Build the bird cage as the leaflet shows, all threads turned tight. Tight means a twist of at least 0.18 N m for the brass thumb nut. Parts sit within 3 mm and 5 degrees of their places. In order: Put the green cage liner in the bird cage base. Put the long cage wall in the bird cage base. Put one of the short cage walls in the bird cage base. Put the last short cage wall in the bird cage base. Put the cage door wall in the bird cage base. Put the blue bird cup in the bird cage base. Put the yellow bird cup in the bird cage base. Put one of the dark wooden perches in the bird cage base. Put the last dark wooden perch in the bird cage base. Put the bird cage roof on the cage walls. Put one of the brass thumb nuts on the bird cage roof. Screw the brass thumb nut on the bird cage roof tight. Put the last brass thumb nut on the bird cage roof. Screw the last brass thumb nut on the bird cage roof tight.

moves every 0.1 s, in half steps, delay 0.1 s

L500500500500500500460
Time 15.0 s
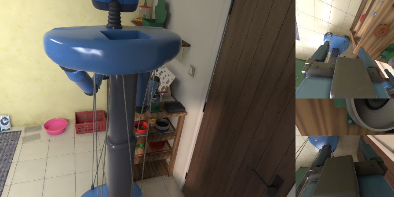C529 R533729626500600500589500546094e508689552 L432702637500600500589500546094e421667562

R513498493500510500500 L486502501500496500460
R534498483500526500500 L464508503500488498460
R551496472500544500500 L437516505498478498500
R562496461500556500500 L413520505498470498500
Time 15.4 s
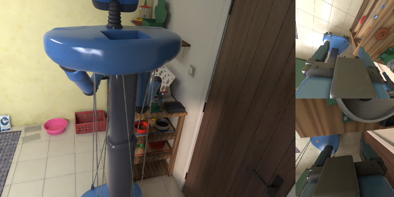C529 R540729622500600500596500528094e508689552 L425704638501600499584500554079e417667562

R566496455500560500500 L399522503500464496460
R566494452500560500500 L394526499498462496464
R563494447500562498500 L392528493498462496500
R559496445498562498500 L393526487500462496500
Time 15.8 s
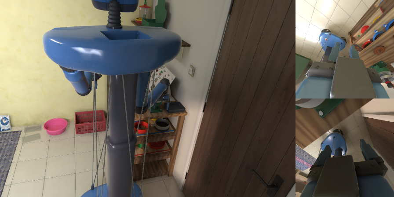C529 R554728612500600501598500481094e507689550 L401709638505600499566498575028e406668561

R549496448498554500500 L393526483498462498500
R536496457500542500500 L395526479498460498500
R522498474500526500500 L396526473500460496500
R509498489 L396526467500462496500
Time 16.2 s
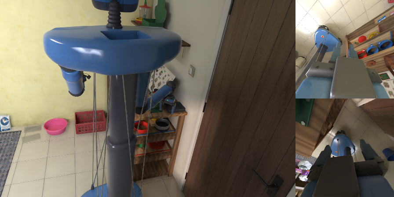C529 R562727603499600501587501450094e506689550 L378716633508600500540497592028e395669557

L399526463498462496500
L401528457498460496500
L404526454500460496500
L406526450500460496500
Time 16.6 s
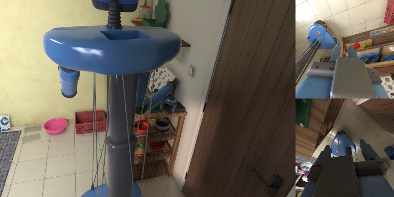C529 R562727602499600500587501450094e506689550 L355722624512599503510496599028e386670552

L408526444498460496500
R500500500 L411526440498460496500
L415526436500460496500
L416526431500458496500
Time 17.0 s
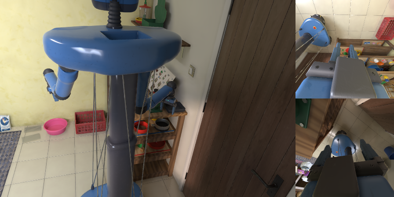C529 R562727602499600500587501450094e506689550 L335728610514599506478497598028e377671545

L420526425500458496500
L426526423500458496500
L432524424500460496500
L438522426500464496500
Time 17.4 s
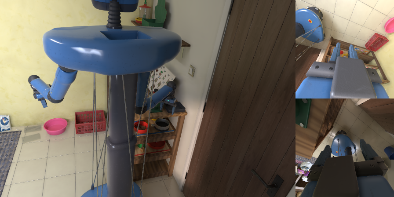C529 R562727602499600500587501450094e506689550 L318734593515598511448498586028e371672536

L453520438498470496500
L466514455498478498500
L480506474500486498500
hold
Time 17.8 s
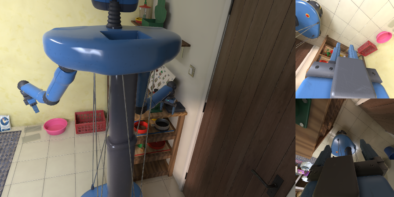C529 R562727602500600500587501450094e506689550 L310737583516598514434500575028e368672531

hold
hold
hold
B501501499
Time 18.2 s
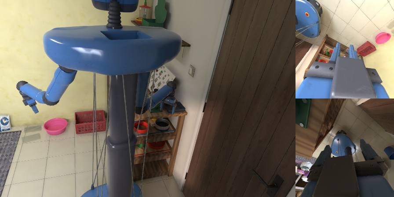C529 R562727602500600500587501450094e506689550 L310737583516598514433500575028e368672531

B502504495
B505508490
L498502500 B507512485
B510515481
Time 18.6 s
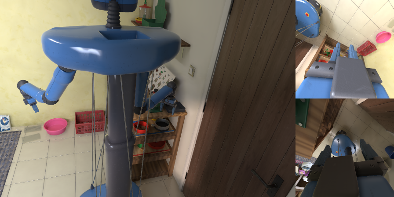C529 R562727600499600500585501448094e503689549 L309737588516598514436500577028e365672534

L496502500500500500500 B512519477
B515522472
B517526467
B519529463
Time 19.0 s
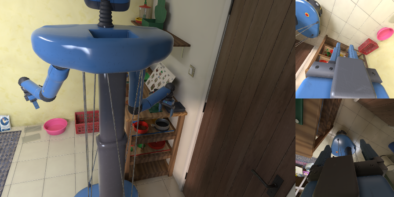C529 R557727593499600500580501441094e495689548 L304737602517598512442500582028e356673544

B522532459
B524535455
B526538451
B528541447
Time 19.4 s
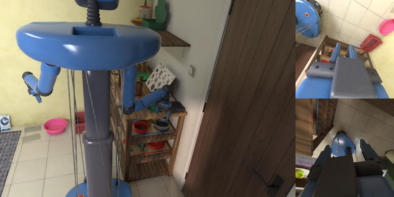C529 R550727582499600500571501430094e481689546 L300737627518598510454500589028e343673563

B530543444
B532545441
B534547438
B535550435
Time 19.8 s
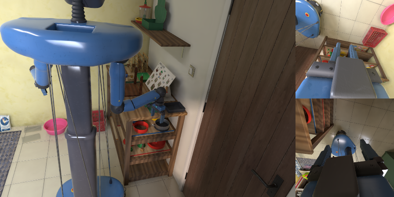C529 R537727571500600501557501418094e464689548 L300737660520598506471500596028e331673589

B536552432
B538553430
B539554428
B540556427
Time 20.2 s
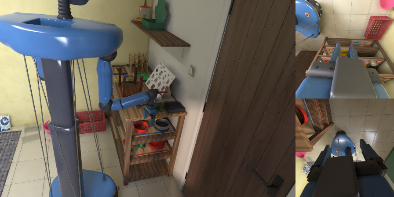C529 R520727560500600501538501408094e443689553 L308737698521598502493500600028e323673622

B541557425
B542558424
B543559422
B543559422
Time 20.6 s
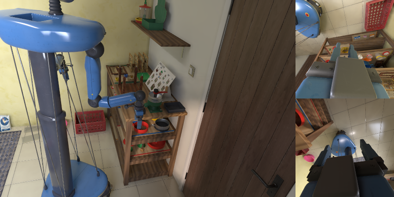C529 R499727553500600501515501401094e423689564 L326737737521598497517500599028e322673660

B543559422
B542559423
L503500500 B542559422
B543559422
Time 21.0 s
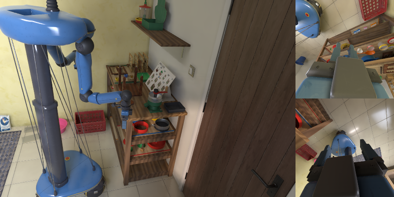C529 R477727551500600501491501400094e406689580 L353737772519598492540500592028e331672698

B542558423
B541557425
B540556426
B540555428
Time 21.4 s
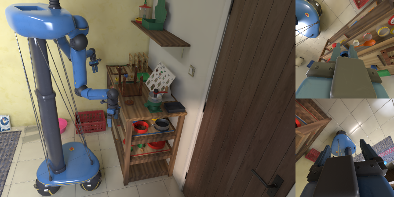C529 R455727554500600501468501405094e393689599 L387737798517598487560500580028e348672731

B538553430
B536551432
B535550435
B534548438
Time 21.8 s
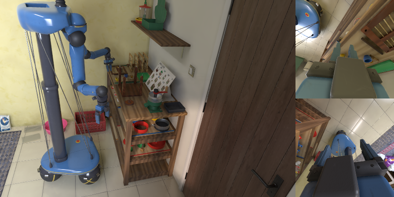C529 R437727561500600500448501414094e386689619 L422737814514598484576500565028e370672757

B532546441
B530543444
B528541447
B525537451
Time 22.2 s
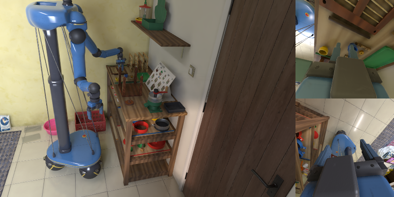C529 R423727570500600500434500425094e383689636 L453737821511598482586500551028e391672775

B523535454
B521532459
B520529463
B517526467
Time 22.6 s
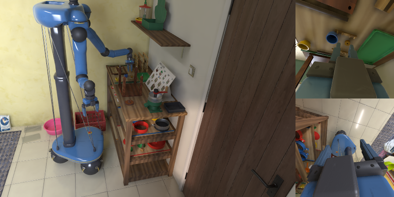C529 R414727578500600500425501434094e383689648 L477737823508598481592500539028e409672785

B515523471
B512519476
B510515481
B507511486
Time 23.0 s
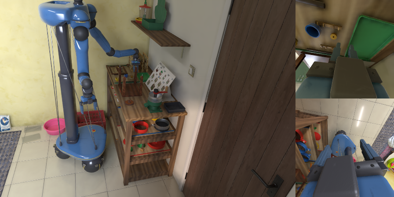C529 R409727583500600500420500440094e384689656 L491737823507598480595500532028e421673790

B505507490
B502504495
hold
hold
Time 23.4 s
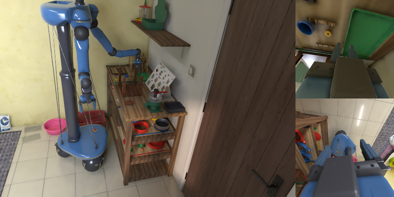C529 R408727584500600500419500442094e384689658 L494737822506598480595500530028e423673791

hold
hold
hold
L504510494
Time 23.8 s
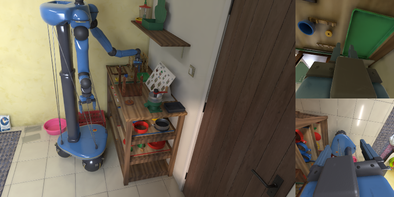C529 R408727584500600500419501442094e384689657 L494737822506598480595500530028e423673791

L507518489500502500500
L507520489
L507518489
L504510494
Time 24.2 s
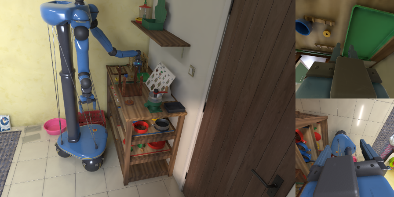C529 R408727584500600500419501442094e384689658 L496741820506598480596500529028e424672791

hold
hold
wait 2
L501516497
L504532494
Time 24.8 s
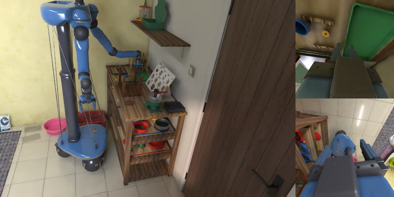C529 R408727584500600500419501442094e384689658 L496742820506598480596500529028e425672791

L504536494
L501536497
L500530500500498500500
L501518502
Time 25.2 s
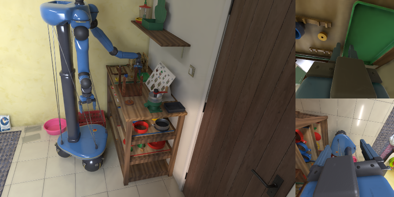C529 R408727584500600500419501442094e384689658 L496750819506598480596500529028e427670792

L500508500
hold
hold
L500500500500500500472
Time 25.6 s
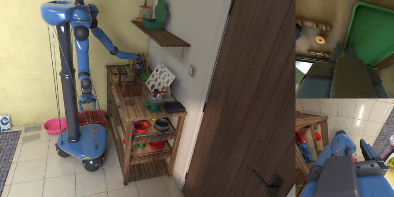C529 R408727584500600500419501442094e384689658 L496752819506598480595500530028e428670792

hold
hold
hold
hold
hold
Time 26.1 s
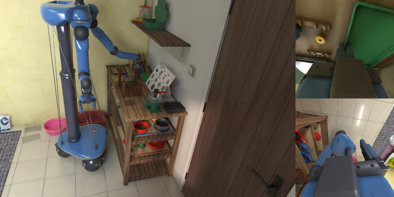C529 R408727584500600500419501442094e384689658 L497752819506598480595500530003e428669792

hold
hold
L498480501
L500458500
L501438497501496497500
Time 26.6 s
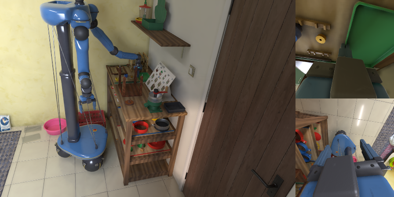C529 R408727584500600500419500442094e384689658 L496749819506598480595500530002e426671791

L502424493502492495500
L498416484504482488500
L495412474504472482500
L485408465503470478500
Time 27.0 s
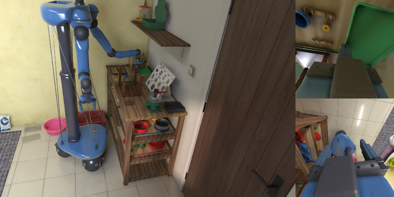C529 R408727584500600500419500442094e384689658 L497732817515598484591492540002e417678785

L475402458503470478500
L463402456501472478500
L456406454499476479500
L453412445498480482500
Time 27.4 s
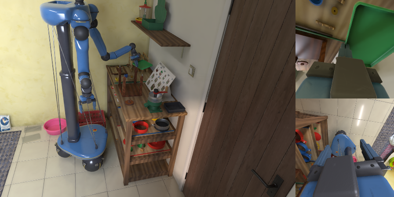C529 R408727584500600500419500442094e384689658 L490711808534594491578477558002e403685776

L453420434497484484500
L457434420498494488500
L465452406499502492500
L473470393501510497500
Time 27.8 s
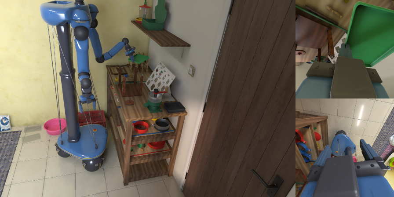C529 R408727584500600500419500442094e384689658 L480695792545589494570469565002e393688768

L481486386504516501500
L482496383505520502500
L480504384506524504500
L475508386506526504500
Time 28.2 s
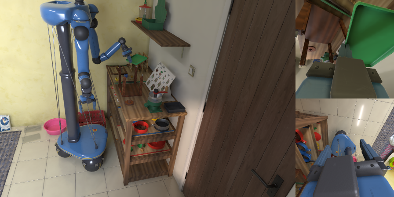C529 R408727584500600500419500442094e384689658 L475692767543590492577468555002e387689763

L467506389508528504500
L460504393508528504500
L454504400507526502500
L459504419506520500500
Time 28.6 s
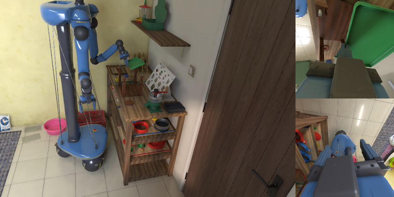C529 R408727584500600500419500442094e384689658 L467693743539592490587467536002e383689762

L467502442504516501500
L480500467503510501500
hold
hold
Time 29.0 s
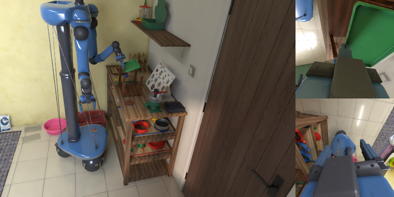C529 R408727584500600500419501442094e384689658 L461693732538592489590466526002e381689762

hold
hold
hold
L499516496500502500500
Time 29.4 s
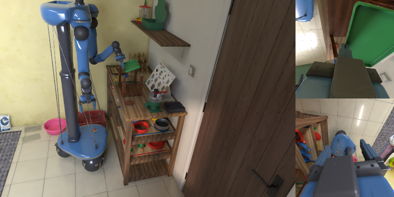C529 R408727584500600500419501442094e384689658 L461693733537592489590466526002e381689762

L501534496499502504500
L501546497497500510500
L499554498495500515500
L497568499493500522500
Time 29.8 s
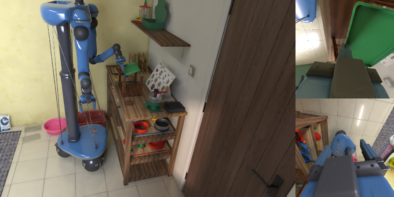C529 R408727584500600500419501442094e384689658 L461703732530594487593474526002e379689763

L497580499492500526500
L497584499492500526500
L497584499493500524500
L498588501495500517500
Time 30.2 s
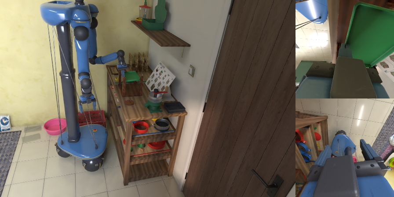C529 R408727584500600500419501442094e384689658 L461722731511598481596495527002e381689762

L500590500498500507500
L500590500
L498584501
L498566501
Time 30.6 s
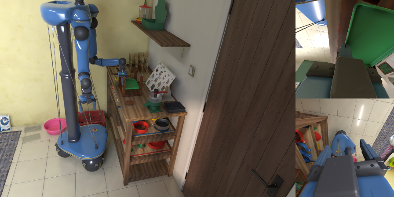C529 R408727584500600500419501442094e384689658 L460742731507598480596498527002e379689763

L500544500
L501530502
L501522502
L500512500
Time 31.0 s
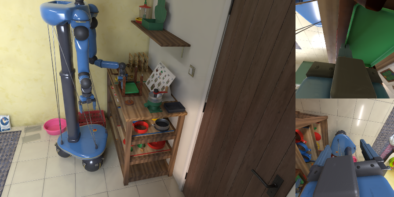C529 R408727584500600500419501442094e384689658 L461750732508598480596498527002e379689763

hold
hold
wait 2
L500498500
L500494500
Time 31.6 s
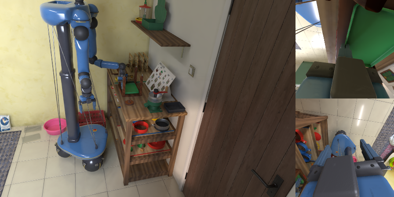C529 R408727584500600500419501442094e384689658 L460750732508598480596498527002e379689763

L498492501
L496496501499502498500
L498504501
L500508500
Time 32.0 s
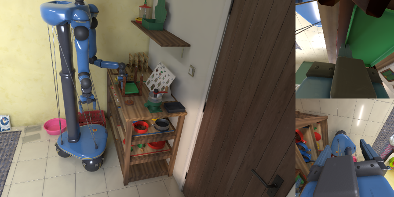C529 R408727584500600500419501442094e384689658 L460750732508598480596497526002e378689763

hold
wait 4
L500498500
L500494500
L501494502
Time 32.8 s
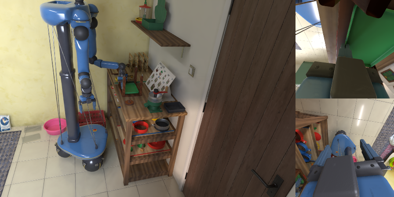C529 R408727584500600500419501442094e384689658 L460750732508598480596497526002e378689763

hold
L498502501
L498506501
L500506500
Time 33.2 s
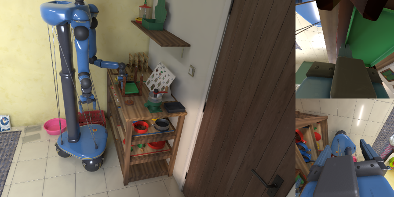C529 R408727584500600500419501442094e384689658 L460750732508598480596497526002e378689763

hold
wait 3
L500502500500500500514
hold
hold
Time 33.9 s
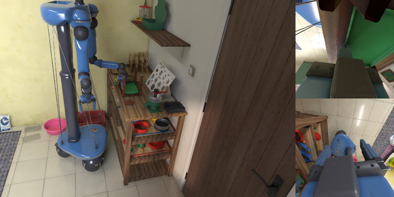C529 R408727584500600500419501442094e384689658 L460751732508598480597497526002e378689763

hold
hold
L500500500
L500488500
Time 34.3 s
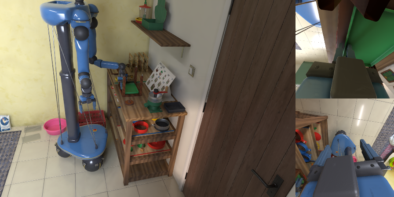C529 R408727584500600500419501442094e384689658 L460751732508598480596497526016e378689763

L500468500
L501446504501502497514
L507426508505506496500
L517414524510512492500
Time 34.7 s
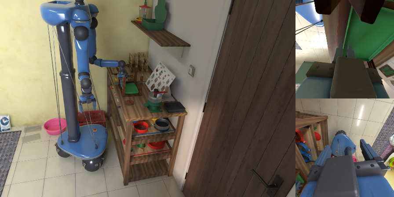C529 R408727584500600500419501442094e384689658 L461739733510598482597495524016e378689763

L530408543518520485500
L538406559525526481500
L537408568528528482500
L535416577528530484500
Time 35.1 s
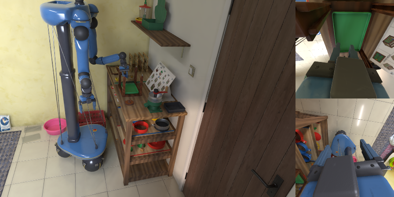C529 R408727584500600500419501442094e384689658 L468719745520598495598480504030e383689762

L534422585531532487500
L533430592533536491500
L531442601535540496500
L530450608536540500500
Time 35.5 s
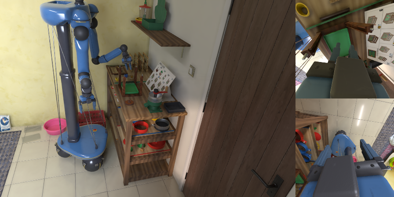C529 R408727584500600500419501442094e384689658 L475703765529595511593476472030e390689762

L527456612537540504500
L519460614537542510500
L511460615537540515500
L503458616538538516500
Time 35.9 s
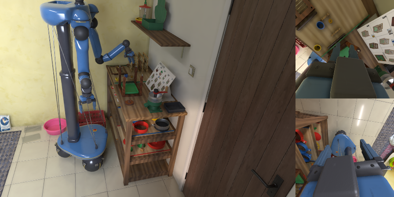C529 R408727584500600500419501442094e384689658 L479694790529592528580493440030e398687765

L494456615536538519500
L485456613534536524500
L478456612533534527500
L474456607530532530500
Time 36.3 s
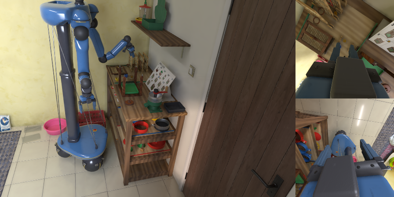C529 R408727584500600500419501442094e384689658 L476684815523587543559523422030e405685771

L469458600528530531500
L470466583522524526500
L474476560516516520500
L483484536509510514500
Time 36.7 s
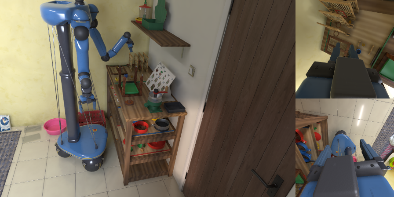C529 R408727584500600500419501442094e384689658 L470676833516583553537545419030e409683777

L494492513505504507500
L499498503
hold
hold
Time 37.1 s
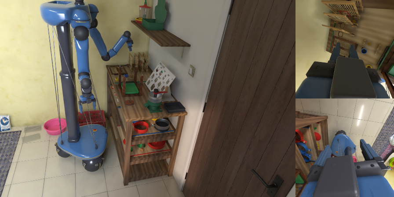C529 R408727584500600500419501442094e384689658 L469675835514583555534548419030e409683778

B499501495
B497506482
B494513465
B492520450
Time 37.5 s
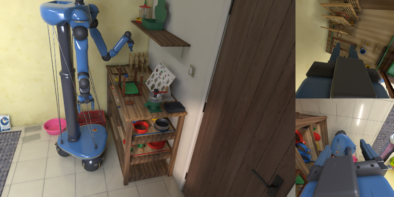C529 R400728584500600501416500446094e379689659 L475675830517583554530548417030e412683777

B491523442
B491523441
B492520447
B494515458
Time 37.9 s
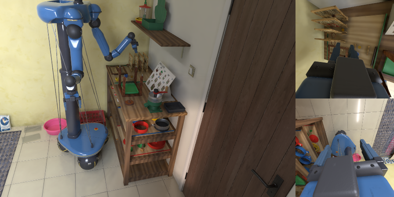C529 R373727590501600500408501462094e366689667 L490676820527583550515547413030e419683777

B497509475
hold
hold
hold
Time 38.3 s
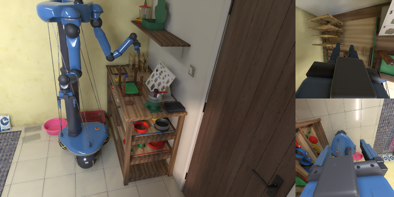C529 R367727592501600500406501466094e364689669 L494676816528583549511548413030e421683777

hold
hold
hold
hold
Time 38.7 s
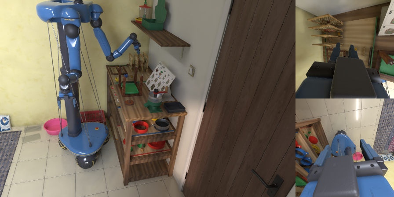C529 R367727591501600500406501466094e364689668 L494675816529583549511548413030e421683777

hold
hold
hold
R500502500 L500502500
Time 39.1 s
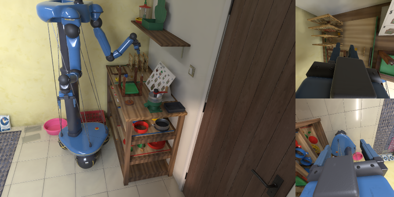C529 R367727591500600500406501466094e364689669 L494676816529583549511548413030e421683777

R498512501e500514500 L498512501e500514500
R498528501e500532500 L498530501e500530500
R500542500e500540500 L500542500e497542500
R502550499e500540503 L502550499e494542499
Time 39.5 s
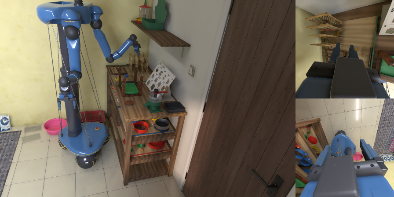C529 R367733592501600500406501466094e364695669 L494682816529583549511548413030e421689777

R500546500e500540503 L502546499e497542500
R500542500e500540500 L500542500e500542500
R500540500e500540500 L498538501e500540500
R500532500e499540498 L498530501e506538501
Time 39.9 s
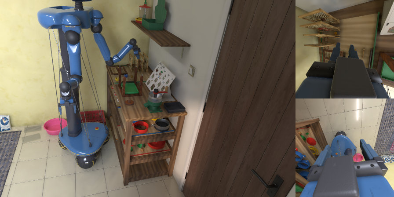C529 R367744591501600500406501466094e364704669 L494692816529583549511548413030e420698777

R500516500e500532497 L500516500e511528502
hold
hold
hold
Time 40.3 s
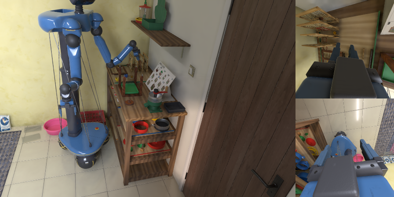C529 R367745591500600500406500466094e364708668 L494694816529583549511548413030e421701777

R498502501
hold
E511500
E537500
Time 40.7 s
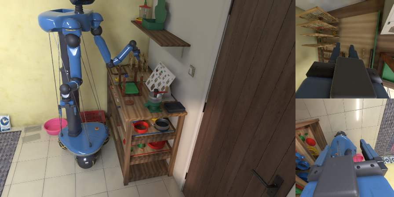C529 R367746592501600500406501466094e364708668 L494694816529583549511548413030e421701777

E570500
E601500
E622500
E628500
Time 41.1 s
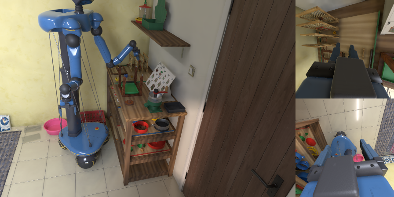C529 R367746592501600500406501466094e364708668 L494694816529583549511548413030e421701777

E618500
E593500
E558500
hold
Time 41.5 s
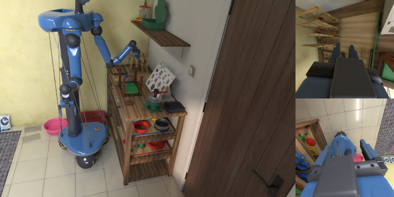C529 R367746592501600500406501466094e364708668 L494694816529583549511548413030e421701777

hold
hold
hold
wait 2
L516504519504504507500
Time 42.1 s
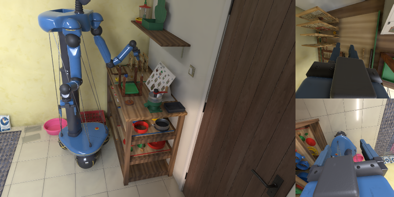C529 R367746592501600500406501466094e364708668 L494694816529583549511548413030e421701777

L533508540509510515500
L548510560512516524500
L561510574515522531500
L565510585514526533500
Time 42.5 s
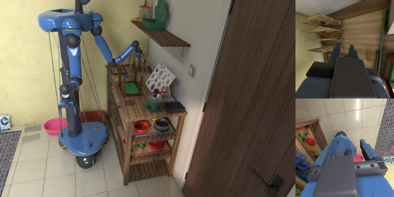C529 R367746591501600500406501466094e364708668 L503696826521582552496554416030e431696782

L561508592513528537500
L553504597513530538500
L546500599512530540500
L539498605512532542500
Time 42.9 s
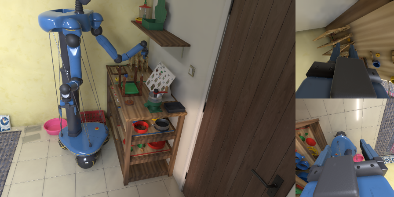C529 R367746592501600500406501466094e364708668 L515698846509582557462556426030e445685791

L531496610509534546500
L519494610504536547500
L505490609502538548500
L491488605501538550500
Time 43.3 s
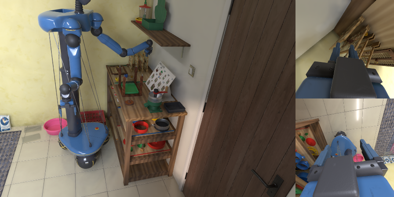C529 R367746591501600500406501466094e364708668 L521697871495580560427539443030e455669804

L480486600499538549500
L474486584497534545500
L474490568494528538500
L484508539496518524500
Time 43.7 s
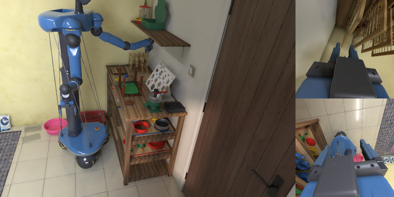C529 R367746592501600500406501466094e364708668 L517695891483577561406507465030e459654815

L494524515
L499520502
hold
L501500498500502500500
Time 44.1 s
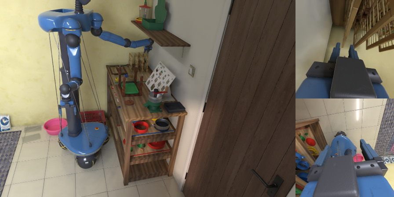C529 R367746592500600500406501466094e364708668 L515698895481577561405500470030e459653816

hold
hold
hold
L500522500
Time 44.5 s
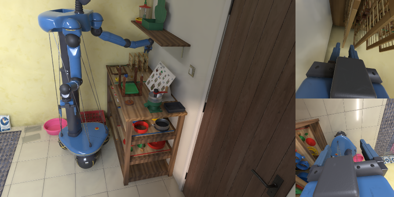C529 R367746592501600500406501466094e364708669 L515698894481577561404500471030e459653816

L502544501
L502544501
L500530500
L500516500
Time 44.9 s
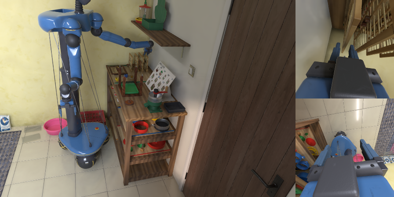C529 R367746592500600500406501466094e364708669 L515707894481577562404500471030e459651816

hold
hold
L500500500500500500470
L500500500
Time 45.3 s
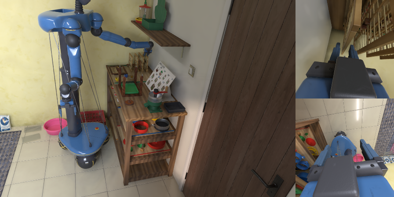C529 R367746591501600500406501466094e364708669 L515707895481577562404500471030e460650816

hold
hold
hold
hold
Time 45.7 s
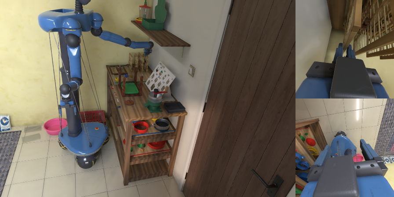C529 R367746592500600500406501466094e364708668 L516707895481577562404500471008e460650816

hold
hold
L500498500500500500500
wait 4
L498498499
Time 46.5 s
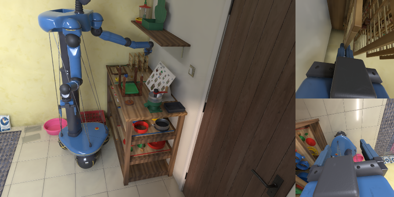C529 R367746592500600500406501466094e364708668 L516707895481577561404500471007e460650816

hold
hold
L498478499
L501456498
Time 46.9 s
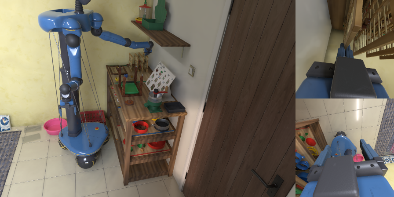C529 R367746592500600500406500466094e364708668 L515705895481577561404500471007e459652816

L502440492
L506436479
L514460448
L523488421
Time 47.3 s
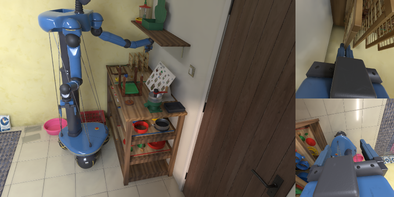C529 R367746592501600500406501466094e364708669 L517694889482577561404500471007e459656813

L528500408
L529500406
L529500406
L528500408
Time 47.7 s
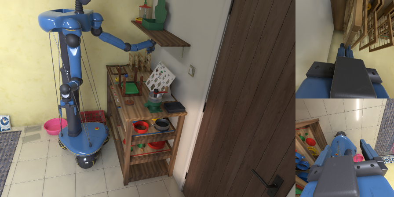C529 R367746591500600500406500466094e364708669 L524694868481577562404500471007e461661802

L528498408
L526498408
L526500408
L527496412501502498500
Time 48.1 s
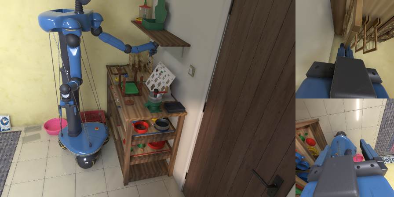C529 R367746592500600500406501466094e364708669 L530694847481576562404500471007e464662791

L522476431509510490500
L511454451518518480500
L489436464521520475500
L470428472523520475500
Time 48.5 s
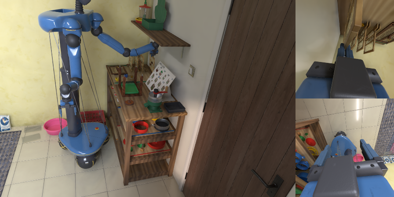C529 R367746591500600500406500466094e364708669 L532685835499571571403516483007e459673782

L452424479523518475500
L431422488523512477500
L416428505520504480500
L407436531514496485500
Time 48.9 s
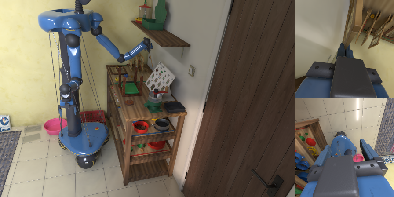C529 R367746591500600500406501466094e364708669 L518669832518557580406535497007e446687778

L403446553508490492500
L403458563505486495500
L403464570503484495500
L401468569501482496500
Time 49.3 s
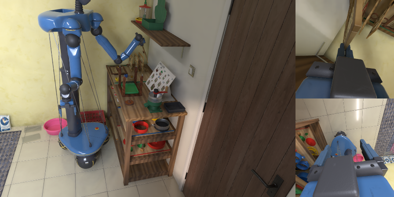C529 R367746592501600500406501466094e364708669 L496659844514552584409540490007e440691783

L400472567499480498500
L396474564499480498500
L396476558499482498500
L400478550499482498500
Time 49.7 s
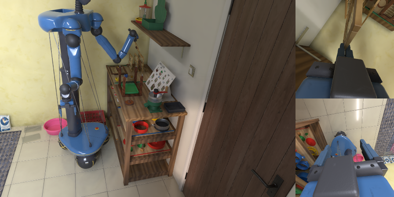C529 R367746592501600500406501466094e364708668 L474653858504553585412542478007e436691792

L413482539500484500500
L435486526500488500500
L459492514500492500500
L484496504
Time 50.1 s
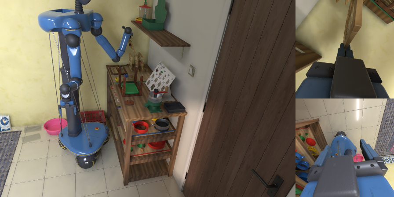C529 R367746592501600500406501466094e364708668 L459650864496554584415543469007e433691798

L498498499
hold
hold
B500499500
B501494500
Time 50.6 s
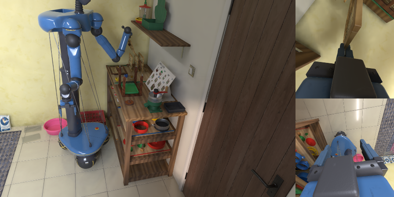C529 R367746591500600500406501466094e364708668 L458650864496554584415542469007e433691798

B501487500
B502480500
B503473500
B504467500
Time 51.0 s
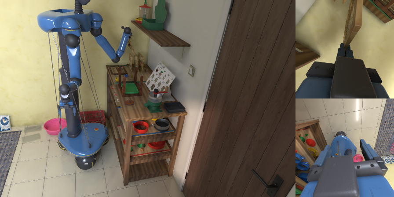C529 R367745586500600500406500466094e363708660 L458651859496554584415542469007e432691790

B504461500
B505456500
B506452500
B506448500
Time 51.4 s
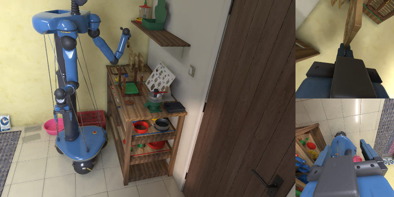C529 R364746567501600500406500466094e361708641 L456650840496554584415542469007e430691770

B506445500
B507441500
B507438500
B507437500
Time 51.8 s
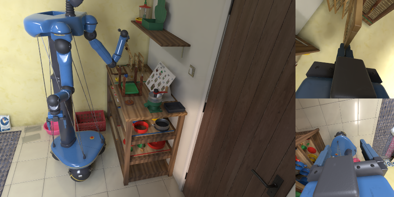C529 R362746541501600500406500466094e358708615 L453650814496554584415542469007e427691744

B507436500
B507436500
B507436500
B507437500
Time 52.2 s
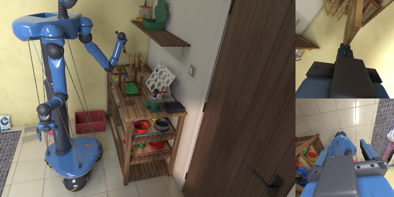C529 R358746512501600500406501466094e354708586 L449650785496554584415542469007e423691715

B507439500
B507441500
B507445500
B506449500
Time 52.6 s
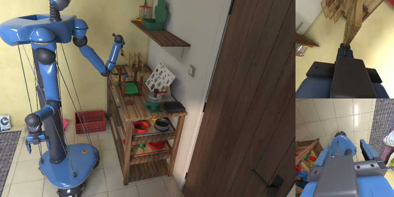C529 R355746485501600500406501466094e351708559 L446650758496553584415542469007e420691689

B505453500
B504458500
B504463500
B504469500
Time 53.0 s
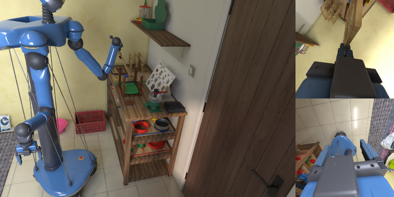C529 R353746465501600500406501466094e349708540 L444650737496553584415542469007e418691670

B503475500
B502482500
B501488500
hold
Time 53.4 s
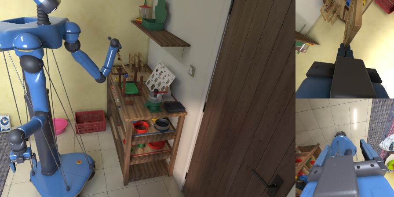C529 R352746454501600501406501466094e348708531 L443650727496553584415542469007e417691661

hold
hold
hold
hold
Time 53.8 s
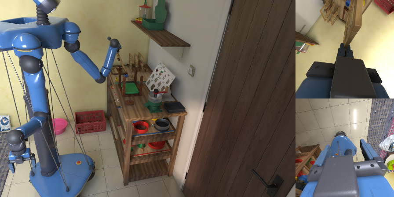C529 R352746455501600500406501466094e348708531 L443650728496554584415542469007e417691661

hold
hold
hold
hold
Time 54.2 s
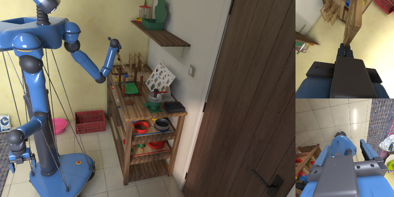C529 R352746454501600500406501466094e348708531 L443650727496554584415542469007e417691661

hold
L520500511498502501500
L544500520495504505500
L567500528494504509500
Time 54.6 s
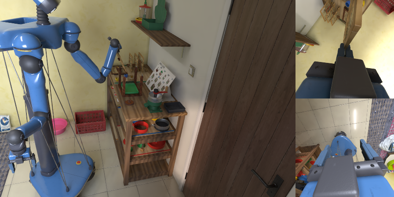C529 R351746454501600500406501466094e348708531 L446650729496555584414541469007e420689662

L584502534491504512500
L594502537488506513500
L599500534486506513500
L599498532486506515500
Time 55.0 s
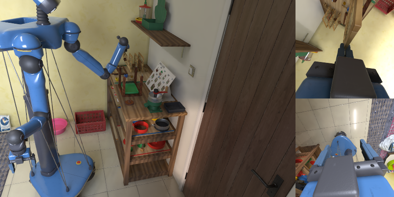C529 R352746454501600500406501466094e348708531 L465651736493561579410530469007e430678668

L600496528485508517500
L601494524483508518500
L600494520481506518500
L588494513483506518500
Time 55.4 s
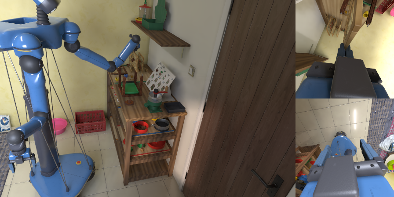C529 R352746454501600500406501466094e348708531 L487650743487569571405513470007e443659673

L569496504483506516500
L539510500489504510500
L513522499
L500518500
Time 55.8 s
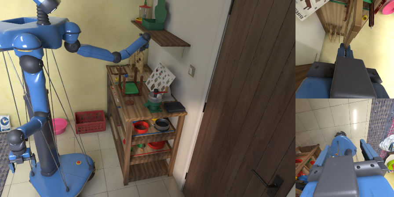C529 R352746454500600500406500466094e348708531 L499652744481574564404500472007e448648674

hold
hold
hold
hold
L501500496
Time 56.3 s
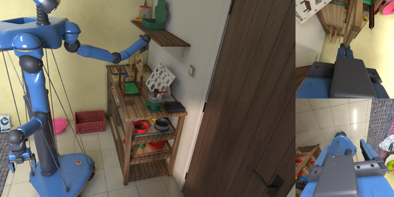C529 R352746454500600500406501466094e348708531 L499653744482574564404500472007e448648674

L501502496
L501506496
L501510498
L501508496
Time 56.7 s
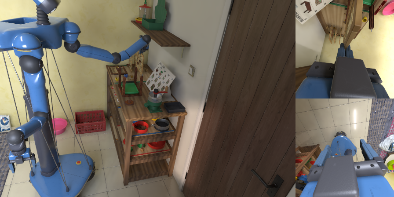C529 R352746454501600500406501466094e348708531 L500655743482574564404500472007e448649673

L502504492
L502506494
L501512498
L500514500
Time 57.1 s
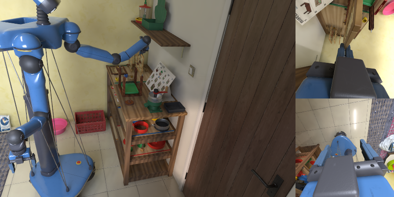C529 R352746454501600500406501466094e348708531 L500657742481574565404500472007e448650672

L498512499
L499506498
hold
hold
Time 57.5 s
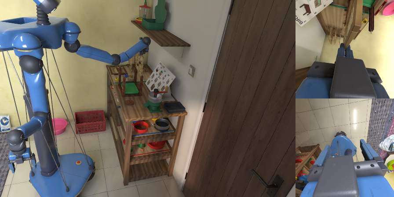C529 R352746454501600500406501466094e348708531 L500658742482574565404501472007e447652672

L497516505494500498500
L495538513490500497500
L496558509
L497570503
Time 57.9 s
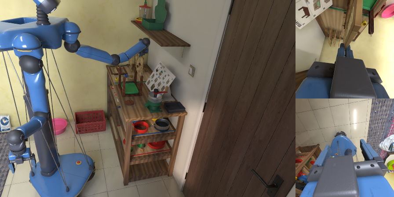C529 R352746454501600500406501466094e348708531 L499666744482577562404501472007e445654673

L500576500
L500578500
L499580498
L498582499
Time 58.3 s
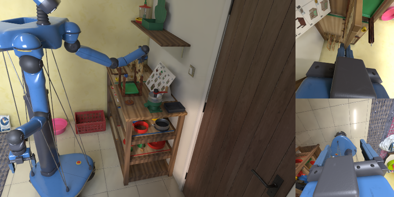C529 R352746454500600500406501466094e348708531 L499684744482577562404501472007e442662672

L498582499
L498576499
L498560499
L498542499
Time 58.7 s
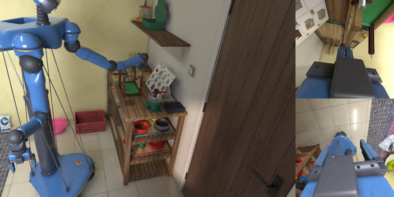C529 R352746454500600500406500466094e348708531 L499701744483577562404501472007e440666670

L498528499
L496518499
L496510499
hold
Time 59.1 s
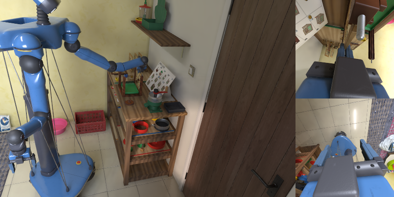C529 R352746454500600500406500466094e348708531 L499706744483577562404501472007e439667670

hold
L496498499500500500517
hold
hold
hold
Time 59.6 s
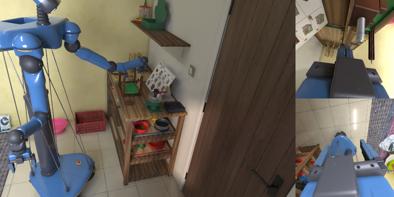C529 R352746454500600500406500466094e348708531 L499706744483577562404501472014e439667670

hold
hold
L502496501
L502480501
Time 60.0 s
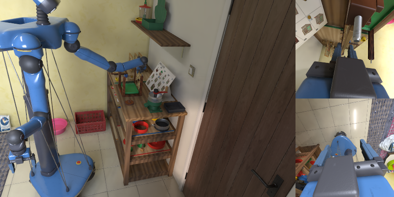C529 R352746454501600500406501466094e348708531 L499705744483577562404501472024e439667670

L500460500498500499506
L496448501496500499500
L490448506492500500500
L479470515476498496500
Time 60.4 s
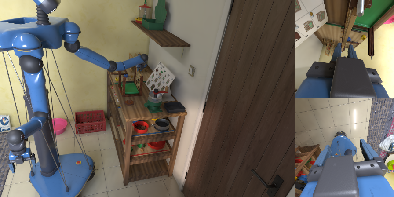C529 R352746454500600500406501466094e348708531 L498697744483578560404501472024e440665672

L469498523461496492500
L462510525455496490500
L459510522456496488500
L458504520456498488500
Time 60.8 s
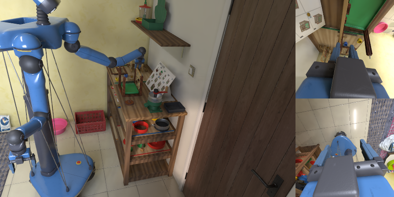C529 R352746454501600500406501466094e348708531 L491696749487593535405498470030e436659683

L454502517456500488500
L450498516457500484500
L449498513458500485500
L453496513462500486500
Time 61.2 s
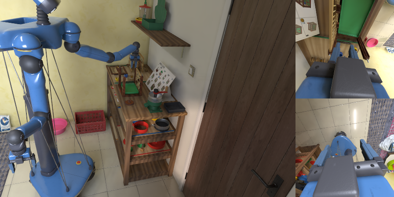C529 R352746454501600500406501466094e348708531 L481696753497600502405498470030e428653696

L460492510469500486500
L478494505482500491500
hold
hold
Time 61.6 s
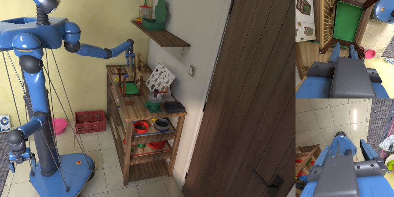C529 R351746454501600500406501466094e348708531 L474695755505598483404500471030e424650702

L501500498
hold
B500502500
B498506500
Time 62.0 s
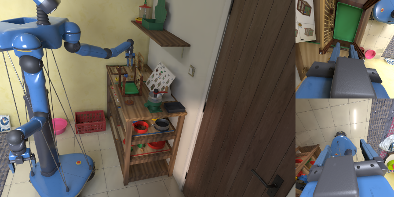C529 R352746454500600500406501466094e348708531 L474695754505598483404500471030e424650702

B497510500
B496514500
B496518500
B494522500
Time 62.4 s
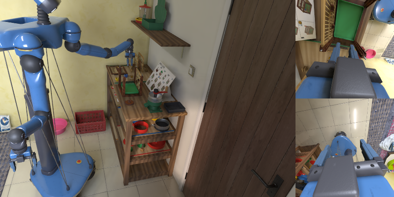C529 R351746459501600500406501466094e348708538 L474695759505598483404500471030e423650708

B493526500
B493529500
B492531500
B491534500
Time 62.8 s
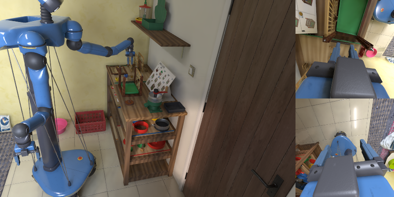C529 R351746472501600500406501466094e348708551 L474695772505598483404500471030e423650721

B490537500
B490540500
B489542500
B489544501
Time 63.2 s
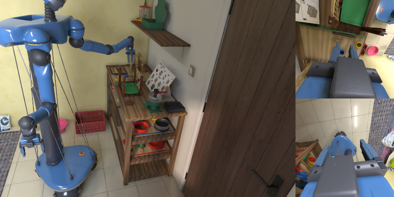C529 R351746489501600500406501466094e347708569 L473695789505598483404500471030e422650739

B488545501
B488546500
B488546500
B488546500
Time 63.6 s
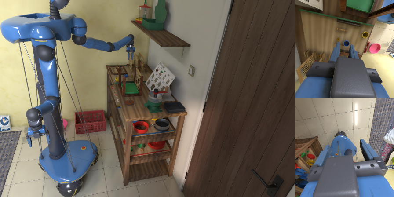C529 R350746511501600500406501466094e346708590 L472695811505598483404500470030e422650761

B488546500
B488546500
B488546500
B488545500
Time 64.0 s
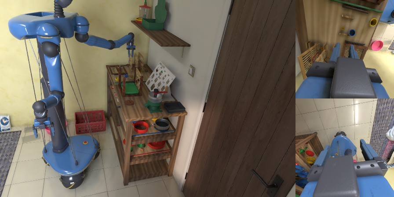C529 R350746532501600500406501466094e346708612 L472695832505598483404500470030e421650782

B489543500
B489541500
B489539500
B490537500
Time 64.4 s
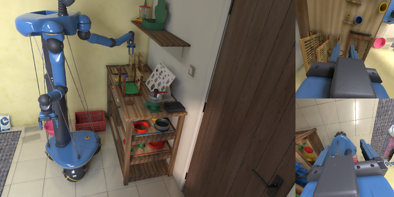C529 R349746552500600500406500466094e345708631 L471695852505598483404500470030e420650801

B491534501
B492531501
B493528500
B494525499
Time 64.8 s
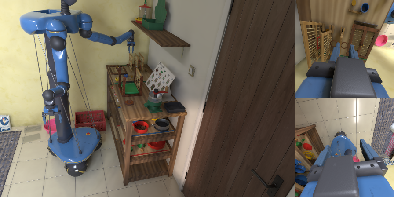C529 R348746567501600500406501466094e345708646 L470695868505598483405500470030e420650816

B495521500
B495517500
B496513500
B498509500
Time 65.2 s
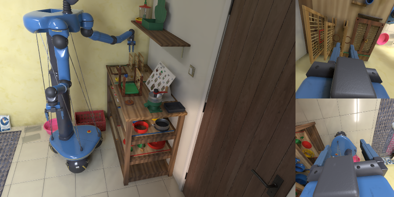C529 R348746577500600500406500466094e344708654 L470696877505598483405500470030e419650824

B499505500
hold
hold
hold
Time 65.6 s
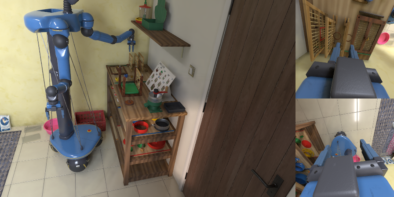C529 R348746578500600500406500466094e344708655 L470695879505598483405500470030e419650826

hold
hold
hold
L499510502
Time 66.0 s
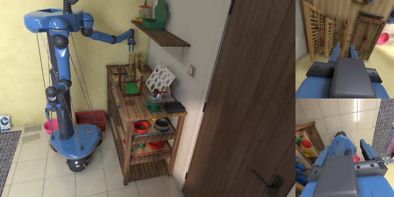C529 R348746578501600500406501466094e344708655 L470695879505598483405500470030e419650826

L498518501
L496522501
L498518501
L499510502
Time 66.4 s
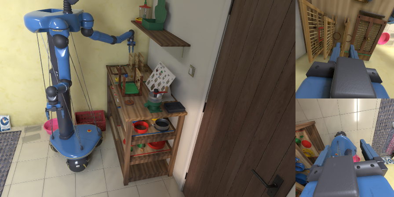C529 R348746578501600500406501466094e344708655 L469699879505598483405500470030e419651825

hold
hold
hold
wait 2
L499524502
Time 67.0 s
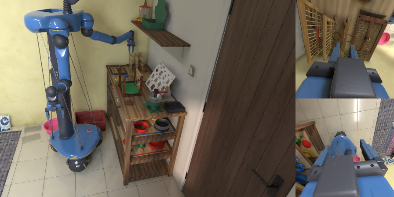C529 R348746578501600500406501466094e344708655 L470700879505598483405500470030e419651825

L499548502
L498546501502500499500
L499530502
L500516500
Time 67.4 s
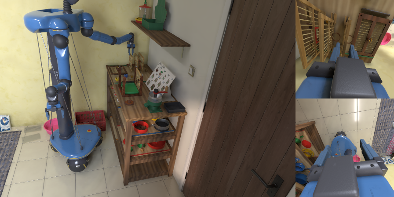C529 R348746578501600500406501466094e344708655 L469708879505599484404500470030e418653825

hold
hold
L500498500500500500470
hold
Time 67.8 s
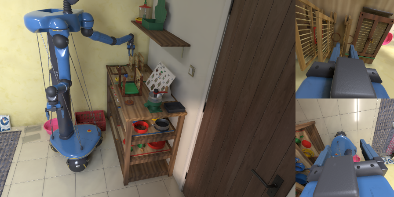C529 R348746578501600500406501466094e344708655 L469710879506599484404501470030e418653825

hold
hold
hold
hold
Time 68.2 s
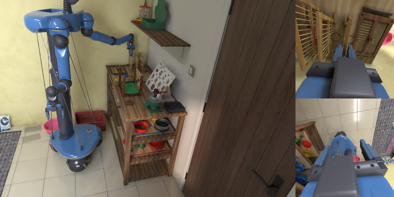C529 R348746578501600500406501466094e344708655 L469710879505599484404501470008e418653825

hold
hold
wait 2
L498480499
L498458499
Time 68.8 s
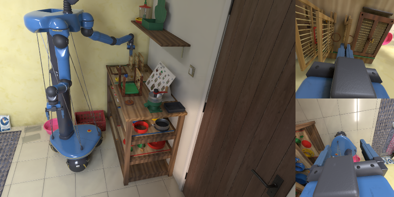C529 R348746578501600500406501466094e344708655 L469709879505599484404500470007e418653825

L497442503
L492436506503500497500
L474458514514504487500
L453486521522506481500
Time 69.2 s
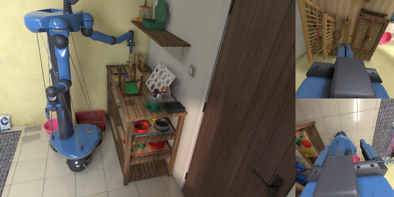C529 R348746578500600500406500466094e344708655 L468697881508599487404504471007e416657824

L447494521524506479500
L449488505531502485500
L456480486536494495500
L483472471536480503500
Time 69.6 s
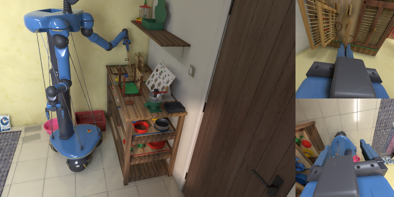C529 R348745578501600500406501466094e344708655 L457694883521597509405522476007e406675816

L513466460535468509500
L531460454534462511500
L538456452533458509500
L536450450534456503500
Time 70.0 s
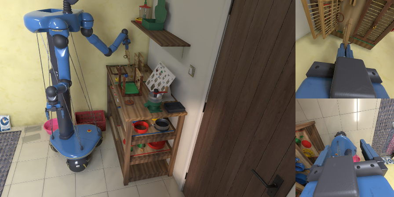C529 R348746578500600500406500466094e344708655 L459686874509592538412525460007e413681804

L533444445536456497500
L531438436536458491500
L530436425535462484500
L537442417528468479500
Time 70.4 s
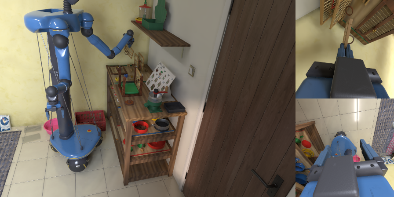C529 R348746578500600500406500466094e344708655 L467673861495578562430542442007e422683791

L546450413522478473500
L555460409514488469500
L560470406509496467500
L564476405500502467500
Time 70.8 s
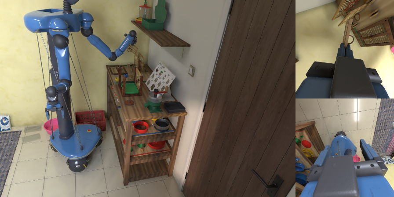C529 R348746578500600500406500466094e344708655 L478663841502568573451564441007e428683778

L565482403494506467500
L564484399491510471500
L562488398487514472500
L561490396484518473500
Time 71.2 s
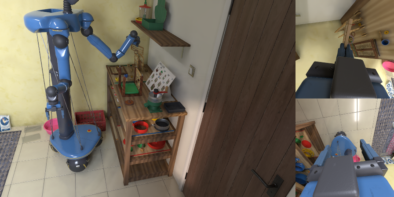C529 R348746578500600500406500466094e344708655 L492659819522569569464572440007e431682768

L557490393482520475500
L550490395481518478500
L543490402482518481500
L531492421485514486500
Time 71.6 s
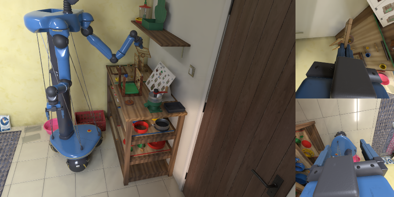C529 R348746578500600500406500466094e344708655 L504657795543571555469569435007e433681760

L519494445488510491500
L510496472
L502500492499502498500
hold
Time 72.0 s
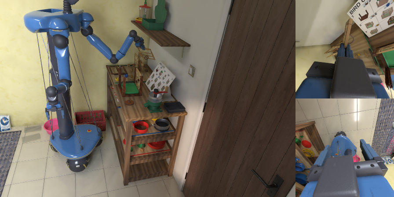C529 R348746578500600500406501466094e344708655 L508656785551572547469566432007e433680757

hold
hold
B496499507
B489497519
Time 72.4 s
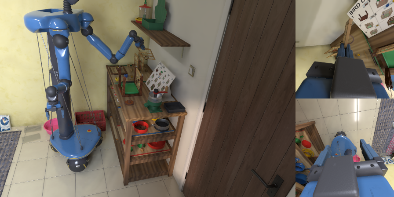C529 R348746578500600500406501466094e344708655 L508656785551572547469566432007e432681758

B481494533
B473491546
B466489557
B462488564
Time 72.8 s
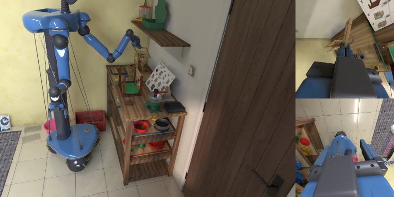C529 R354746579500600500411500455094e340708655 L489657804545572553477566429007e413681769

B460487569
B460486571
B461486569
B464487565
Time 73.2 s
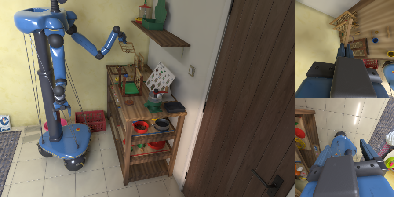C529 R362745583501600500422501437094e333708655 L445656831533572561493566426007e380681782

L502498497 B468489558
B473491548
B479494536
B488497522
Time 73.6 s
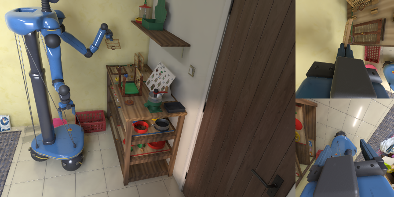C529 R368746587501600500434501425094e328708653 L409656845523572566506566426007e355681786

hold
hold
hold
hold
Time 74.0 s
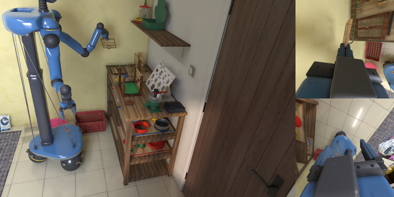C529 R370746588500600500436501423094e328708653 L404656847521572566507566426007e353681786

hold
hold
hold
hold
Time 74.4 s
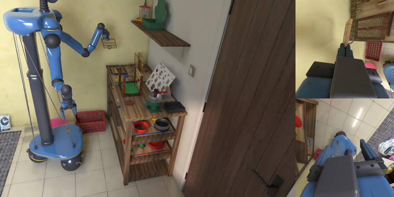C529 R370746588500600500436501423094e328708653 L404656847521572566508567426007e353681786

hold
hold
L525498492494500497500
L552496479489502494500
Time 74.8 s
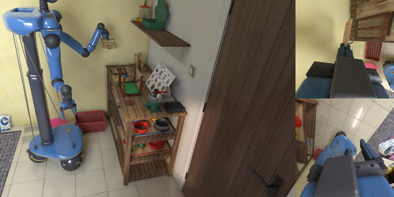C529 R370746588500600500436500423094e328708653 L405657847521572566508566425007e354680786

L578498465486502492500
L596500452482500490500
L603498442479500490500
L602498432477500489500
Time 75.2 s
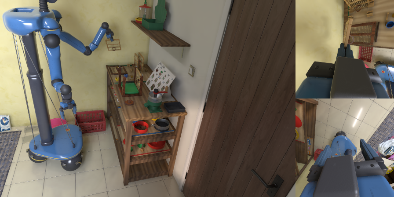C529 R370746588500600500436501423094e328708653 L423656839526579556511555417007e364671784

L596498424476500490500
L591496418476500493500
L585494412476498496500
L579494407476496496500
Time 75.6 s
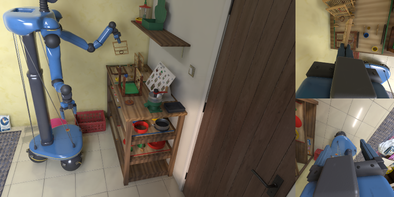C529 R370746588500600500436500423094e328708653 L444656822530586542515539409007e374659778

L572492400475494497500
L565492395473494499500
L557490390475494500500
L547488388477492503500
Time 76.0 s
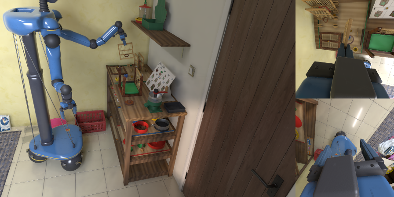C529 R370746588500600500436500423094e328708653 L460655799528592525519520404007e381647770

L537488390477492506500
L528488395477492506500
L520488409482492504500
L511492426486494506500
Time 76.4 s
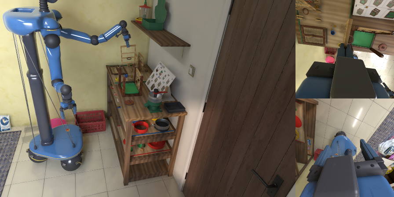C529 R370746588500600500436501423094e328708653 L468653775523597511525505403007e386636761

L506510452490496504500
L503522477
L500518492497500500500
hold
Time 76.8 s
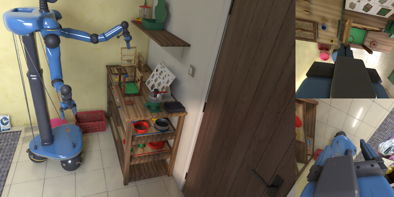C529 R370746588500600500436501423094e328708653 L469655766521598506528500404007e386635759

L499500501
hold
hold
L496502501
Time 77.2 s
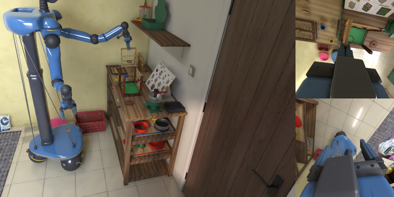C529 R370746588500600500436501423094e328708653 L469655766521598506528500404007e386635759

L493506501
L493508501
L497510500
L496506499
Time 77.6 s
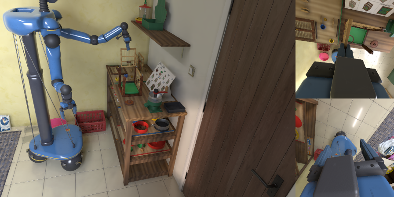C529 R370746588500600500436501423094e328708653 L468657766521598506528500404007e385638759

L492504497
L494506497
L499510499
L499512501
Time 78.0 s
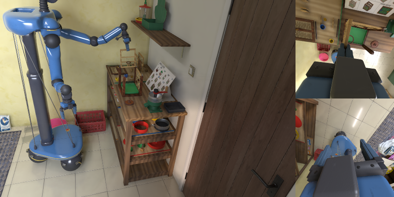C529 R370746588500600500436501423094e328708653 L467659766521597506528500404007e385641759

L499512501
hold
L497502500500500503500
hold
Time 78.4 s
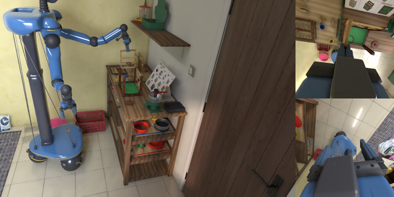C529 R370746588500600500436501423094e328708653 L467661766521598506528500404007e385641759

hold
L506514500499500507500
L513534501497498511500
L510552501
L504568501499500504500
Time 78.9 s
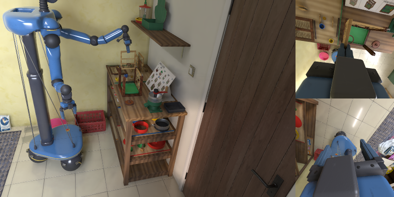C529 R370746588500600500436501423094e328708653 L469666766517598505528500404007e385639759

L501578501
L500580500
L497582500
L497582500
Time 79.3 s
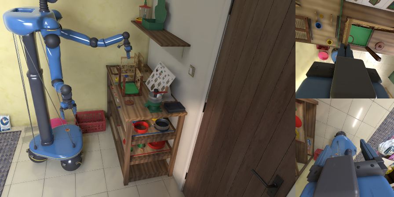C529 R370746588500600500436501423094e328708653 L470684766516599505528500404007e383647759

L500580500
L500576500
L499562499
L497544500
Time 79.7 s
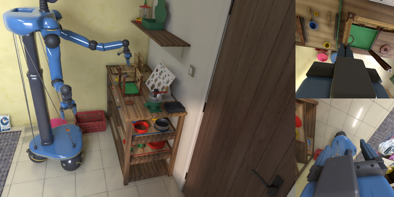C529 R370746588500600500436501423094e328708653 L470702767516599505528500404007e381652759

L497530500
L497520500
L499508499
hold
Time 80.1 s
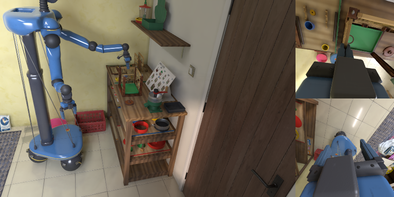C529 R370746588500600500436501423094e328708653 L470708767516599505528500404007e380653759

hold
L497500500500500500517
hold
hold
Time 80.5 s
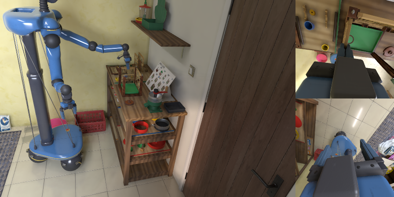C529 R370746588500600500436501423094e328708653 L470708767516599505528500404007e380653759

hold
hold
hold
L503494500
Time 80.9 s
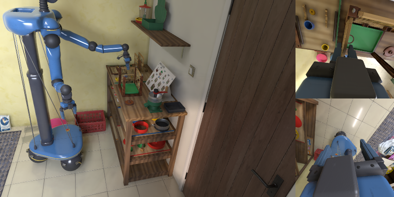C529 R370746588500600500436501423094e328708653 L469708767516599505528500404024e380653759

L503476500
L500458503500498500506
L496448518500492500500
L492446540503484500500
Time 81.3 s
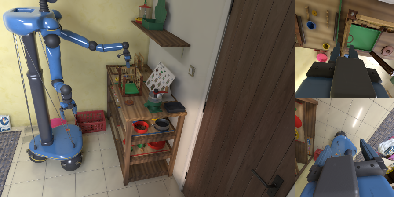C529 R370746588500600500436501423094e328708653 L469700768516599505531500405030e381652760

L486466574503472500500
L479490603503460500500
L475502616504454499500
L470502615506452500500
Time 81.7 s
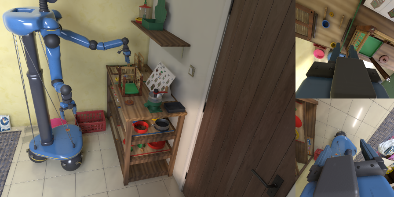C529 R370746588500600500436501423094e328708653 L465696788514598512556503417030e380653768

L465500612506452500500
L460498610504454499500
L455498607506454497500
L452496607506452497500
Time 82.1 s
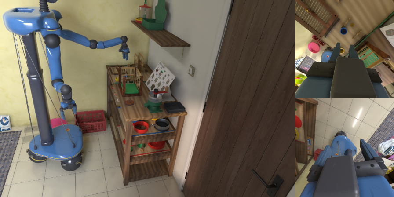C529 R370746588500600500436501423094e328708653 L456696813509598520582504443030e376654778

L449498605506452497500
L445498603507452499500
L439498600507454499500
L435496596508454497500
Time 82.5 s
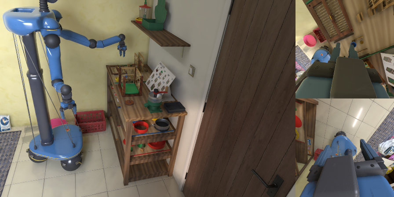C529 R370746588500600500436501423094e328708653 L444696836502596526597505477030e372655788

L431498595508452497500
L431496592507452496500
L431496583507456496500
L434496575507460499500
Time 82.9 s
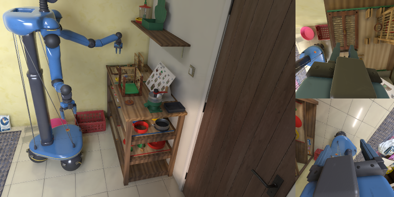C529 R370746588500600500436501423094e328708653 L429695857494595531599502513030e366657797

L448498555507468499500
L465498535504480499500
L482498516503490500500
L496498504
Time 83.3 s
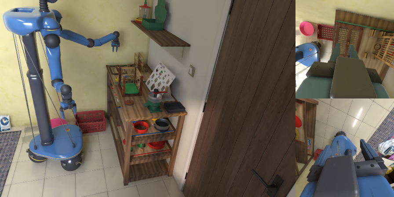C529 R370746588500600500436501423094e328708653 L420695866489594533595500530030e363658801

hold
hold
hold
B502500500
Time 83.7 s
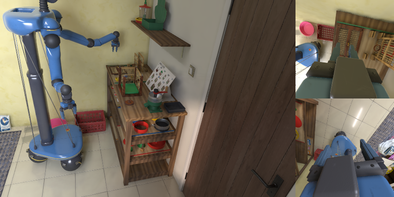C529 R370746588500600500436501423094e328708653 L420695866489594533595500530030e363658801

B506500500
B510500500
B514500500
L504502501 B518500500
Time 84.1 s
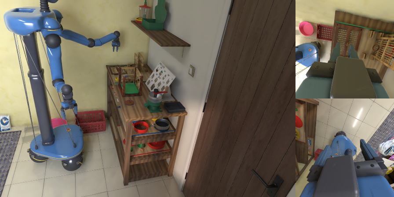C529 R373746589501600500436501423094e332708654 L424694867489594533595500530030e367658802

B522500500
B526500500
B528500500
B530500500
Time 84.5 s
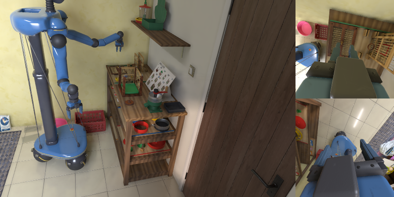C529 R384746593500600500436501423094e342708657 L435694870489594533595500530030e378658806

B532500500
B534500500
B535500500
B535500500
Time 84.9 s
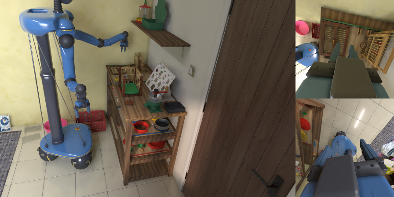C529 R398746597500600500436501423094e357708662 L449694875489594533595500530030e392658810

B536500500
B535500500
B535500500
B533500499
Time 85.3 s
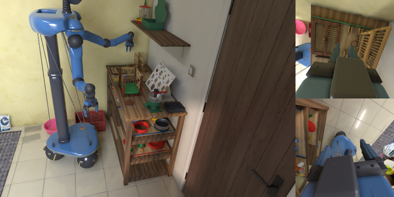C529 R414746602500600500436500423094e372708667 L464695879489594533595500530030e407657815

B532500499
B529500500
B527500501
B523500500
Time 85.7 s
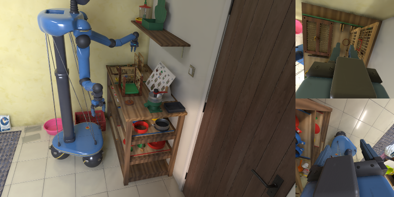C529 R427746606500600500436500423094e384708671 L477695883489594533595500530030e420657819

B520500500
B516500500
B513500500
B509500500
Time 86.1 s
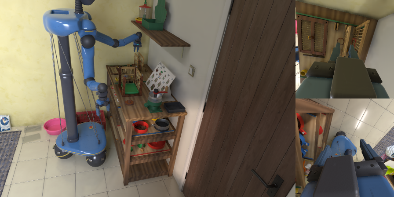C529 R434746608500600500436500423094e392708673 L485695886489594533595500530030e427657821

hold
hold
hold
hold
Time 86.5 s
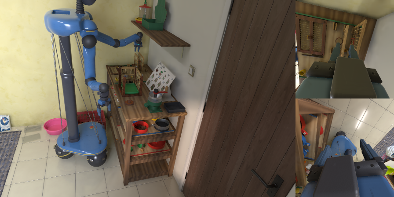C529 R434746608500600500436500423094e393708673 L485695886489594533595500530030e428657821

hold
hold
hold
hold
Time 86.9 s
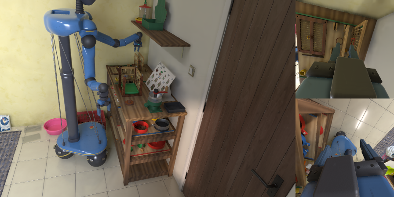C529 R435746608500600500436501423094e393708673 L485695886489594533595500530030e428658821

hold
hold
L500508500
L501518499
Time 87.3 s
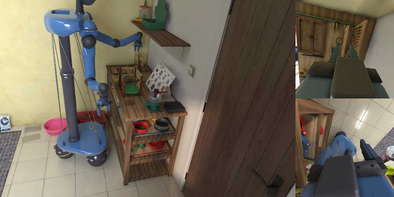C529 R434746608500600500436501423094e393708673 L485695886489594533595500530030e428658821

L503522497
L504520499499500499500
L501510499
L499502499
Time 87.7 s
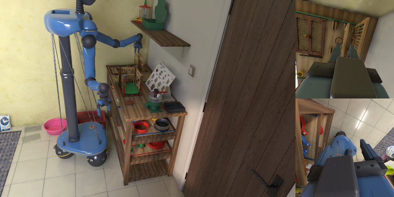C529 R435746608500600500436501423094e393708673 L486699886490594532595500530030e428659821

hold
hold
hold
L501524501500502500500
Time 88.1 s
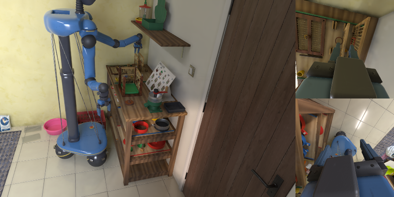C529 R434746608500600500436501423094e393708673 L486699885490594532595500530030e428659821

L503546500
L500546500
L500532500
L500516500
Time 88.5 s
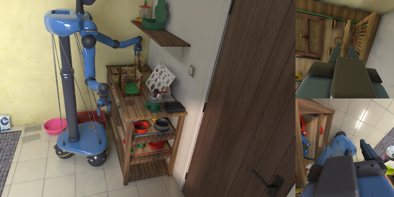C529 R434746609500600500436501423094e393708673 L486708886490594532596500529030e427660820

hold
hold
L500498500500500500470
hold
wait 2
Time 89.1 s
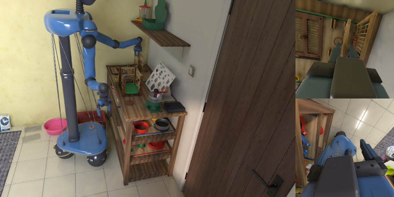C529 R434746608500600500436501423094e393708673 L486709886490594533596500529030e427660820

hold
hold
hold
hold
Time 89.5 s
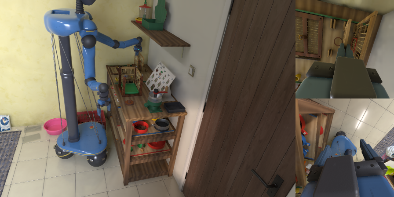C529 R434746608500600500436501423094e393708673 L486709886490594533596500529007e427660820

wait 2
L499480499
L499456499
L501438496501502501500
L507430487501506501500
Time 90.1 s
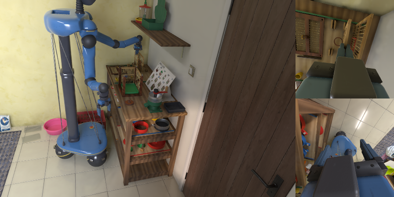C529 R435746609500600500436500423094e393708673 L486701885490594533596500529007e428659820

L520436460501516504500
L531448438501522507500
L528464438504520507500
L520474455503514506500
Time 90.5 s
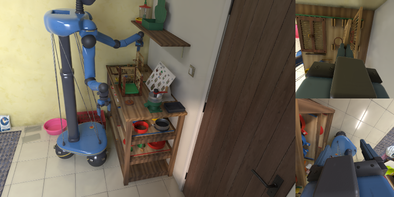C529 R434746608500600500436501423094e393708673 L492689874491593536599504515007e431659815

L508488477500508503500
L501496496
hold
hold
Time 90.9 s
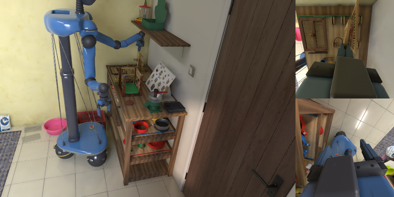C529 R434746609500600500436501423094e393708673 L493688871491593536599505512007e432659813

hold
hold
L500498497
hold
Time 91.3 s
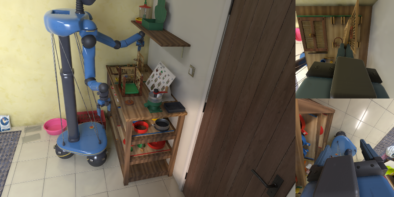C529 R435746608500600500436501423094e393708673 L493687871491593536599505512007e432659813

L500500500
hold
hold
hold
B496500500
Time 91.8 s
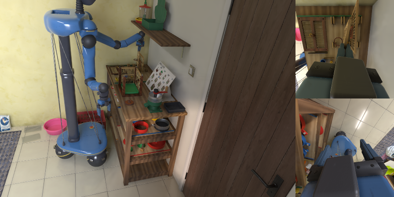C529 R434746609500600500436501423094e393708673 L493688871491593536599505512007e432659813

B486500500
B471500500
B458500500
B448500500
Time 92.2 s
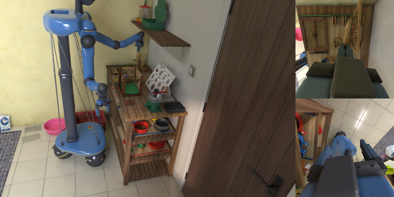C529 R428746606499600500436500423094e382708670 L487689869490593536599506512007e422659810

B443500500
B443500500
B449500500
B458500500
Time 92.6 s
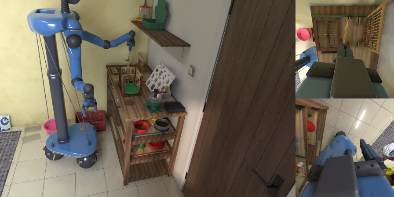C529 R401746598501600501436501423094e358708662 L460687861492593537599504512007e398659802

B471500500
B485500500
hold
hold
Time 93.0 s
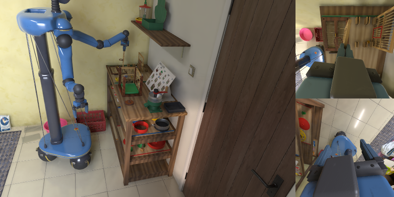C529 R391746595501600501436501423094e350708660 L449687857492593537599504512007e389659800

hold
hold
hold
hold
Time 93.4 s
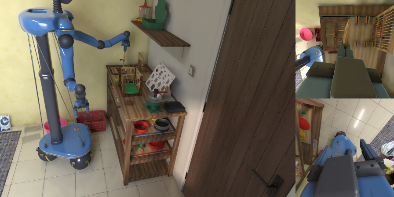C529 R393746595500600500436500423094e350708660 L452688858491593536599505512007e390659800

L510482482503506497500 B500500500
L531470466506512497500
L549456445506520497500
L557444429507524496500
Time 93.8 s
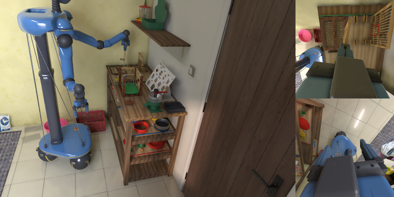C529 R392746595500600500436501423094e350708660 L455683853495592539600503505007e392659796

L554436418510526493500
L549434414508528492500
L540440421507526493500
L534448429507522493500
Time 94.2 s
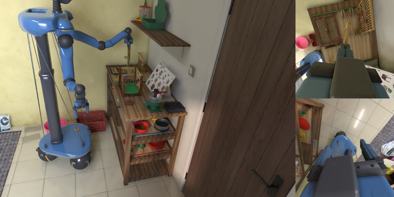C529 R392746595500600500436501423094e350708660 L467669835509589545599498485007e397657786

L532454431507520493500
L531456426506522494500
L531452412506526494500
L531448398506528494500
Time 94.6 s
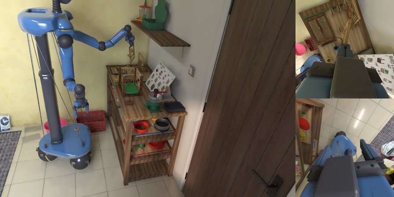C529 R392746595500600500436500423094e350708660 L474659818521586546594494468007e400657776

L528452393504528496500
L528458390504528496500
L527466388503530497500
L524474385500530500500
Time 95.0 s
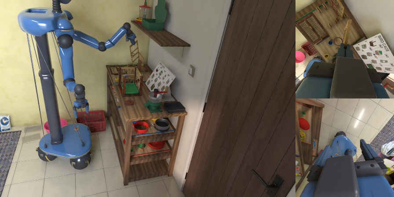C529 R392746595500600500436501423094e350708660 L481649794534583544585493447007e403654764

L523480384500530503500
L521486383500532503500
L517494381499532504500
L513498380499530507500
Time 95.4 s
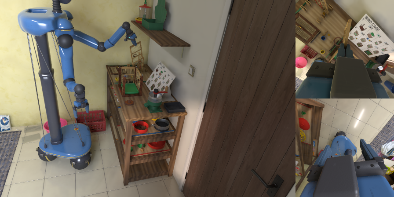C529 R392746595500600500436500423094e350708660 L486645768542584534570495429007e404650751

L511502390499526507500
L508508401497524508500
L504508408497524508500
L499510408497524508500
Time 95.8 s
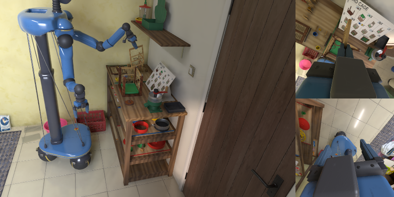C529 R392746595500600500436501423094e350708660 L488646743542587525554498416007e404646741

L493512397499524510500
L489512387497526511500
L484510388496526510500
L483512404497522508500
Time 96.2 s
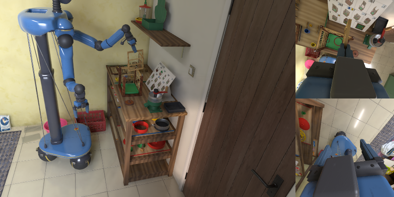C529 R392746595500600500436500423094e350708660 L486649720539591515537500407007e402642731

L489522441500514506500
L494530475500508503500
L499520496
hold
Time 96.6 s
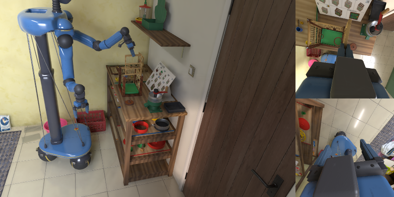C529 R392746595500600501436501423094e350708660 L484654708537592511528501404007e400643728

hold
hold
hold
hold
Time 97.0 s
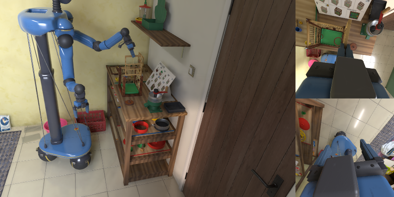C529 R392746595500600500436501423094e350708660 L484654709537592511528500404007e400643728

hold
L497500503
hold
hold
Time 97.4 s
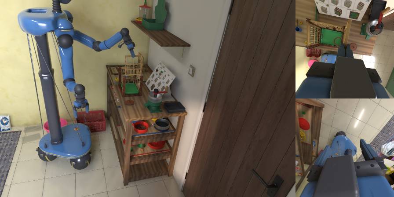C529 R392746595500600500436501423094e350708660 L484654709537592511528500404007e400643728

hold
L503504500
L506508500
L503512500
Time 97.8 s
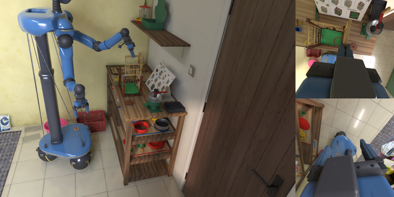C529 R392746595500600500436501423094e350708660 L485655709537592511528501404007e400643728

L500512500
L496508499
L492502497
L493506499
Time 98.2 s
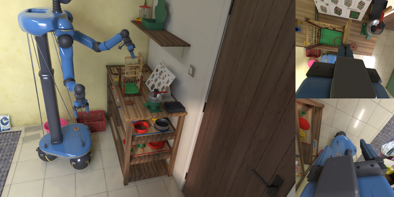C529 R392746595500600500436501423094e350708660 L484657709537592511528500404007e400645728

L497510500
L499512501499500501500
L499512501
L499508501
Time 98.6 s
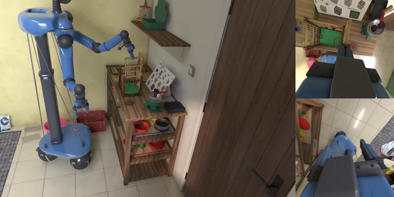C529 R392746595500600500436501423094e350708660 L484660709538592511528500404007e399648728

L499502499
hold
hold
hold
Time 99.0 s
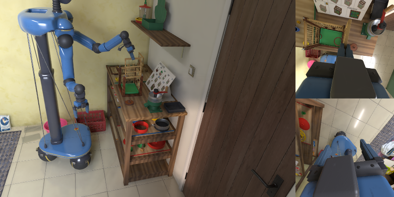C529 R392746595500600500436501423094e350708660 L484660709537592511528500404007e399648728

hold
L507514504497500506500
L514532506496500510500
L513552504497500508500
L506568503
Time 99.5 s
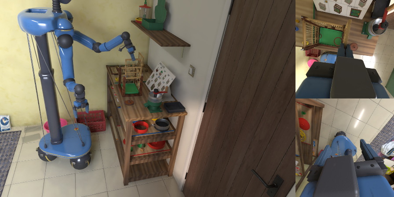C529 R392746595500600500436501423094e350708660 L486665709533594510528500404007e400646730

L501578501
L500582500
L499582499
L499582499
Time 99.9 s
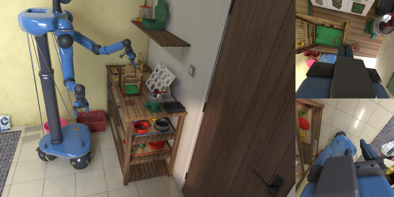C529 R392746595500600500436501423094e350708660 L487683709532594510528500404007e397655731

L500580500
L500576500
L500562500
L499544499
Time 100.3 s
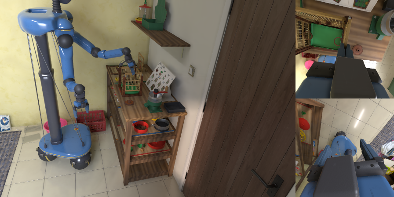C529 R392746595500600500436501423094e350708660 L487701709532594510528500404007e394661732

L497530500
L499520499
L500510500
hold
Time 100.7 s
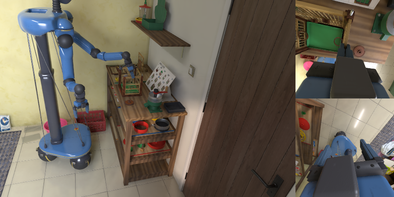C529 R392746595500600500436501423094e350708660 L487707709533594510528500404007e394662732

hold
L500500500500500500517
hold
hold
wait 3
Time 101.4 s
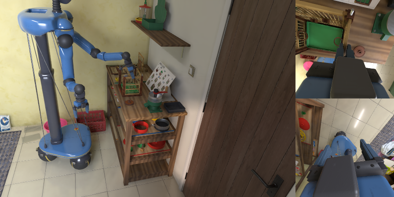C529 R392746595500600500436501423094e350708660 L487707709533594510528500404024e394662732

L500486500
L500464500
L500448500
L499446501
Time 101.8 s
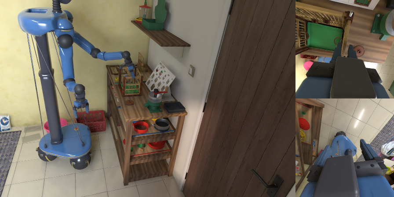C529 R392746595500600500436501423094e350708660 L487702709533594510528500404024e394660732

L499458501
hold
L500496500
hold
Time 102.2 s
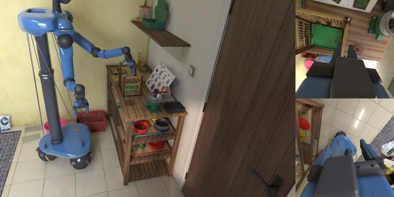C529 R392746595500600500436501423094e350708660 L487695709533594510528500404024e395659732

hold
B502500499
B506501495
B511502490
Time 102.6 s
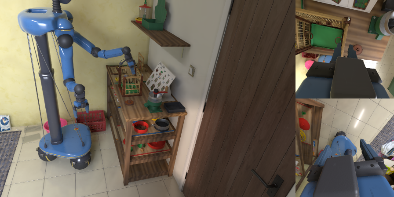C529 R392746595501600500435501424094e351708660 L487695709533594509527500404024e396659732

B517502485
B523502481
B528503477
B531503474
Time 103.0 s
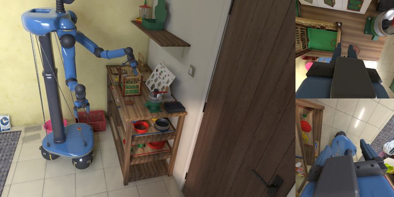C529 R395746595501600500431501427094e357708662 L496695703533594508522500402024e407659731

B533503471
L500500500 B534504470
B535504470
B534503471
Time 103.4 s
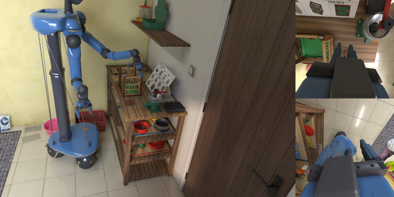C529 R399746594500600500425501434094e368708664 L510695692534594504513500401024e423659728

B532503472
B529503475
B526503478
B521503482
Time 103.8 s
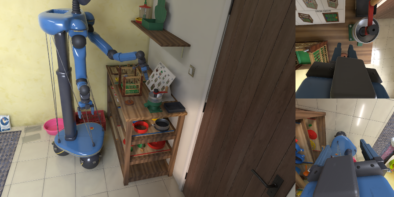C529 R403746593500600500420500440094e377708666 L521696682534594502505500400024e437659725

B515502486
B510501491
hold
hold
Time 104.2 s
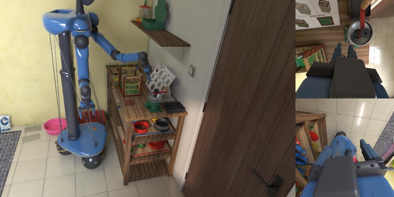C529 R404746592500600500418500443094e380708666 L525695678534594501502500400024e442659723

hold
hold
hold
hold
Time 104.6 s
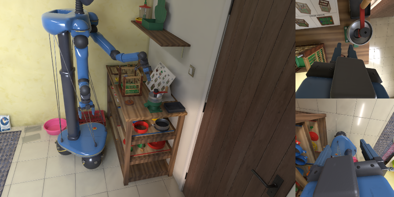C529 R403746592501600500418501443094e380708666 L524695678534594501502500400024e442659723

L509504524504504500506
L516506553509508501500
L519508583514512503500
L522512602518516505500
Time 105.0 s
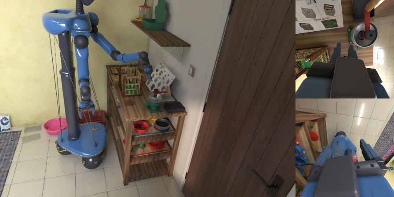C529 R404746592500600500418501443094e380708666 L528697688533594505496507400030e443661728

L523512617519518506500
L518512621521518507500
L512512620521518507500
L506512621520518509500
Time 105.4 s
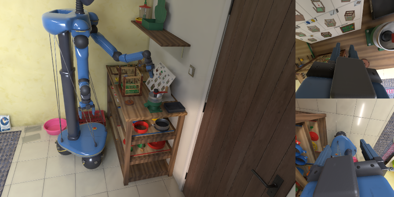C529 R404746592500600500418501443094e380708666 L532699715529594515481521404030e445667739

L500510620519516511500
L495510613518516513500
L492510599515514511500
L490506589513512510500
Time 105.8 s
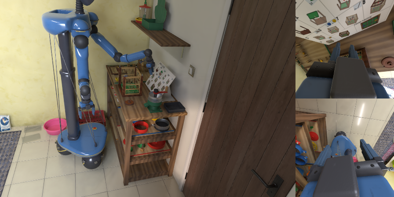C529 R404746592500600500418501443094e380708666 L531702740524594524468531410030e445673749

L487506594514514512500
L485506607514516515500
L482506616513516517500
L485504618513516517500
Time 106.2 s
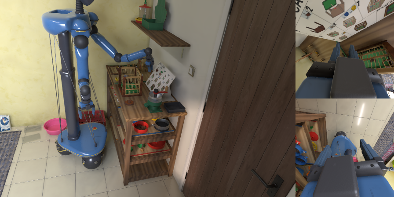C529 R404746592500600500418501443094e380708666 L528703763517594531454535419030e445676759

L487504608513516514500
L490500594511514513500
L491498592511512513500
L492496599511512513500
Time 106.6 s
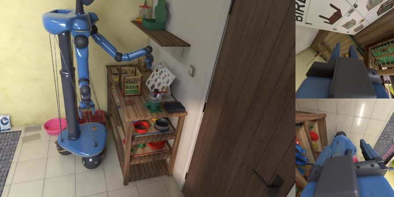C529 R404746592500600500418501443094e380708666 L526704786510592537441536427030e445677768

L493496609513514514500
L495494617512516516500
L495494617512514516500
L495492610511512513500
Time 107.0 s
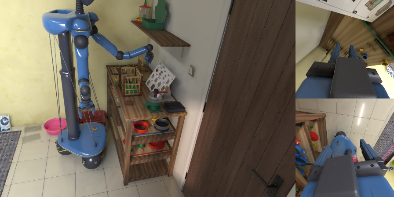C529 R404746592500600500418501443094e380708666 L524703811504590544429534438030e446675778

L494490595509512512500
L491490587509512512500
L488490597510512515500
L482488612509512517500
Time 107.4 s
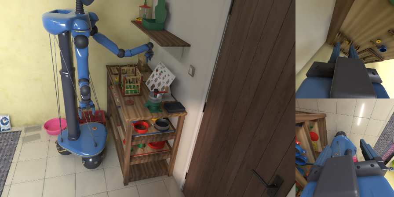C529 R404746592500600500418501443094e380708666 L522701833499587550420529447030e448671787

L475488617508514518500
L471486619510514519500
L463486617509514521500
L458484614509514521500
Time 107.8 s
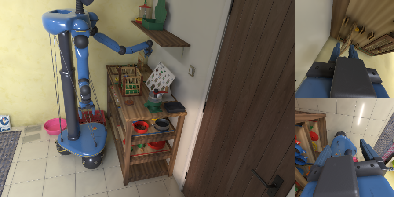C529 R404746592500600500418501443094e380708666 L516698859491583556412519458030e448666799

L455484610506514522500
L452484608505512524500
L451488597504512521500
L456492581503510518500
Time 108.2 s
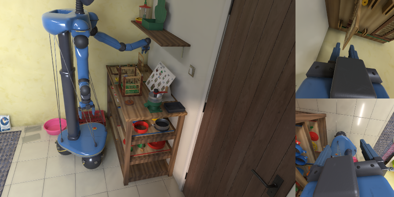C529 R404746592500600500418501443094e380708666 L505695883483578560406505467030e446662810

L470510548503506511500
L487524518
L498520503502500501500
hold
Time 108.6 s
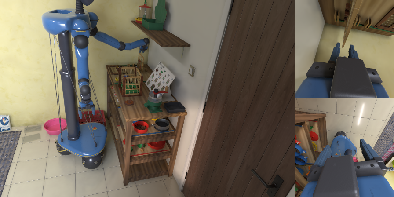C529 R404746592500600500418501443094e380708666 L501698890481577561405500470030e445661813

L501500498500500500500
hold
hold
hold
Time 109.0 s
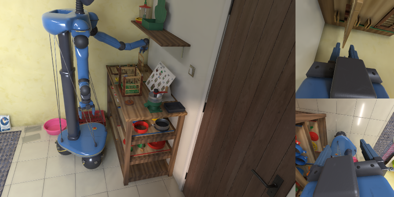C529 R404746592500600500418501443094e380708666 L501698890481577561405500470030e445661813

hold
L501498498
hold
hold
L497522501
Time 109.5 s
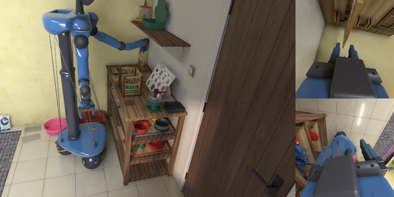C529 R404746592500600500418501443094e380708666 L501698890481577561405500470030e445661813

L497544501
L499544502
L500530500
L500514500
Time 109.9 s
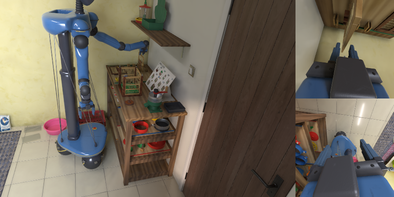C529 R404746592500600500418501443094e380708666 L501706890481577561405500470030e444662812

hold
hold
L498498499500500500470
hold
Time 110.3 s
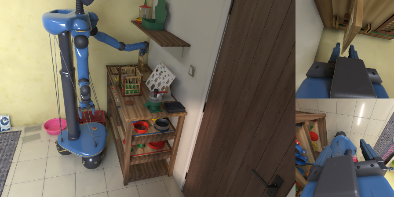C529 R404746592500600500418501443094e380708666 L501707890481577561405500470030e444662812

hold
hold
hold
hold
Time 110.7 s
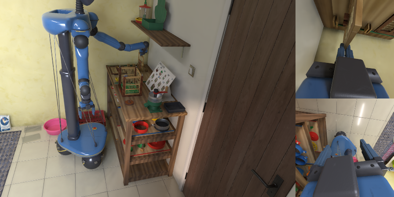C529 R404746592500600500418501443094e380708666 L501707890481577561405500470007e444662812

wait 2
L500482500
L500462500
L500444500
L495432501500502500500
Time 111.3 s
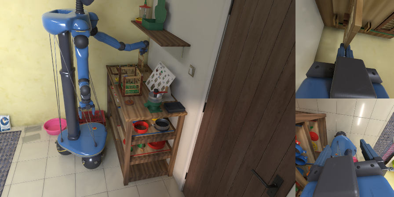C529 R404746592500600500418500443094e380708666 L501702890481577561405500470007e444662813

L470426504500506504500
L446430506502510508500
L431438504502512508500
L427444499500512507500
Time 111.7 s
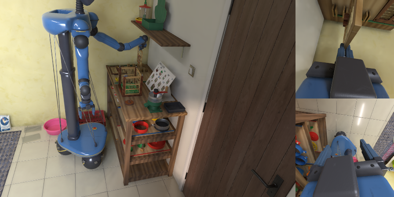C529 R404746592500600500418500443094e380708666 L493686891482576563403497476007e439668813

L438456495500510507500
L456470493500506504500
L478486494
hold
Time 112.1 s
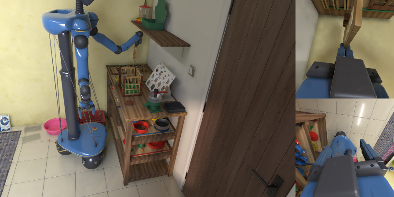C529 R404746592500600500418501443094e380708666 L481678890484575564402494482007e435674812

hold
L500500500
hold
B499499500
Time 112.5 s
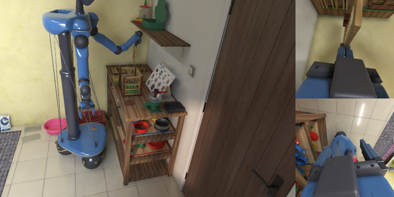C529 R404746592500600500418500443094e380708666 L481678890483575564402493482007e435674812

B498496501
B497492502
B496487503
B495483504
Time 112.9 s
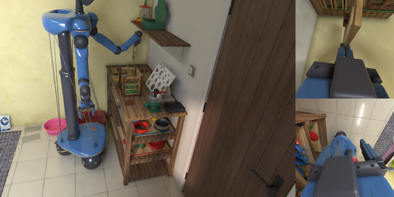C529 R403745591500600500418500442094e379708663 L480678888483575563402493482007e433674809

B494479505
B493476506
B492472506
B491468507
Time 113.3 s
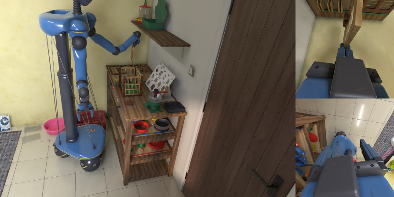C529 R403746581500600500419500441094e378708652 L475678880482575563402493480007e429674800

B489465508
B488462509
B488459510
B487456511
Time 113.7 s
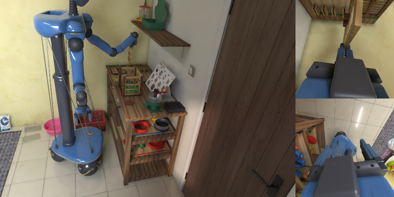C529 R402746566500600500421500439094e375708636 L466678866480575563403493478007e422674785

B486454511
B486452511
B486450511
B485448512
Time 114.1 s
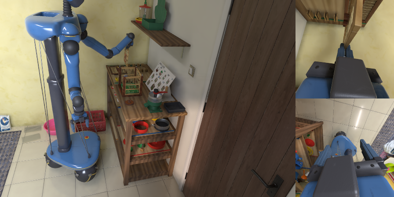C529 R402746546500600500423501436094e373708614 L456678849478575562404493474007e414674765

B484447513
B484446513
B484446513
B484445513
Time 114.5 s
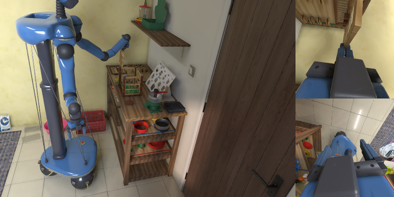C529 R403746524500600500426501433094e371708591 L444678828476575561405493470007e406674743

B484445513
B484446512
B484447512
B484448512
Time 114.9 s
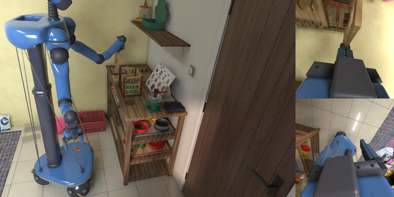C529 R405746501500600500428501430094e370708566 L434678806473575560406493467007e399674720

B485449512
B486451512
B486453512
B486455511
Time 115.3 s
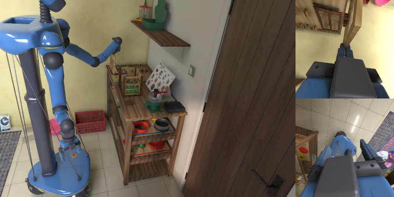C529 R407746479500600500431501428094e370708544 L425678786471575559407493463007e393674699

B487457510
B488460509
B489463508
B490467508
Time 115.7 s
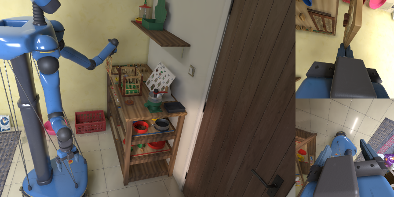C529 R409746462500600501433501426094e370708526 L418678769469575558408493460007e389674681

B491470507
B492474506
B494478505
B495482505
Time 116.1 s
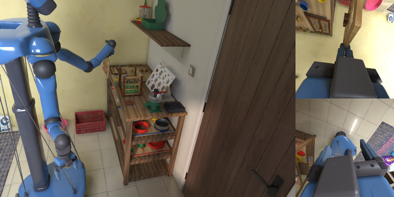C529 R411746450500600501435501424094e371708515 L413678757468575558409493458007e387674670

B495485504
B496489502
B498494501
hold
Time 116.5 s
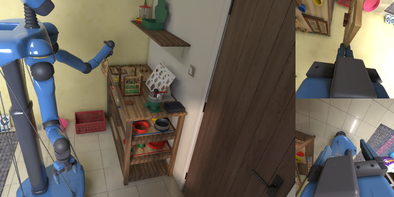C529 R412746444500600501436501424094e371708510 L411678752468575557410493458007e386674665

hold
L504500504
L523488497500502500500
L545474488501504499500
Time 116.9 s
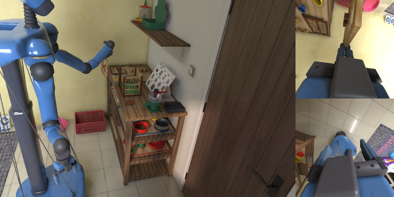C529 R412746445500600500436500423094e371708510 L412678752468575557410493458007e387673665

L561464481503506497500
L571458477503508497500
L583450473503508497500
L593444466503508497500
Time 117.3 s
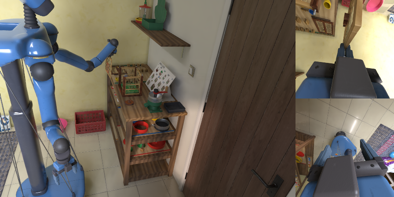C529 R412746445500600500436501423094e371708510 L427669748472575560408495462007e396665664

L596440457501510496500
L593438451501510496500
L583440450501510496500
L570448452501508496500
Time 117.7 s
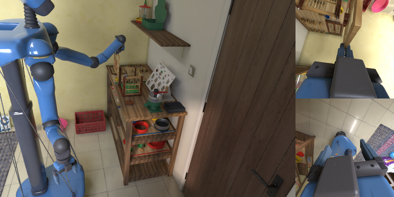C529 R413746445500600500436500423094e371708510 L447656738478575563405498469007e408654660

L547478467501506499500
L523508483501504499500
L507514496
hold
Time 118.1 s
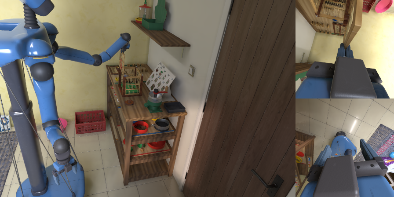C529 R413746445500600500436501423094e371708510 L456653732482574564404500472007e411652657

hold
hold
hold
hold
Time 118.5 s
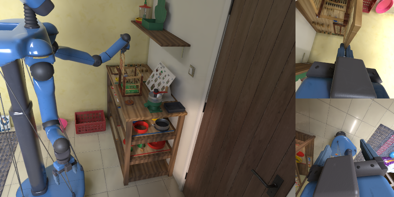C529 R412746445500600500436501423094e371708510 L456653732482575564404500472007e411652657

hold
L500502497
L501504493
L503506494
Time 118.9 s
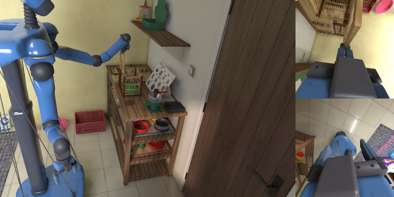C529 R412746445500600500436501423094e371708510 L457654732482575564404500472007e411653656

L501508496
L500508494
L501504493
L501504496
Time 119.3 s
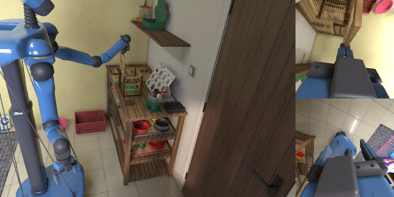C529 R412746445500600500436501423094e371708510 L457656730482574564404500472007e410654656

L499510499
L500514500
L500512500
L499506499
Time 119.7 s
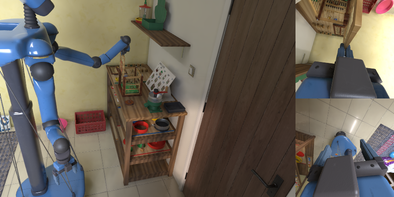C529 R412746445500600500436501423094e371708510 L457658730482574565404500472007e410655655

hold
L499498499497500500500
hold
L500502500
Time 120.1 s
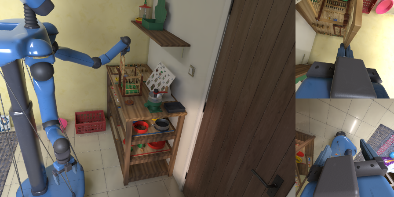C529 R412746445500600500436501423094e371708510 L457659730482574564404500472007e410655655

L499516504496500499500
L496534510493500499500
L496556507
L497570503499500499500
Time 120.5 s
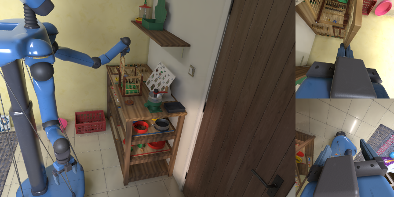C529 R412746445500600500436501423094e371708510 L456664732482577562404500472007e408658656

L499578501
L500580500
L499580499
L499580499
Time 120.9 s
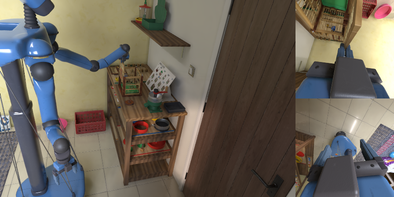C529 R412746445500600500436501423094e371708510 L456682732482577562404500472007e404666654

L500580500
L500576500
L499560499
L499542499
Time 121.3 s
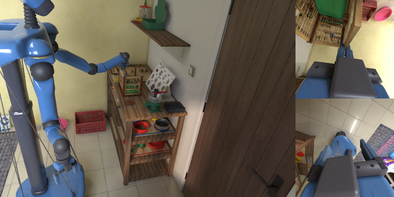C529 R412746445500600500436501423094e371708510 L456699732482577562404500472007e401670652

L499528499
L499520499
L499510499
hold
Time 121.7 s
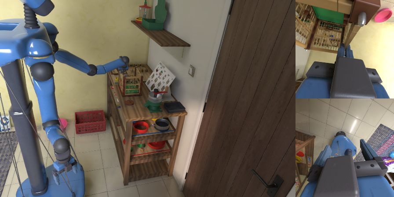C529 R413746445500600500436501423094e371708510 L456705732482577562404501472007e401671651

hold
L499502501499500501517
hold
hold
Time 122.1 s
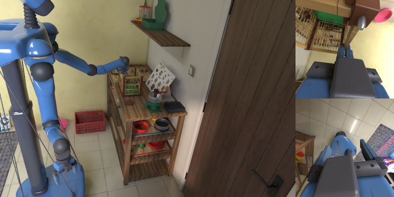C529 R412746445500600500436501423094e371708510 L456706732482577562404500472012e401671651

L499500501
hold
hold
L501488499
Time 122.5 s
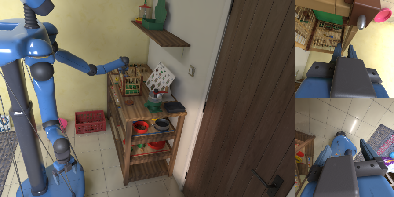C529 R412746445500600500436501423094e371708510 L456706732482577561404500472024e401671652

L501470499
L499450499501500499540
L499436499500496497540
L499438496497490494540
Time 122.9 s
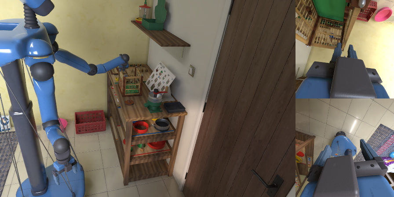C529 R412746445500600500436501423094e371708510 L456696732482577561404501471026e402669652

L496448493496482487540
L496464493496482487527
L497484497497490494500
hold
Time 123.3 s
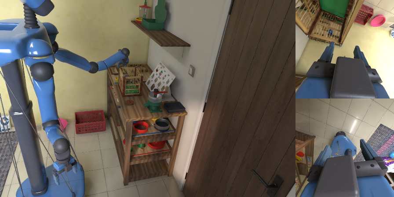C529 R412746445500600500436501423094e371708510 L456688731482580557408507461068e404666654

hold
hold
hold
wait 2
B500502500
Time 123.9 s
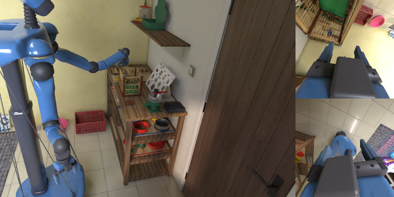C529 R412746445500600500436501423094e371708510 L456688731481580557408507461068e404666654

B502508500
B504517500
B507527500
B509536500
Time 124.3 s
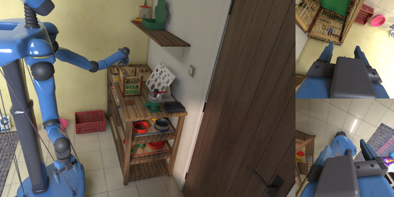C529 R412746451500600501436501423094e370708517 L455687736481580558408507461068e403666661

B511544500
B512550500
B513555501
B514559501
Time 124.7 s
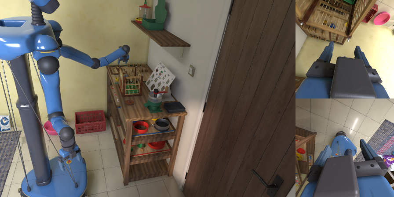C529 R411746474500600500436501423094e369708539 L454688760481580557408507461068e402666684

B516563500
B516564500
B516564500
B515563500
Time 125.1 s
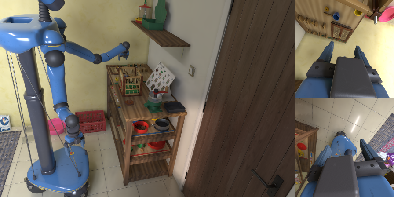C529 R409746504500600500436500423094e368708569 L452688790481580557408507460068e400666713

B515562500
B514559500
B513553500
B512547500
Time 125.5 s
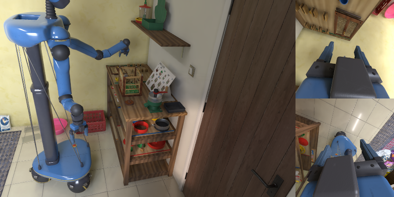C529 R407745531500600500436500423094e366708596 L450688817481580557408507460068e398666740

B510540501
B508533500
B506524500
B504515500
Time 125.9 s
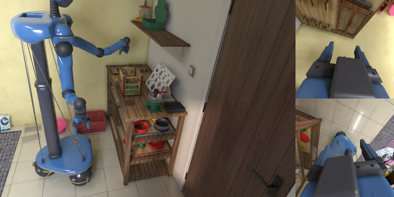C529 R407745547500600500436500423094e365708611 L449689833481580557408507460068e398666756

B502506500
hold
hold
hold
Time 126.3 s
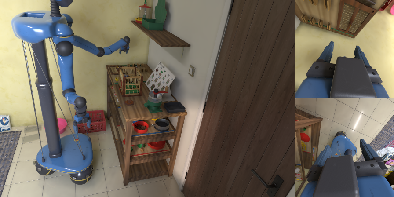C529 R407746548500600500436501423094e365708613 L449688834481580557408507460068e398666757

hold
hold
hold
hold
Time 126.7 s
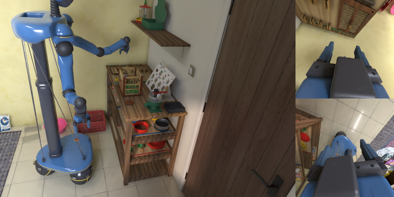C529 R407746548500600500436500423094e365708613 L449688834481580557408507460068e398666757

hold
hold
L507520496501484482500
L513544493501466465500
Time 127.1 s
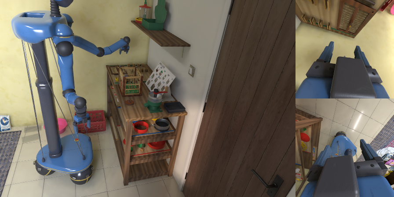C529 R407746548500600501436501423094e365708613 L450690834483581557411512456068e397666757

L514554491500458458500
L516556490498456456500
L516554487498454456500
L517552483496452456500
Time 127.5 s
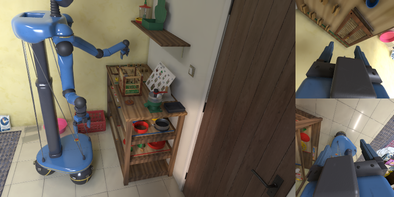C529 R407746548500600500436501423094e365708613 L453702832492585552439537430068e394671756

L516552482494452458500
L514550483493452459500
L514550483490450459500
L513548482489448460500
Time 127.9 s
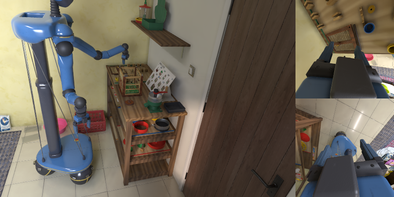C529 R407746548500600500436501423094e365708613 L457713828501589546484545412068e392674755

L511548480487450462500
L513546479486450463500
L510544479484448465500
L508542477483446466500
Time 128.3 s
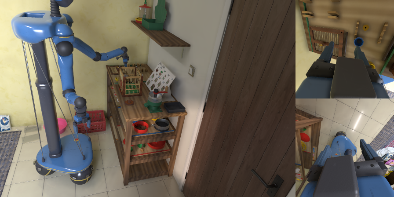C529 R407746548500600500436501423094e365708613 L459724823510592538531534411068e389678754

L510542479483446466500
L508542480483448469500
L506540480482448470500
L506540480482452473500
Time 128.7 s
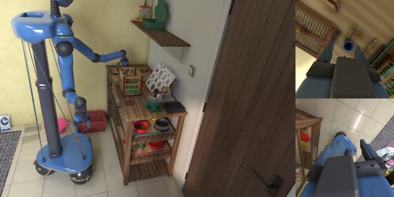C529 R407746548500600500436501423094e365708613 L461733818518593532570510430068e386681752

L503540486486470483500
L501534496496488493500
L500520500
L500506500500500500500
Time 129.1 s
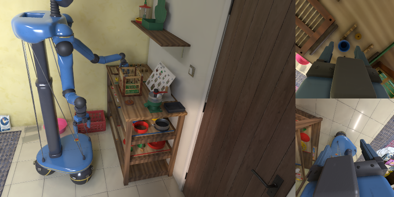C529 R407746548500600500436501423094e365708613 L462741817521593529580500440068e385682752

L500500500
hold
hold
L497520500
L497540500
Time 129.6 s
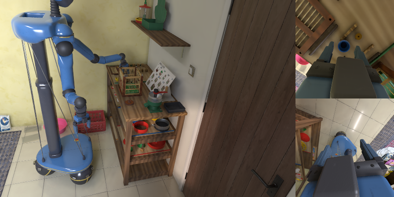C529 R407746548500600500436501423094e365708613 L462743817521593529580500440068e385682752

L499538501
L501524501
L500512500
hold
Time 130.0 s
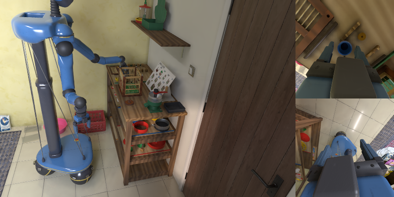C529 R407746548500600500436501423094e365708613 L462749817521593529580500440068e386681752

hold
L500500500499500499472
L500500500
hold
hold
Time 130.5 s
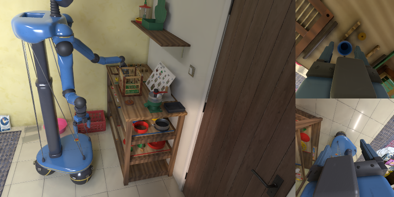C529 R407746548500600500436501423094e365708613 L462749817522593528580499440054e386681753

hold
hold
hold
L500500500500500500496
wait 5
L500486500
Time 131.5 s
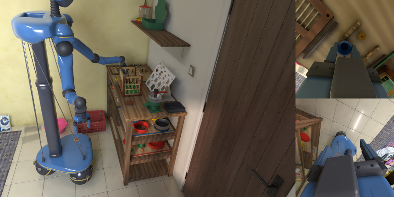C529 R407746548500600500436501423094e365708613 L462749817522593529580500440043e386681753

L500472500
L500458500
L500452500
L500458500
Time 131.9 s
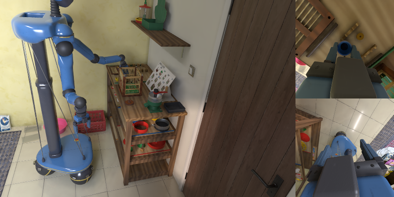C529 R407746548500600500436501423094e365708613 L462742817522593529580499440043e385682752

L499468499
L499482499
hold
hold
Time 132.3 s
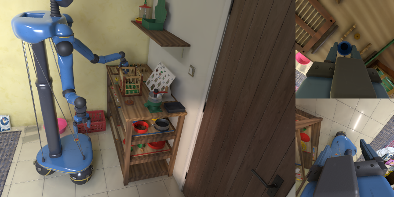C529 R407746548500600500436501423094e365708613 L462737817522593528580499440043e385682752

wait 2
R500496500 L500494500
R500482500e500484500 L500482500e501482501
R500466500e500466500 L500466500e501464501
R499454499e500458500 L500454500e501456501
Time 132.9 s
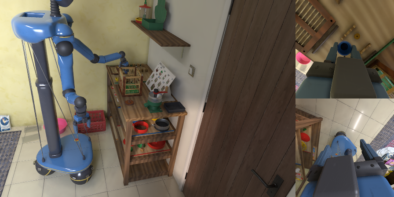C529 R407743548500600500436500423094e365704613 L462734817522593528580500440043e385679752

R497448500e501458499 L499448499e501458501
R500454500e501460499 L500452500e501458501
R500460500e500460500 L500460500e501460501
R500462500e500460500 L500462500e500460500
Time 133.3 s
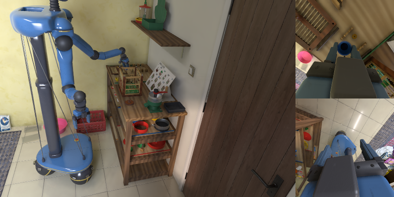C529 R407732548500600500436501423094e365695613 L462723817522593528580499440043e385669752

R500468500e499460501 L500466500e500460500
R500484500e497470503 L499482501e500470500
hold
L499500499
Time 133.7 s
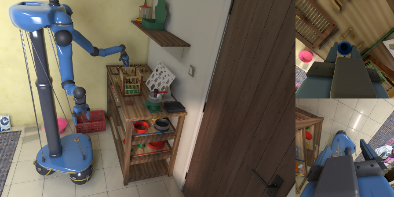C529 R407727548500600501436501423094e365689613 L462718817522593528580499440043e385663752

R500498500
hold
hold
L506488489499494501500
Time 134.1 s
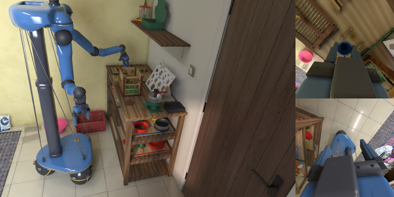C529 R407727548500600500436501423094e365689613 L462718817522593528580499440043e385663752

L514472475497486503500
L520460460496478504500
L524454448494474503500
L524446436494468503500
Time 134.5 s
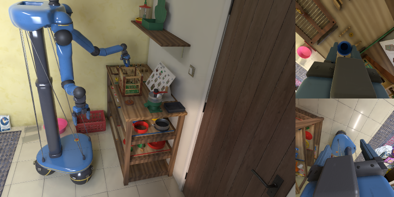C529 R407727548500600500436501423094e365689613 L465711810516594528587500451043e389661749

L522438424494462503500
L520444424496462501500
L515456431499468501500
L513464428499468501500
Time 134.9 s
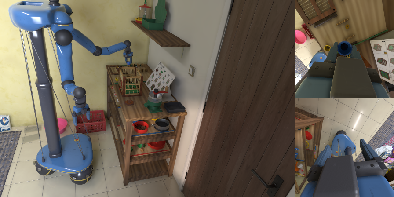C529 R407727548500600500436500423094e365689613 L470699794507596529597500476043e396659742

L510466419500464503500
L508468407503460503500
L508472398504458501500
L504480400507462501500
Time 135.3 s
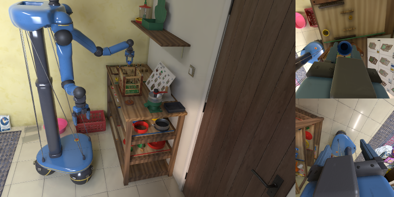C529 R407727548500600500436500423094e365689613 L472692775498595531600501505043e400658733

L500486409508466500500
L497504438506476500500
L499522470503488500500
L499522493
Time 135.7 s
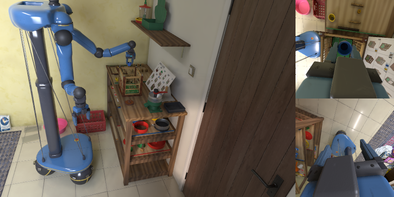C529 R407727548500600501436501423094e365689613 L472691758490593534596500526043e402658725

L500510500500498500500
hold
hold
L499498499
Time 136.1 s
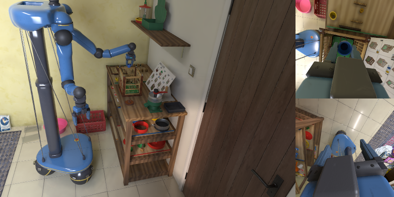C529 R407727548500600500436500423094e365689613 L472694757489593534596500528043e402658725

hold
hold
hold
hold
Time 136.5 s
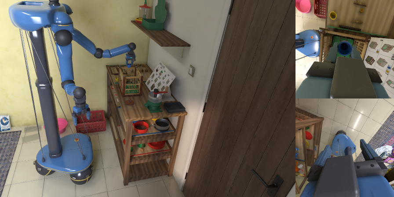C529 R407727548500600500436501423094e365689613 L472693757490593535596500528043e402658725

L500522500
L500548500
L499570501
L499584501
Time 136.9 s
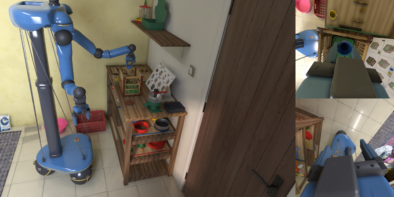C529 R407727548500600500436501423094e365689613 L472701757489593535596501528043e400660724

L499590501
L501586501
L500572506
L497556508
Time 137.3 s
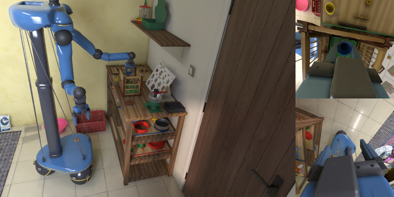C529 R407727548500600500436501423094e365689613 L472720758489593535596501528043e400660725

L496544510
L497536511
L499528507
L499524501
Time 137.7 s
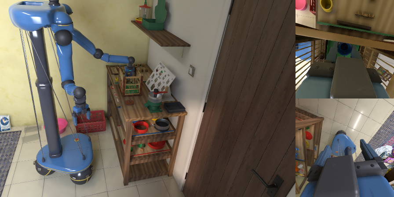C529 R407727548500600500436501423094e365689613 L471730760489593535596501528043e401659726

L499522499
L500518500
L500510500
hold
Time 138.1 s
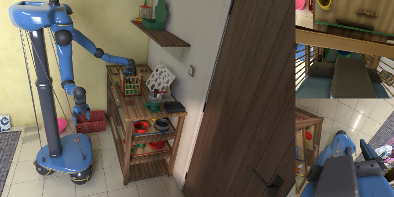C529 R407727548500600500436501423094e365689613 L471735760489593535596501528043e402658726

hold
L499500499499500499513
hold
hold
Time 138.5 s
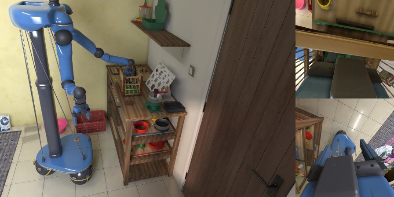C529 R407727548500600500436501423094e365689613 L471735760490593534596500528044e401659726

hold
L501496501
L500478500
L500456500
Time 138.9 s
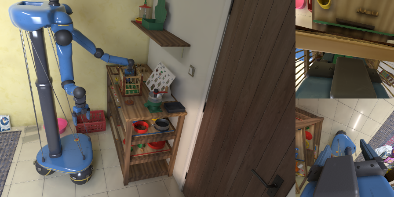C529 R407727548500600500436501423094e365689613 L471734760490594534596500528056e401659726

L500436497
L500420494
L501404493
L501394493501500501512
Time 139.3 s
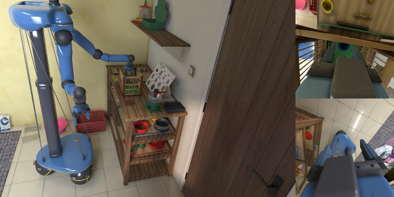C529 R407727548500600500436501423094e365689613 L472718759491594534596500528056e398662725

L499394496500504503500
L493406507497510500500
L473442541493528499500
L451484575490548499500
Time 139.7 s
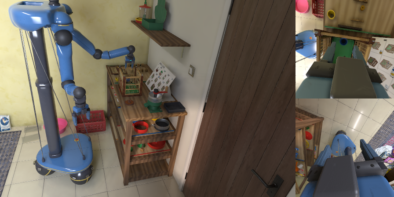C529 R407727548500600501436501423094e365689613 L471697760494594533598499521065e397663727

L437510586492558497500
L435522579496560496500
L441544565500562497500
L448564552504564499500
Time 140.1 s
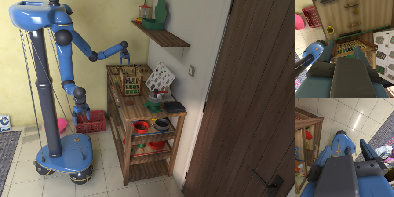C529 R407727548500600500436501423094e365689613 L457700778510596528597497477068e380674734

L455582540506560500500
L460592528506556500500
L460598520506552500500
L462598513506546497500
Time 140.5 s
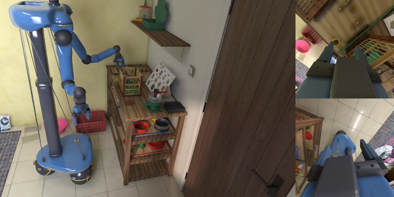C529 R407727548500600501436501423094e365689613 L447719786522595524577498436068e365681732

L465588507506536497500
L470572502504528499500
L483554500503516500500
L494540500
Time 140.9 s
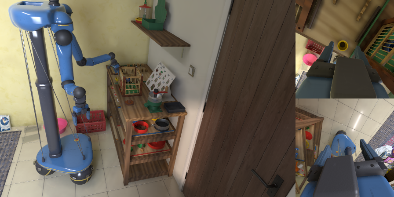C529 R407727548500600500436501423094e365689613 L440737787529594520558499419068e357685730

L500522500
L500506500501500499500
L500498500
hold
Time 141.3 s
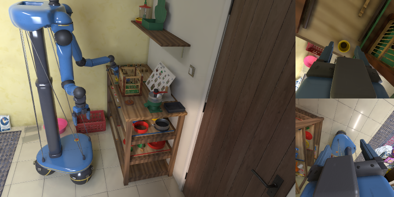C529 R407727548500600500436501423094e365689613 L440741787529593521558500418068e357685729

hold
hold
hold
L500520500499500501500
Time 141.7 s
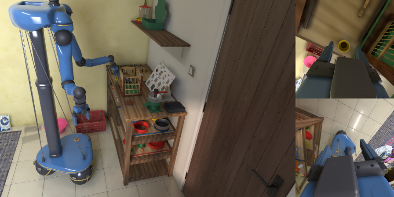C529 R407727548500600500436501423094e365689613 L440741787530593521558500418068e357685729

L499538501
L499536501
L499524501
L499512499
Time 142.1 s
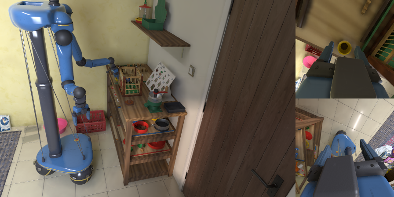C529 R407727548500600500436501423094e365689613 L440748787529594520558500418068e358684730

hold
hold
L500500500500500500472
hold
hold
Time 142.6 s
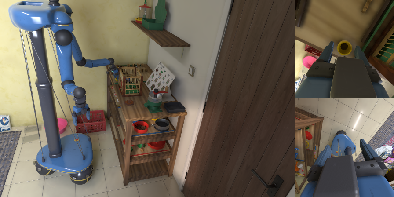C529 R407727548500600500436501423094e365689613 L440749787529594520558500418068e358684730

hold
hold
L500498500
hold
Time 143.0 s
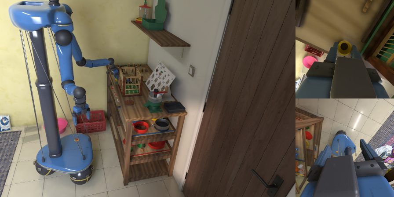C529 R407727548500600500436501423094e365689613 L440749787529594520558500418044e358684730

hold
L500500500500500500495
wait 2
L500486500
L500470500
L500460500
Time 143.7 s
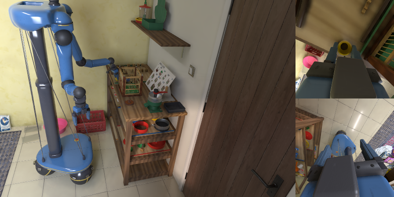C529 R407727548500600500436501423094e365689613 L440746787529594520558500418044e357684730

L500454500
L500458500
L500468500
L500482500
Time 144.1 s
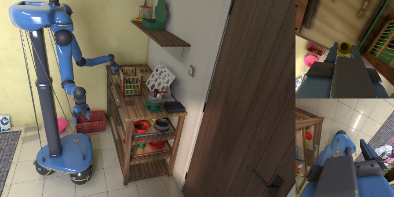C529 R407727548500600500436501423094e365689613 L440737787529594520558500418044e357685730

hold
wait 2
B501503500
B505512500
B511525500
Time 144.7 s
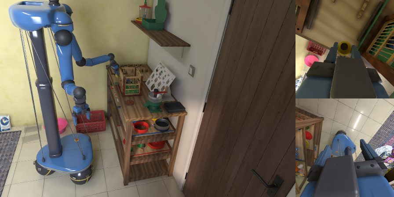C529 R407727549500600501436501423094e365689615 L440736788529594520558500418044e358685732

B516537500
B519546500
B522552500
B524555501
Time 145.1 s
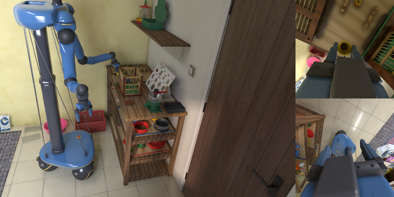C529 R409727567500600501436501423094e367689636 L442736806529594520558500418044e360685753

B523554501
L499496496 B521549500
B518542499
B514533500
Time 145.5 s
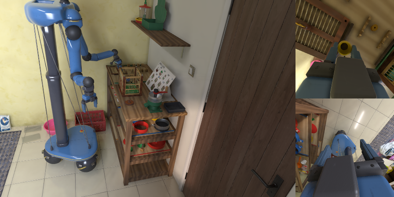C529 R412726594500600500436500423094e370689660 L444737833529594520558500418044e362685777

B509522500
B504509500
hold
hold
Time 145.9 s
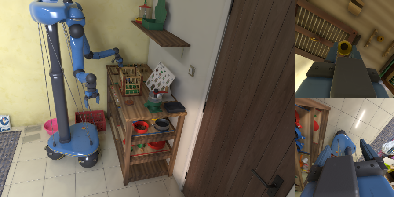C529 R412726603500600500436500423094e371689667 L445737842529594520558499418044e363685784

hold
hold
hold
hold
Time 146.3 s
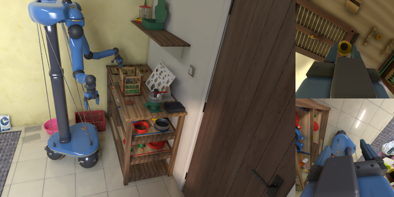C529 R412727601500600501436501423094e371689666 L445736840529593521558500418044e363685783

hold
hold
hold
L513482482501508499500
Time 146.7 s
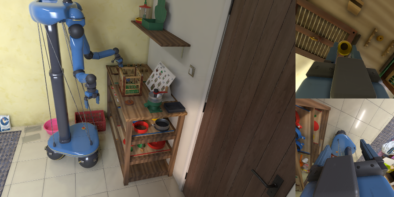C529 R412727602500600500436500423094e371689667 L445737841529594520558500418044e363685783

L525470466501516499500
L531464458500522500500
L535458453501526499500
L539448438501530499500
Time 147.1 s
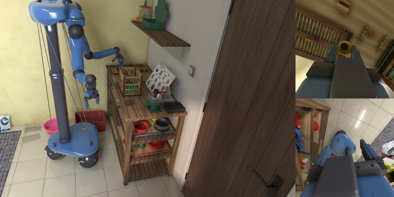C529 R412727602500600500436501423094e371689667 L451730833532593517546500411044e364684782

L541438422501534499500
L538434414501538499500
L534436412501540499500
L525444421501536499500
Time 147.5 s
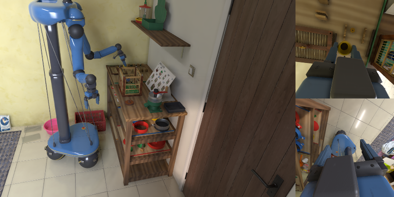C529 R412727602500600500436501423094e371689667 L459716816537593509521502402044e368684779

L520450429501532499500
L515452428501532499500
L513450422503534497500
L513448411504540499500
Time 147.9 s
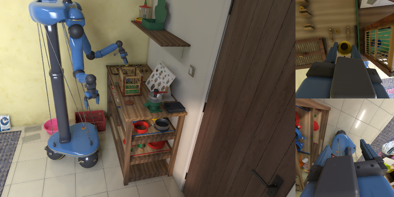C529 R412727602500600500436500423094e371689667 L464705799539592501495503400044e371683776

L513446400503546500500
L515450394503548500500
L521458391503550500500
L527468391501552501500
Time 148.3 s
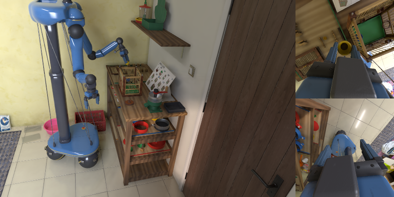C529 R412727602500600500436501423094e371689667 L467693776538592490460507408044e378680772

L531478392501552501500
L537490398501548504500
L538498405500542506500
L534500418499536504500
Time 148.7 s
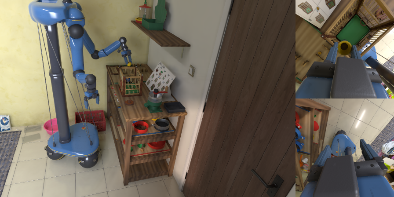C529 R412727602500600500436501423094e371689667 L474690753529593479429506430044e389674766

L528500426497530503500
L527500417497534503500
L525498401499540504500
L520498401499538504500
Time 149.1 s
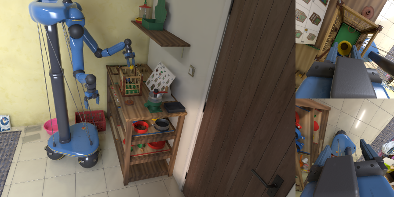C529 R412727602500600500436500423094e371689667 L481690734519594471412503452044e399667759

L511498412497534503500
L506512443499522501500
L501524476499508501500
L499518496
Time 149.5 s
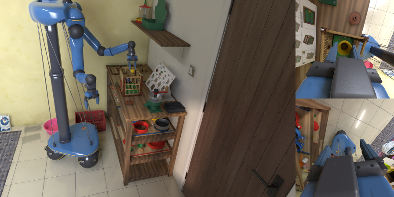C529 R412727601500600501436501423094e371689667 L483692718510594467404500472044e403662754

hold
hold
hold
L501500499500502500500
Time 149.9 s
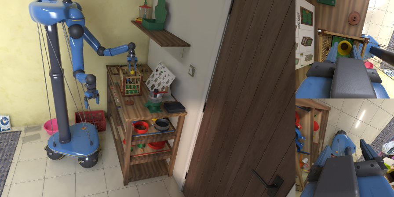C529 R412727602500600500436501423094e371689667 L483693718510594466404500472044e403662754

hold
hold
L499498501
L499502501
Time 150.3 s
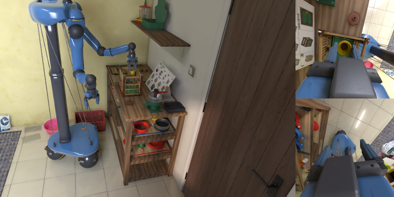C529 R412727602500600500436501423094e371689667 L483694717510594466404500473044e403662754

L499524501
L499548501
L501568501500498500500
L501582501
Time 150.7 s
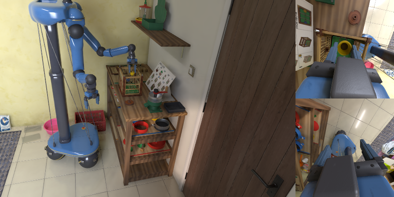C529 R412727602500600500436501423094e371689667 L483701718510594466404500472044e401664754

L500588503
L500586503
L501570499
L501556493
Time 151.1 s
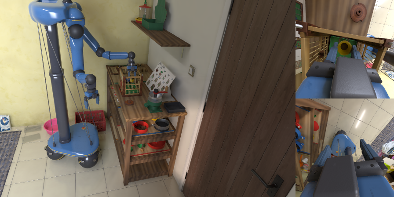C529 R412727602500600500436501423094e371689667 L483720718509594466404499472044e400665755

L503544489
L503536489
L503528492
L500524497
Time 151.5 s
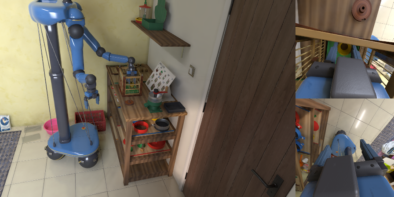C529 R412727602500600500436501423094e371689667 L484730716510594466404500472044e402663753

L499522499
L500518500
L500510500
hold
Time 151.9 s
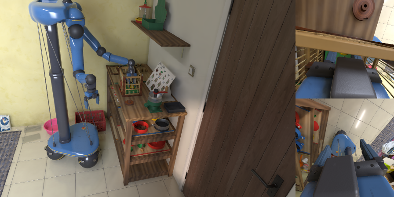C529 R412727602500600500436501423094e371689667 L484735716510594466404500472044e402662753

hold
L500500500501500499512
hold
hold
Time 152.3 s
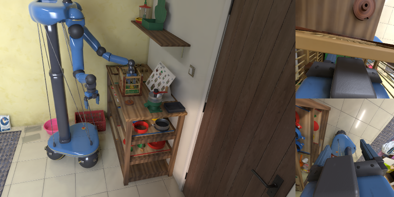C529 R412727602500600500436501423094e371689667 L484735716510594467404501472044e402663753

hold
hold
hold
L499488501
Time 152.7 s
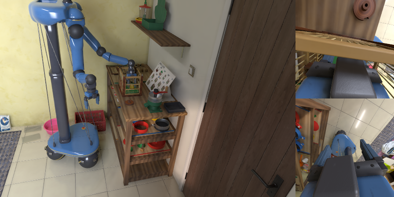C529 R412727602500600500436501423094e371689667 L484735716510594467404501472056e402663753

L499468501
L499444501
L499424504
L497406508
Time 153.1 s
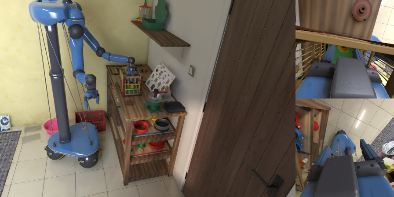C529 R412727602500600500436501423094e371689667 L484723716511594467404501472056e400665754

L497394508
L496392516499498501470
L496400530499494501500
L494424557501484501500
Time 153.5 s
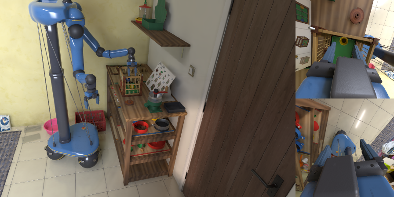C529 R412727602500600500436501423094e371689667 L483700720511594466405501470050e401665755

L492462591503472503500
L485488612503464503500
L476494617503460503500
L469494616503458503500
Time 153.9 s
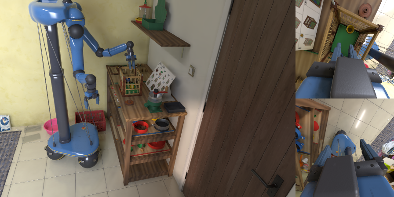C529 R412727602500600500436501423094e371689667 L480694743518594472416500446026e396670764

L465498612504458504500
L463506610504456504500
L463516610504456507500
L462526609503456508500
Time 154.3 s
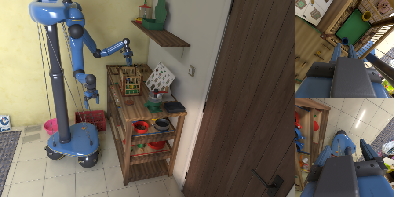C529 R412727602500600501436501423094e371689667 L472696768522596482438499421026e388675772

L461534608503454508500
L461544605503454511500
L461550599503456511500
L459556595503458511500
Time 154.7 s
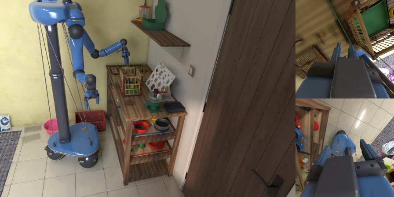C529 R412727602500600500436501423094e371689667 L463705791520598490469497405026e380679778

L455562591503460514500
L453564586503460514500
L451566584503460514500
L445566578503462514500
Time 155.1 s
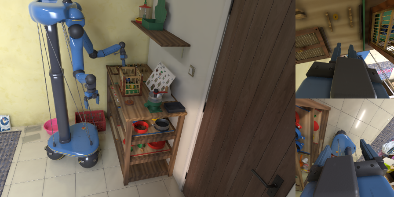C529 R412727602500600500436501423094e371689667 L453719811511599497500497400026e375681782

L439568575503462514500
L438564565501466513500
L444554554501472510500
L460546537501480507500
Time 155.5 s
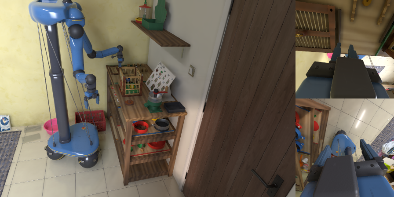C529 R412727602500600500436501423094e371689667 L440734825502600499526499404026e370682785

L482542516501490504500
L494530503
L499514499
hold
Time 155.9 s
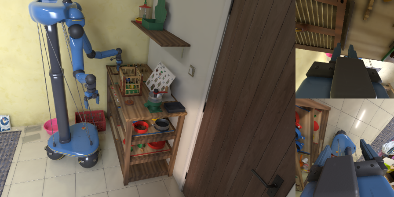C529 R412727602500600500436501423094e371689667 L437740828500600500531500405026e369682785

hold
hold
hold
L525510506
L550522510
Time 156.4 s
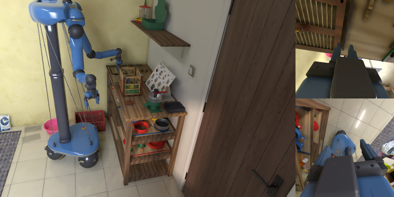C529 R412727602500600500436501423094e371689667 L439741828500600500531500405026e371681786

L564528513
L565532514
L545536508
L517536503
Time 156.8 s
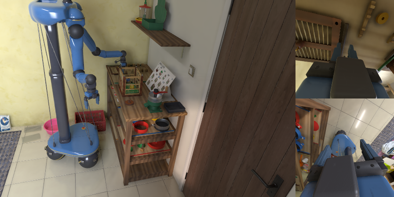C529 R413727602500600500436500423094e371689667 L452749830500600500530500405026e383674792

L501526499
L500514497
L500508497
L500508497
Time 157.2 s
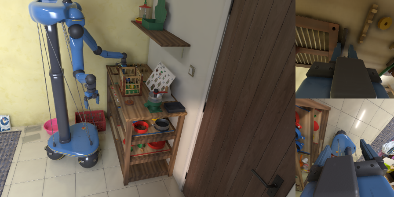C529 R412727602500600500436501423094e371689667 L452753830500600500530500405026e385673792

L501506499
hold
hold
L497500500500500500474
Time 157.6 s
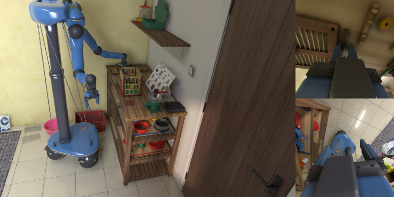C529 R412727602500600500436501423094e371689667 L452754830500600500530500405026e385673792

hold
hold
hold
hold
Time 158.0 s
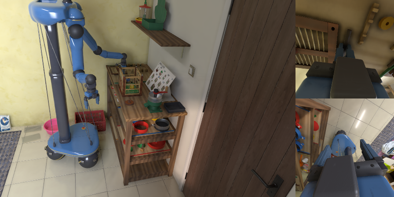C529 R412727602500600500436501423094e371689667 L452754830500600500530500405011e385673792

hold
hold
hold
L500478500
L500456500
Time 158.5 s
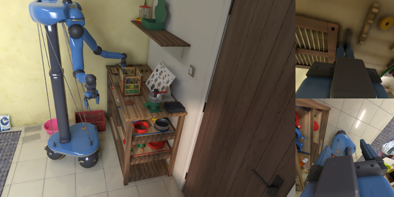C529 R412727602500600500436501423094e371689667 L452752830500600500530500405011e384674792

L503438497
L508428491
L530426473501504499500
L552426453504510496500
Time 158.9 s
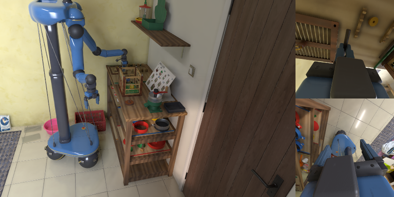C529 R412727602500600500436501423094e371689667 L455737827501600501529500404011e384675790

L561426442503510494500
L559424435501510493500
L556424429503512492500
L549424425503512492500
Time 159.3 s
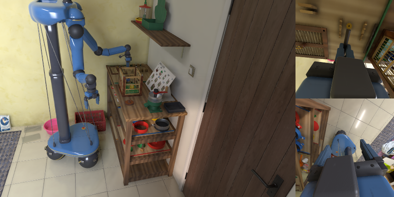C529 R412727602500600500436500423094e371689667 L469720813507600503521502402011e389672785

L541424422501510493500
L539422418501510493500
L535428414500510494500
L528434409499510496500
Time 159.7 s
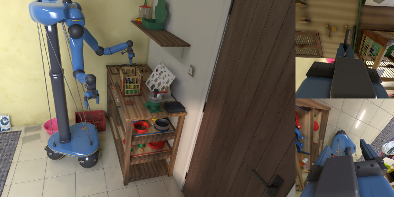C529 R412727602500600500436501423094e371689667 L477703794512599504513502401011e395670778

L524442402499512496500
L521454394499512499500
L517472390497510503500
L513490388497510508500
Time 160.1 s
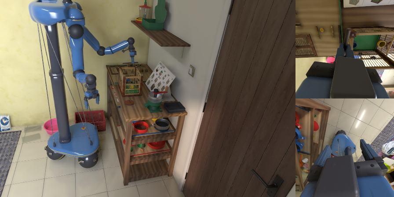C529 R412727602500600500436500423094e371689667 L482693771513599502505501400011e400666769

L507512391497508514500
L503530401499506516500
L498532422499506513500
L496522448499504510500
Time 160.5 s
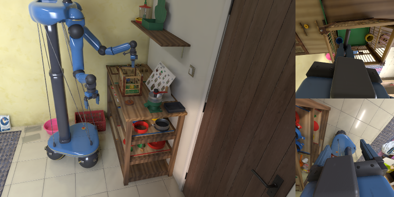C529 R412727602500600500436501423094e371689667 L483698749503600500499500400011e405661759

L496512476
hold
L499500501
hold
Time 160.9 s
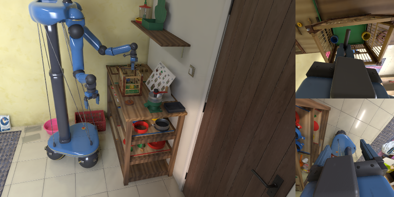C529 R412727602500600500436501423094e371689667 L482700746500600500499500400011e405661758

hold
hold
L500522500
L500546500
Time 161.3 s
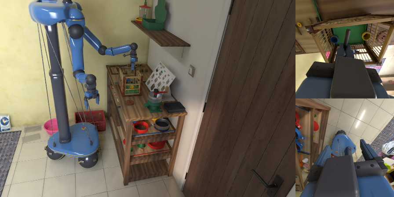C529 R412727602500600500436501423094e371689667 L482702746500600500499500400011e405661758

L499564501500502500500
L499574501
L500578500
L500574500
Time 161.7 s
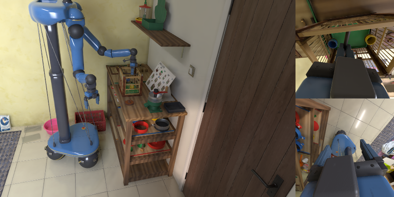C529 R412727602500600500436501423094e371689667 L482718746500600500498500400011e403663758

L499560501500492500500
L497544503500484500500
L499532507500470497500
L499526510501460499500
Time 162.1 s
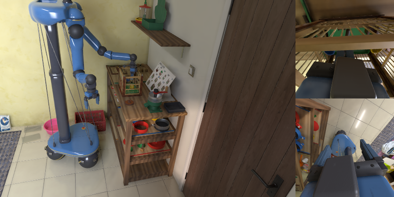C529 R412727602500600500436501423094e371689667 L482729747501600500511500401011e403663758

L499522507500468500500
L499522504500482500500
L499522501
L500518500
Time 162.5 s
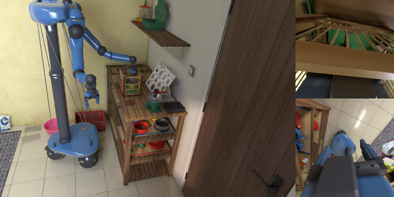C529 R412727602500600500436501423094e371689667 L482734748500600501527500404011e403663759

L500510500
hold
hold
hold
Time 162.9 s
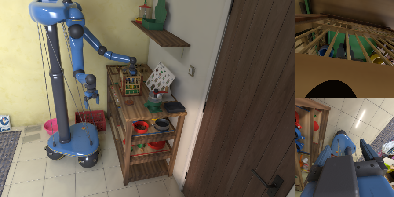C529 R412727602500600500436501423094e371689667 L482736748500600501527500404011e404662759

L500500500500500500513
hold
hold
hold
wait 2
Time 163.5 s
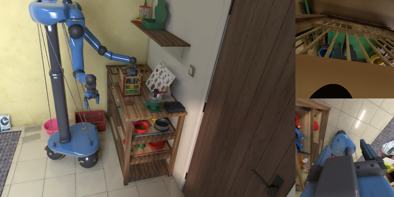C529 R412727602500600500436501423094e371689667 L482736748500600501527500404024e404662759

L500496500
L500480500
L500460500
L500438500
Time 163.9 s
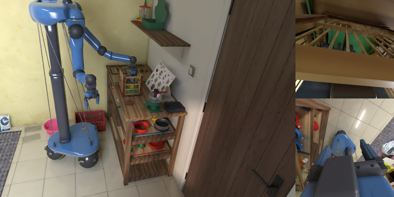C529 R412727602500600500436501423094e371689667 L482731748500600501527500404024e403663759

L499422499
L499410499
L500400503500500500503
L500400514
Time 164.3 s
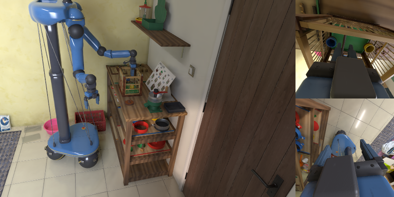C529 R412727602500600500436501423094e371689667 L482712748501600500527500404024e403663759

L500410531499498499500
L499440564500498494500
L495470593501498493500
L487482606500498492500
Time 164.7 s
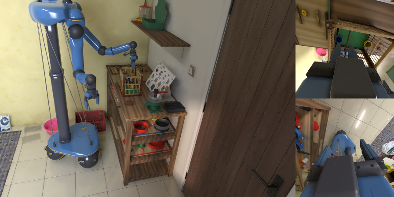C529 R412727602500600501436501423094e371689667 L481698761505600501528499404027e403664765

L483484608501498490500
L480484599503500492500
L478484585504500493500
L480486565503498494500
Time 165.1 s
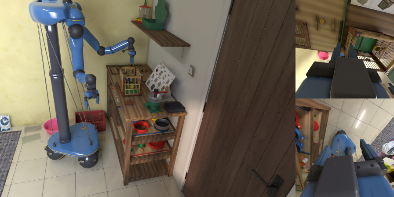C529 R412727602500600500436501423094e371689667 L477694783512599502529498404027e398668774

L485492544503498497500
L492496523
hold
hold
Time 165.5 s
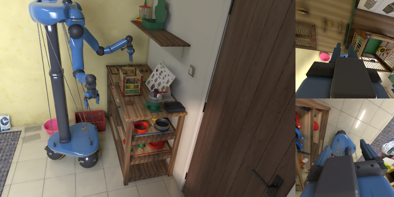C529 R412727602500600500436501423094e371689667 L475693789513599503529499404027e396669776

hold
B501500500
B505500500
B513500500
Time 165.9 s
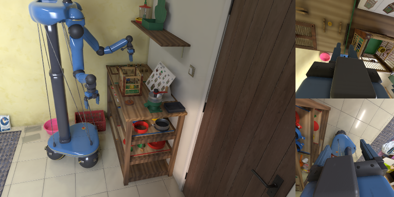C529 R413727602501600500436501423094e371689667 L475693789513599503529499404027e397669777

B519500500
L508504503500500500500 B520500500
B515500500
B507500500
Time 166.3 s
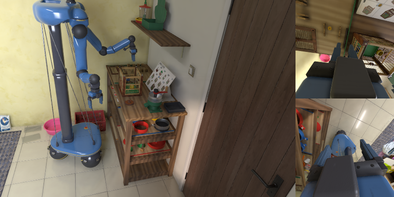C529 R421727605500600500436500423094e379689669 L484693792513599503529499404027e404669779

hold
hold
L480512494500500500500 B500500500
L482542493500500503500
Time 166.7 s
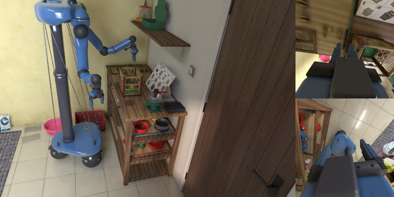C529 R420727604501600501436501423094e379689669 L482694792513599503529499404027e404670779

L482570490497500506500
L477586486496500507500
L463592480499502507500
L452590477499502507500
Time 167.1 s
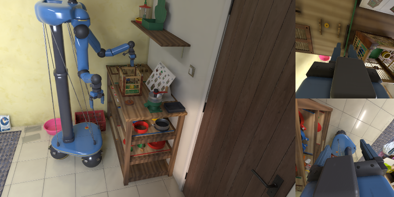C529 R422727605500600500436500423094e379689669 L477712789508600501529499404027e395676777

L445588479499500507500
L448584482499500507500
L460576486499502507500
L470566490499502507500
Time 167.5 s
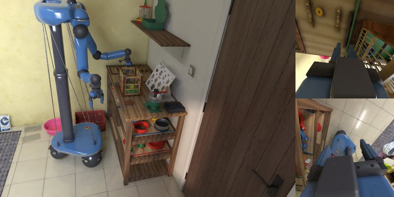C529 R421727604501600500436501423094e379689669 L466731784502600500528500404027e386681775

L486550494
L494538497
L499518499
L497504500
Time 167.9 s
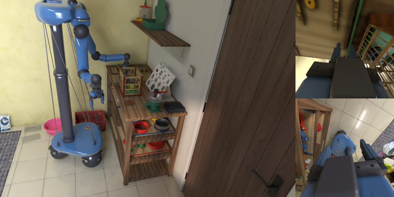C529 R421727605500600500436500423094e379689669 L464740784500600500528500404027e384682774

hold
hold
hold
hold
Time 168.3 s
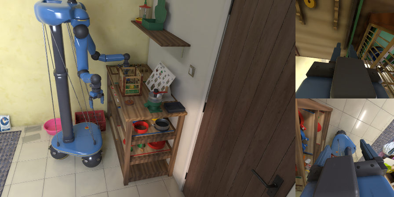C529 R421727604500600500436501423094e379689669 L464739784501600500528500404027e384682774

hold
L518506504
L535516510
L551522514
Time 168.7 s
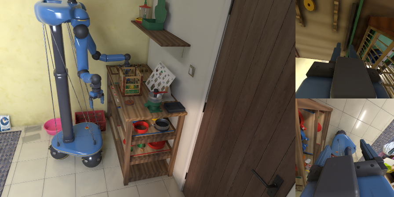C529 R421727604500600500436501423094e379689669 L467741785501600500528500404027e388680775

L558528515
L552530515500498500500
L540532511
L520530506500500500500
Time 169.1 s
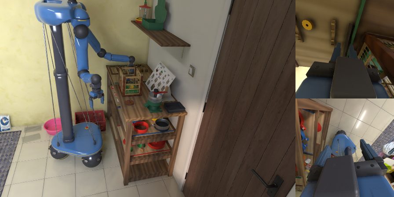C529 R421727605500600500436500423094e379689669 L479748788500600500529500404027e401672777

L503528503
L497518506
L497508508
L499512507
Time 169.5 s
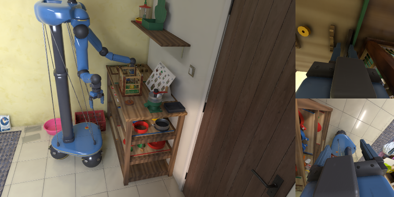C529 R421727604500600500436501423094e379689669 L479752788500600499528499404027e404670778

L499516507
L499516507501500501473
hold
hold
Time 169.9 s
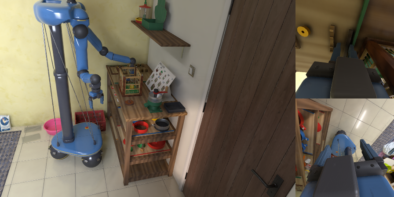C529 R421727604501600501436501423094e379689669 L479752788500600498528498404027e404669779

hold
L496516510
hold
hold
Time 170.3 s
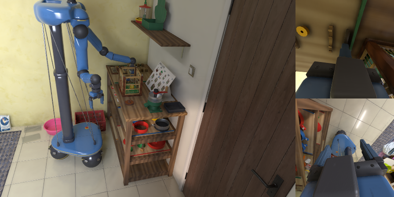C529 R421727604501600501436501423094e379689669 L480751789501600499529499404000e404669779

hold
hold
hold
hold
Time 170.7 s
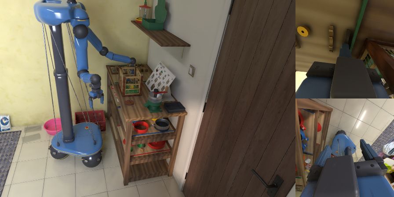C529 R421727604501600501436501423094e379689669 L480751789500600500529499404000e404670779

hold
hold
L493502501
L494486500501500501527
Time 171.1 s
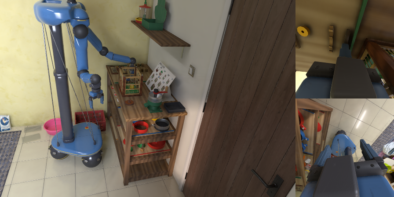C529 R421727604500600501436501423094e379689669 L479751789500600500529500404000e403670778

L499476501
L497476500
hold
L499496499
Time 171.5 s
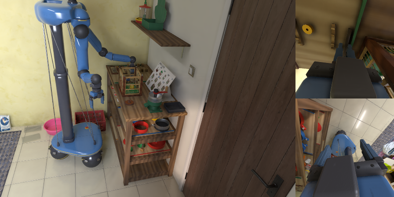C529 R421727605500600500436501423094e379689669 L479747790500600500529500404027e401672778

hold
hold
hold
hold
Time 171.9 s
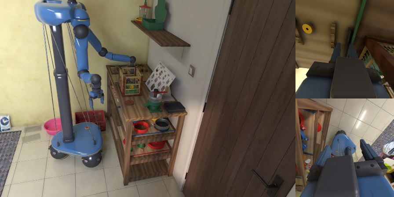C529 R421727605500600500436501423094e379689669 L479747790500600500529500404027e402672778

L499502496500500500473
L497504492
L497506492
L497508492
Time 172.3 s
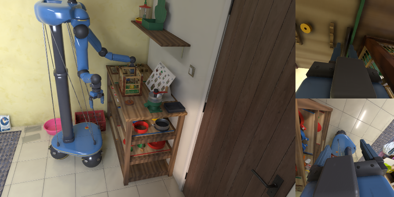C529 R421727604500600500436501423094e379689669 L479748788500600500529500404027e402672777

L499508490
L500506492
L499504496
L499502499
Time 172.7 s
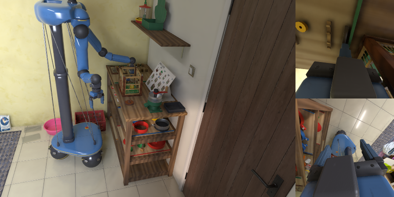C529 R421727605500600500436501423094e379689669 L478750787500600500529500404000e402672777

L500508500
L500514500
L497510506
L496504513
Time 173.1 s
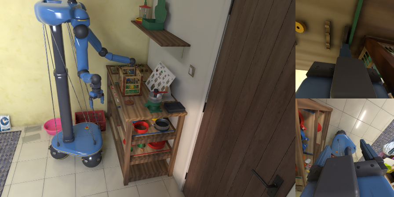C529 R421727604500600500436501423094e379689669 L478751787500600500529500404000e402671777

L494504517
L494504517
L494504517
L494502517
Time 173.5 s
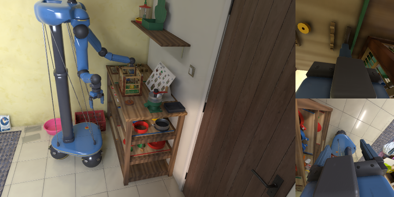C529 R421727604500600500436501423094e379689669 L477751790500600500529500404000e401672778

L497494511
L501484504500500500526
L506478500
L507480496
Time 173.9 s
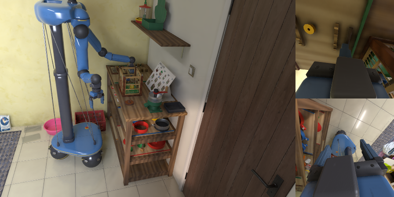C529 R421727605500600500436501423094e379689669 L478749792500600500528500404000e401672779

hold
L501496499
hold
hold
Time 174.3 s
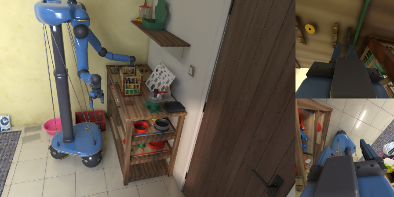C529 R421727604500600500436501423094e379689669 L478747791500600500529500404026e401672779

hold
L501516499
L501532499
L501532499
L499524499
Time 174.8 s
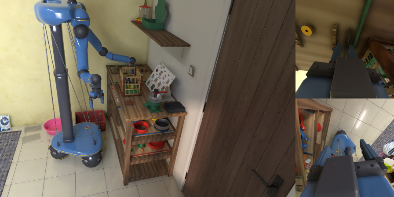C529 R421727604500600500436501423094e379689669 L478752791500600500529500404026e403670779

L499512499
hold
hold
L500500500499502499474
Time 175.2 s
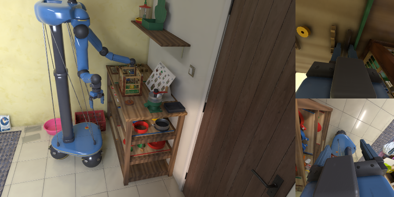C529 R421727605500600500436501423094e379689669 L478754791500600500529500404026e403670779

hold
L499500501500500500500
hold
hold
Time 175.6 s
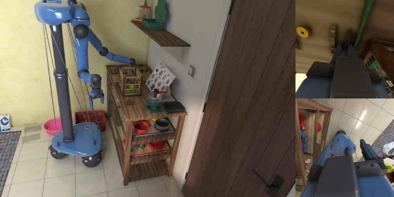C529 R421727605500600500436501423094e379689669 L478754791500600500528500404011e403670779

hold
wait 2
L500480500
L500460500
L500442500
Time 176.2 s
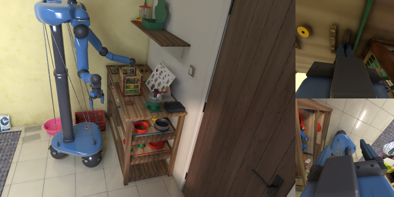C529 R421727605500600500436501423094e379689669 L479751791501600500528500404011e401672779

L503430500
L513416499499498496500
L521408496497496489500
L525400494496498487500
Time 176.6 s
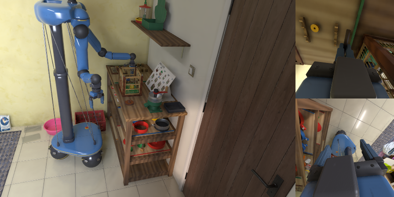C529 R421727604500600500436501423094e379689669 L480734791504600499529498404011e399673778

L521392493494498486500
L516388487496498484500
L508392480497500486500
L506398463497506489500
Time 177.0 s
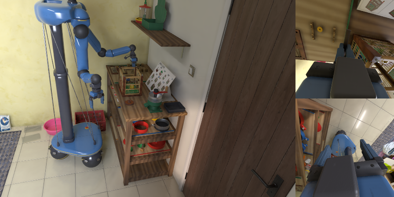C529 R421727605500600500436501423094e379689669 L484710788515599496530492405011e400673778

L507410442497510492500
L511436418499512499500
L515464402500514506500
L515492394501516510500
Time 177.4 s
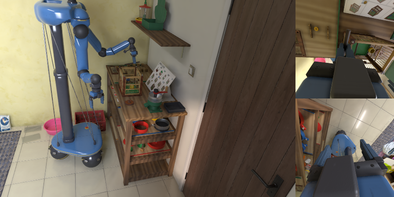C529 R421727605500600500436501423094e379689669 L486693774519598494522489403011e405670772

L515512391504518513500
L508520393504518513500
L501522394506518511500
L494520398507516510500
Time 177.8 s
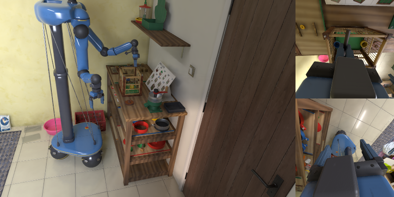C529 R421727604500600500436500423094e379689669 L489696750508600495509494401011e410665761

L491516407507514510500
L490512428504512507500
L491508452503508506500
L494506477
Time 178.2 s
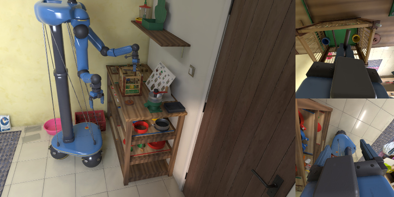C529 R421727604500600500436501423094e379689669 L487699731501600500499500400011e412661752

hold
hold
L500498500
hold
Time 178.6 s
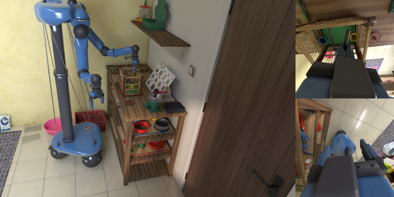C529 R421727605500600500436501423094e379689669 L487700730500600500499500400011e412661752

L500498500500502500500
L500500500
hold
hold
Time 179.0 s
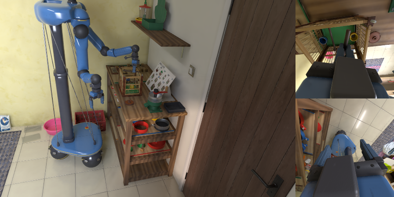C529 R421727604500600500436501423094e379689669 L487700729500600500498500400011e412661752

hold
L500524500
L500548500500498500500
L499554501500494500500
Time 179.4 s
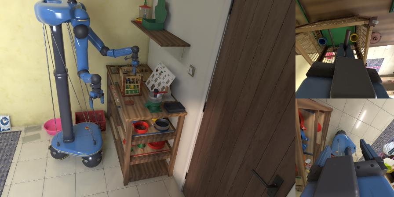C529 R421727604500600500436501423094e379689669 L487705729500600500498500400011e411661752

L500548503499488499500
L500538506499480499500
L499530507500472500500
L499528507500470500500
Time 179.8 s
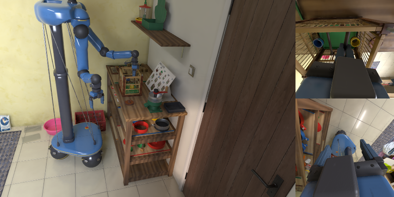C529 R421727604500600500436501423094e379689669 L487714730500600500513500401011e410663753

L499528507500472500500
L499526504500480500500
L499524501
L499524501500498500500
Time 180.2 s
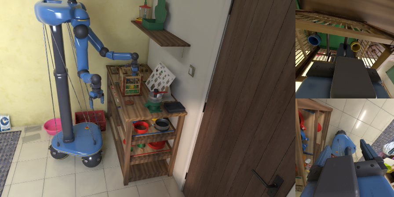C529 R421727604500600500436501423094e379689669 L487720731500600500528500404011e409664753

L499522501
L500512500
hold
hold
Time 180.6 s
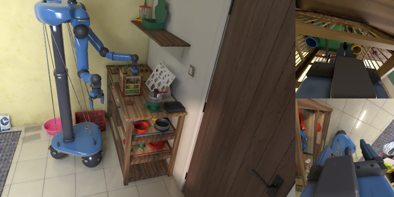C529 R421727605500600500436501423094e379689669 L487723731500600500528500404011e409664753

L500500500500500500513
hold
hold
hold
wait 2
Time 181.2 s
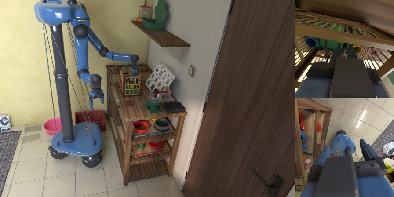C529 R421727604500600500436501423094e379689669 L487724731500600500528500404024e410664753

L500488500
L500466500
L500442500
L500424500
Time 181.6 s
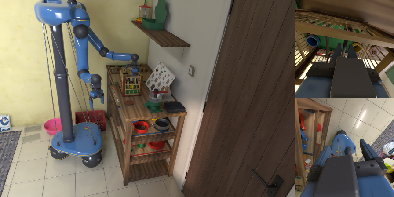C529 R421727604500600500436501423094e379689669 L487718731500600500528500404024e410663753

L497416511499502499524
L496420533497508494500
L490440561496514490500
L482466589491520486500
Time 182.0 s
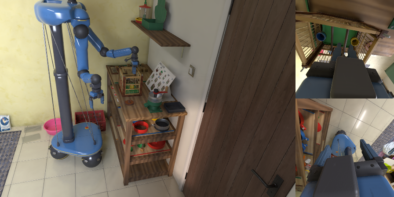C529 R421727604500600501436501423094e379689669 L486701736504600498524497403025e408665757

L472482608493524482500
L465486609494526480500
L461490608499526482500
L465496606501526484500
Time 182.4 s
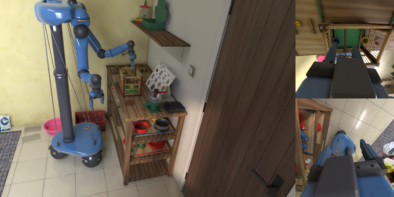C529 R421727605500600500436501423094e379689669 L480696759517598491505490401048e397675769

L472506608503528489500
L478516610503526494500
L482526609503524497500
L485532609503524500500
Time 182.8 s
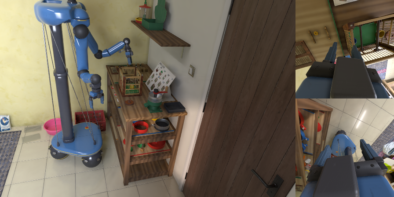C529 R421727604500600501436501423094e379689669 L473698784522597488484491402048e390678779

L485536609503522500500
L482538606500520500500
L475538605499520499500
L469536602500520497500
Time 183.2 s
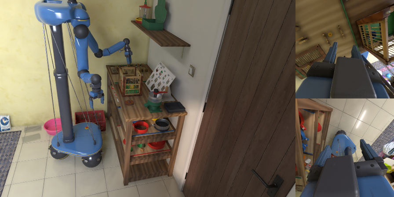C529 R421727605500600500436501423094e379689669 L470707808520597484467491406048e388678789

L462538600499520496500
L458538599499520496500
L452536596497518494500
L448536592499518493500
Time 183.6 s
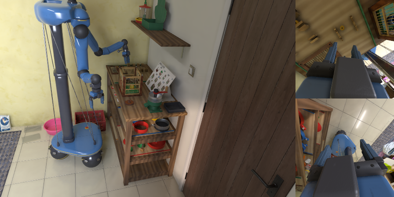C529 R421727604500600500436501423094e379689669 L461715830520596479453491412048e385677798

L441536588500516492500
L437536586499516490500
L431534584499516487500
L425534578499516487500
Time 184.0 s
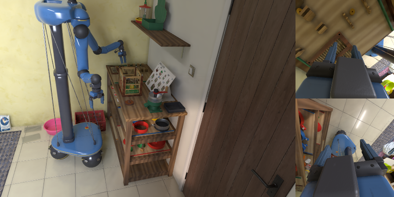C529 R421727604500600500436501423094e379689669 L448724850525593474441493419048e379676807

L427534568500514489500
L435530557503510489500
L453528538503508492500
L477532517501504496500
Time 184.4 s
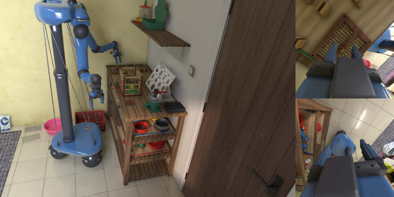C529 R421727605500600500436501423094e379689669 L432731864531591471433499425048e373675813

L494528506
L500514500
hold
hold
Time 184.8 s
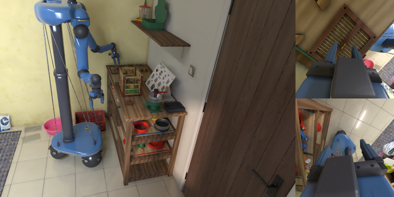C529 R421727604500600500436501423094e379689669 L431736866531590471432500426048e373674813

hold
hold
L500524500
L501546501
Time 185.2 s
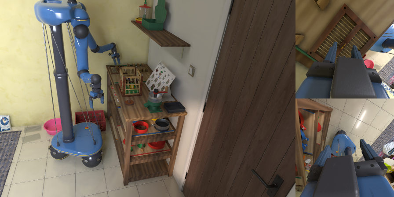C529 R421727605500600500436501423094e379689669 L431736866531591472433500426048e373674813

L503552503
L501550501
L500540500
L499528499
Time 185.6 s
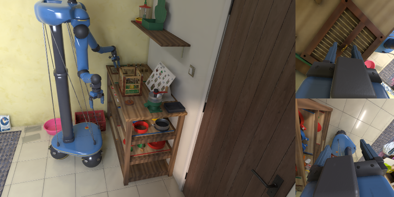C529 R421727605500600500436501423094e379689669 L431748866531590471433500426048e375672816

L499512501
hold
hold
L500500500500500500460
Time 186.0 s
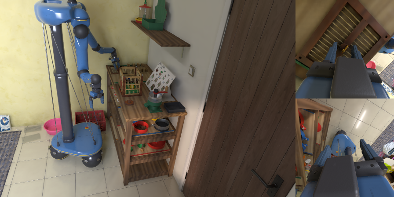C529 R421727604500600500436501423094e379689669 L431750866531591471433500426048e375672817

L500500500499502501460
L500500500500500500460
L500500500500500500462
L499500499
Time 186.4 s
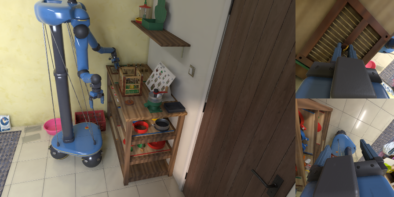C529 R421727605500600500436501423094e379689669 L431750866531591471432500426022e375671817

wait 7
L501500499
hold
hold
hold
L500482500
L501460499
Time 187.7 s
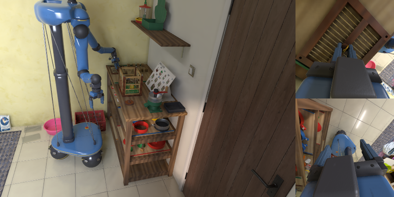C529 R421727605500600500436501423094e379689669 L431750866531591471432499427022e375672816

L506440497
L513428493501500499500
L535428476504498499500
L559432457506498500500
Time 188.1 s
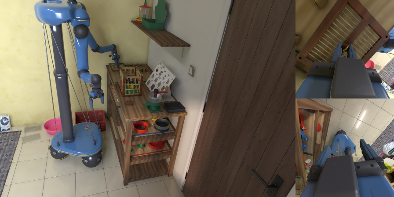C529 R421727605500600500436500423094e379689669 L433736865531591472433501426022e374675811

L569434445507498499500
L569432439506498497500
L561430431504498496500
L554430426506498494500
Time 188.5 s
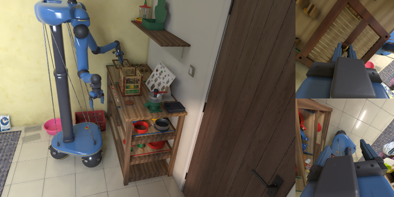C529 R421727605500600500436500423094e379689669 L448721852533592478434505425022e378677803

L547430422506498494500
L538428419503498494500
L531430415501496493500
L527432414501496493500
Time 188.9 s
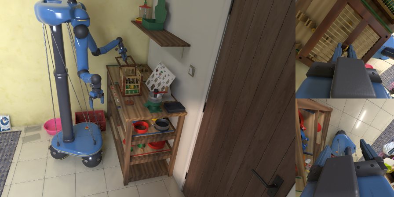C529 R421727605500600500436500423094e379689669 L458706834537591483436511424022e379680795

L520434409501498493500
L514436407500498492500
L513442402497498492500
L514450398497500494500
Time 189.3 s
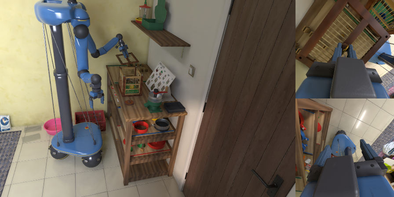C529 R421727605500600500436500423094e379689669 L462691813543589485439516422022e379682787

L521462394496502496500
L525474390493502499500
L531486390492504503500
L534496390493506504500
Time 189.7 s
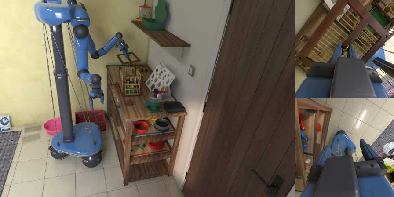C529 R421727605500600500436500423094e379689669 L467684789544588481439514422022e382682780

L537506390492506506500
L534512390493506507500
L528514390494508508500
L524514388494508508500
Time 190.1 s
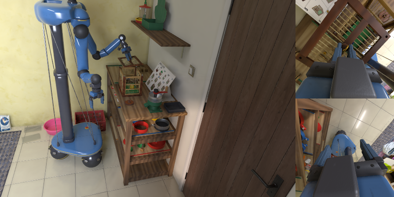C529 R421727605500600500436500423094e379689669 L474686765538589475435507424022e388680773

L518514391496506507500
L510516400496506507500
L506520426497504506500
L501522456
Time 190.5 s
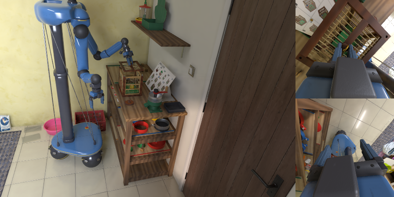C529 R421727604500600500436501423094e379689669 L478689741531590471431500427022e391678765

L499512482499502501500
L499504496
hold
hold
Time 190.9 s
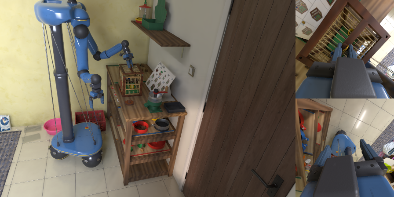C529 R421727605500600500436501423094e379689669 L478692737530591470431499428022e391678764

hold
hold
L497500503
L496502504
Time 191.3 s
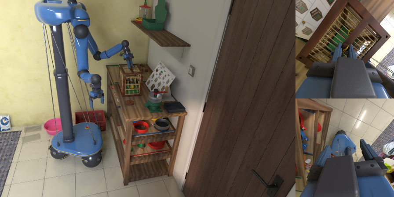C529 R421727604500600500436501423094e379689669 L478692737530591470431499428022e391678765

L497508503
L499512501
L500512500
L500512500
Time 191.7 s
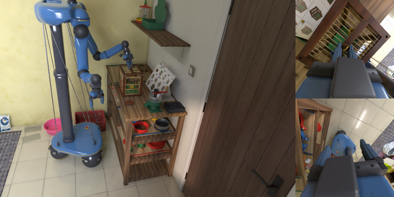C529 R421727605500600500436501423094e379689669 L478694738530591470431499428022e390679765

hold
hold
hold
hold
hold
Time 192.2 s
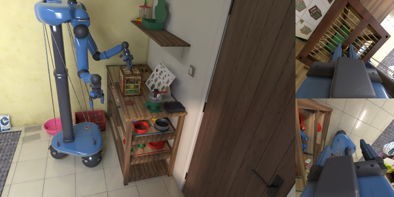C529 R421727605500600500436501423094e379689669 L478696738530591470431499428022e389679765

hold
L500504500
L500510500
L499512501500500497500
L499510501
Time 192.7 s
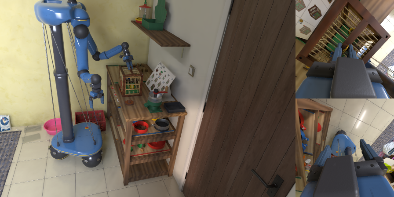C529 R421727604500600500436501423094e379689669 L478698738531590470431500428022e388680765

L497506500
hold
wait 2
L500500500500500500520
hold
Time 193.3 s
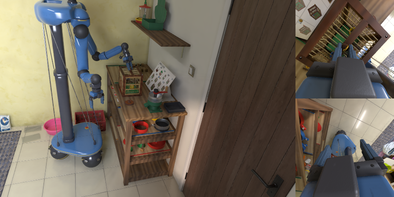C529 R421727605500600500436501423094e379689669 L478699738531590470431500428022e388680765

hold
hold
hold
hold
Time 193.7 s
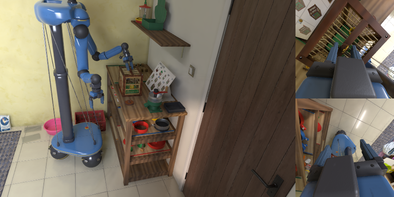C529 R421727604500600500436501423094e379689669 L478699738531590470431500428042e388680765

L500488500
L500466500
L499442501500498500506
L500426506499494501500
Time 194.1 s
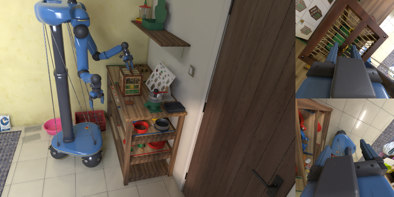C529 R421727605500600500436501423094e379689669 L478694738531590470431500428042e391679765

L500440523497478506500
L497474551493454513500
L494498568489438517500
L494506571487434516500
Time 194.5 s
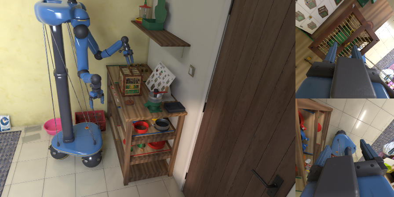C529 R421727604500600501436501423094e379689669 L477684746532591475451493413048e394677767

L496510572489432514500
L497512571489432514500
L499512569489432514500
L502516569489432517500
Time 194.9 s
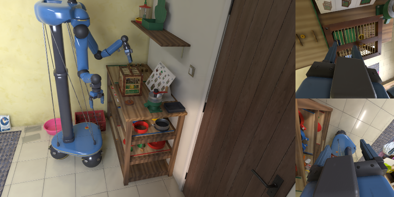C529 R421727605500600500436501423094e379689669 L476686762533593483503481402048e392678771

L506520571489432517500
L510524572490432516500
L511530574490432516500
L513534575492434517500
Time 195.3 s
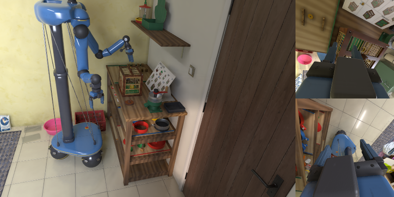C529 R421727604500600500436501423094e379689669 L478691778527596491554477419048e395676776

L514536576492434517500
L511538576492434517500
L507538578494432517500
L500538579496432516500
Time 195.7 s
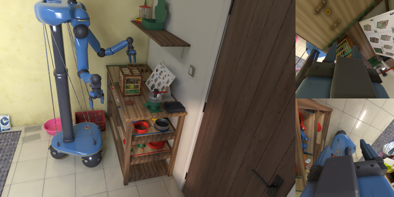C529 R421727604500600500436501423094e379689669 L481700795517598496589483459048e400672782

L496536578496434516500
L492536579497434517500
L487532572500438514500
L487526558500448511500
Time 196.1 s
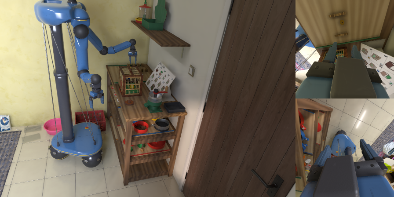C529 R421727605500600500436501423094e379689669 L480708812505600499599495509048e403668789

L490516538501466507500
hold
L499500501500498500500
L499498499500500500500
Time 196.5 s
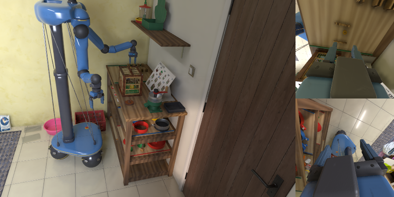C529 R421727605500600500436501423094e379689669 L478711819500600500596499530048e404667791

hold
R500502500 L500502500
R500514500e500514500 L500514500e500514500
R500528500e500530500 L500528500e500530500
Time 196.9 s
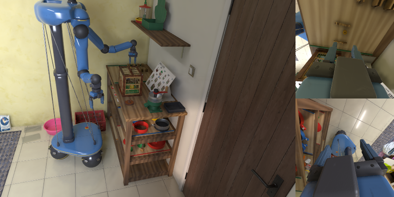C529 R421727604500600500436501423094e379690669 L478712819500600500596499530048e404668791

R499540501e500540500 L499540499e500540500
R500548500e499540501 L501548499e499542499
R500548500e499540501 L500548500e500542500
R500544500e500540500 L500544500e500540500
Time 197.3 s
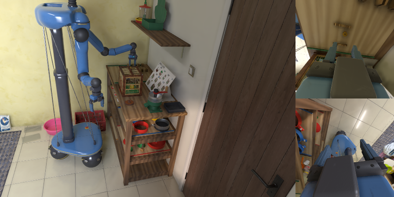C529 R421737604500600500436501423094e379699670 L478721819500600500596500530048e404677791

R500540500e500540500 L500540500e500540500
R500536500e500540500 L500538500e500540500
R500538500e500540500 L500538500e500540500
R500538500e500540500 L500538500e500540500
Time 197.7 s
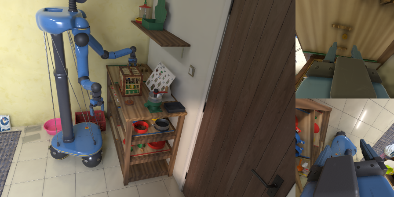C529 R421746605500600500436501423094e379708670 L478731819500600500596499530048e404686791

R500538500e500540500 L499538499e500540500
R500538500e500540500 L497538500e500540500
R500532500e501540499 L499532501e501538501
R500520500e503534497 L500518500e503532500
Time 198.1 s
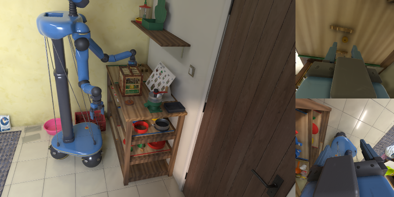C529 R421755605500600500436501423094e379717670 L478740819500600500596500530048e404695791

hold
L500500500
hold
hold
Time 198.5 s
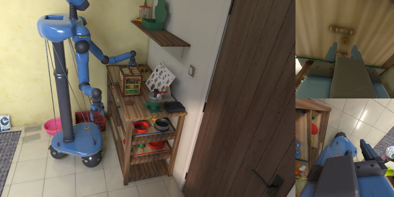C529 R421757604500600500436501423094e379719669 L478741819500600500596499530048e404697791

hold
L500510500
L500518500
L500522500
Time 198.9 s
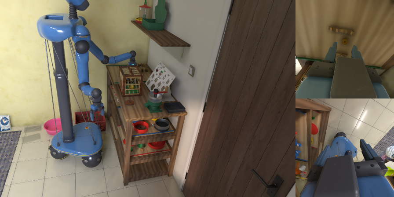C529 R421757605500600500436501423094e379719669 L478742819500600500596500530048e404697791

L500520500499500501500
L499512499
L500504500
hold
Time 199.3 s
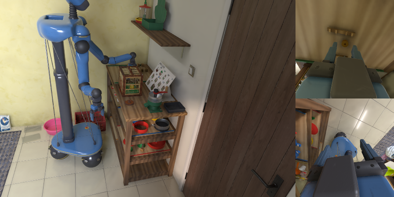C529 R421757605500600500436501423094e379719669 L478746819500600500596500530048e404697791

hold
hold
L500518500
L503536500501500499500
L501538499
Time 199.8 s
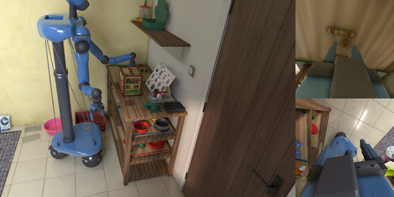C529 R421757605500600500436501423094e379719669 L478749819500600500596500530048e404697791

L500526500
L500514500
hold
hold
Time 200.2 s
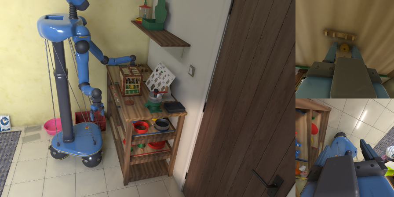C529 R421757605500600500436501423094e379719669 L478754819500600500596500530048e403698791

L499498501500500500460
L499500501500500500460
L500500500500500500460
hold
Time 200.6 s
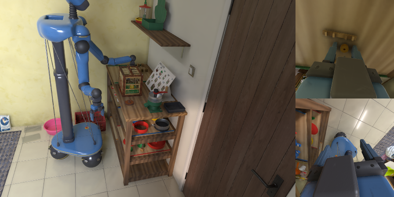C529 R421757605500600500436501423094e379719669 L478754819500600500596500530037e403698791

L499498499500500500463
hold
L500500500
hold
hold
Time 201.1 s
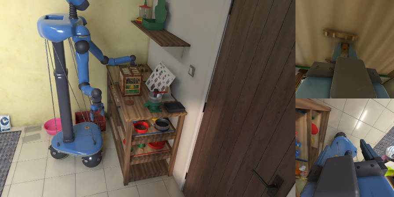C529 R421757605500600500436501423094e379719669 L478754819500600500596500530024e403698791

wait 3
L500478500
L500454500
L503436497
L510426490500498500500
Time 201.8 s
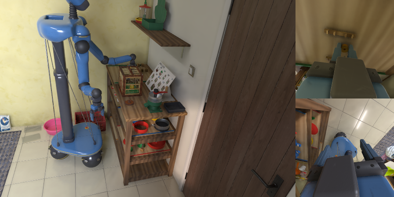C529 R421757605500600500436501423094e379719669 L478747819500600500596499530024e404697791

L534428466500492500500
L558434442500486497500
L566436428500484497500
R499500499 L563434422500484497500
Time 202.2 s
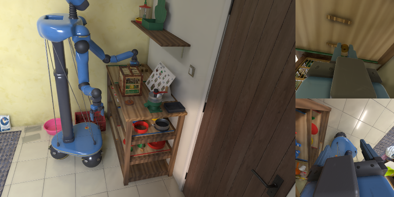C529 R421757605500600500436501423094e379719669 L487732810502600501593498537024e413690787

L559432418500484497500
L554432415499482496500
L548434412499482496500
L544438408499484496500
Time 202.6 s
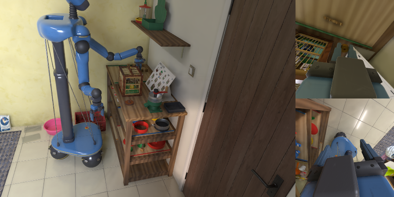C529 R421757604500600500436501423094e379719669 L500717791504600501587496549024e423680779

L538440402497482497500
L534444398499482499500
R500500500 L528448395497482500500
L521452391497480500500
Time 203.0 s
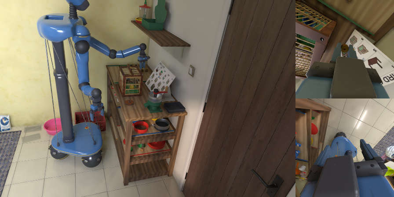C529 R421757604500600500436500423094e379719669 L509704769505600501580496560024e430668768

L514458390499480501500
L507464388499480501500
L500468384497478503500
L493472383499478504500
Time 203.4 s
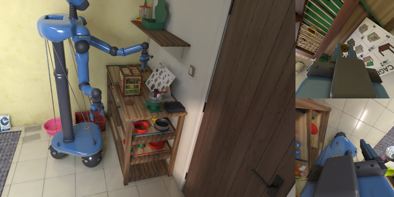C529 R421757605500600500436500423094e379719669 L511695744504600500569497572024e434657755

L487476388499478504500
L483480395500480503500
L483492421500484503500
L489504452500490503500
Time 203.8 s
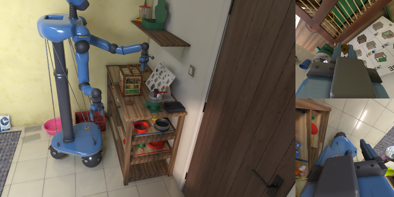C529 R421757604500600500436501423094e379719669 L508690720501600500557499582024e433648743

L496506479
hold
hold
hold
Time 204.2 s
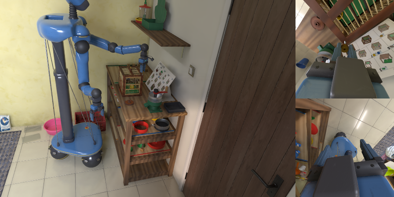C529 R421757605500600500436501423094e379719669 L507691715500600500554500584024e433647741

hold
hold
L500514500
L500528500
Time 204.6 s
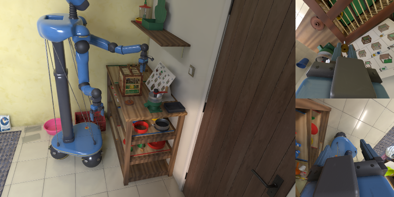C529 R421757604500600500436501423094e379719669 L507692715500600500554500584024e433647741

L501528501
L501520501
L500514500
L499512499
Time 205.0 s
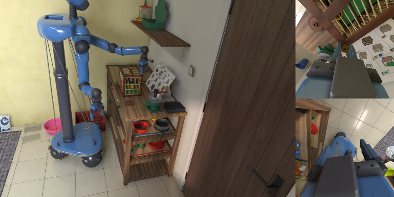C529 R421757605500600500436501423094e379719669 L508698716500600500554500584024e433649741

hold
hold
hold
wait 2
L499500499500546500500
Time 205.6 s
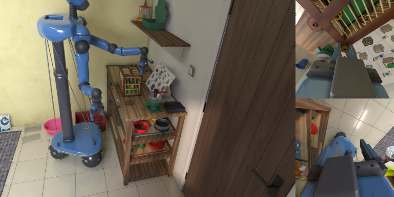C529 R421757605500600500436501423094e379719669 L508699716500600500554500584024e433649741

L499500499500592500500
L499500499500606500500
L499500499500608500500
L499500499500610500500
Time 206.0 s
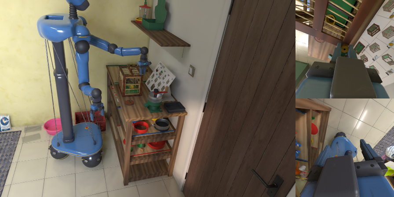C529 R421757605500600500436501423094e379719669 L508699716500600500594500534024e432650741

L499500499500610500500
L499500499500608500500
L499500499500608500500
L499500499500608500500
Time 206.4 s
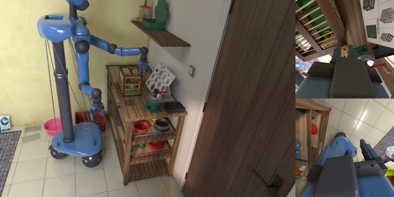C529 R421757605500600500436501423094e379719669 L508699716500600500588500452024e432650741

L499500499501608501500
L499500499501610501500
L499500499500610500500
L499500499500608500500
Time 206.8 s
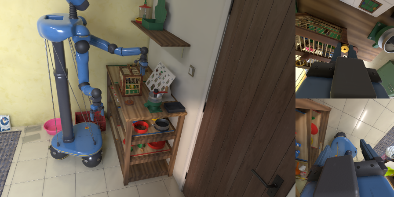C529 R421757605500600500436501423094e379719669 L508699716500600500524500403024e432650741

L499500499501608501500
L499500499501610501500
L499500499500610500500
L499500499500608500500
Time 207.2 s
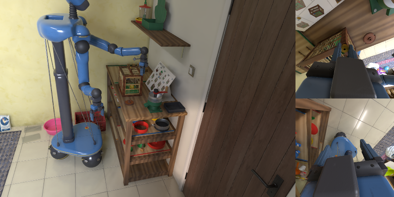C529 R421757605500600500436501423094e379719669 L508699716500600500444500417024e432650741

L499500499500608500500
L499500499500608500500
L499500499500608500500
L499500499500610500500
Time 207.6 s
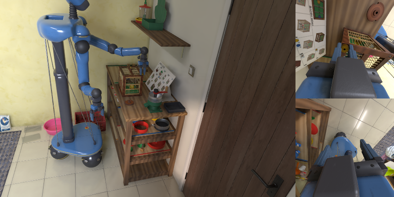C529 R421757605500600500436501423094e379719669 L508699716500600500401500486024e432650741

L499500499500610500500
L499500499500608500500
L499500499500608500500
L499500499500608500500
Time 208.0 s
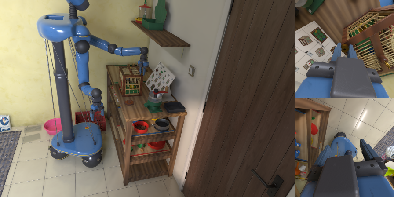C529 R421757605500600500436501423094e379719669 L508699716500600500423500564024e432650741

L499500499500608500500
L499500499500610500500
L499500499500602500500
L499500499500562500500
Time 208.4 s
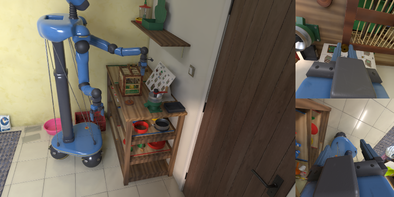C529 R421757605500600500436501423094e379719669 L508699716500600500496500600024e432650741

L499500499500520500500
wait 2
L499500499500500500510
L499500499500500500509
hold
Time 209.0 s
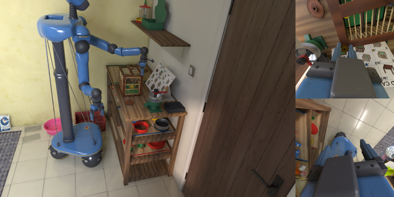C529 R421757605500600500436501423094e379719669 L508699716500600500514500599024e432650741

hold
hold
hold
L501498501500476500500
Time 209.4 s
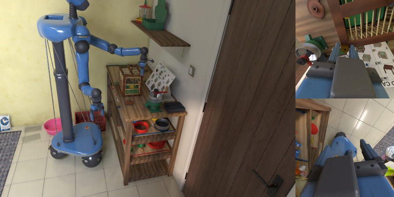C529 R421757604500600500436501423094e379719669 L507699715500600500514500599033e432650741

L500498503500434500500
L499498501500406500500
L500500500500400500500
L500500500500398500500
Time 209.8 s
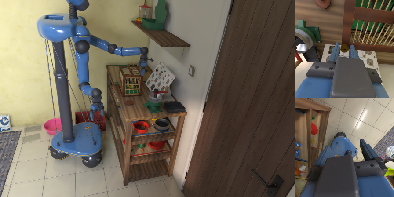C529 R421757605500600500436501423094e379719669 L507699716500600500462500593033e432650741

L500500500500398500500
L500500500500398500500
L500498500500398500500
L499498501500398500500
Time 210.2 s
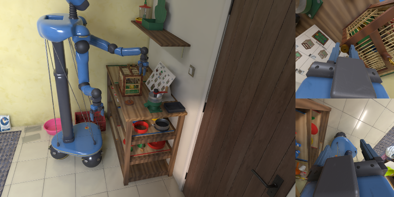C529 R421757604500600500436501423094e379719669 L508699715500600500408500539033e432649741

L497498500500398500500
L499500499500398500500
L500500500500398500500
L500500500500398500500
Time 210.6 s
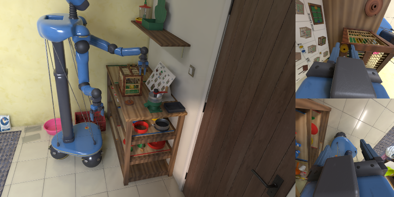C529 R421757604500600500436501423094e379719669 L507699715500600500407500462033e432650741

L500500500500398500500
L500500500500398500500
L499498501500398500500
L499498501500398500500
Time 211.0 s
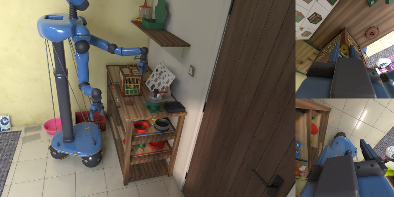C529 R421757604500600500436501423094e379719669 L507699715500600500461500408033e432649741

L500500500500398500500
L500500500500398500500
L500498500500398500500
L500500500500398500500
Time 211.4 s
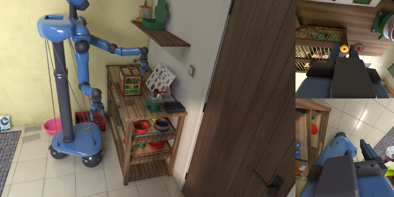C529 R421757604500600500436501423094e379719669 L507699715500600500538500407033e433649741

L500500500500398500500
L500498500501398499500
L500498500500398497500
L499500499499400499500
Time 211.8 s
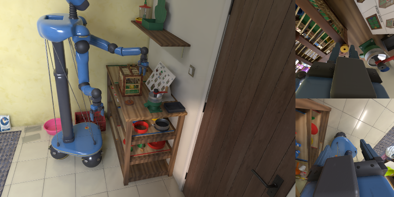C529 R421757604500600500436501423094e379719669 L508699715500600501592500461033e432650741

L499500501500398500500
L499500501500398500500
L500500500500398500500
L500500500500422500500
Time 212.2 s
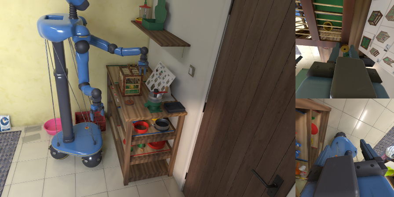C529 R421757604500600500436501423094e379719669 L507699715500600500593500538033e432649741

L500498500500464500500
hold
hold
L500500500500500500467
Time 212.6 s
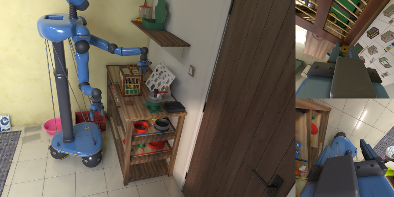C529 R421757604500600500436501423094e379719669 L507699715500600500580500560033e433649741

hold
hold
hold
hold
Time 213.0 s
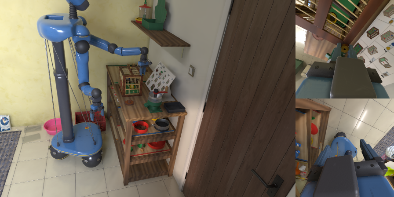C529 R421757605500600500436501423094e379719669 L508699716500600500580500560024e433649741

hold
L499498501500524500500
L500498500500566500500
L500498500500592500500
L500498500500600500500
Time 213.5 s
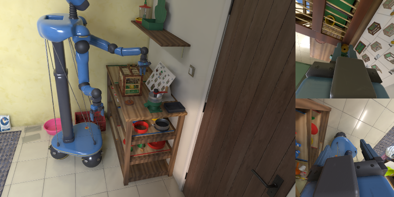C529 R421757604500600500436501423094e379719669 L508699715500600501595500531024e432649741

L500498500500602500500
L500498500500602500500
L500498500500602500500
L500498500500604500500
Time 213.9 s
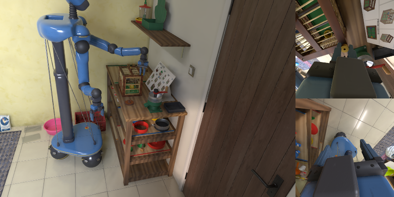C529 R421757605500600500436501423094e379719669 L507699715500600500589500455024e432650741

L500498500500604500500
L500498500500602500500
L500498500500602500500
L500498500500602500500
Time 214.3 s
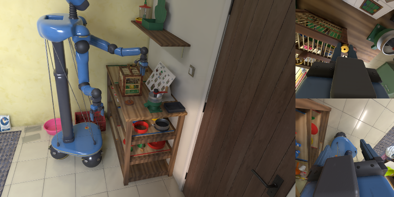C529 R421757605500600500436501423094e379719669 L507699716500600500531500405024e432650741

L500498500501602501500
L500498500501602501500
L500498500500602500500
L500498500500602500500
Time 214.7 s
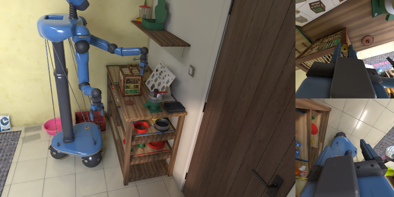C529 R421757605500600500436501423094e379719669 L507699716500600500454500411024e432649741

L499498499500602500500
L499498499500602500500
L499498499500602500500
L499498499500602500500
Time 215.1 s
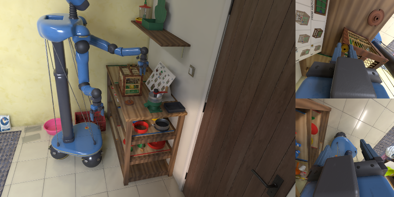C529 R421757605500600500436501423094e379719669 L507699716500600500405500469024e432650741

L499498499500604500500
L499498499500602500500
L499498499500602500500
L499498499500602500500
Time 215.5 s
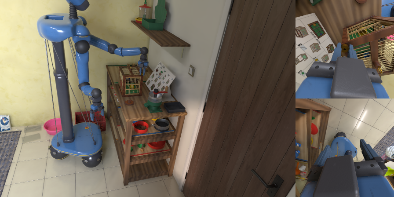C529 R421757605500600500436500423094e379719669 L508699716500600500411500546024e432650741

L499498499500602500500
L499498499501602501500
L499498499501602501500
L499498499500602500500
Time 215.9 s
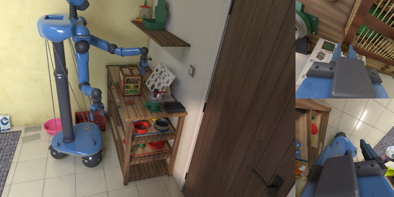C529 R421757605500600500436501423094e379719669 L508699716500600500470500595024e432649741

L499498499500580500500
L499498499500538500500
hold
hold
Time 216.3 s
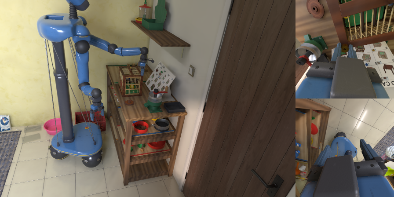C529 R421757605500600500436500423094e379719669 L508699716500600500516500599024e432649741

L499498499500500500510
L499498499500500500509
hold
hold
L499500501500492500500
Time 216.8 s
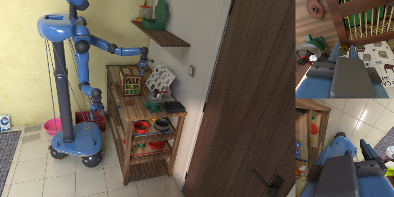C529 R421757604500600500436501423094e379719669 L507699715500600500516500599033e432649741

L500500503500456500500
L500500503500418500500
L500500500500402500500
L500500500500398500500
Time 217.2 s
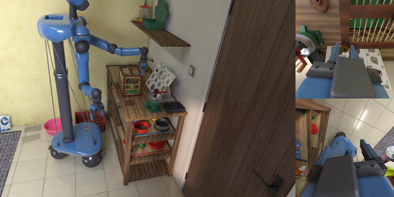C529 R421757604500600500436501423094e379719669 L507699716500600500473500596033e432649741

L499498499500398500500
L499500501500398500500
L499500501500398500500
L500500500500398500500
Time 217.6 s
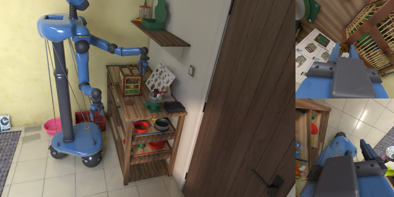C529 R421757604500600500436501423094e379719669 L507699716500600500413500549033e432649741

L500500500500398500500
L500498500500398500500
L500498500500398500500
L500500500500398500500
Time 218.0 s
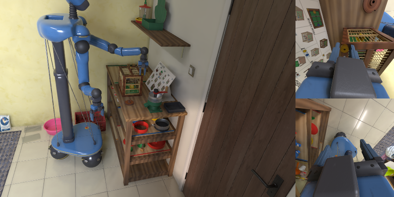C529 R421757604500600500436501423094e379719669 L508699716500600500404500473033e433649741

L499500501500398500500
L499498501500398500500
L500500500500398500500
L499500499500400500500
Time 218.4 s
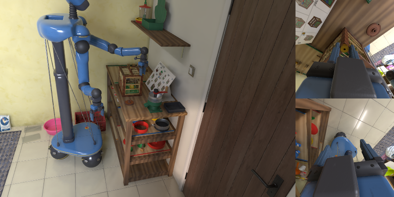C529 R421757604500600500436501423094e379719669 L507699716500600500451500413033e433649741

L499498499500398500500
L500500500500398500500
L500500500500398500500
L500500500500398500500
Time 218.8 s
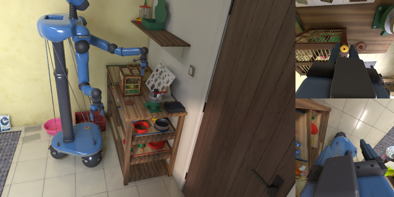C529 R421757604500600500436501423094e379719669 L507699715500600500527500404033e432649741

L500498500500398500500
L499498501500398500500
L499500501501398499500
L500500500501398499500
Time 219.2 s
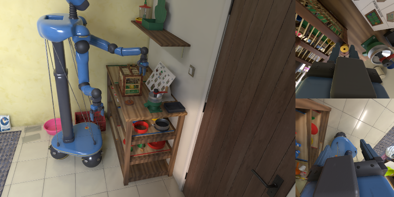C529 R421757604500600500436501423094e379719669 L507699716500600500587500451033e432650741

L500498500500398500500
L500498500499398499500
L500500500499398499500
L500500500500406500500
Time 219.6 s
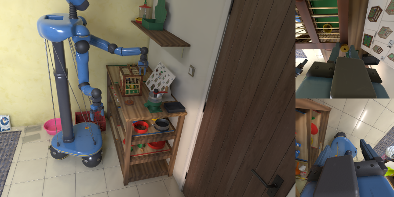C529 R421757604500600500436501423094e379719669 L507699715500600500596500527033e432650741

L500500500500442500500
hold
L497500500500498500500
L499498501500500500467
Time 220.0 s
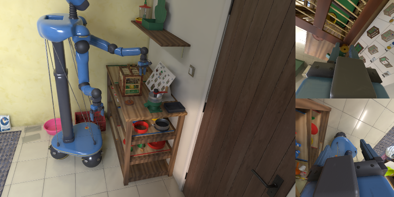C529 R421757604500600500436501423094e379719669 L507699715500600500581500559033e432650741

hold
hold
hold
hold
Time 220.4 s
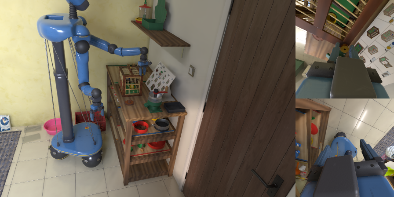C529 R421757604500600500436501423094e379719669 L507699716500600500581500559025e432650741

hold
L499500499500508500500
L499500499500544500500
L499500499500582500500
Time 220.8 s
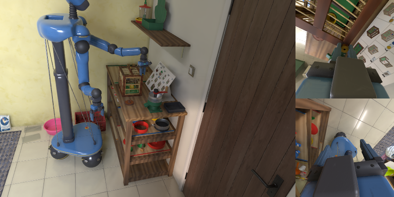C529 R421757605500600500436501423094e379719669 L507699716500600500585500553024e432650741

L499500499500598500500
L499500499500602500500
L499500499500602500500
L499500499501602501500
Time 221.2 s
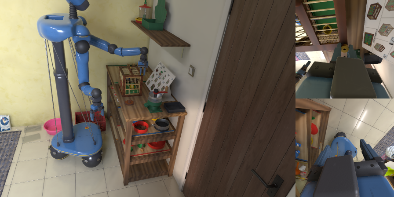C529 R421757605500600500436501423094e379719669 L507699716500600500598500481024e432650741

L499500499501602501500
L499500499500602500500
L500500500500602500500
L500500500500602500500
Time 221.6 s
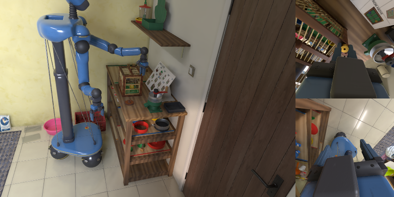C529 R421757605500600500436501423094e379719669 L507699716500600500556500417023e432650741

L500500500500602500500
L500500500500602500500
L500500500500602500500
L500500500500602500500
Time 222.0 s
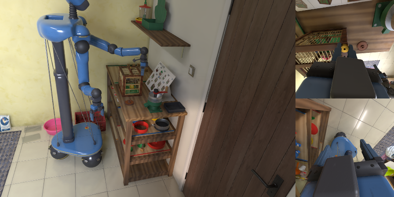C529 R421757605500600500436501423094e379719669 L507699716500600500482500402023e432650741

L500500500501602501500
L500500500501602501500
L499500499500602500500
L499500499500602500500
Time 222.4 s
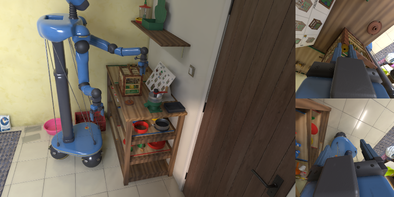C529 R421757605500600500436501423094e379719669 L507699716500600500417500444023e432650741

L499500499500602500500
L499500499500602500500
L499500499500602500500
L499500499500604500500
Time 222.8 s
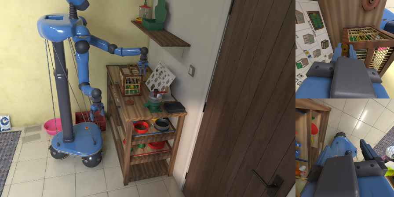C529 R421757605500600500436501423094e379719669 L507699716500600500402500518023e432650741

L499500499501604501500
L499500499501602501500
L499500499500600500500
L499500499500602500500
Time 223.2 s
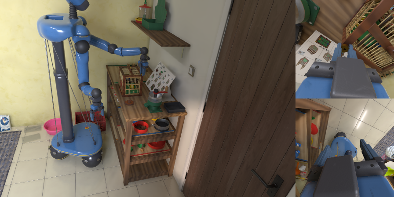C529 R421757605500600500436501423094e379719669 L508699716500600500444500583023e432650741

L499500499501602501500
L499500499501596501500
L499500499500558500500
L499500499500520500500
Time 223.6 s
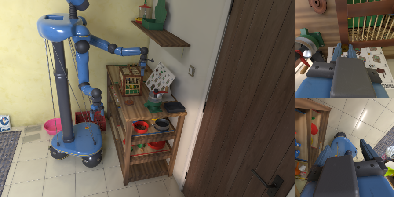C529 R421757605500600500436501423094e379719669 L508699716500600500512500599023e432649741

hold
hold
L499500499500498500510
hold
hold
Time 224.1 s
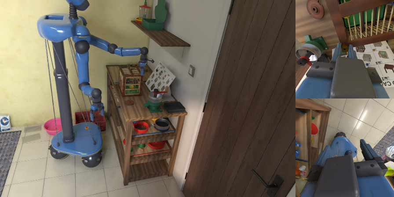C529 R421757605500600500436501423094e379719669 L508699716500600500516500599023e432649741

hold
hold
hold
L500498503500492500500
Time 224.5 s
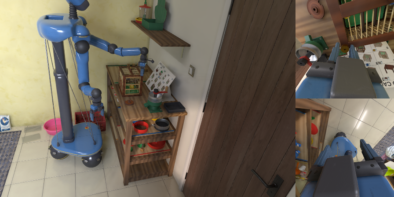C529 R421757604500600500436501423094e379719669 L507699715500600500516500599033e432650741

L500498503500456500500
L499500501500418500500
L500500500500402500500
L500500500500398500500
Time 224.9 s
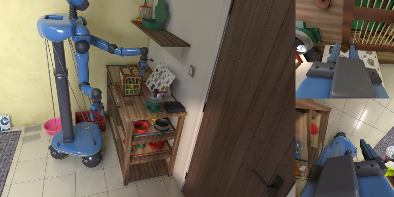C529 R421757605500600500436501423094e379719669 L507699716500600500464500593033e432650741

L500498500500398500500
L500500500500398500500
L500498500500398500500
L499498501500398500500
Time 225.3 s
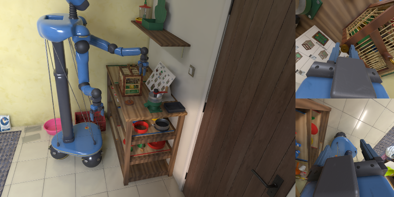C529 R421757604500600500436501423094e379719669 L507699715500600500409500540033e432649741

L500500500500398500500
L500500500500398500500
L499498499500398500500
L497500500500398500500
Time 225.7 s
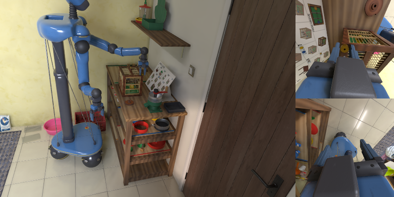C529 R421757604500600500436501423094e379719669 L507699715500600500407500464033e432650741

L499500501500398500500
L500500500500398500500
L500498500500398500500
L500498500500398500500
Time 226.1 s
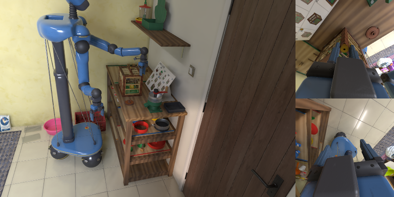C529 R421757605500600500436501423094e379719669 L507699715500600500460500408033e432650741

L500500500500398500500
L500500500500398500500
L500500500500400500500
L499500501500398500500
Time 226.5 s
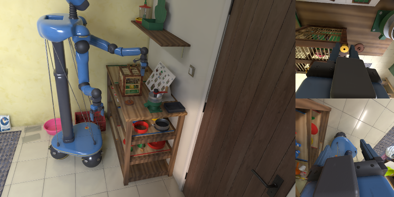C529 R421757604500600500436501423094e379719669 L507699715500600500536500407033e432649741

L499500501500398500500
L500498500500398500500
L500498500500398500500
L500500500500398500500
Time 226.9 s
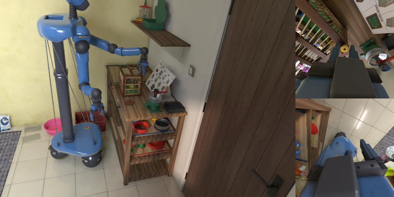C529 R421757604500600500436501423094e379719669 L507699716499600500592501460033e433649741

L500500500501398499500
L500498500500398497500
L499500499499400499500
L499500501500406500500
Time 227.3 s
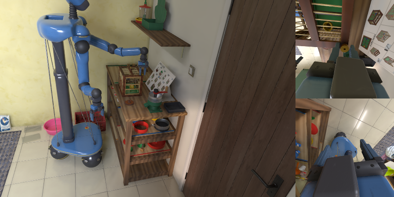C529 R421757604500600500436501423094e379719669 L507699715500600500593500536033e432650741

L500498500500442500500
L500500500500480500500
hold
L500498500500500500467
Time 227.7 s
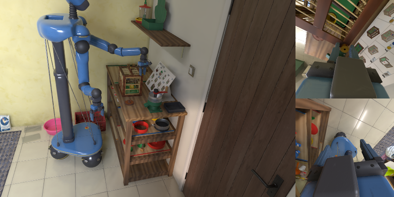C529 R421757604500600500436501423094e379719669 L507699715500600500581500559033e432650741

L500498500
hold
hold
hold
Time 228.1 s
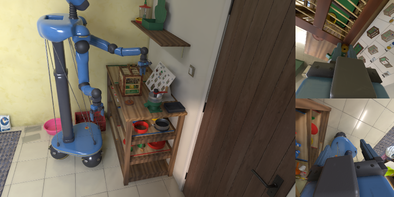C529 R421757604500600500436501423094e379719669 L508699715500600500581500559023e432650741

hold
L499500501500508500500
L499500501500544500500
L499500501500582500500
L499500501500598500500
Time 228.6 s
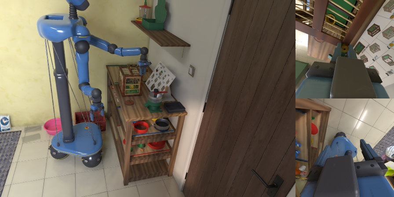C529 R421757604500600500436501423094e379719669 L507699715500600500592500538023e432650741

L500500500500602500500
L500500500500602500500
L500500500500602500500
L500500500500602500500
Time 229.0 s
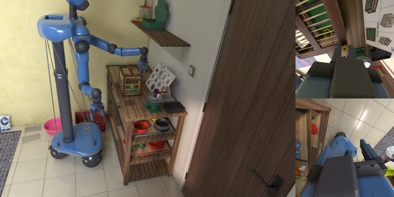C529 R421757604500600500436501423094e379719669 L507699715500600500593500463023e432650741

L500500500500602500500
L500500500501602501500
L500500500501602501500
L500500500500602500500
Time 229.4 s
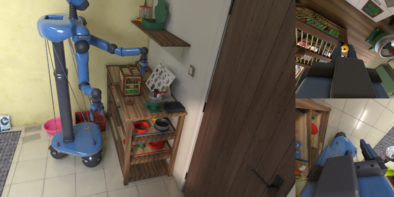C529 R421757605500600500436501423094e379719669 L507699716500600500539500408023e432649741

L500500500500602500500
L500500500500602500500
L500500500500602500500
L500500500500602500500
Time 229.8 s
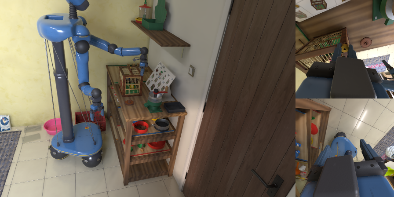C529 R421757605500600500436501423094e379719669 L507699716500600500463500407023e432650741

L500500500500602500500
L500500500500602500500
L500500500500602500500
L499500499500602500500
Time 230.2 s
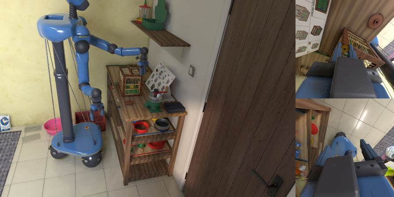C529 R421757605500600500436501423094e379719669 L507699716500600500408500461023e432650741

L499500499500602500500
L499500499500602500500
L499500499500602500500
L499500499500602500500
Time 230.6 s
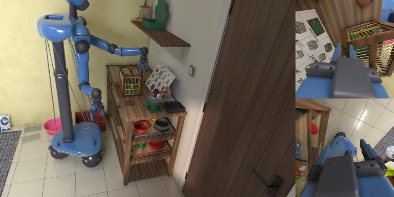C529 R421757605500600500436501423094e379719669 L507699716500600500407500537023e432650741

L499500499500602500500
L499500499500602500500
L499500499500602500500
L499500499500602500500
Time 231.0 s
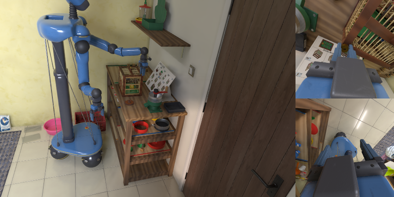C529 R421757605500600500436501423094e379719669 L508699716500600500461500592023e432650741

L499500499500594500500
L499500499500558500500
L497500500500520500500
hold
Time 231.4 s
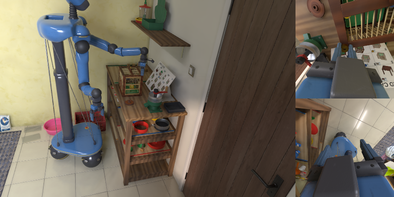C529 R421757605500600500436501423094e379719669 L508699716500600500515500599023e432650741

hold
L499500499500500500510
hold
hold
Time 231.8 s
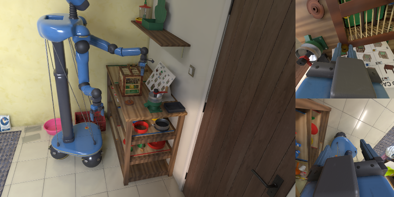C529 R421757605500600500436501423094e379719669 L508699716500600500515500599023e432650741

hold
hold
hold
L500498503500492500500
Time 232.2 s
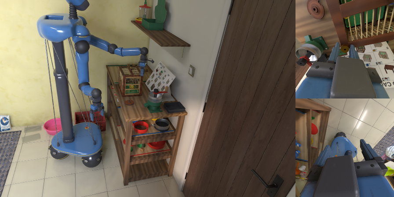C529 R421757604500600500436501423094e379719669 L507700715500600500515500599033e432650741

L500500503500456500500
L500500500500418500500
L500500500500400500500
L500498500500398500500
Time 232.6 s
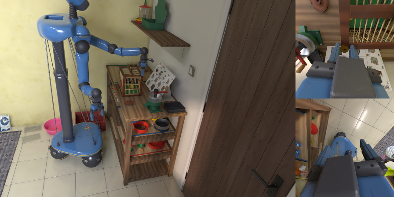C529 R421757605500600500436501423094e379719669 L507700715500600500473500596033e432650741

L500498500500398500500
L500498500500398500500
L499500501500398500500
L499500501500398500500
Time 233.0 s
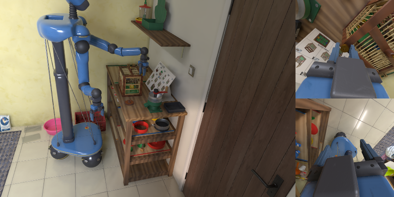C529 R421757604500600500436501423094e379719669 L508699715500600500413500548033e432650741

L500500500500398500500
L499500499500398500500
L499500499500398500500
L500500500500398500500
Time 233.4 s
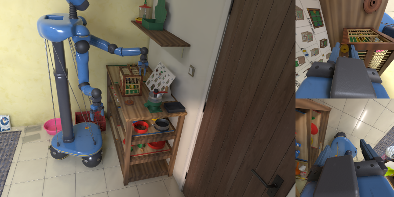C529 R421757604500600500436501423094e379719669 L507700715500600500404500472033e432650741

L500498500500398500500
L499498501500400500500
L499498501500400500500
L500500500500398500500
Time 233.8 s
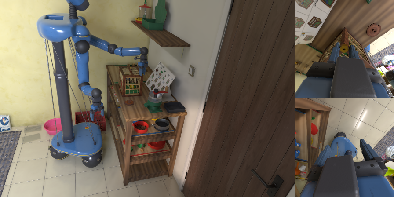C529 R421757604500600500436501423094e379719669 L507700715500600500451500413033e432650741

L500500500500396500500
L500500500500398500500
L500500500500398500500
L500498500500398500500
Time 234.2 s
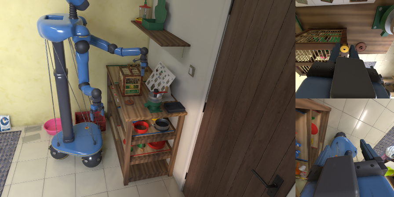C529 R421757604500600500436501423094e379719669 L507700715500600500527501404033e432649741

L499498501500398500500
L499500501499398499500
L500500500499398499500
L500500500500406500500
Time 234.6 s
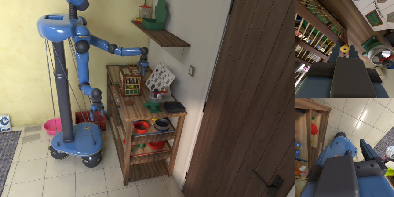C529 R421757604500600500436501423094e379719669 L507700716500600500587500451033e432650741

L500498500500442500500
L499500499500480500500
hold
L500500500500502500467
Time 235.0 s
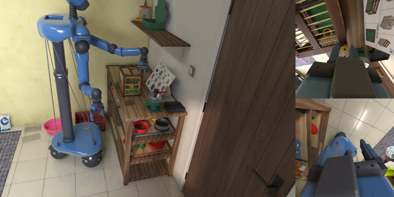C529 R421757604500600500436501423094e379719669 L507700715500600500599500486033e432650741

hold
L500498500500500500500
hold
hold
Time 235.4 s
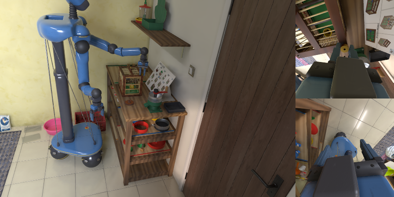C529 R421757604500600500436501423094e379719669 L507700715500600500599500485024e432650741

hold
L499498501500506500500
L499498501500542500500
L500498500500580500500
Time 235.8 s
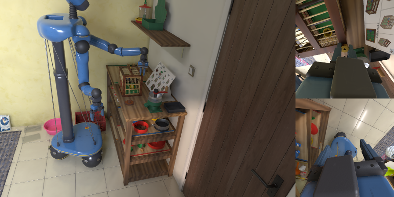C529 R421757604500600500436501423094e379719669 L507700715500600500598500479023e432650741

L500498500500594500500
L500498500500596500500
L500498500500598500500
L500498500500598500500
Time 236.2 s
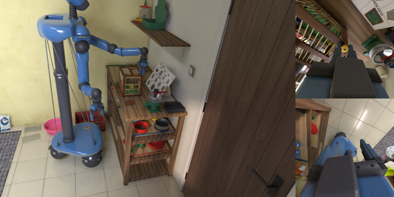C529 R421757605500600500436501423094e379719669 L507700715500600500560500420023e432650741

L500498500500598500500
L500498500500598500500
L500498500500598500500
L500498500500598500500
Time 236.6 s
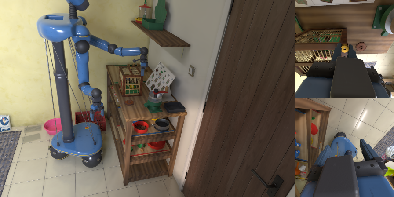C529 R421757605500600500436501423094e379719669 L507700716500600500488500401023e432650741

L500498500500598500500
L500498500500598500500
L500498500500598500500
L500498500500598500500
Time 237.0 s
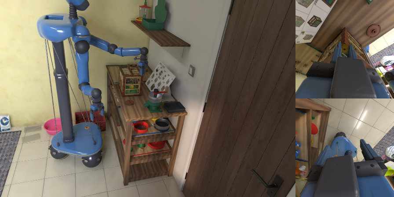C529 R421757605500600500436501423094e379719669 L507700716500600500424500435023e432650741

L499498499500598500500
L499498499500598500500
L499498499500598500500
L499498499500592500500
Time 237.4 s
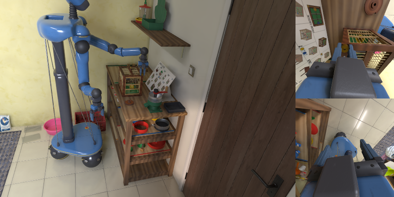C529 R421757605500600500436501423094e379719669 L507700716500600500400500504023e432650741

L500498500500560500500
hold
hold
hold
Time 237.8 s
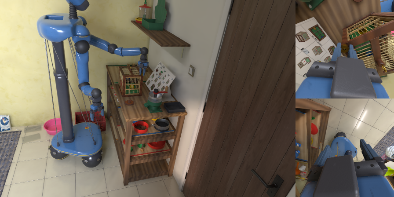C529 R421757604500600500436501423094e379719669 L507700715500600500407500538025e432650741

hold
L500500500500538500500
L500500500500574500500
L500500500500584500500
L500500500500584500500
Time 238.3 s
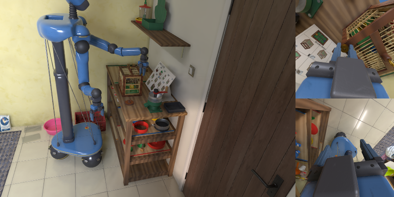C529 R421757605500600500436501423094e379719669 L507700715500600500426500568025e432649741

L500500500500582500500
L499500499500578500500
L499500499500550500500
hold
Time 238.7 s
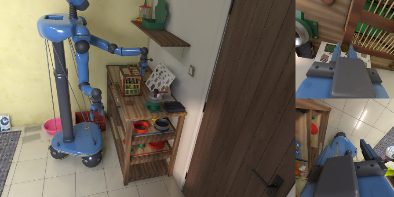C529 R421757605500600500436501423094e379719669 L507700716500600500475500597025e432649741

hold
hold
L500500500500502500517
hold
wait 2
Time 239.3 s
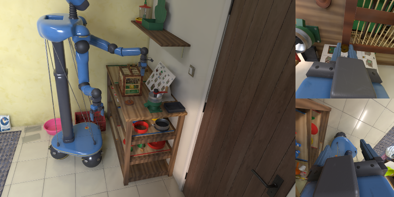C529 R421757605500600500436501423094e379719669 L507700716500600500478500598025e432649741

hold
L500498500
hold
hold
hold
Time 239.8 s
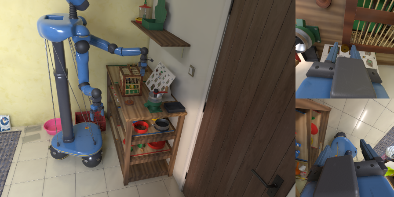C529 R421757604500600500436501423094e379719669 L507700715500600500479500598042e432649741

hold
L499478501
L501458504500498497506
L510460524497488492500
L518472547494474489500
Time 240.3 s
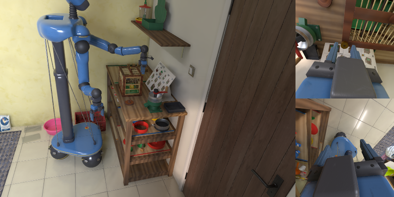C529 R421757604500600501436501423094e379719669 L508693718503600499475501597042e433651743

L521482575490462482500
L519484598489454475500
L504484609487450473500
L489482610487450473500
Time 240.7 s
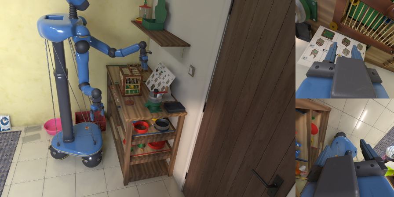C529 R421757605500600500436501423094e379719669 L512689737521598495446516583048e429667754

L476486609489452477500
L469492610487452482500
L469504610489452489500
L471514612490454493500
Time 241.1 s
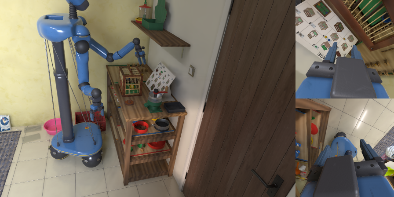C529 R421757604500600501436501423094e379719669 L506687762537593497423532555048e422682767

L472520613492454497500
L471526612492452500500
L469528610490452501500
L466530608492454503500
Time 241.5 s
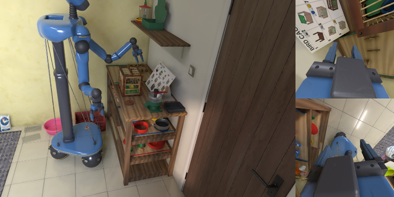C529 R421757605500600500436501423094e379719669 L499693787538592504409536522048e416689778

L462532606492454503500
L461534605490454504500
L459534603490454504500
L454536600493454504500
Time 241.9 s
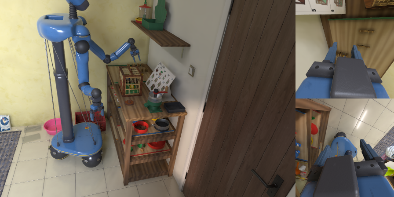C529 R421757604500600500436501423094e379719669 L491700811533594509407534486048e410693788

L446536599493454504500
L444534596492452503500
L438534593492452503500
L432536591492452503500
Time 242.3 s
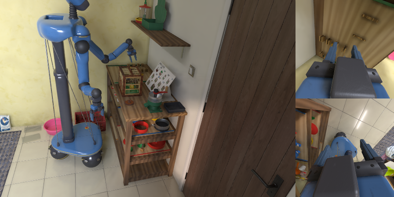C529 R421757604500600500436501423094e379719669 L478709832526595514418530451048e402697796

L429534588493452501500
L425534584493452501500
L421534579493450501500
L420534575493450501500
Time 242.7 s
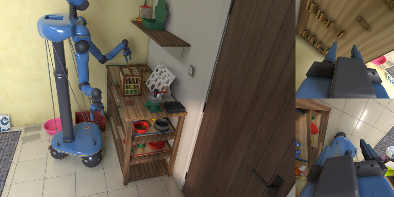C529 R421757605500600500436501423094e379719669 L461716851520597517443525422048e394700802

L415534571493452501500
L411534567494452503500
L414532558494452503500
L419530550493456501500
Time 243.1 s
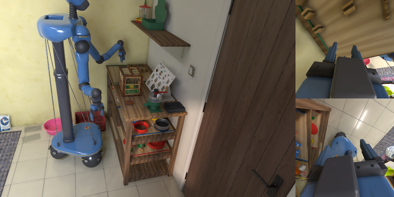C529 R421757605500600500436501423094e379719669 L442724866512598517476520405048e385703806

L435522537496466501500
L453514524499476501500
L477508511500488500500
L494502503
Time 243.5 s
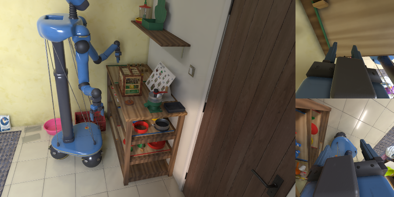C529 R421757605500600500436501423094e379719669 L431728872508598517494517402048e380705807

hold
hold
hold
B501500493
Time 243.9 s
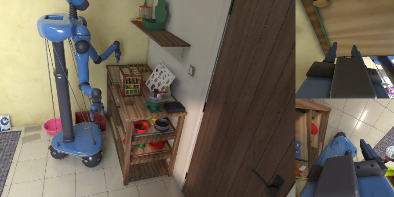C529 R421757604500600500436501423094e379719669 L431728872508598517494517402048e380705807

B504501481
B506502467
L503500500 B508502454
B510502443
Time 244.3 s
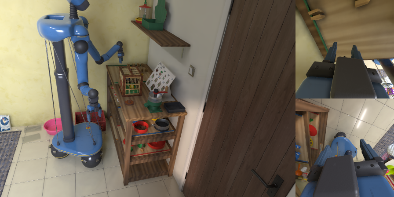C529 R412757599500600500429501430094e377719668 L448728865510598516485517403048e391705805

B512502436
B513502432
B513502430
B512502430
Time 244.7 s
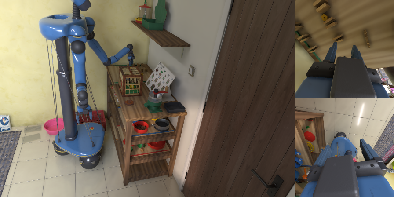C529 R393757590500600500416501446094e372719664 L483728842513598514465517408048e414705796

B511502435
B510502442
B509502453
B506502465
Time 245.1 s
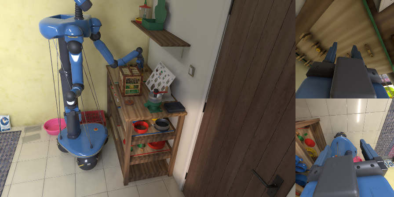C529 R374757585501600500407501462094e367719662 L508728817515598511449518416048e432705784

B504501478
hold
hold
hold
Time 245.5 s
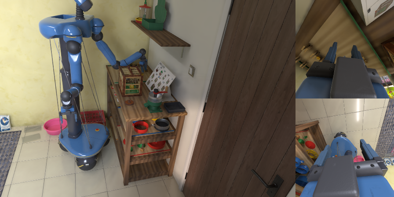C529 R370757585501600500406501466094e366719662 L513728812516598511446518418048e436705781

hold
hold
L501500502500498500500
L505504522499492502500
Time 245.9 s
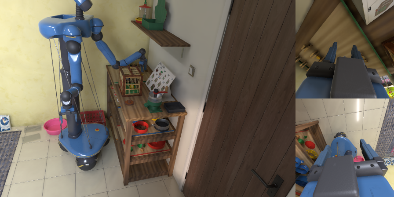C529 R370757585501600500406501466094e366719662 L513728812516598511446517418048e436705781

L507508545497484503500
L504514563495476505500
L500518577495470505500
L497522590493464502500
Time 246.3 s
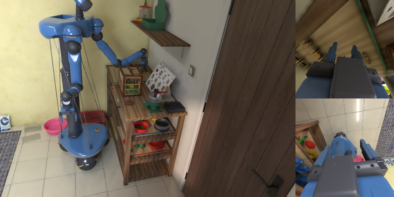C529 R370757585501600500406501466094e366719662 L514731825511599510461513409048e440701788

L490522599493460502500
L485520595493460504500
L482518584495464505500
L479514573495470503500
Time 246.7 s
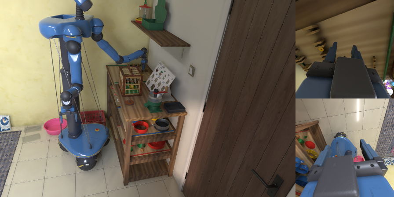C529 R370757585501600500406501466094e366719662 L511736846505600506489507401048e443694799

L476512568496472501500
L468514574495468503500
L459518584495462505500
L456516579495464503500
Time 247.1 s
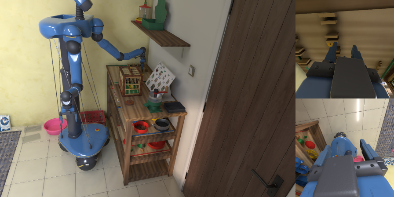C529 R370757585501600500406501466094e366719662 L504740863501600503515502401048e443687810

L460516564495470503500
L476524537498482501500
L493530513500492500500
L498520501
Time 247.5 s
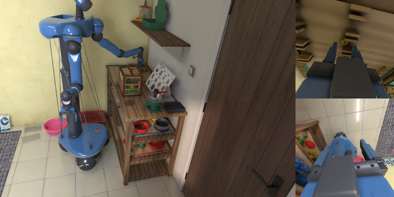C529 R370757585501600500406501466094e366719662 L498745872500600500530500405048e442683816

hold
hold
hold
hold
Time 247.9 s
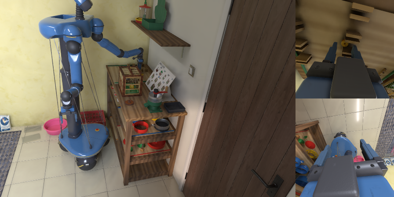C529 R370757585501600500406501466094e366719662 L498746872500600500530500405048e442683816

hold
L502520499
L502538499498502499500
L502536501
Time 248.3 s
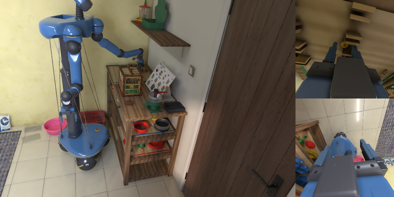C529 R370757585501600500406501466094e366719662 L499750872500600500529500404048e442682816

L501526502500500500500
L500512500
hold
hold
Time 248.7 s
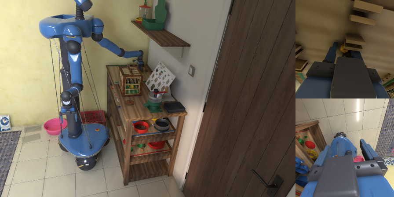C529 R370757585501600500406501466094e366719662 L499754872500600500529500404048e443681817

L500500500500500500460
L500500500500500500460
L500500500500500500460
hold
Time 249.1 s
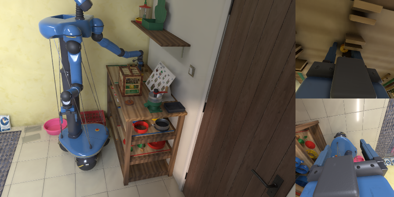C529 R370757585501600500406501466094e366719662 L499754872500600500529500404038e443681817

L500500500500500500462
hold
hold
hold
L500480500
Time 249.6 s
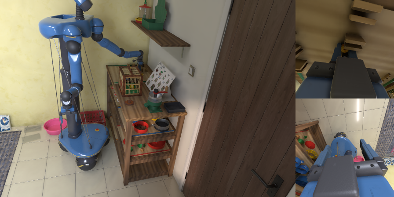C529 R370757585501600500406501466094e366719662 L499754872500600500529500404024e443681817

L500458500
L500442500
L502434492500498500500
L518450461502490499500
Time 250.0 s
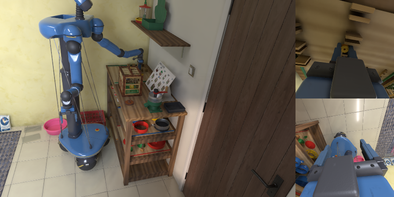C529 R370757585500600500406501466094e366719662 L499744872500600500529500404024e442683816

L535472429507484496500
L537482406510480494500
L531482397508476494500
L522482392506476491500
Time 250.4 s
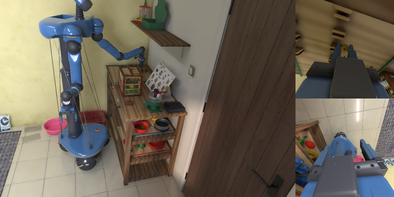C529 R370757585500600500406500466094e366719662 L506737856503600506542504409024e441694802

L514480392504478491500
L503478393503478488500
L495474395503476488500
L485474401501478490500
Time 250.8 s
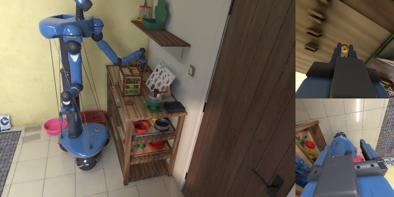C529 R370757585500600500406500466094e366719662 L508732832510599511558504418024e435704788

L481476408501480490500
L482482429500484492500
L486488453500490494500
L492494477499494496500
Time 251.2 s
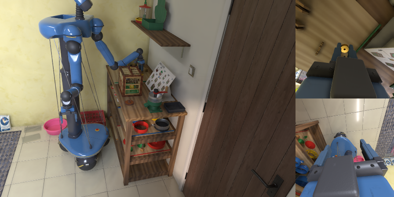C529 R370757585500600500406501466094e366719662 L504727813515598514569500427024e429709779

L497498495498498499500
hold
hold
L500500500
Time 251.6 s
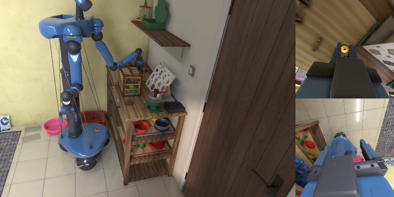C529 R370757585500600500406501466094e366719662 L503727812516598514570498428024e429709779

B496499506
B490498516
B483497528
B476496538
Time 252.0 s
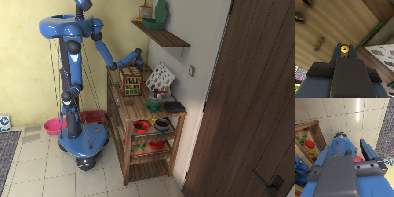C529 R372757585500600500407500463094e365719663 L498728816515598514572499431024e422709783

B469495548
B465494557
B461493564
B458492569
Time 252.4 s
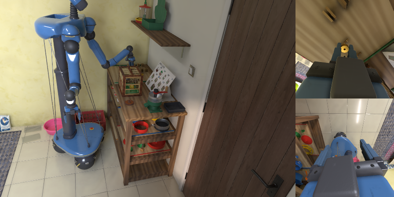C529 R378757590500600500414500448094e358719665 L465727838513598516582498443024e394709793

B455491573
B454490575
B454490576
B455490575
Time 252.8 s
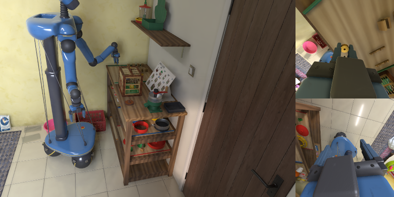C529 R386757597500600500428500430094e350719666 L414727858509598519593498463024e355709798

B457491572
B459492567
B464493560
B468494552
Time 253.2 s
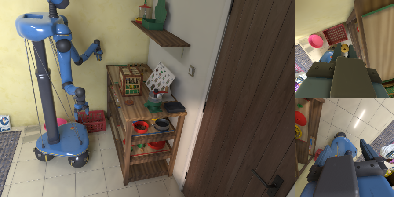C529 R391757605500600500445501416094e342719664 L363727866505598521599498484024e319709795

B474496543
B480497534
B486498523
B493499511
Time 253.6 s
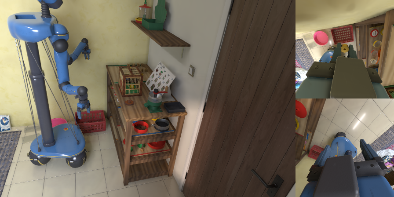C529 R394757610500600501456501410094e338719663 L333727866503598521600498497024e301709791

hold
hold
hold
hold
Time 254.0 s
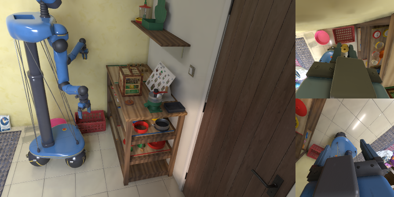C529 R394757611500600500457500410094e338719663 L331727866502598521600499498024e300709791

hold
hold
hold
hold
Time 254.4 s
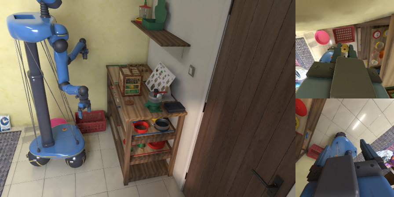C529 R394757611500600501457501410094e338719663 L331727866502598521600498498024e300709791

L505500501
L526498501499494498500
L549494501498486497500
L571492498497482495500
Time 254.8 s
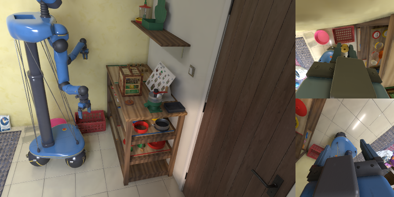C529 R394757611500600500457501410094e338719663 L335727866502598521600498501024e303708792

L586488493496480493500
L601486486495476491500
L613482479494472490500
L615480471494472490500
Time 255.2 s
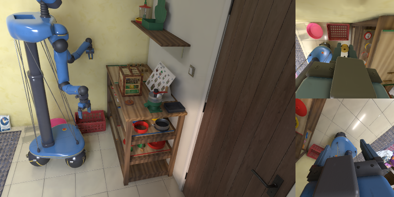C529 R394757611500600500457500410094e338719663 L355724864504598518598493519024e314702796

L612478466493472492500
L610476458493472492500
L609476452493472492500
L606476447492472495500
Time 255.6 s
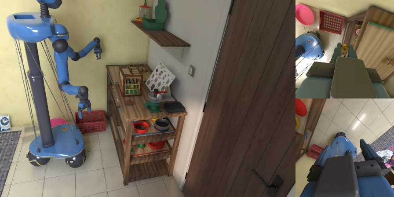C529 R394757611500600500457500410094e338719663 L380720856506599514591489540024e328694796

L601474440492472495500
L596472434494474494500
L592472431493474497500
L588470425493474497500
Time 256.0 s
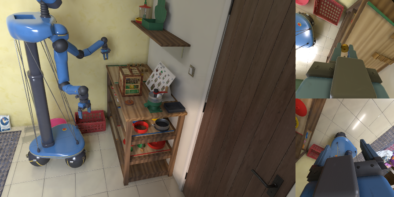C529 R394757611500600500457500410094e338719663 L403714842506599510580489559024e341686793

L585470419493474497500
L580470415495474499500
L575468411495474499500
L569468408495474499500
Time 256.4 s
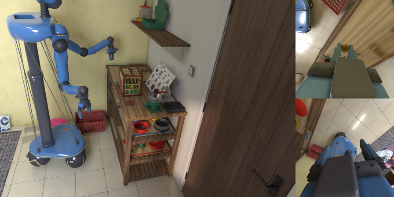C529 R394757611500600500457500410094e338719663 L422707824505600506566492574024e353676786

L563468407495474499500
L559468400494474501500
L554466398494474501500
L547466395496474500500
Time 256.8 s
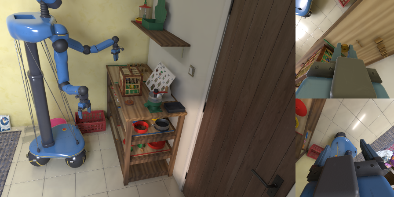C529 R394757611500600500457500410094e338719663 L436701802504600503550496587024e362666776

L542466394497476502500
L536466392497476502500
L531464391497476502500
L523468398497476502500
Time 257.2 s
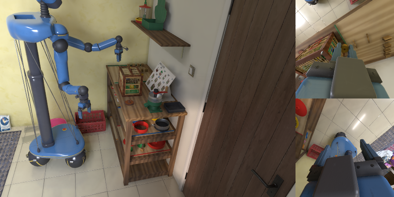C529 R394757611500600500457500410094e338719663 L445693778502600501532498595024e369657765

L518474408498480501500
L509496441498488501500
L504516472498494501500
L502518492
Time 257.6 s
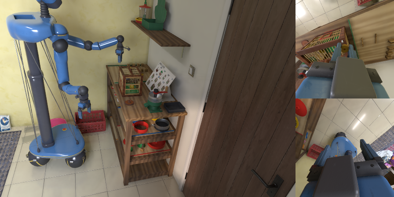C529 R394757611500600501457501410094e338719663 L448690761500600500520500598024e371652757

hold
L499500503500500500500
L498498501
hold
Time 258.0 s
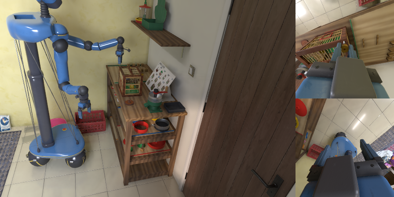C529 R394757611500600500457500410094e338719663 L448692761500600500520500598024e371652757

hold
hold
hold
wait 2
L497498499
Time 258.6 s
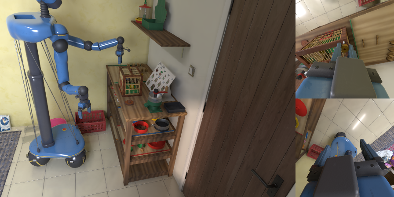C529 R394757611500600500457501410094e338719663 L448692761500600500520500598024e371652757

hold
hold
hold
L499516498
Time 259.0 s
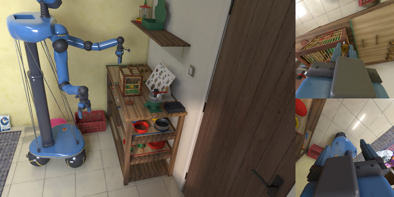C529 R394757611500600501457501410094e338719663 L448692761500600500520500598024e370653757

L500530496
L500528496
L500518500
L498516501
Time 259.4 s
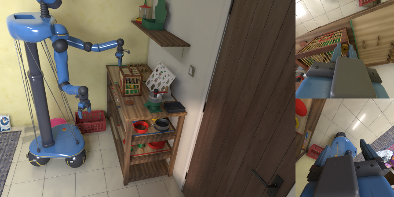C529 R394757611500600501457501410094e338719663 L448697760500600500520500598024e370655757

L498514501
hold
hold
hold
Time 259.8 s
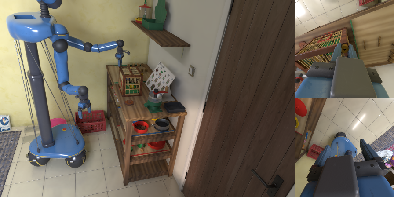C529 R394757611500600501457501410094e338719663 L448699760501600500520500598024e369656757

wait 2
L498502501500546500500
L498502501500592500500
L500500500501606502500
L500500500501608502500
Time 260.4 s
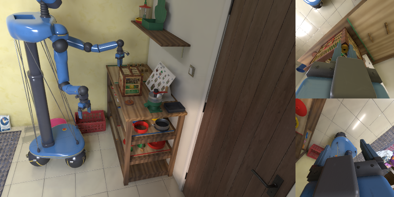C529 R394757611500600501457501410094e338719663 L448699760500600500568500573023e370656757

L500500500500610500500
L501500502500610500500
L501500502500608500500
L500500500500608500500
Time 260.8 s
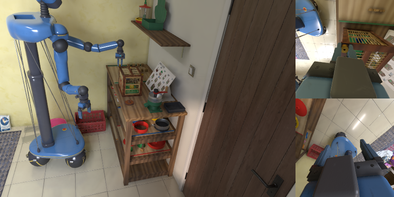C529 R394757611500600501457501410094e338719663 L448699760500600500600500499023e370655757

L500500500500610500500
L500500500500608500500
L500500500500608500500
L500500500500608500500
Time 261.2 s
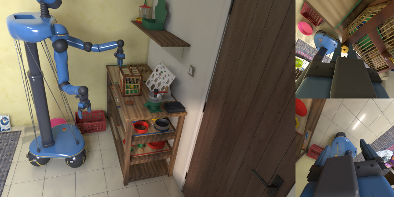C529 R394757611500600501457501410094e338719663 L448699760500600500566500425023e370655757

L500500500500608500500
L500500500500608500500
L500500500500610500500
L500500500502610499500
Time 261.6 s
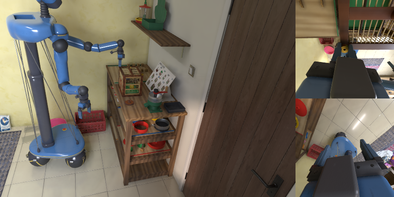C529 R394757611500600501457501410094e338719663 L448699760500600500488500401023e370654757

L500500500502608499500
L500500500500608500500
L500500500500608500500
L500500500500608500500
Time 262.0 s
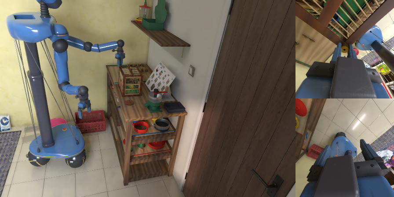C529 R394757611500600501457501410094e338719663 L448699760500600500419500442023e370655757

L500500500500610500500
L500500500500610500500
L500500500500608500500
L500500500500608500500
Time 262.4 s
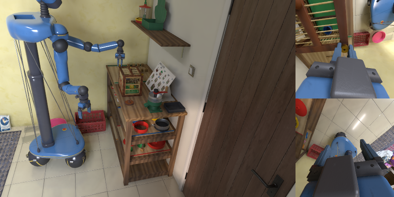C529 R394757611500600501457501410094e338719663 L448699760500600500402500521023e370655757

L500500500500610500500
L500500500500610500500
L500500500500608500500
L500500500500600500500
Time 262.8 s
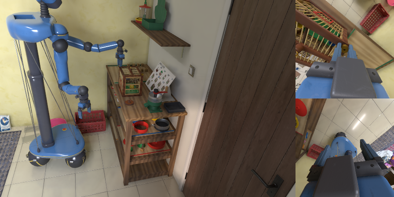C529 R394757611500600500457501410094e338719663 L448699760500600500451500587023e370655757

L500500500500562500500
hold
L500500500500504500500
hold
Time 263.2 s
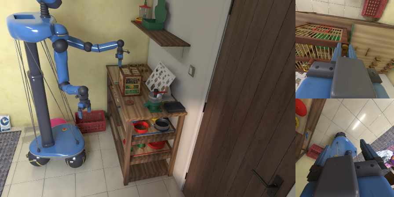C529 R394757611500600500457501410094e338719663 L448699760500600500477500597023e370655757

hold
L500500500500500500510
hold
hold
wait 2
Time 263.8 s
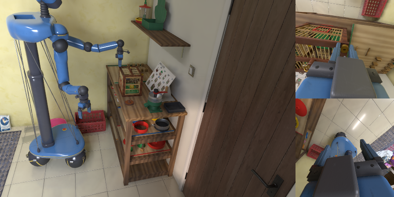C529 R394757611500600501457501410094e338719663 L448699760500600500477500597033e370655757

hold
L500500500500492500500
L500500500500456500500
L500498500500418500500
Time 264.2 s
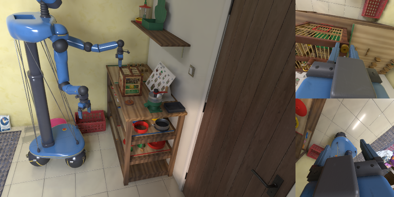C529 R394757611500600501457501410094e338719663 L448699760500600500463500593033e370655757

L500498500500402500500
L500500500500398500500
L500500500500398500500
L500500500500398500500
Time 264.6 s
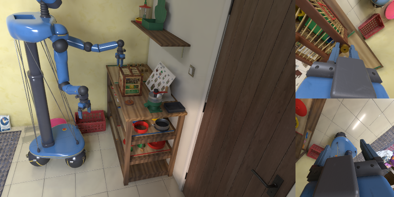C529 R394757611500600501457501410094e338719663 L448699760500600500409500541033e370655757

L500498500500398500500
L500498500500398500500
L500500500500398500500
L498500501500398500500
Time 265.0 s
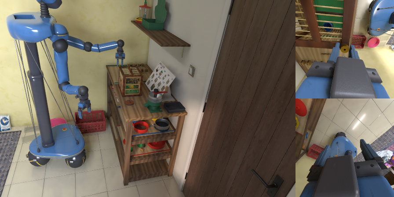C529 R394757611500600501457501410094e338719663 L448699760500600500407500464033e370655757

L498500501500398500500
L500500500500400500500
L500500500500400500500
L498498501500398500500
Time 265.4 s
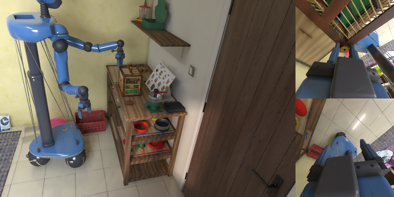C529 R394757611500600500457501410094e338719663 L448699760500600500459500409033e370655757

L498498501500398500500
L500500500500398500500
L500500500500398500500
L497498499500398500500
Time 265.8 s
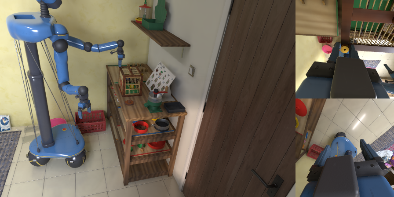C529 R394757611500600501457501410094e338719663 L448699760500600500536500407033e370655757

L497498499499398498500
L500500500499398498500
L500500500498398501500
L500498500498398501500
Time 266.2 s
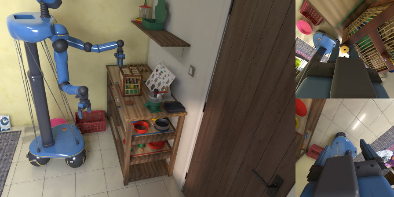C529 R394757611500600501457501410094e338719663 L448699760500600500591500460033e370655757

L500500500500398500500
L500500500500398500500
L499500498500398500500
L500498500500398500500
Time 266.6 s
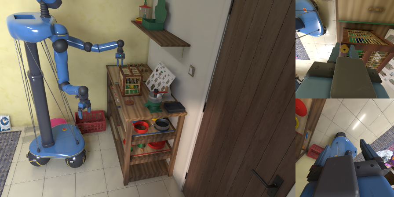C529 R394757611500600501457501410094e338719663 L448699760500600500593500536033e370655757

L500500500500400500500
L500500500500406500500
L500500500500442500500
L500498500500480500500
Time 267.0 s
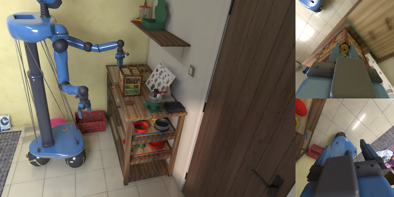C529 R394757611500600501457501410094e338719663 L448699760500600500553500585033e370655757

hold
L499500498500500500467
hold
hold
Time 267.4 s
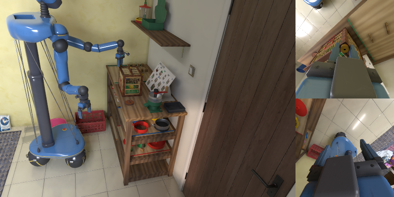C529 R394757611500600501457501410094e338719663 L448699760500600500552500586026e370655757

hold
L498498501500508500500
L498498501500544500500
L498498501500582500500
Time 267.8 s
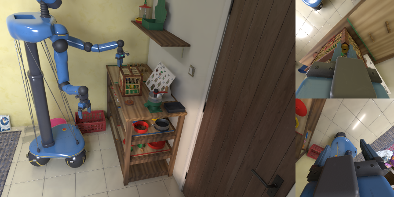C529 R394757611500600501457501410094e338719663 L448699760500600500564500577023e370655757

L498498501500600500500
L498498501500602500500
L498498501500602500500
L498498501500602500500
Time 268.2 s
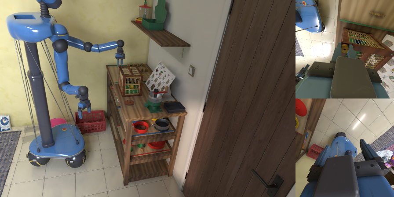C529 R394757611500600501457501410094e338719663 L448699760500600500599500510023e370655757

L499498503500602500500
L499498503500602500500
L501498502500602500500
L501498502500602500500
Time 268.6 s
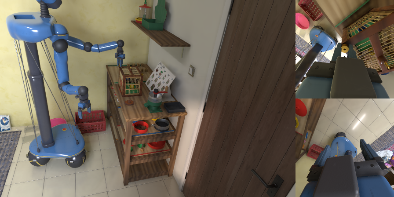C529 R394757611500600501457501410094e338719663 L448699760500600500577500437023e370655757

L501498502500602500500
L501498502500604500500
L501498502502602499500
L501498502502602499500
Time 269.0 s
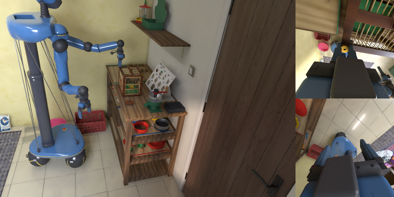C529 R394757611500600501457501410094e338719663 L448699760500600500510500401023e370655757

L501498502500602500500
L503498501500602500500
L503498501500602500500
L503498501499602498500
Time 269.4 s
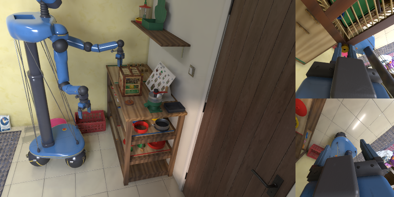C529 R394757611500600501457501410094e338719663 L448699760500600500437500423023e370655757

L502498499499602498500
L502498499500604500500
L502498499500604500500
L502498499500602500500
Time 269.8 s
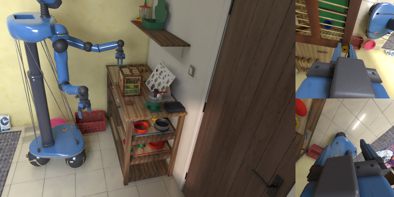C529 R394757611500600500457501410094e338719663 L448699760500600500400500491023e370655757

L502498499500602500500
L501498497499602498500
L501498497499602498500
L499498498500602500500
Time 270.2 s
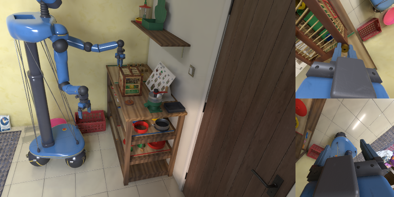C529 R394757611500600500457501410094e338719663 L448699760500600500423500564023e370655757

L499498498500602500500
L499498498500596500500
L499498498500560500500
hold
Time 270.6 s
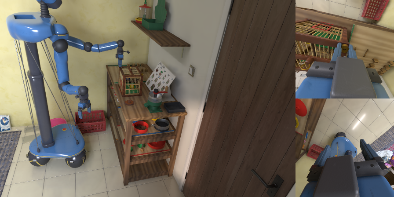C529 R394757611500600500457501410094e338719663 L448700760500600500477500597023e370655757

hold
L499498498500500500500
L499498498500500500510
hold
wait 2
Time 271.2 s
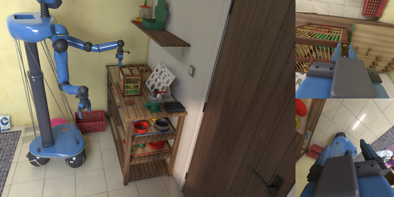C529 R394757611500600500457501410094e338719663 L448699760500600500478500598033e370655757

L498500501500492500500
L499500503500456500500
L499500503500418500500
L500500500500402500500
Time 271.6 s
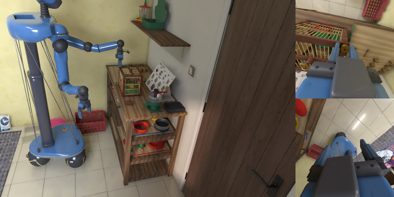C529 R394757611500600501457501410094e338719663 L448699760500600500456500590033e370655757

L500500500500400500500
L500500500500398500500
L500500500500398500500
L498500501500398500500
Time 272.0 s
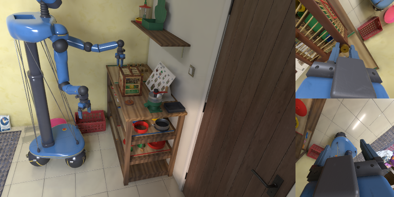C529 R394757611500600501457501410094e338719663 L448700760500600500406500533033e370655757

L498498501500398500500
L500498500500398500500
L500498500500398500500
L499500498500398500500
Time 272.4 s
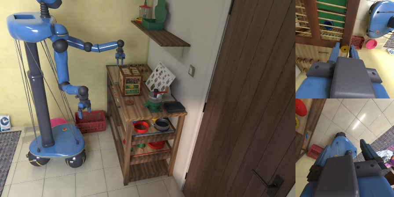C529 R394757611500600500457501410094e338719663 L448699760500600500410500456033e370655757

L499500498500398500500
L500500500500398500500
L498500501500398500500
L498500501500398500500
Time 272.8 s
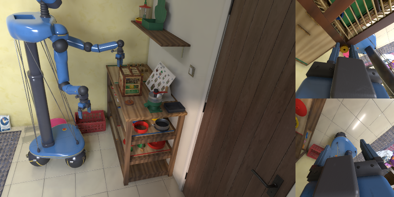C529 R394757611500600501457501410094e338719663 L448699760500600500467500406033e370655757

L500500500500398500500
L500498500499398498500
L500498500499398498500
L500500500498398501500
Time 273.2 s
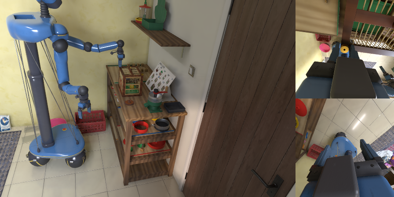C529 R394757611500600501457501410094e338719663 L448699760500600500544500410033e369656757

L500498500500398500500
L498500501500398500500
L499500498500400500500
L500500500500398500500
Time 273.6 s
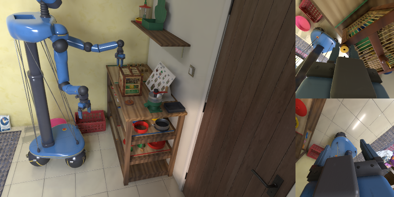C529 R394757611500600501457501410094e338719663 L448700760500600500595500467033e370655757

L500498500500398500500
L500498500499398498500
L500500500499398498500
L498500501500398500500
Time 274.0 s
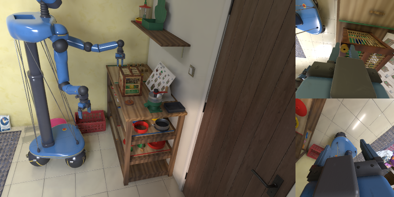C529 R394757611500600501457501410094e338719663 L448699760500600500590500544033e370656757

L500498500500406500500
L499500498500442500500
L499500498
hold
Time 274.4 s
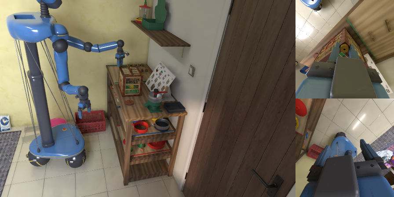C529 R394757611500600501457501410094e338719663 L448700760500600500553500585033e370656757

L500498500500500500467
hold
hold
hold
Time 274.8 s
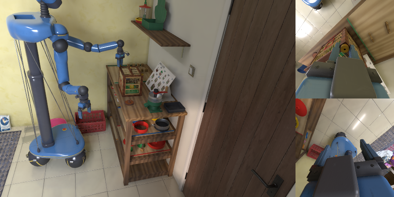C529 R394757611500600501457501410094e338719663 L448699760500600500553500585024e370655757

hold
hold
L500500500500508500500
L500500500500544500500
L500500500500582500500
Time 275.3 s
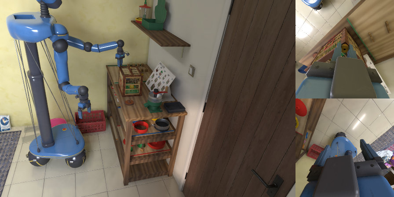C529 R394757611500600501457501410094e338719663 L448699760500600500559500581023e370655757

L500500500500598500500
L500500500500602500500
L500500500500602500500
L500500500500602500500
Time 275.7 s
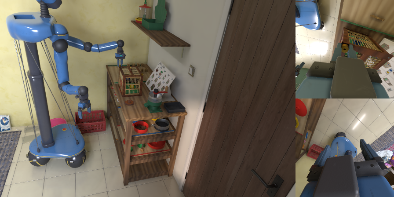C529 R394757611500600501457501410094e338719663 L448699760500600500598500519023e370655757

L500500500500602500500
L500500500500602500500
L501500502500602500500
L501500502500602500500
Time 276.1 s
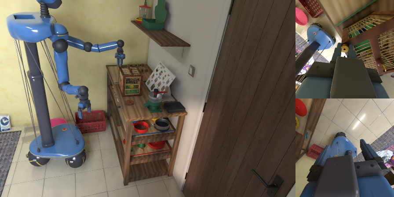C529 R394757611500600501457501410094e338719663 L448699760500600500583500444023e370655757

L501500502500602500500
L501500502500602500500
L501500502500602500500
L500500500502602499500
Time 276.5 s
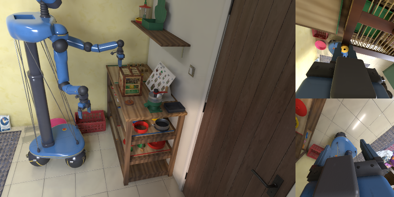C529 R394757611500600501457501410094e338719663 L448699760500600500519500402023e370655757

L500500500502602499500
L500500500500602500500
L502500499500602500500
L502500499500602500500
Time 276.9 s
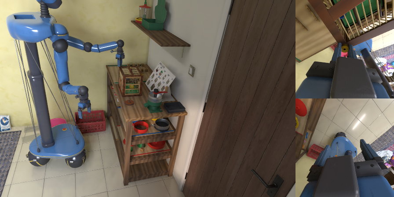C529 R394757611500600500457501410094e338719663 L448699760500600500444500417023e370655757

L502500499500602500500
L500500500502604499500
L500500500502604499500
L500500500500602500500
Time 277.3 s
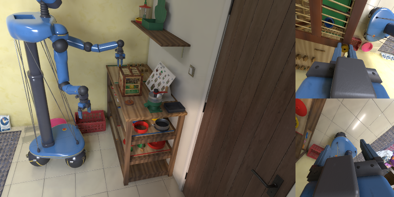C529 R394757611500600500457501410094e338719663 L448700760500600500402500482023e370656757

L500500500500602500500
L500500500500602500500
L500500500500602500500
L500500500500602500500
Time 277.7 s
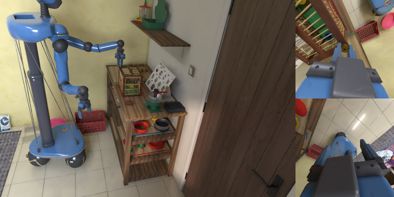C529 R394757611500600501457501410094e338719663 L448700760500600500417500556023e370655757

L500500500500602500500
L500500500500594500500
L500500500500558500500
L500500500500520500500
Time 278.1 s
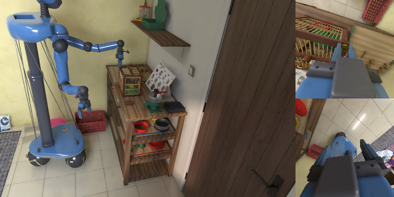C529 R394757611500600501457501410094e338719663 L448700760500600500475500597023e370655757

hold
hold
L500500500500500500510
hold
hold
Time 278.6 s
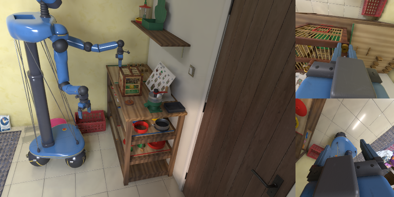C529 R394757611500600501457501410094e338719663 L448700760500600500479500598024e370655757

hold
L500500500500476500500
L497500499500434500500
L497498499500408500500
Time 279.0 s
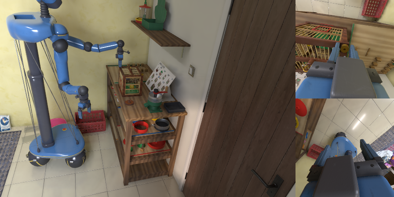C529 R394757611500600501457501410094e338719663 L448700760500600500464500593033e370655757

L500498500500400500500
L500498500500398500500
L500500500500398500500
L500500500500398500500
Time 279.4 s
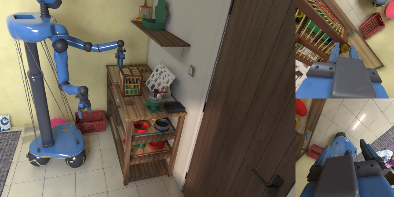C529 R394757611500600501457501410094e338719663 L448700760500600500409500542033e370655757

L498500501500398500500
L498500501500398500500
L500500500500398500500
L500498500500398500500
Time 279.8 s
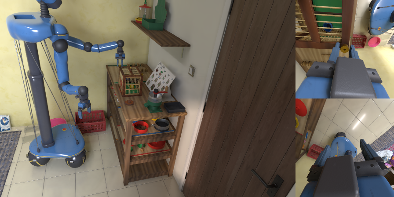C529 R394757611500600501457501410094e338719663 L448700760500600500406500466033e370655757

L499498498500398500500
L499500498500398500500
L500500500500398500500
L498500501500398500500
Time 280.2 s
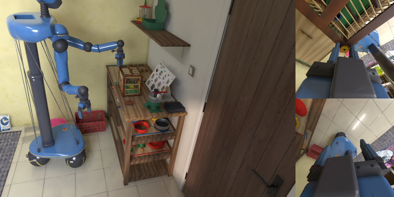C529 R394757611500600501457501410094e338719663 L448700760500600500458500409033e370655757

L498498501500398500500
L500500500500398500500
L500500500499398498500
L500500500499398498500
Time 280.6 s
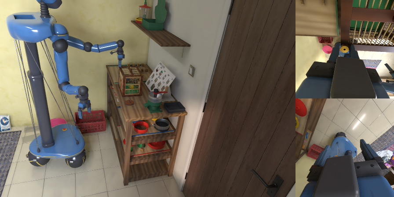C529 R394757611500600500457501410094e338719663 L448700760500600500534500406033e369656757

L500500500498398501500
L500498500500398500500
L500498500500398500500
L500500500500398500500
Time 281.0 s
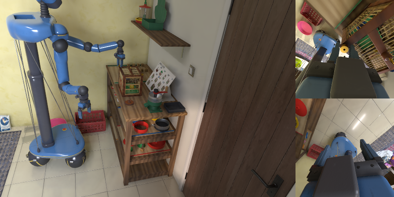C529 R394757611500600500457501410094e338719663 L448700760500600500591500458033e370655757

L498500501500398500500
L500500500500398500500
L500498500500398500500
L500498500499398498500
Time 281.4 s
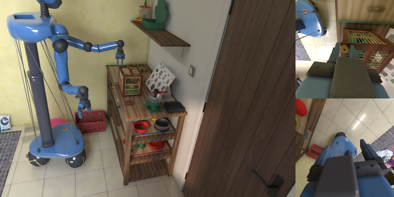C529 R394757611500600501457501410094e338719663 L448700760500600500594500534033e370655757

L500500500499398498500
L498500501500422500500
L498498501500464500500
L499500498
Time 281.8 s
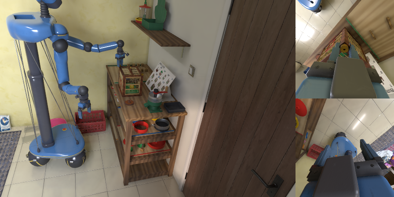C529 R394757611500600501457501410094e338719663 L448700760500600500555500584033e370656757

hold
L500500500500500500467
hold
L500498500
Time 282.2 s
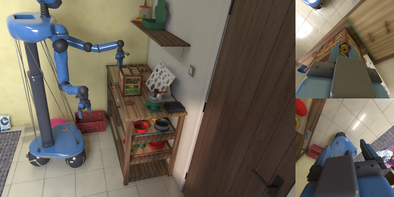C529 R394757611500600501457501410094e338719663 L448700760500600500553500585033e370656757

hold
hold
hold
L500498500500524500500
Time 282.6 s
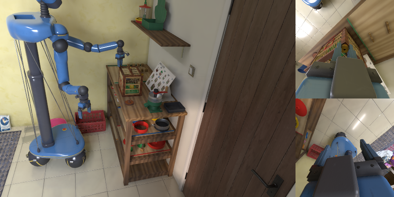C529 R394757611500600501457501410094e338719663 L448700760500600500553500585023e370656757

L500498500500566500500
L500498500500594500500
L500498500500600500500
L500498500500602500500
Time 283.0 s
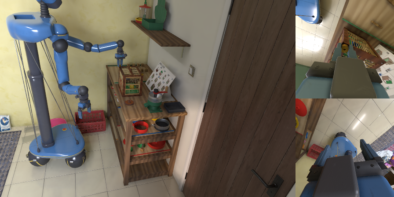C529 R394757611500600501457501410094e338719663 L448700760500600500593500538023e370656757

L500498500502602499500
L500498500502602499500
L500498500500602500500
L500498500500602500500
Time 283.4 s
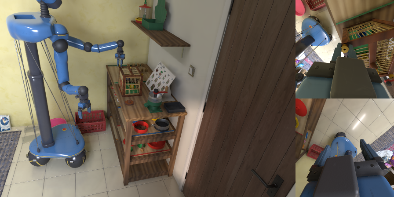C529 R394757611500600500457501410094e338719663 L448700760500600500592500461023e370656757

L500498500500602500500
L500498500500602500500
L500498500500602500500
L500498500500602500500
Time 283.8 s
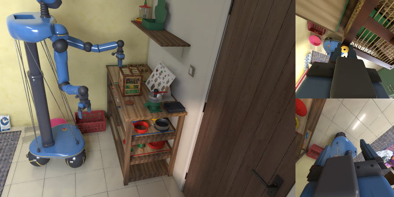C529 R394757611500600500457501410094e338719663 L448700760500600500537500407023e370655757

L500498500500602500500
L500498500502602499500
L500498500502602499500
L500498500500602500500
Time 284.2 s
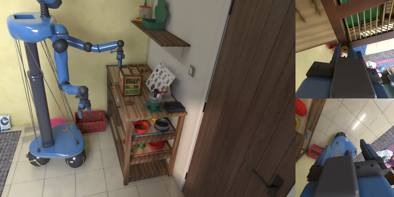C529 R394757611500600500457501410094e338719663 L448700760500600500461500408023e370656757

L500498500500602500500
L500498500500602500500
L500498500500602500500
L500498500500602500500
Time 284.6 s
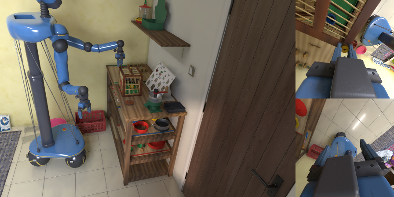C529 R394757611500600500457501410094e338719663 L448700760500600500407500462023e370655757

L500498500500602500500
L500498500500602500500
L500498500500602500500
L500498500500602500500
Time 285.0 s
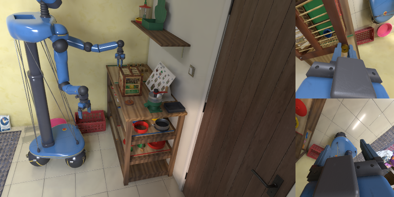C529 R394757611500600501457501410094e338719663 L448700760500600500408500539023e370655757

L500498500500602500500
L500498500500602500500
L500498500500602500500
L500498500500578500500
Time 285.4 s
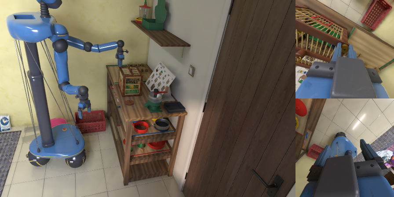C529 R394757611500600501457501410094e338719663 L448700760500600500462500593023e370655757

L500498500500538500500
hold
hold
L500498500500500500510
hold
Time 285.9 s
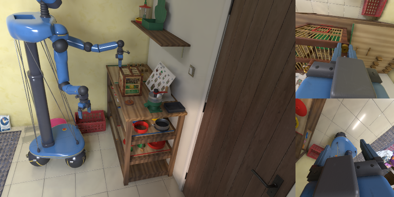C529 R394757611500600501457501410094e338719663 L448700760500600500479500598023e370655757

hold
hold
L497502499500492500500
L497500499500456500500
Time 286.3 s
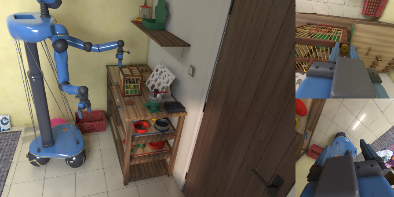C529 R394757611500600501457501410094e338719663 L448700760500600500476500597033e370655757

L500500500500418500500
L500500500500402500500
L500500500500398500500
L500500500500398500500
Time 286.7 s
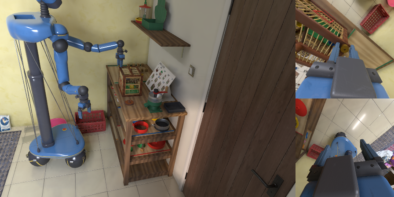C529 R394757611500600501457501410094e338719663 L448700760500600500419500559033e370655757

L500498500500398500500
L498498501500398500500
L498500501500398500500
L500500500500398500500
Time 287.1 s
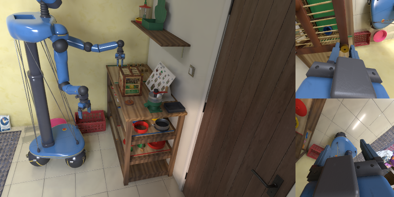C529 R394757611500600501457501410094e338719663 L448700760500600500401500485033e370655757

L499500498500398500500
L499498498500398500500
L500500500500398500500
L500500500500400500500
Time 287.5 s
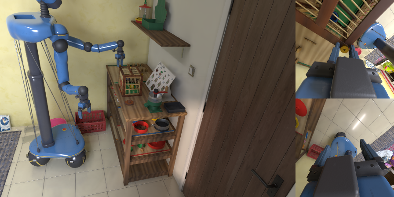C529 R394757611500600501457501410094e338719663 L448700760500600500441500419033e370655757

L498500501500398500500
L498498501499398498500
L500498500499398498500
L500500500500398500500
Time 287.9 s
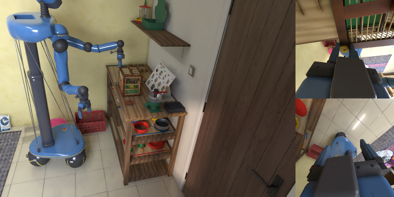C529 R394757611500600501457501410094e338719663 L448700760500600500516500401033e369656757

L500498500500398500500
L500500500498398501500
L500500500498398501500
L498498501500398500500
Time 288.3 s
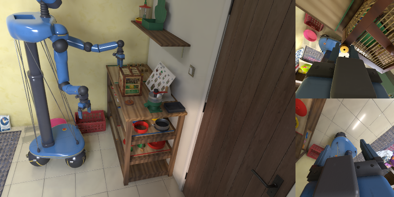C529 R394757611500600501457501410094e338719663 L448700760500600500581500441033e370655757

L498500501500398500500
L499500498500398500500
L500498500500406500500
L500498500500442500500
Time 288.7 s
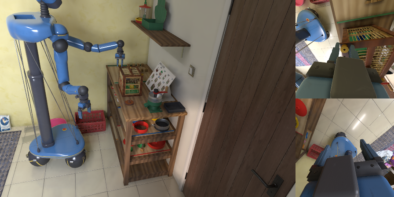C529 R394757611500600501457501410094e338719663 L448700760500600500599500513033e370655757

L500500500
hold
L500500500500500500467
hold
hold
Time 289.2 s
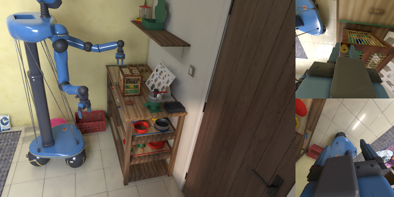C529 R394757611500600500457501410094e338719663 L448700760500600500598500522033e370655757

hold
hold
hold
L500498500499508498500
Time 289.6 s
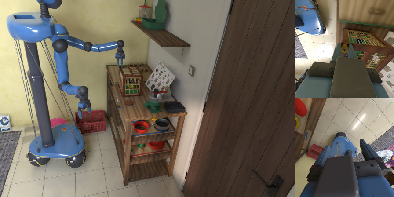C529 R394757611500600501457501410094e338719663 L448700760500600500598501522023e370655757

L500498500499542498500
L500498500502578499500
L500498500502594499500
L500498500500598500500
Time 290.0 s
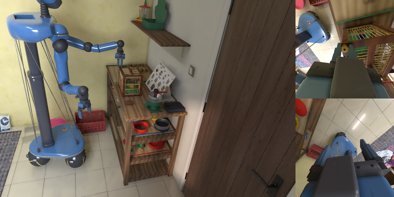C529 R394757611500600500457501410094e338719663 L448700760500600500596500472023e370655757

L500498500500598500500
L500498500500598500500
L500498500500598500500
L500498500500596500500
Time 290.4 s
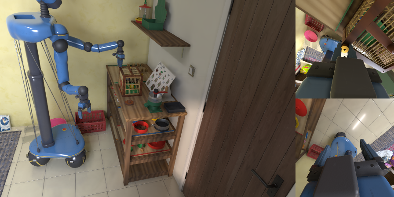C529 R394757611500600501457501410094e338719663 L448700760500600500551500414023e370655757

L500498500500598500500
L500498500500598500500
L500498500500598500500
L500498500500598500500
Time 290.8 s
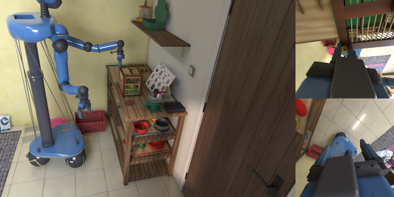C529 R394757611500600500457501410094e338719663 L448700760500600500479500402023e370655757

L500498500500596500500
L500498500500598500500
L500498500500598500500
L500498500500598500500
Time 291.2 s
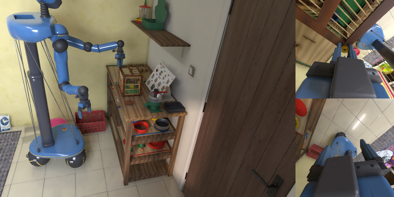C529 R394757611500600500457501410094e338719663 L448700760500600500418500443023e370655757

L500498500500598500500
L500498500500592500500
L500498500500556500500
L500498500500520500500
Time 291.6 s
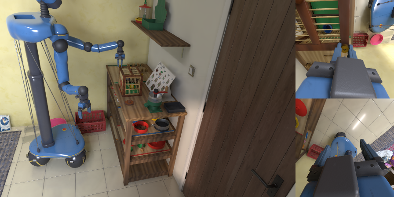C529 R394757611500600501457501410094e338719663 L448700760500600500400500499023e370655757

hold
hold
L500498500500530500500
L500498500500554500500
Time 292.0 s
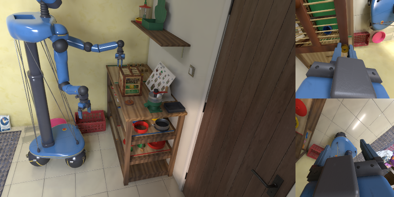C529 R394757611500600501457501410094e338719663 L448700760500600500400500509023e370655757

L500498500499540498500
hold
hold
L500500500500538500500
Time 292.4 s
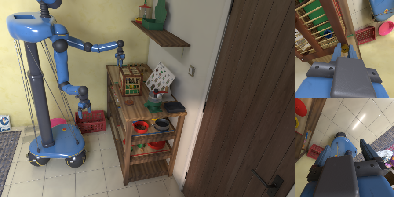C529 R394757611500600501457501410094e338719663 L448700760500600500403500525024e370656757

L500500500500574500500
L500500500500586500500
L500500500502586499500
L499500498502584499500
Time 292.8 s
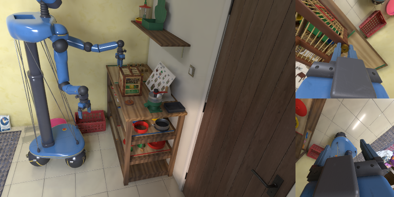C529 R394757611500600500457501410094e338719663 L448700760500600500434500575024e370656757

L499500498500578500500
L500500500500550500500
L500500500500518500500
hold
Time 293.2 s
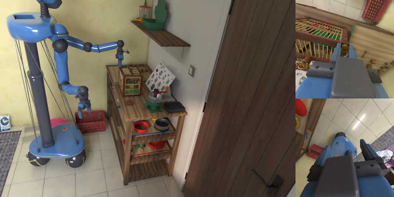C529 R394757611500600501457501410094e338719663 L448700760500600500465500594025e370656757

hold
L500500500500502500517
hold
hold
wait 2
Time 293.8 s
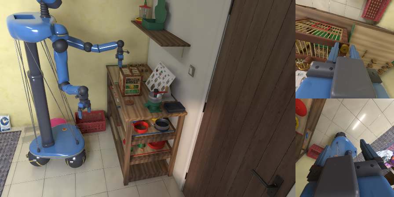C529 R394757611500600501457501410094e338719663 L448700760500600500466500594042e370656757

hold
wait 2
L499478498
L500454500499500498500
L503440501500500488500
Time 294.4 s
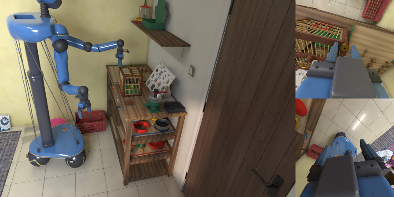C529 R394757611500600500457501410094e338719663 L448695760501600500466500594042e370654757

L505432501502500476500
L509424499502500464500
L509420499502500457500
L507432500501500462500
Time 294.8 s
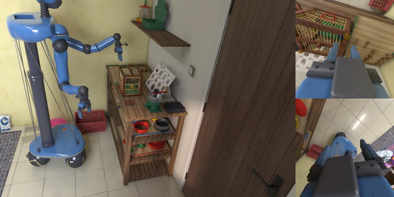C529 R394757611500600501457501410094e338719663 L450679760526596501467508594042e367664757

L505450501500500472500
L504472500501500486500
hold
hold
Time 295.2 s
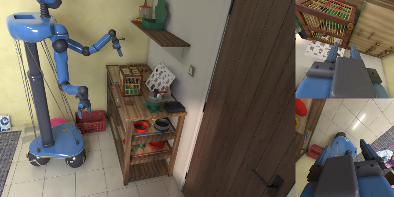C529 R394757611500600500457501410094e338719663 L451672760539592502469512594042e365667757

hold
hold
hold
hold
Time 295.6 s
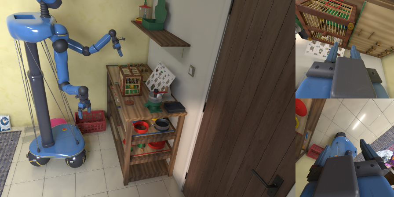C529 R394757611500600501457501410094e338719663 L451672760539592502469511594042e365667757

hold
hold
hold
hold
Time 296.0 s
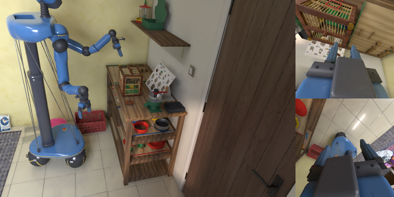C529 R394757611500600501457501410094e338719663 L451672760539592502469511594042e365667757

done
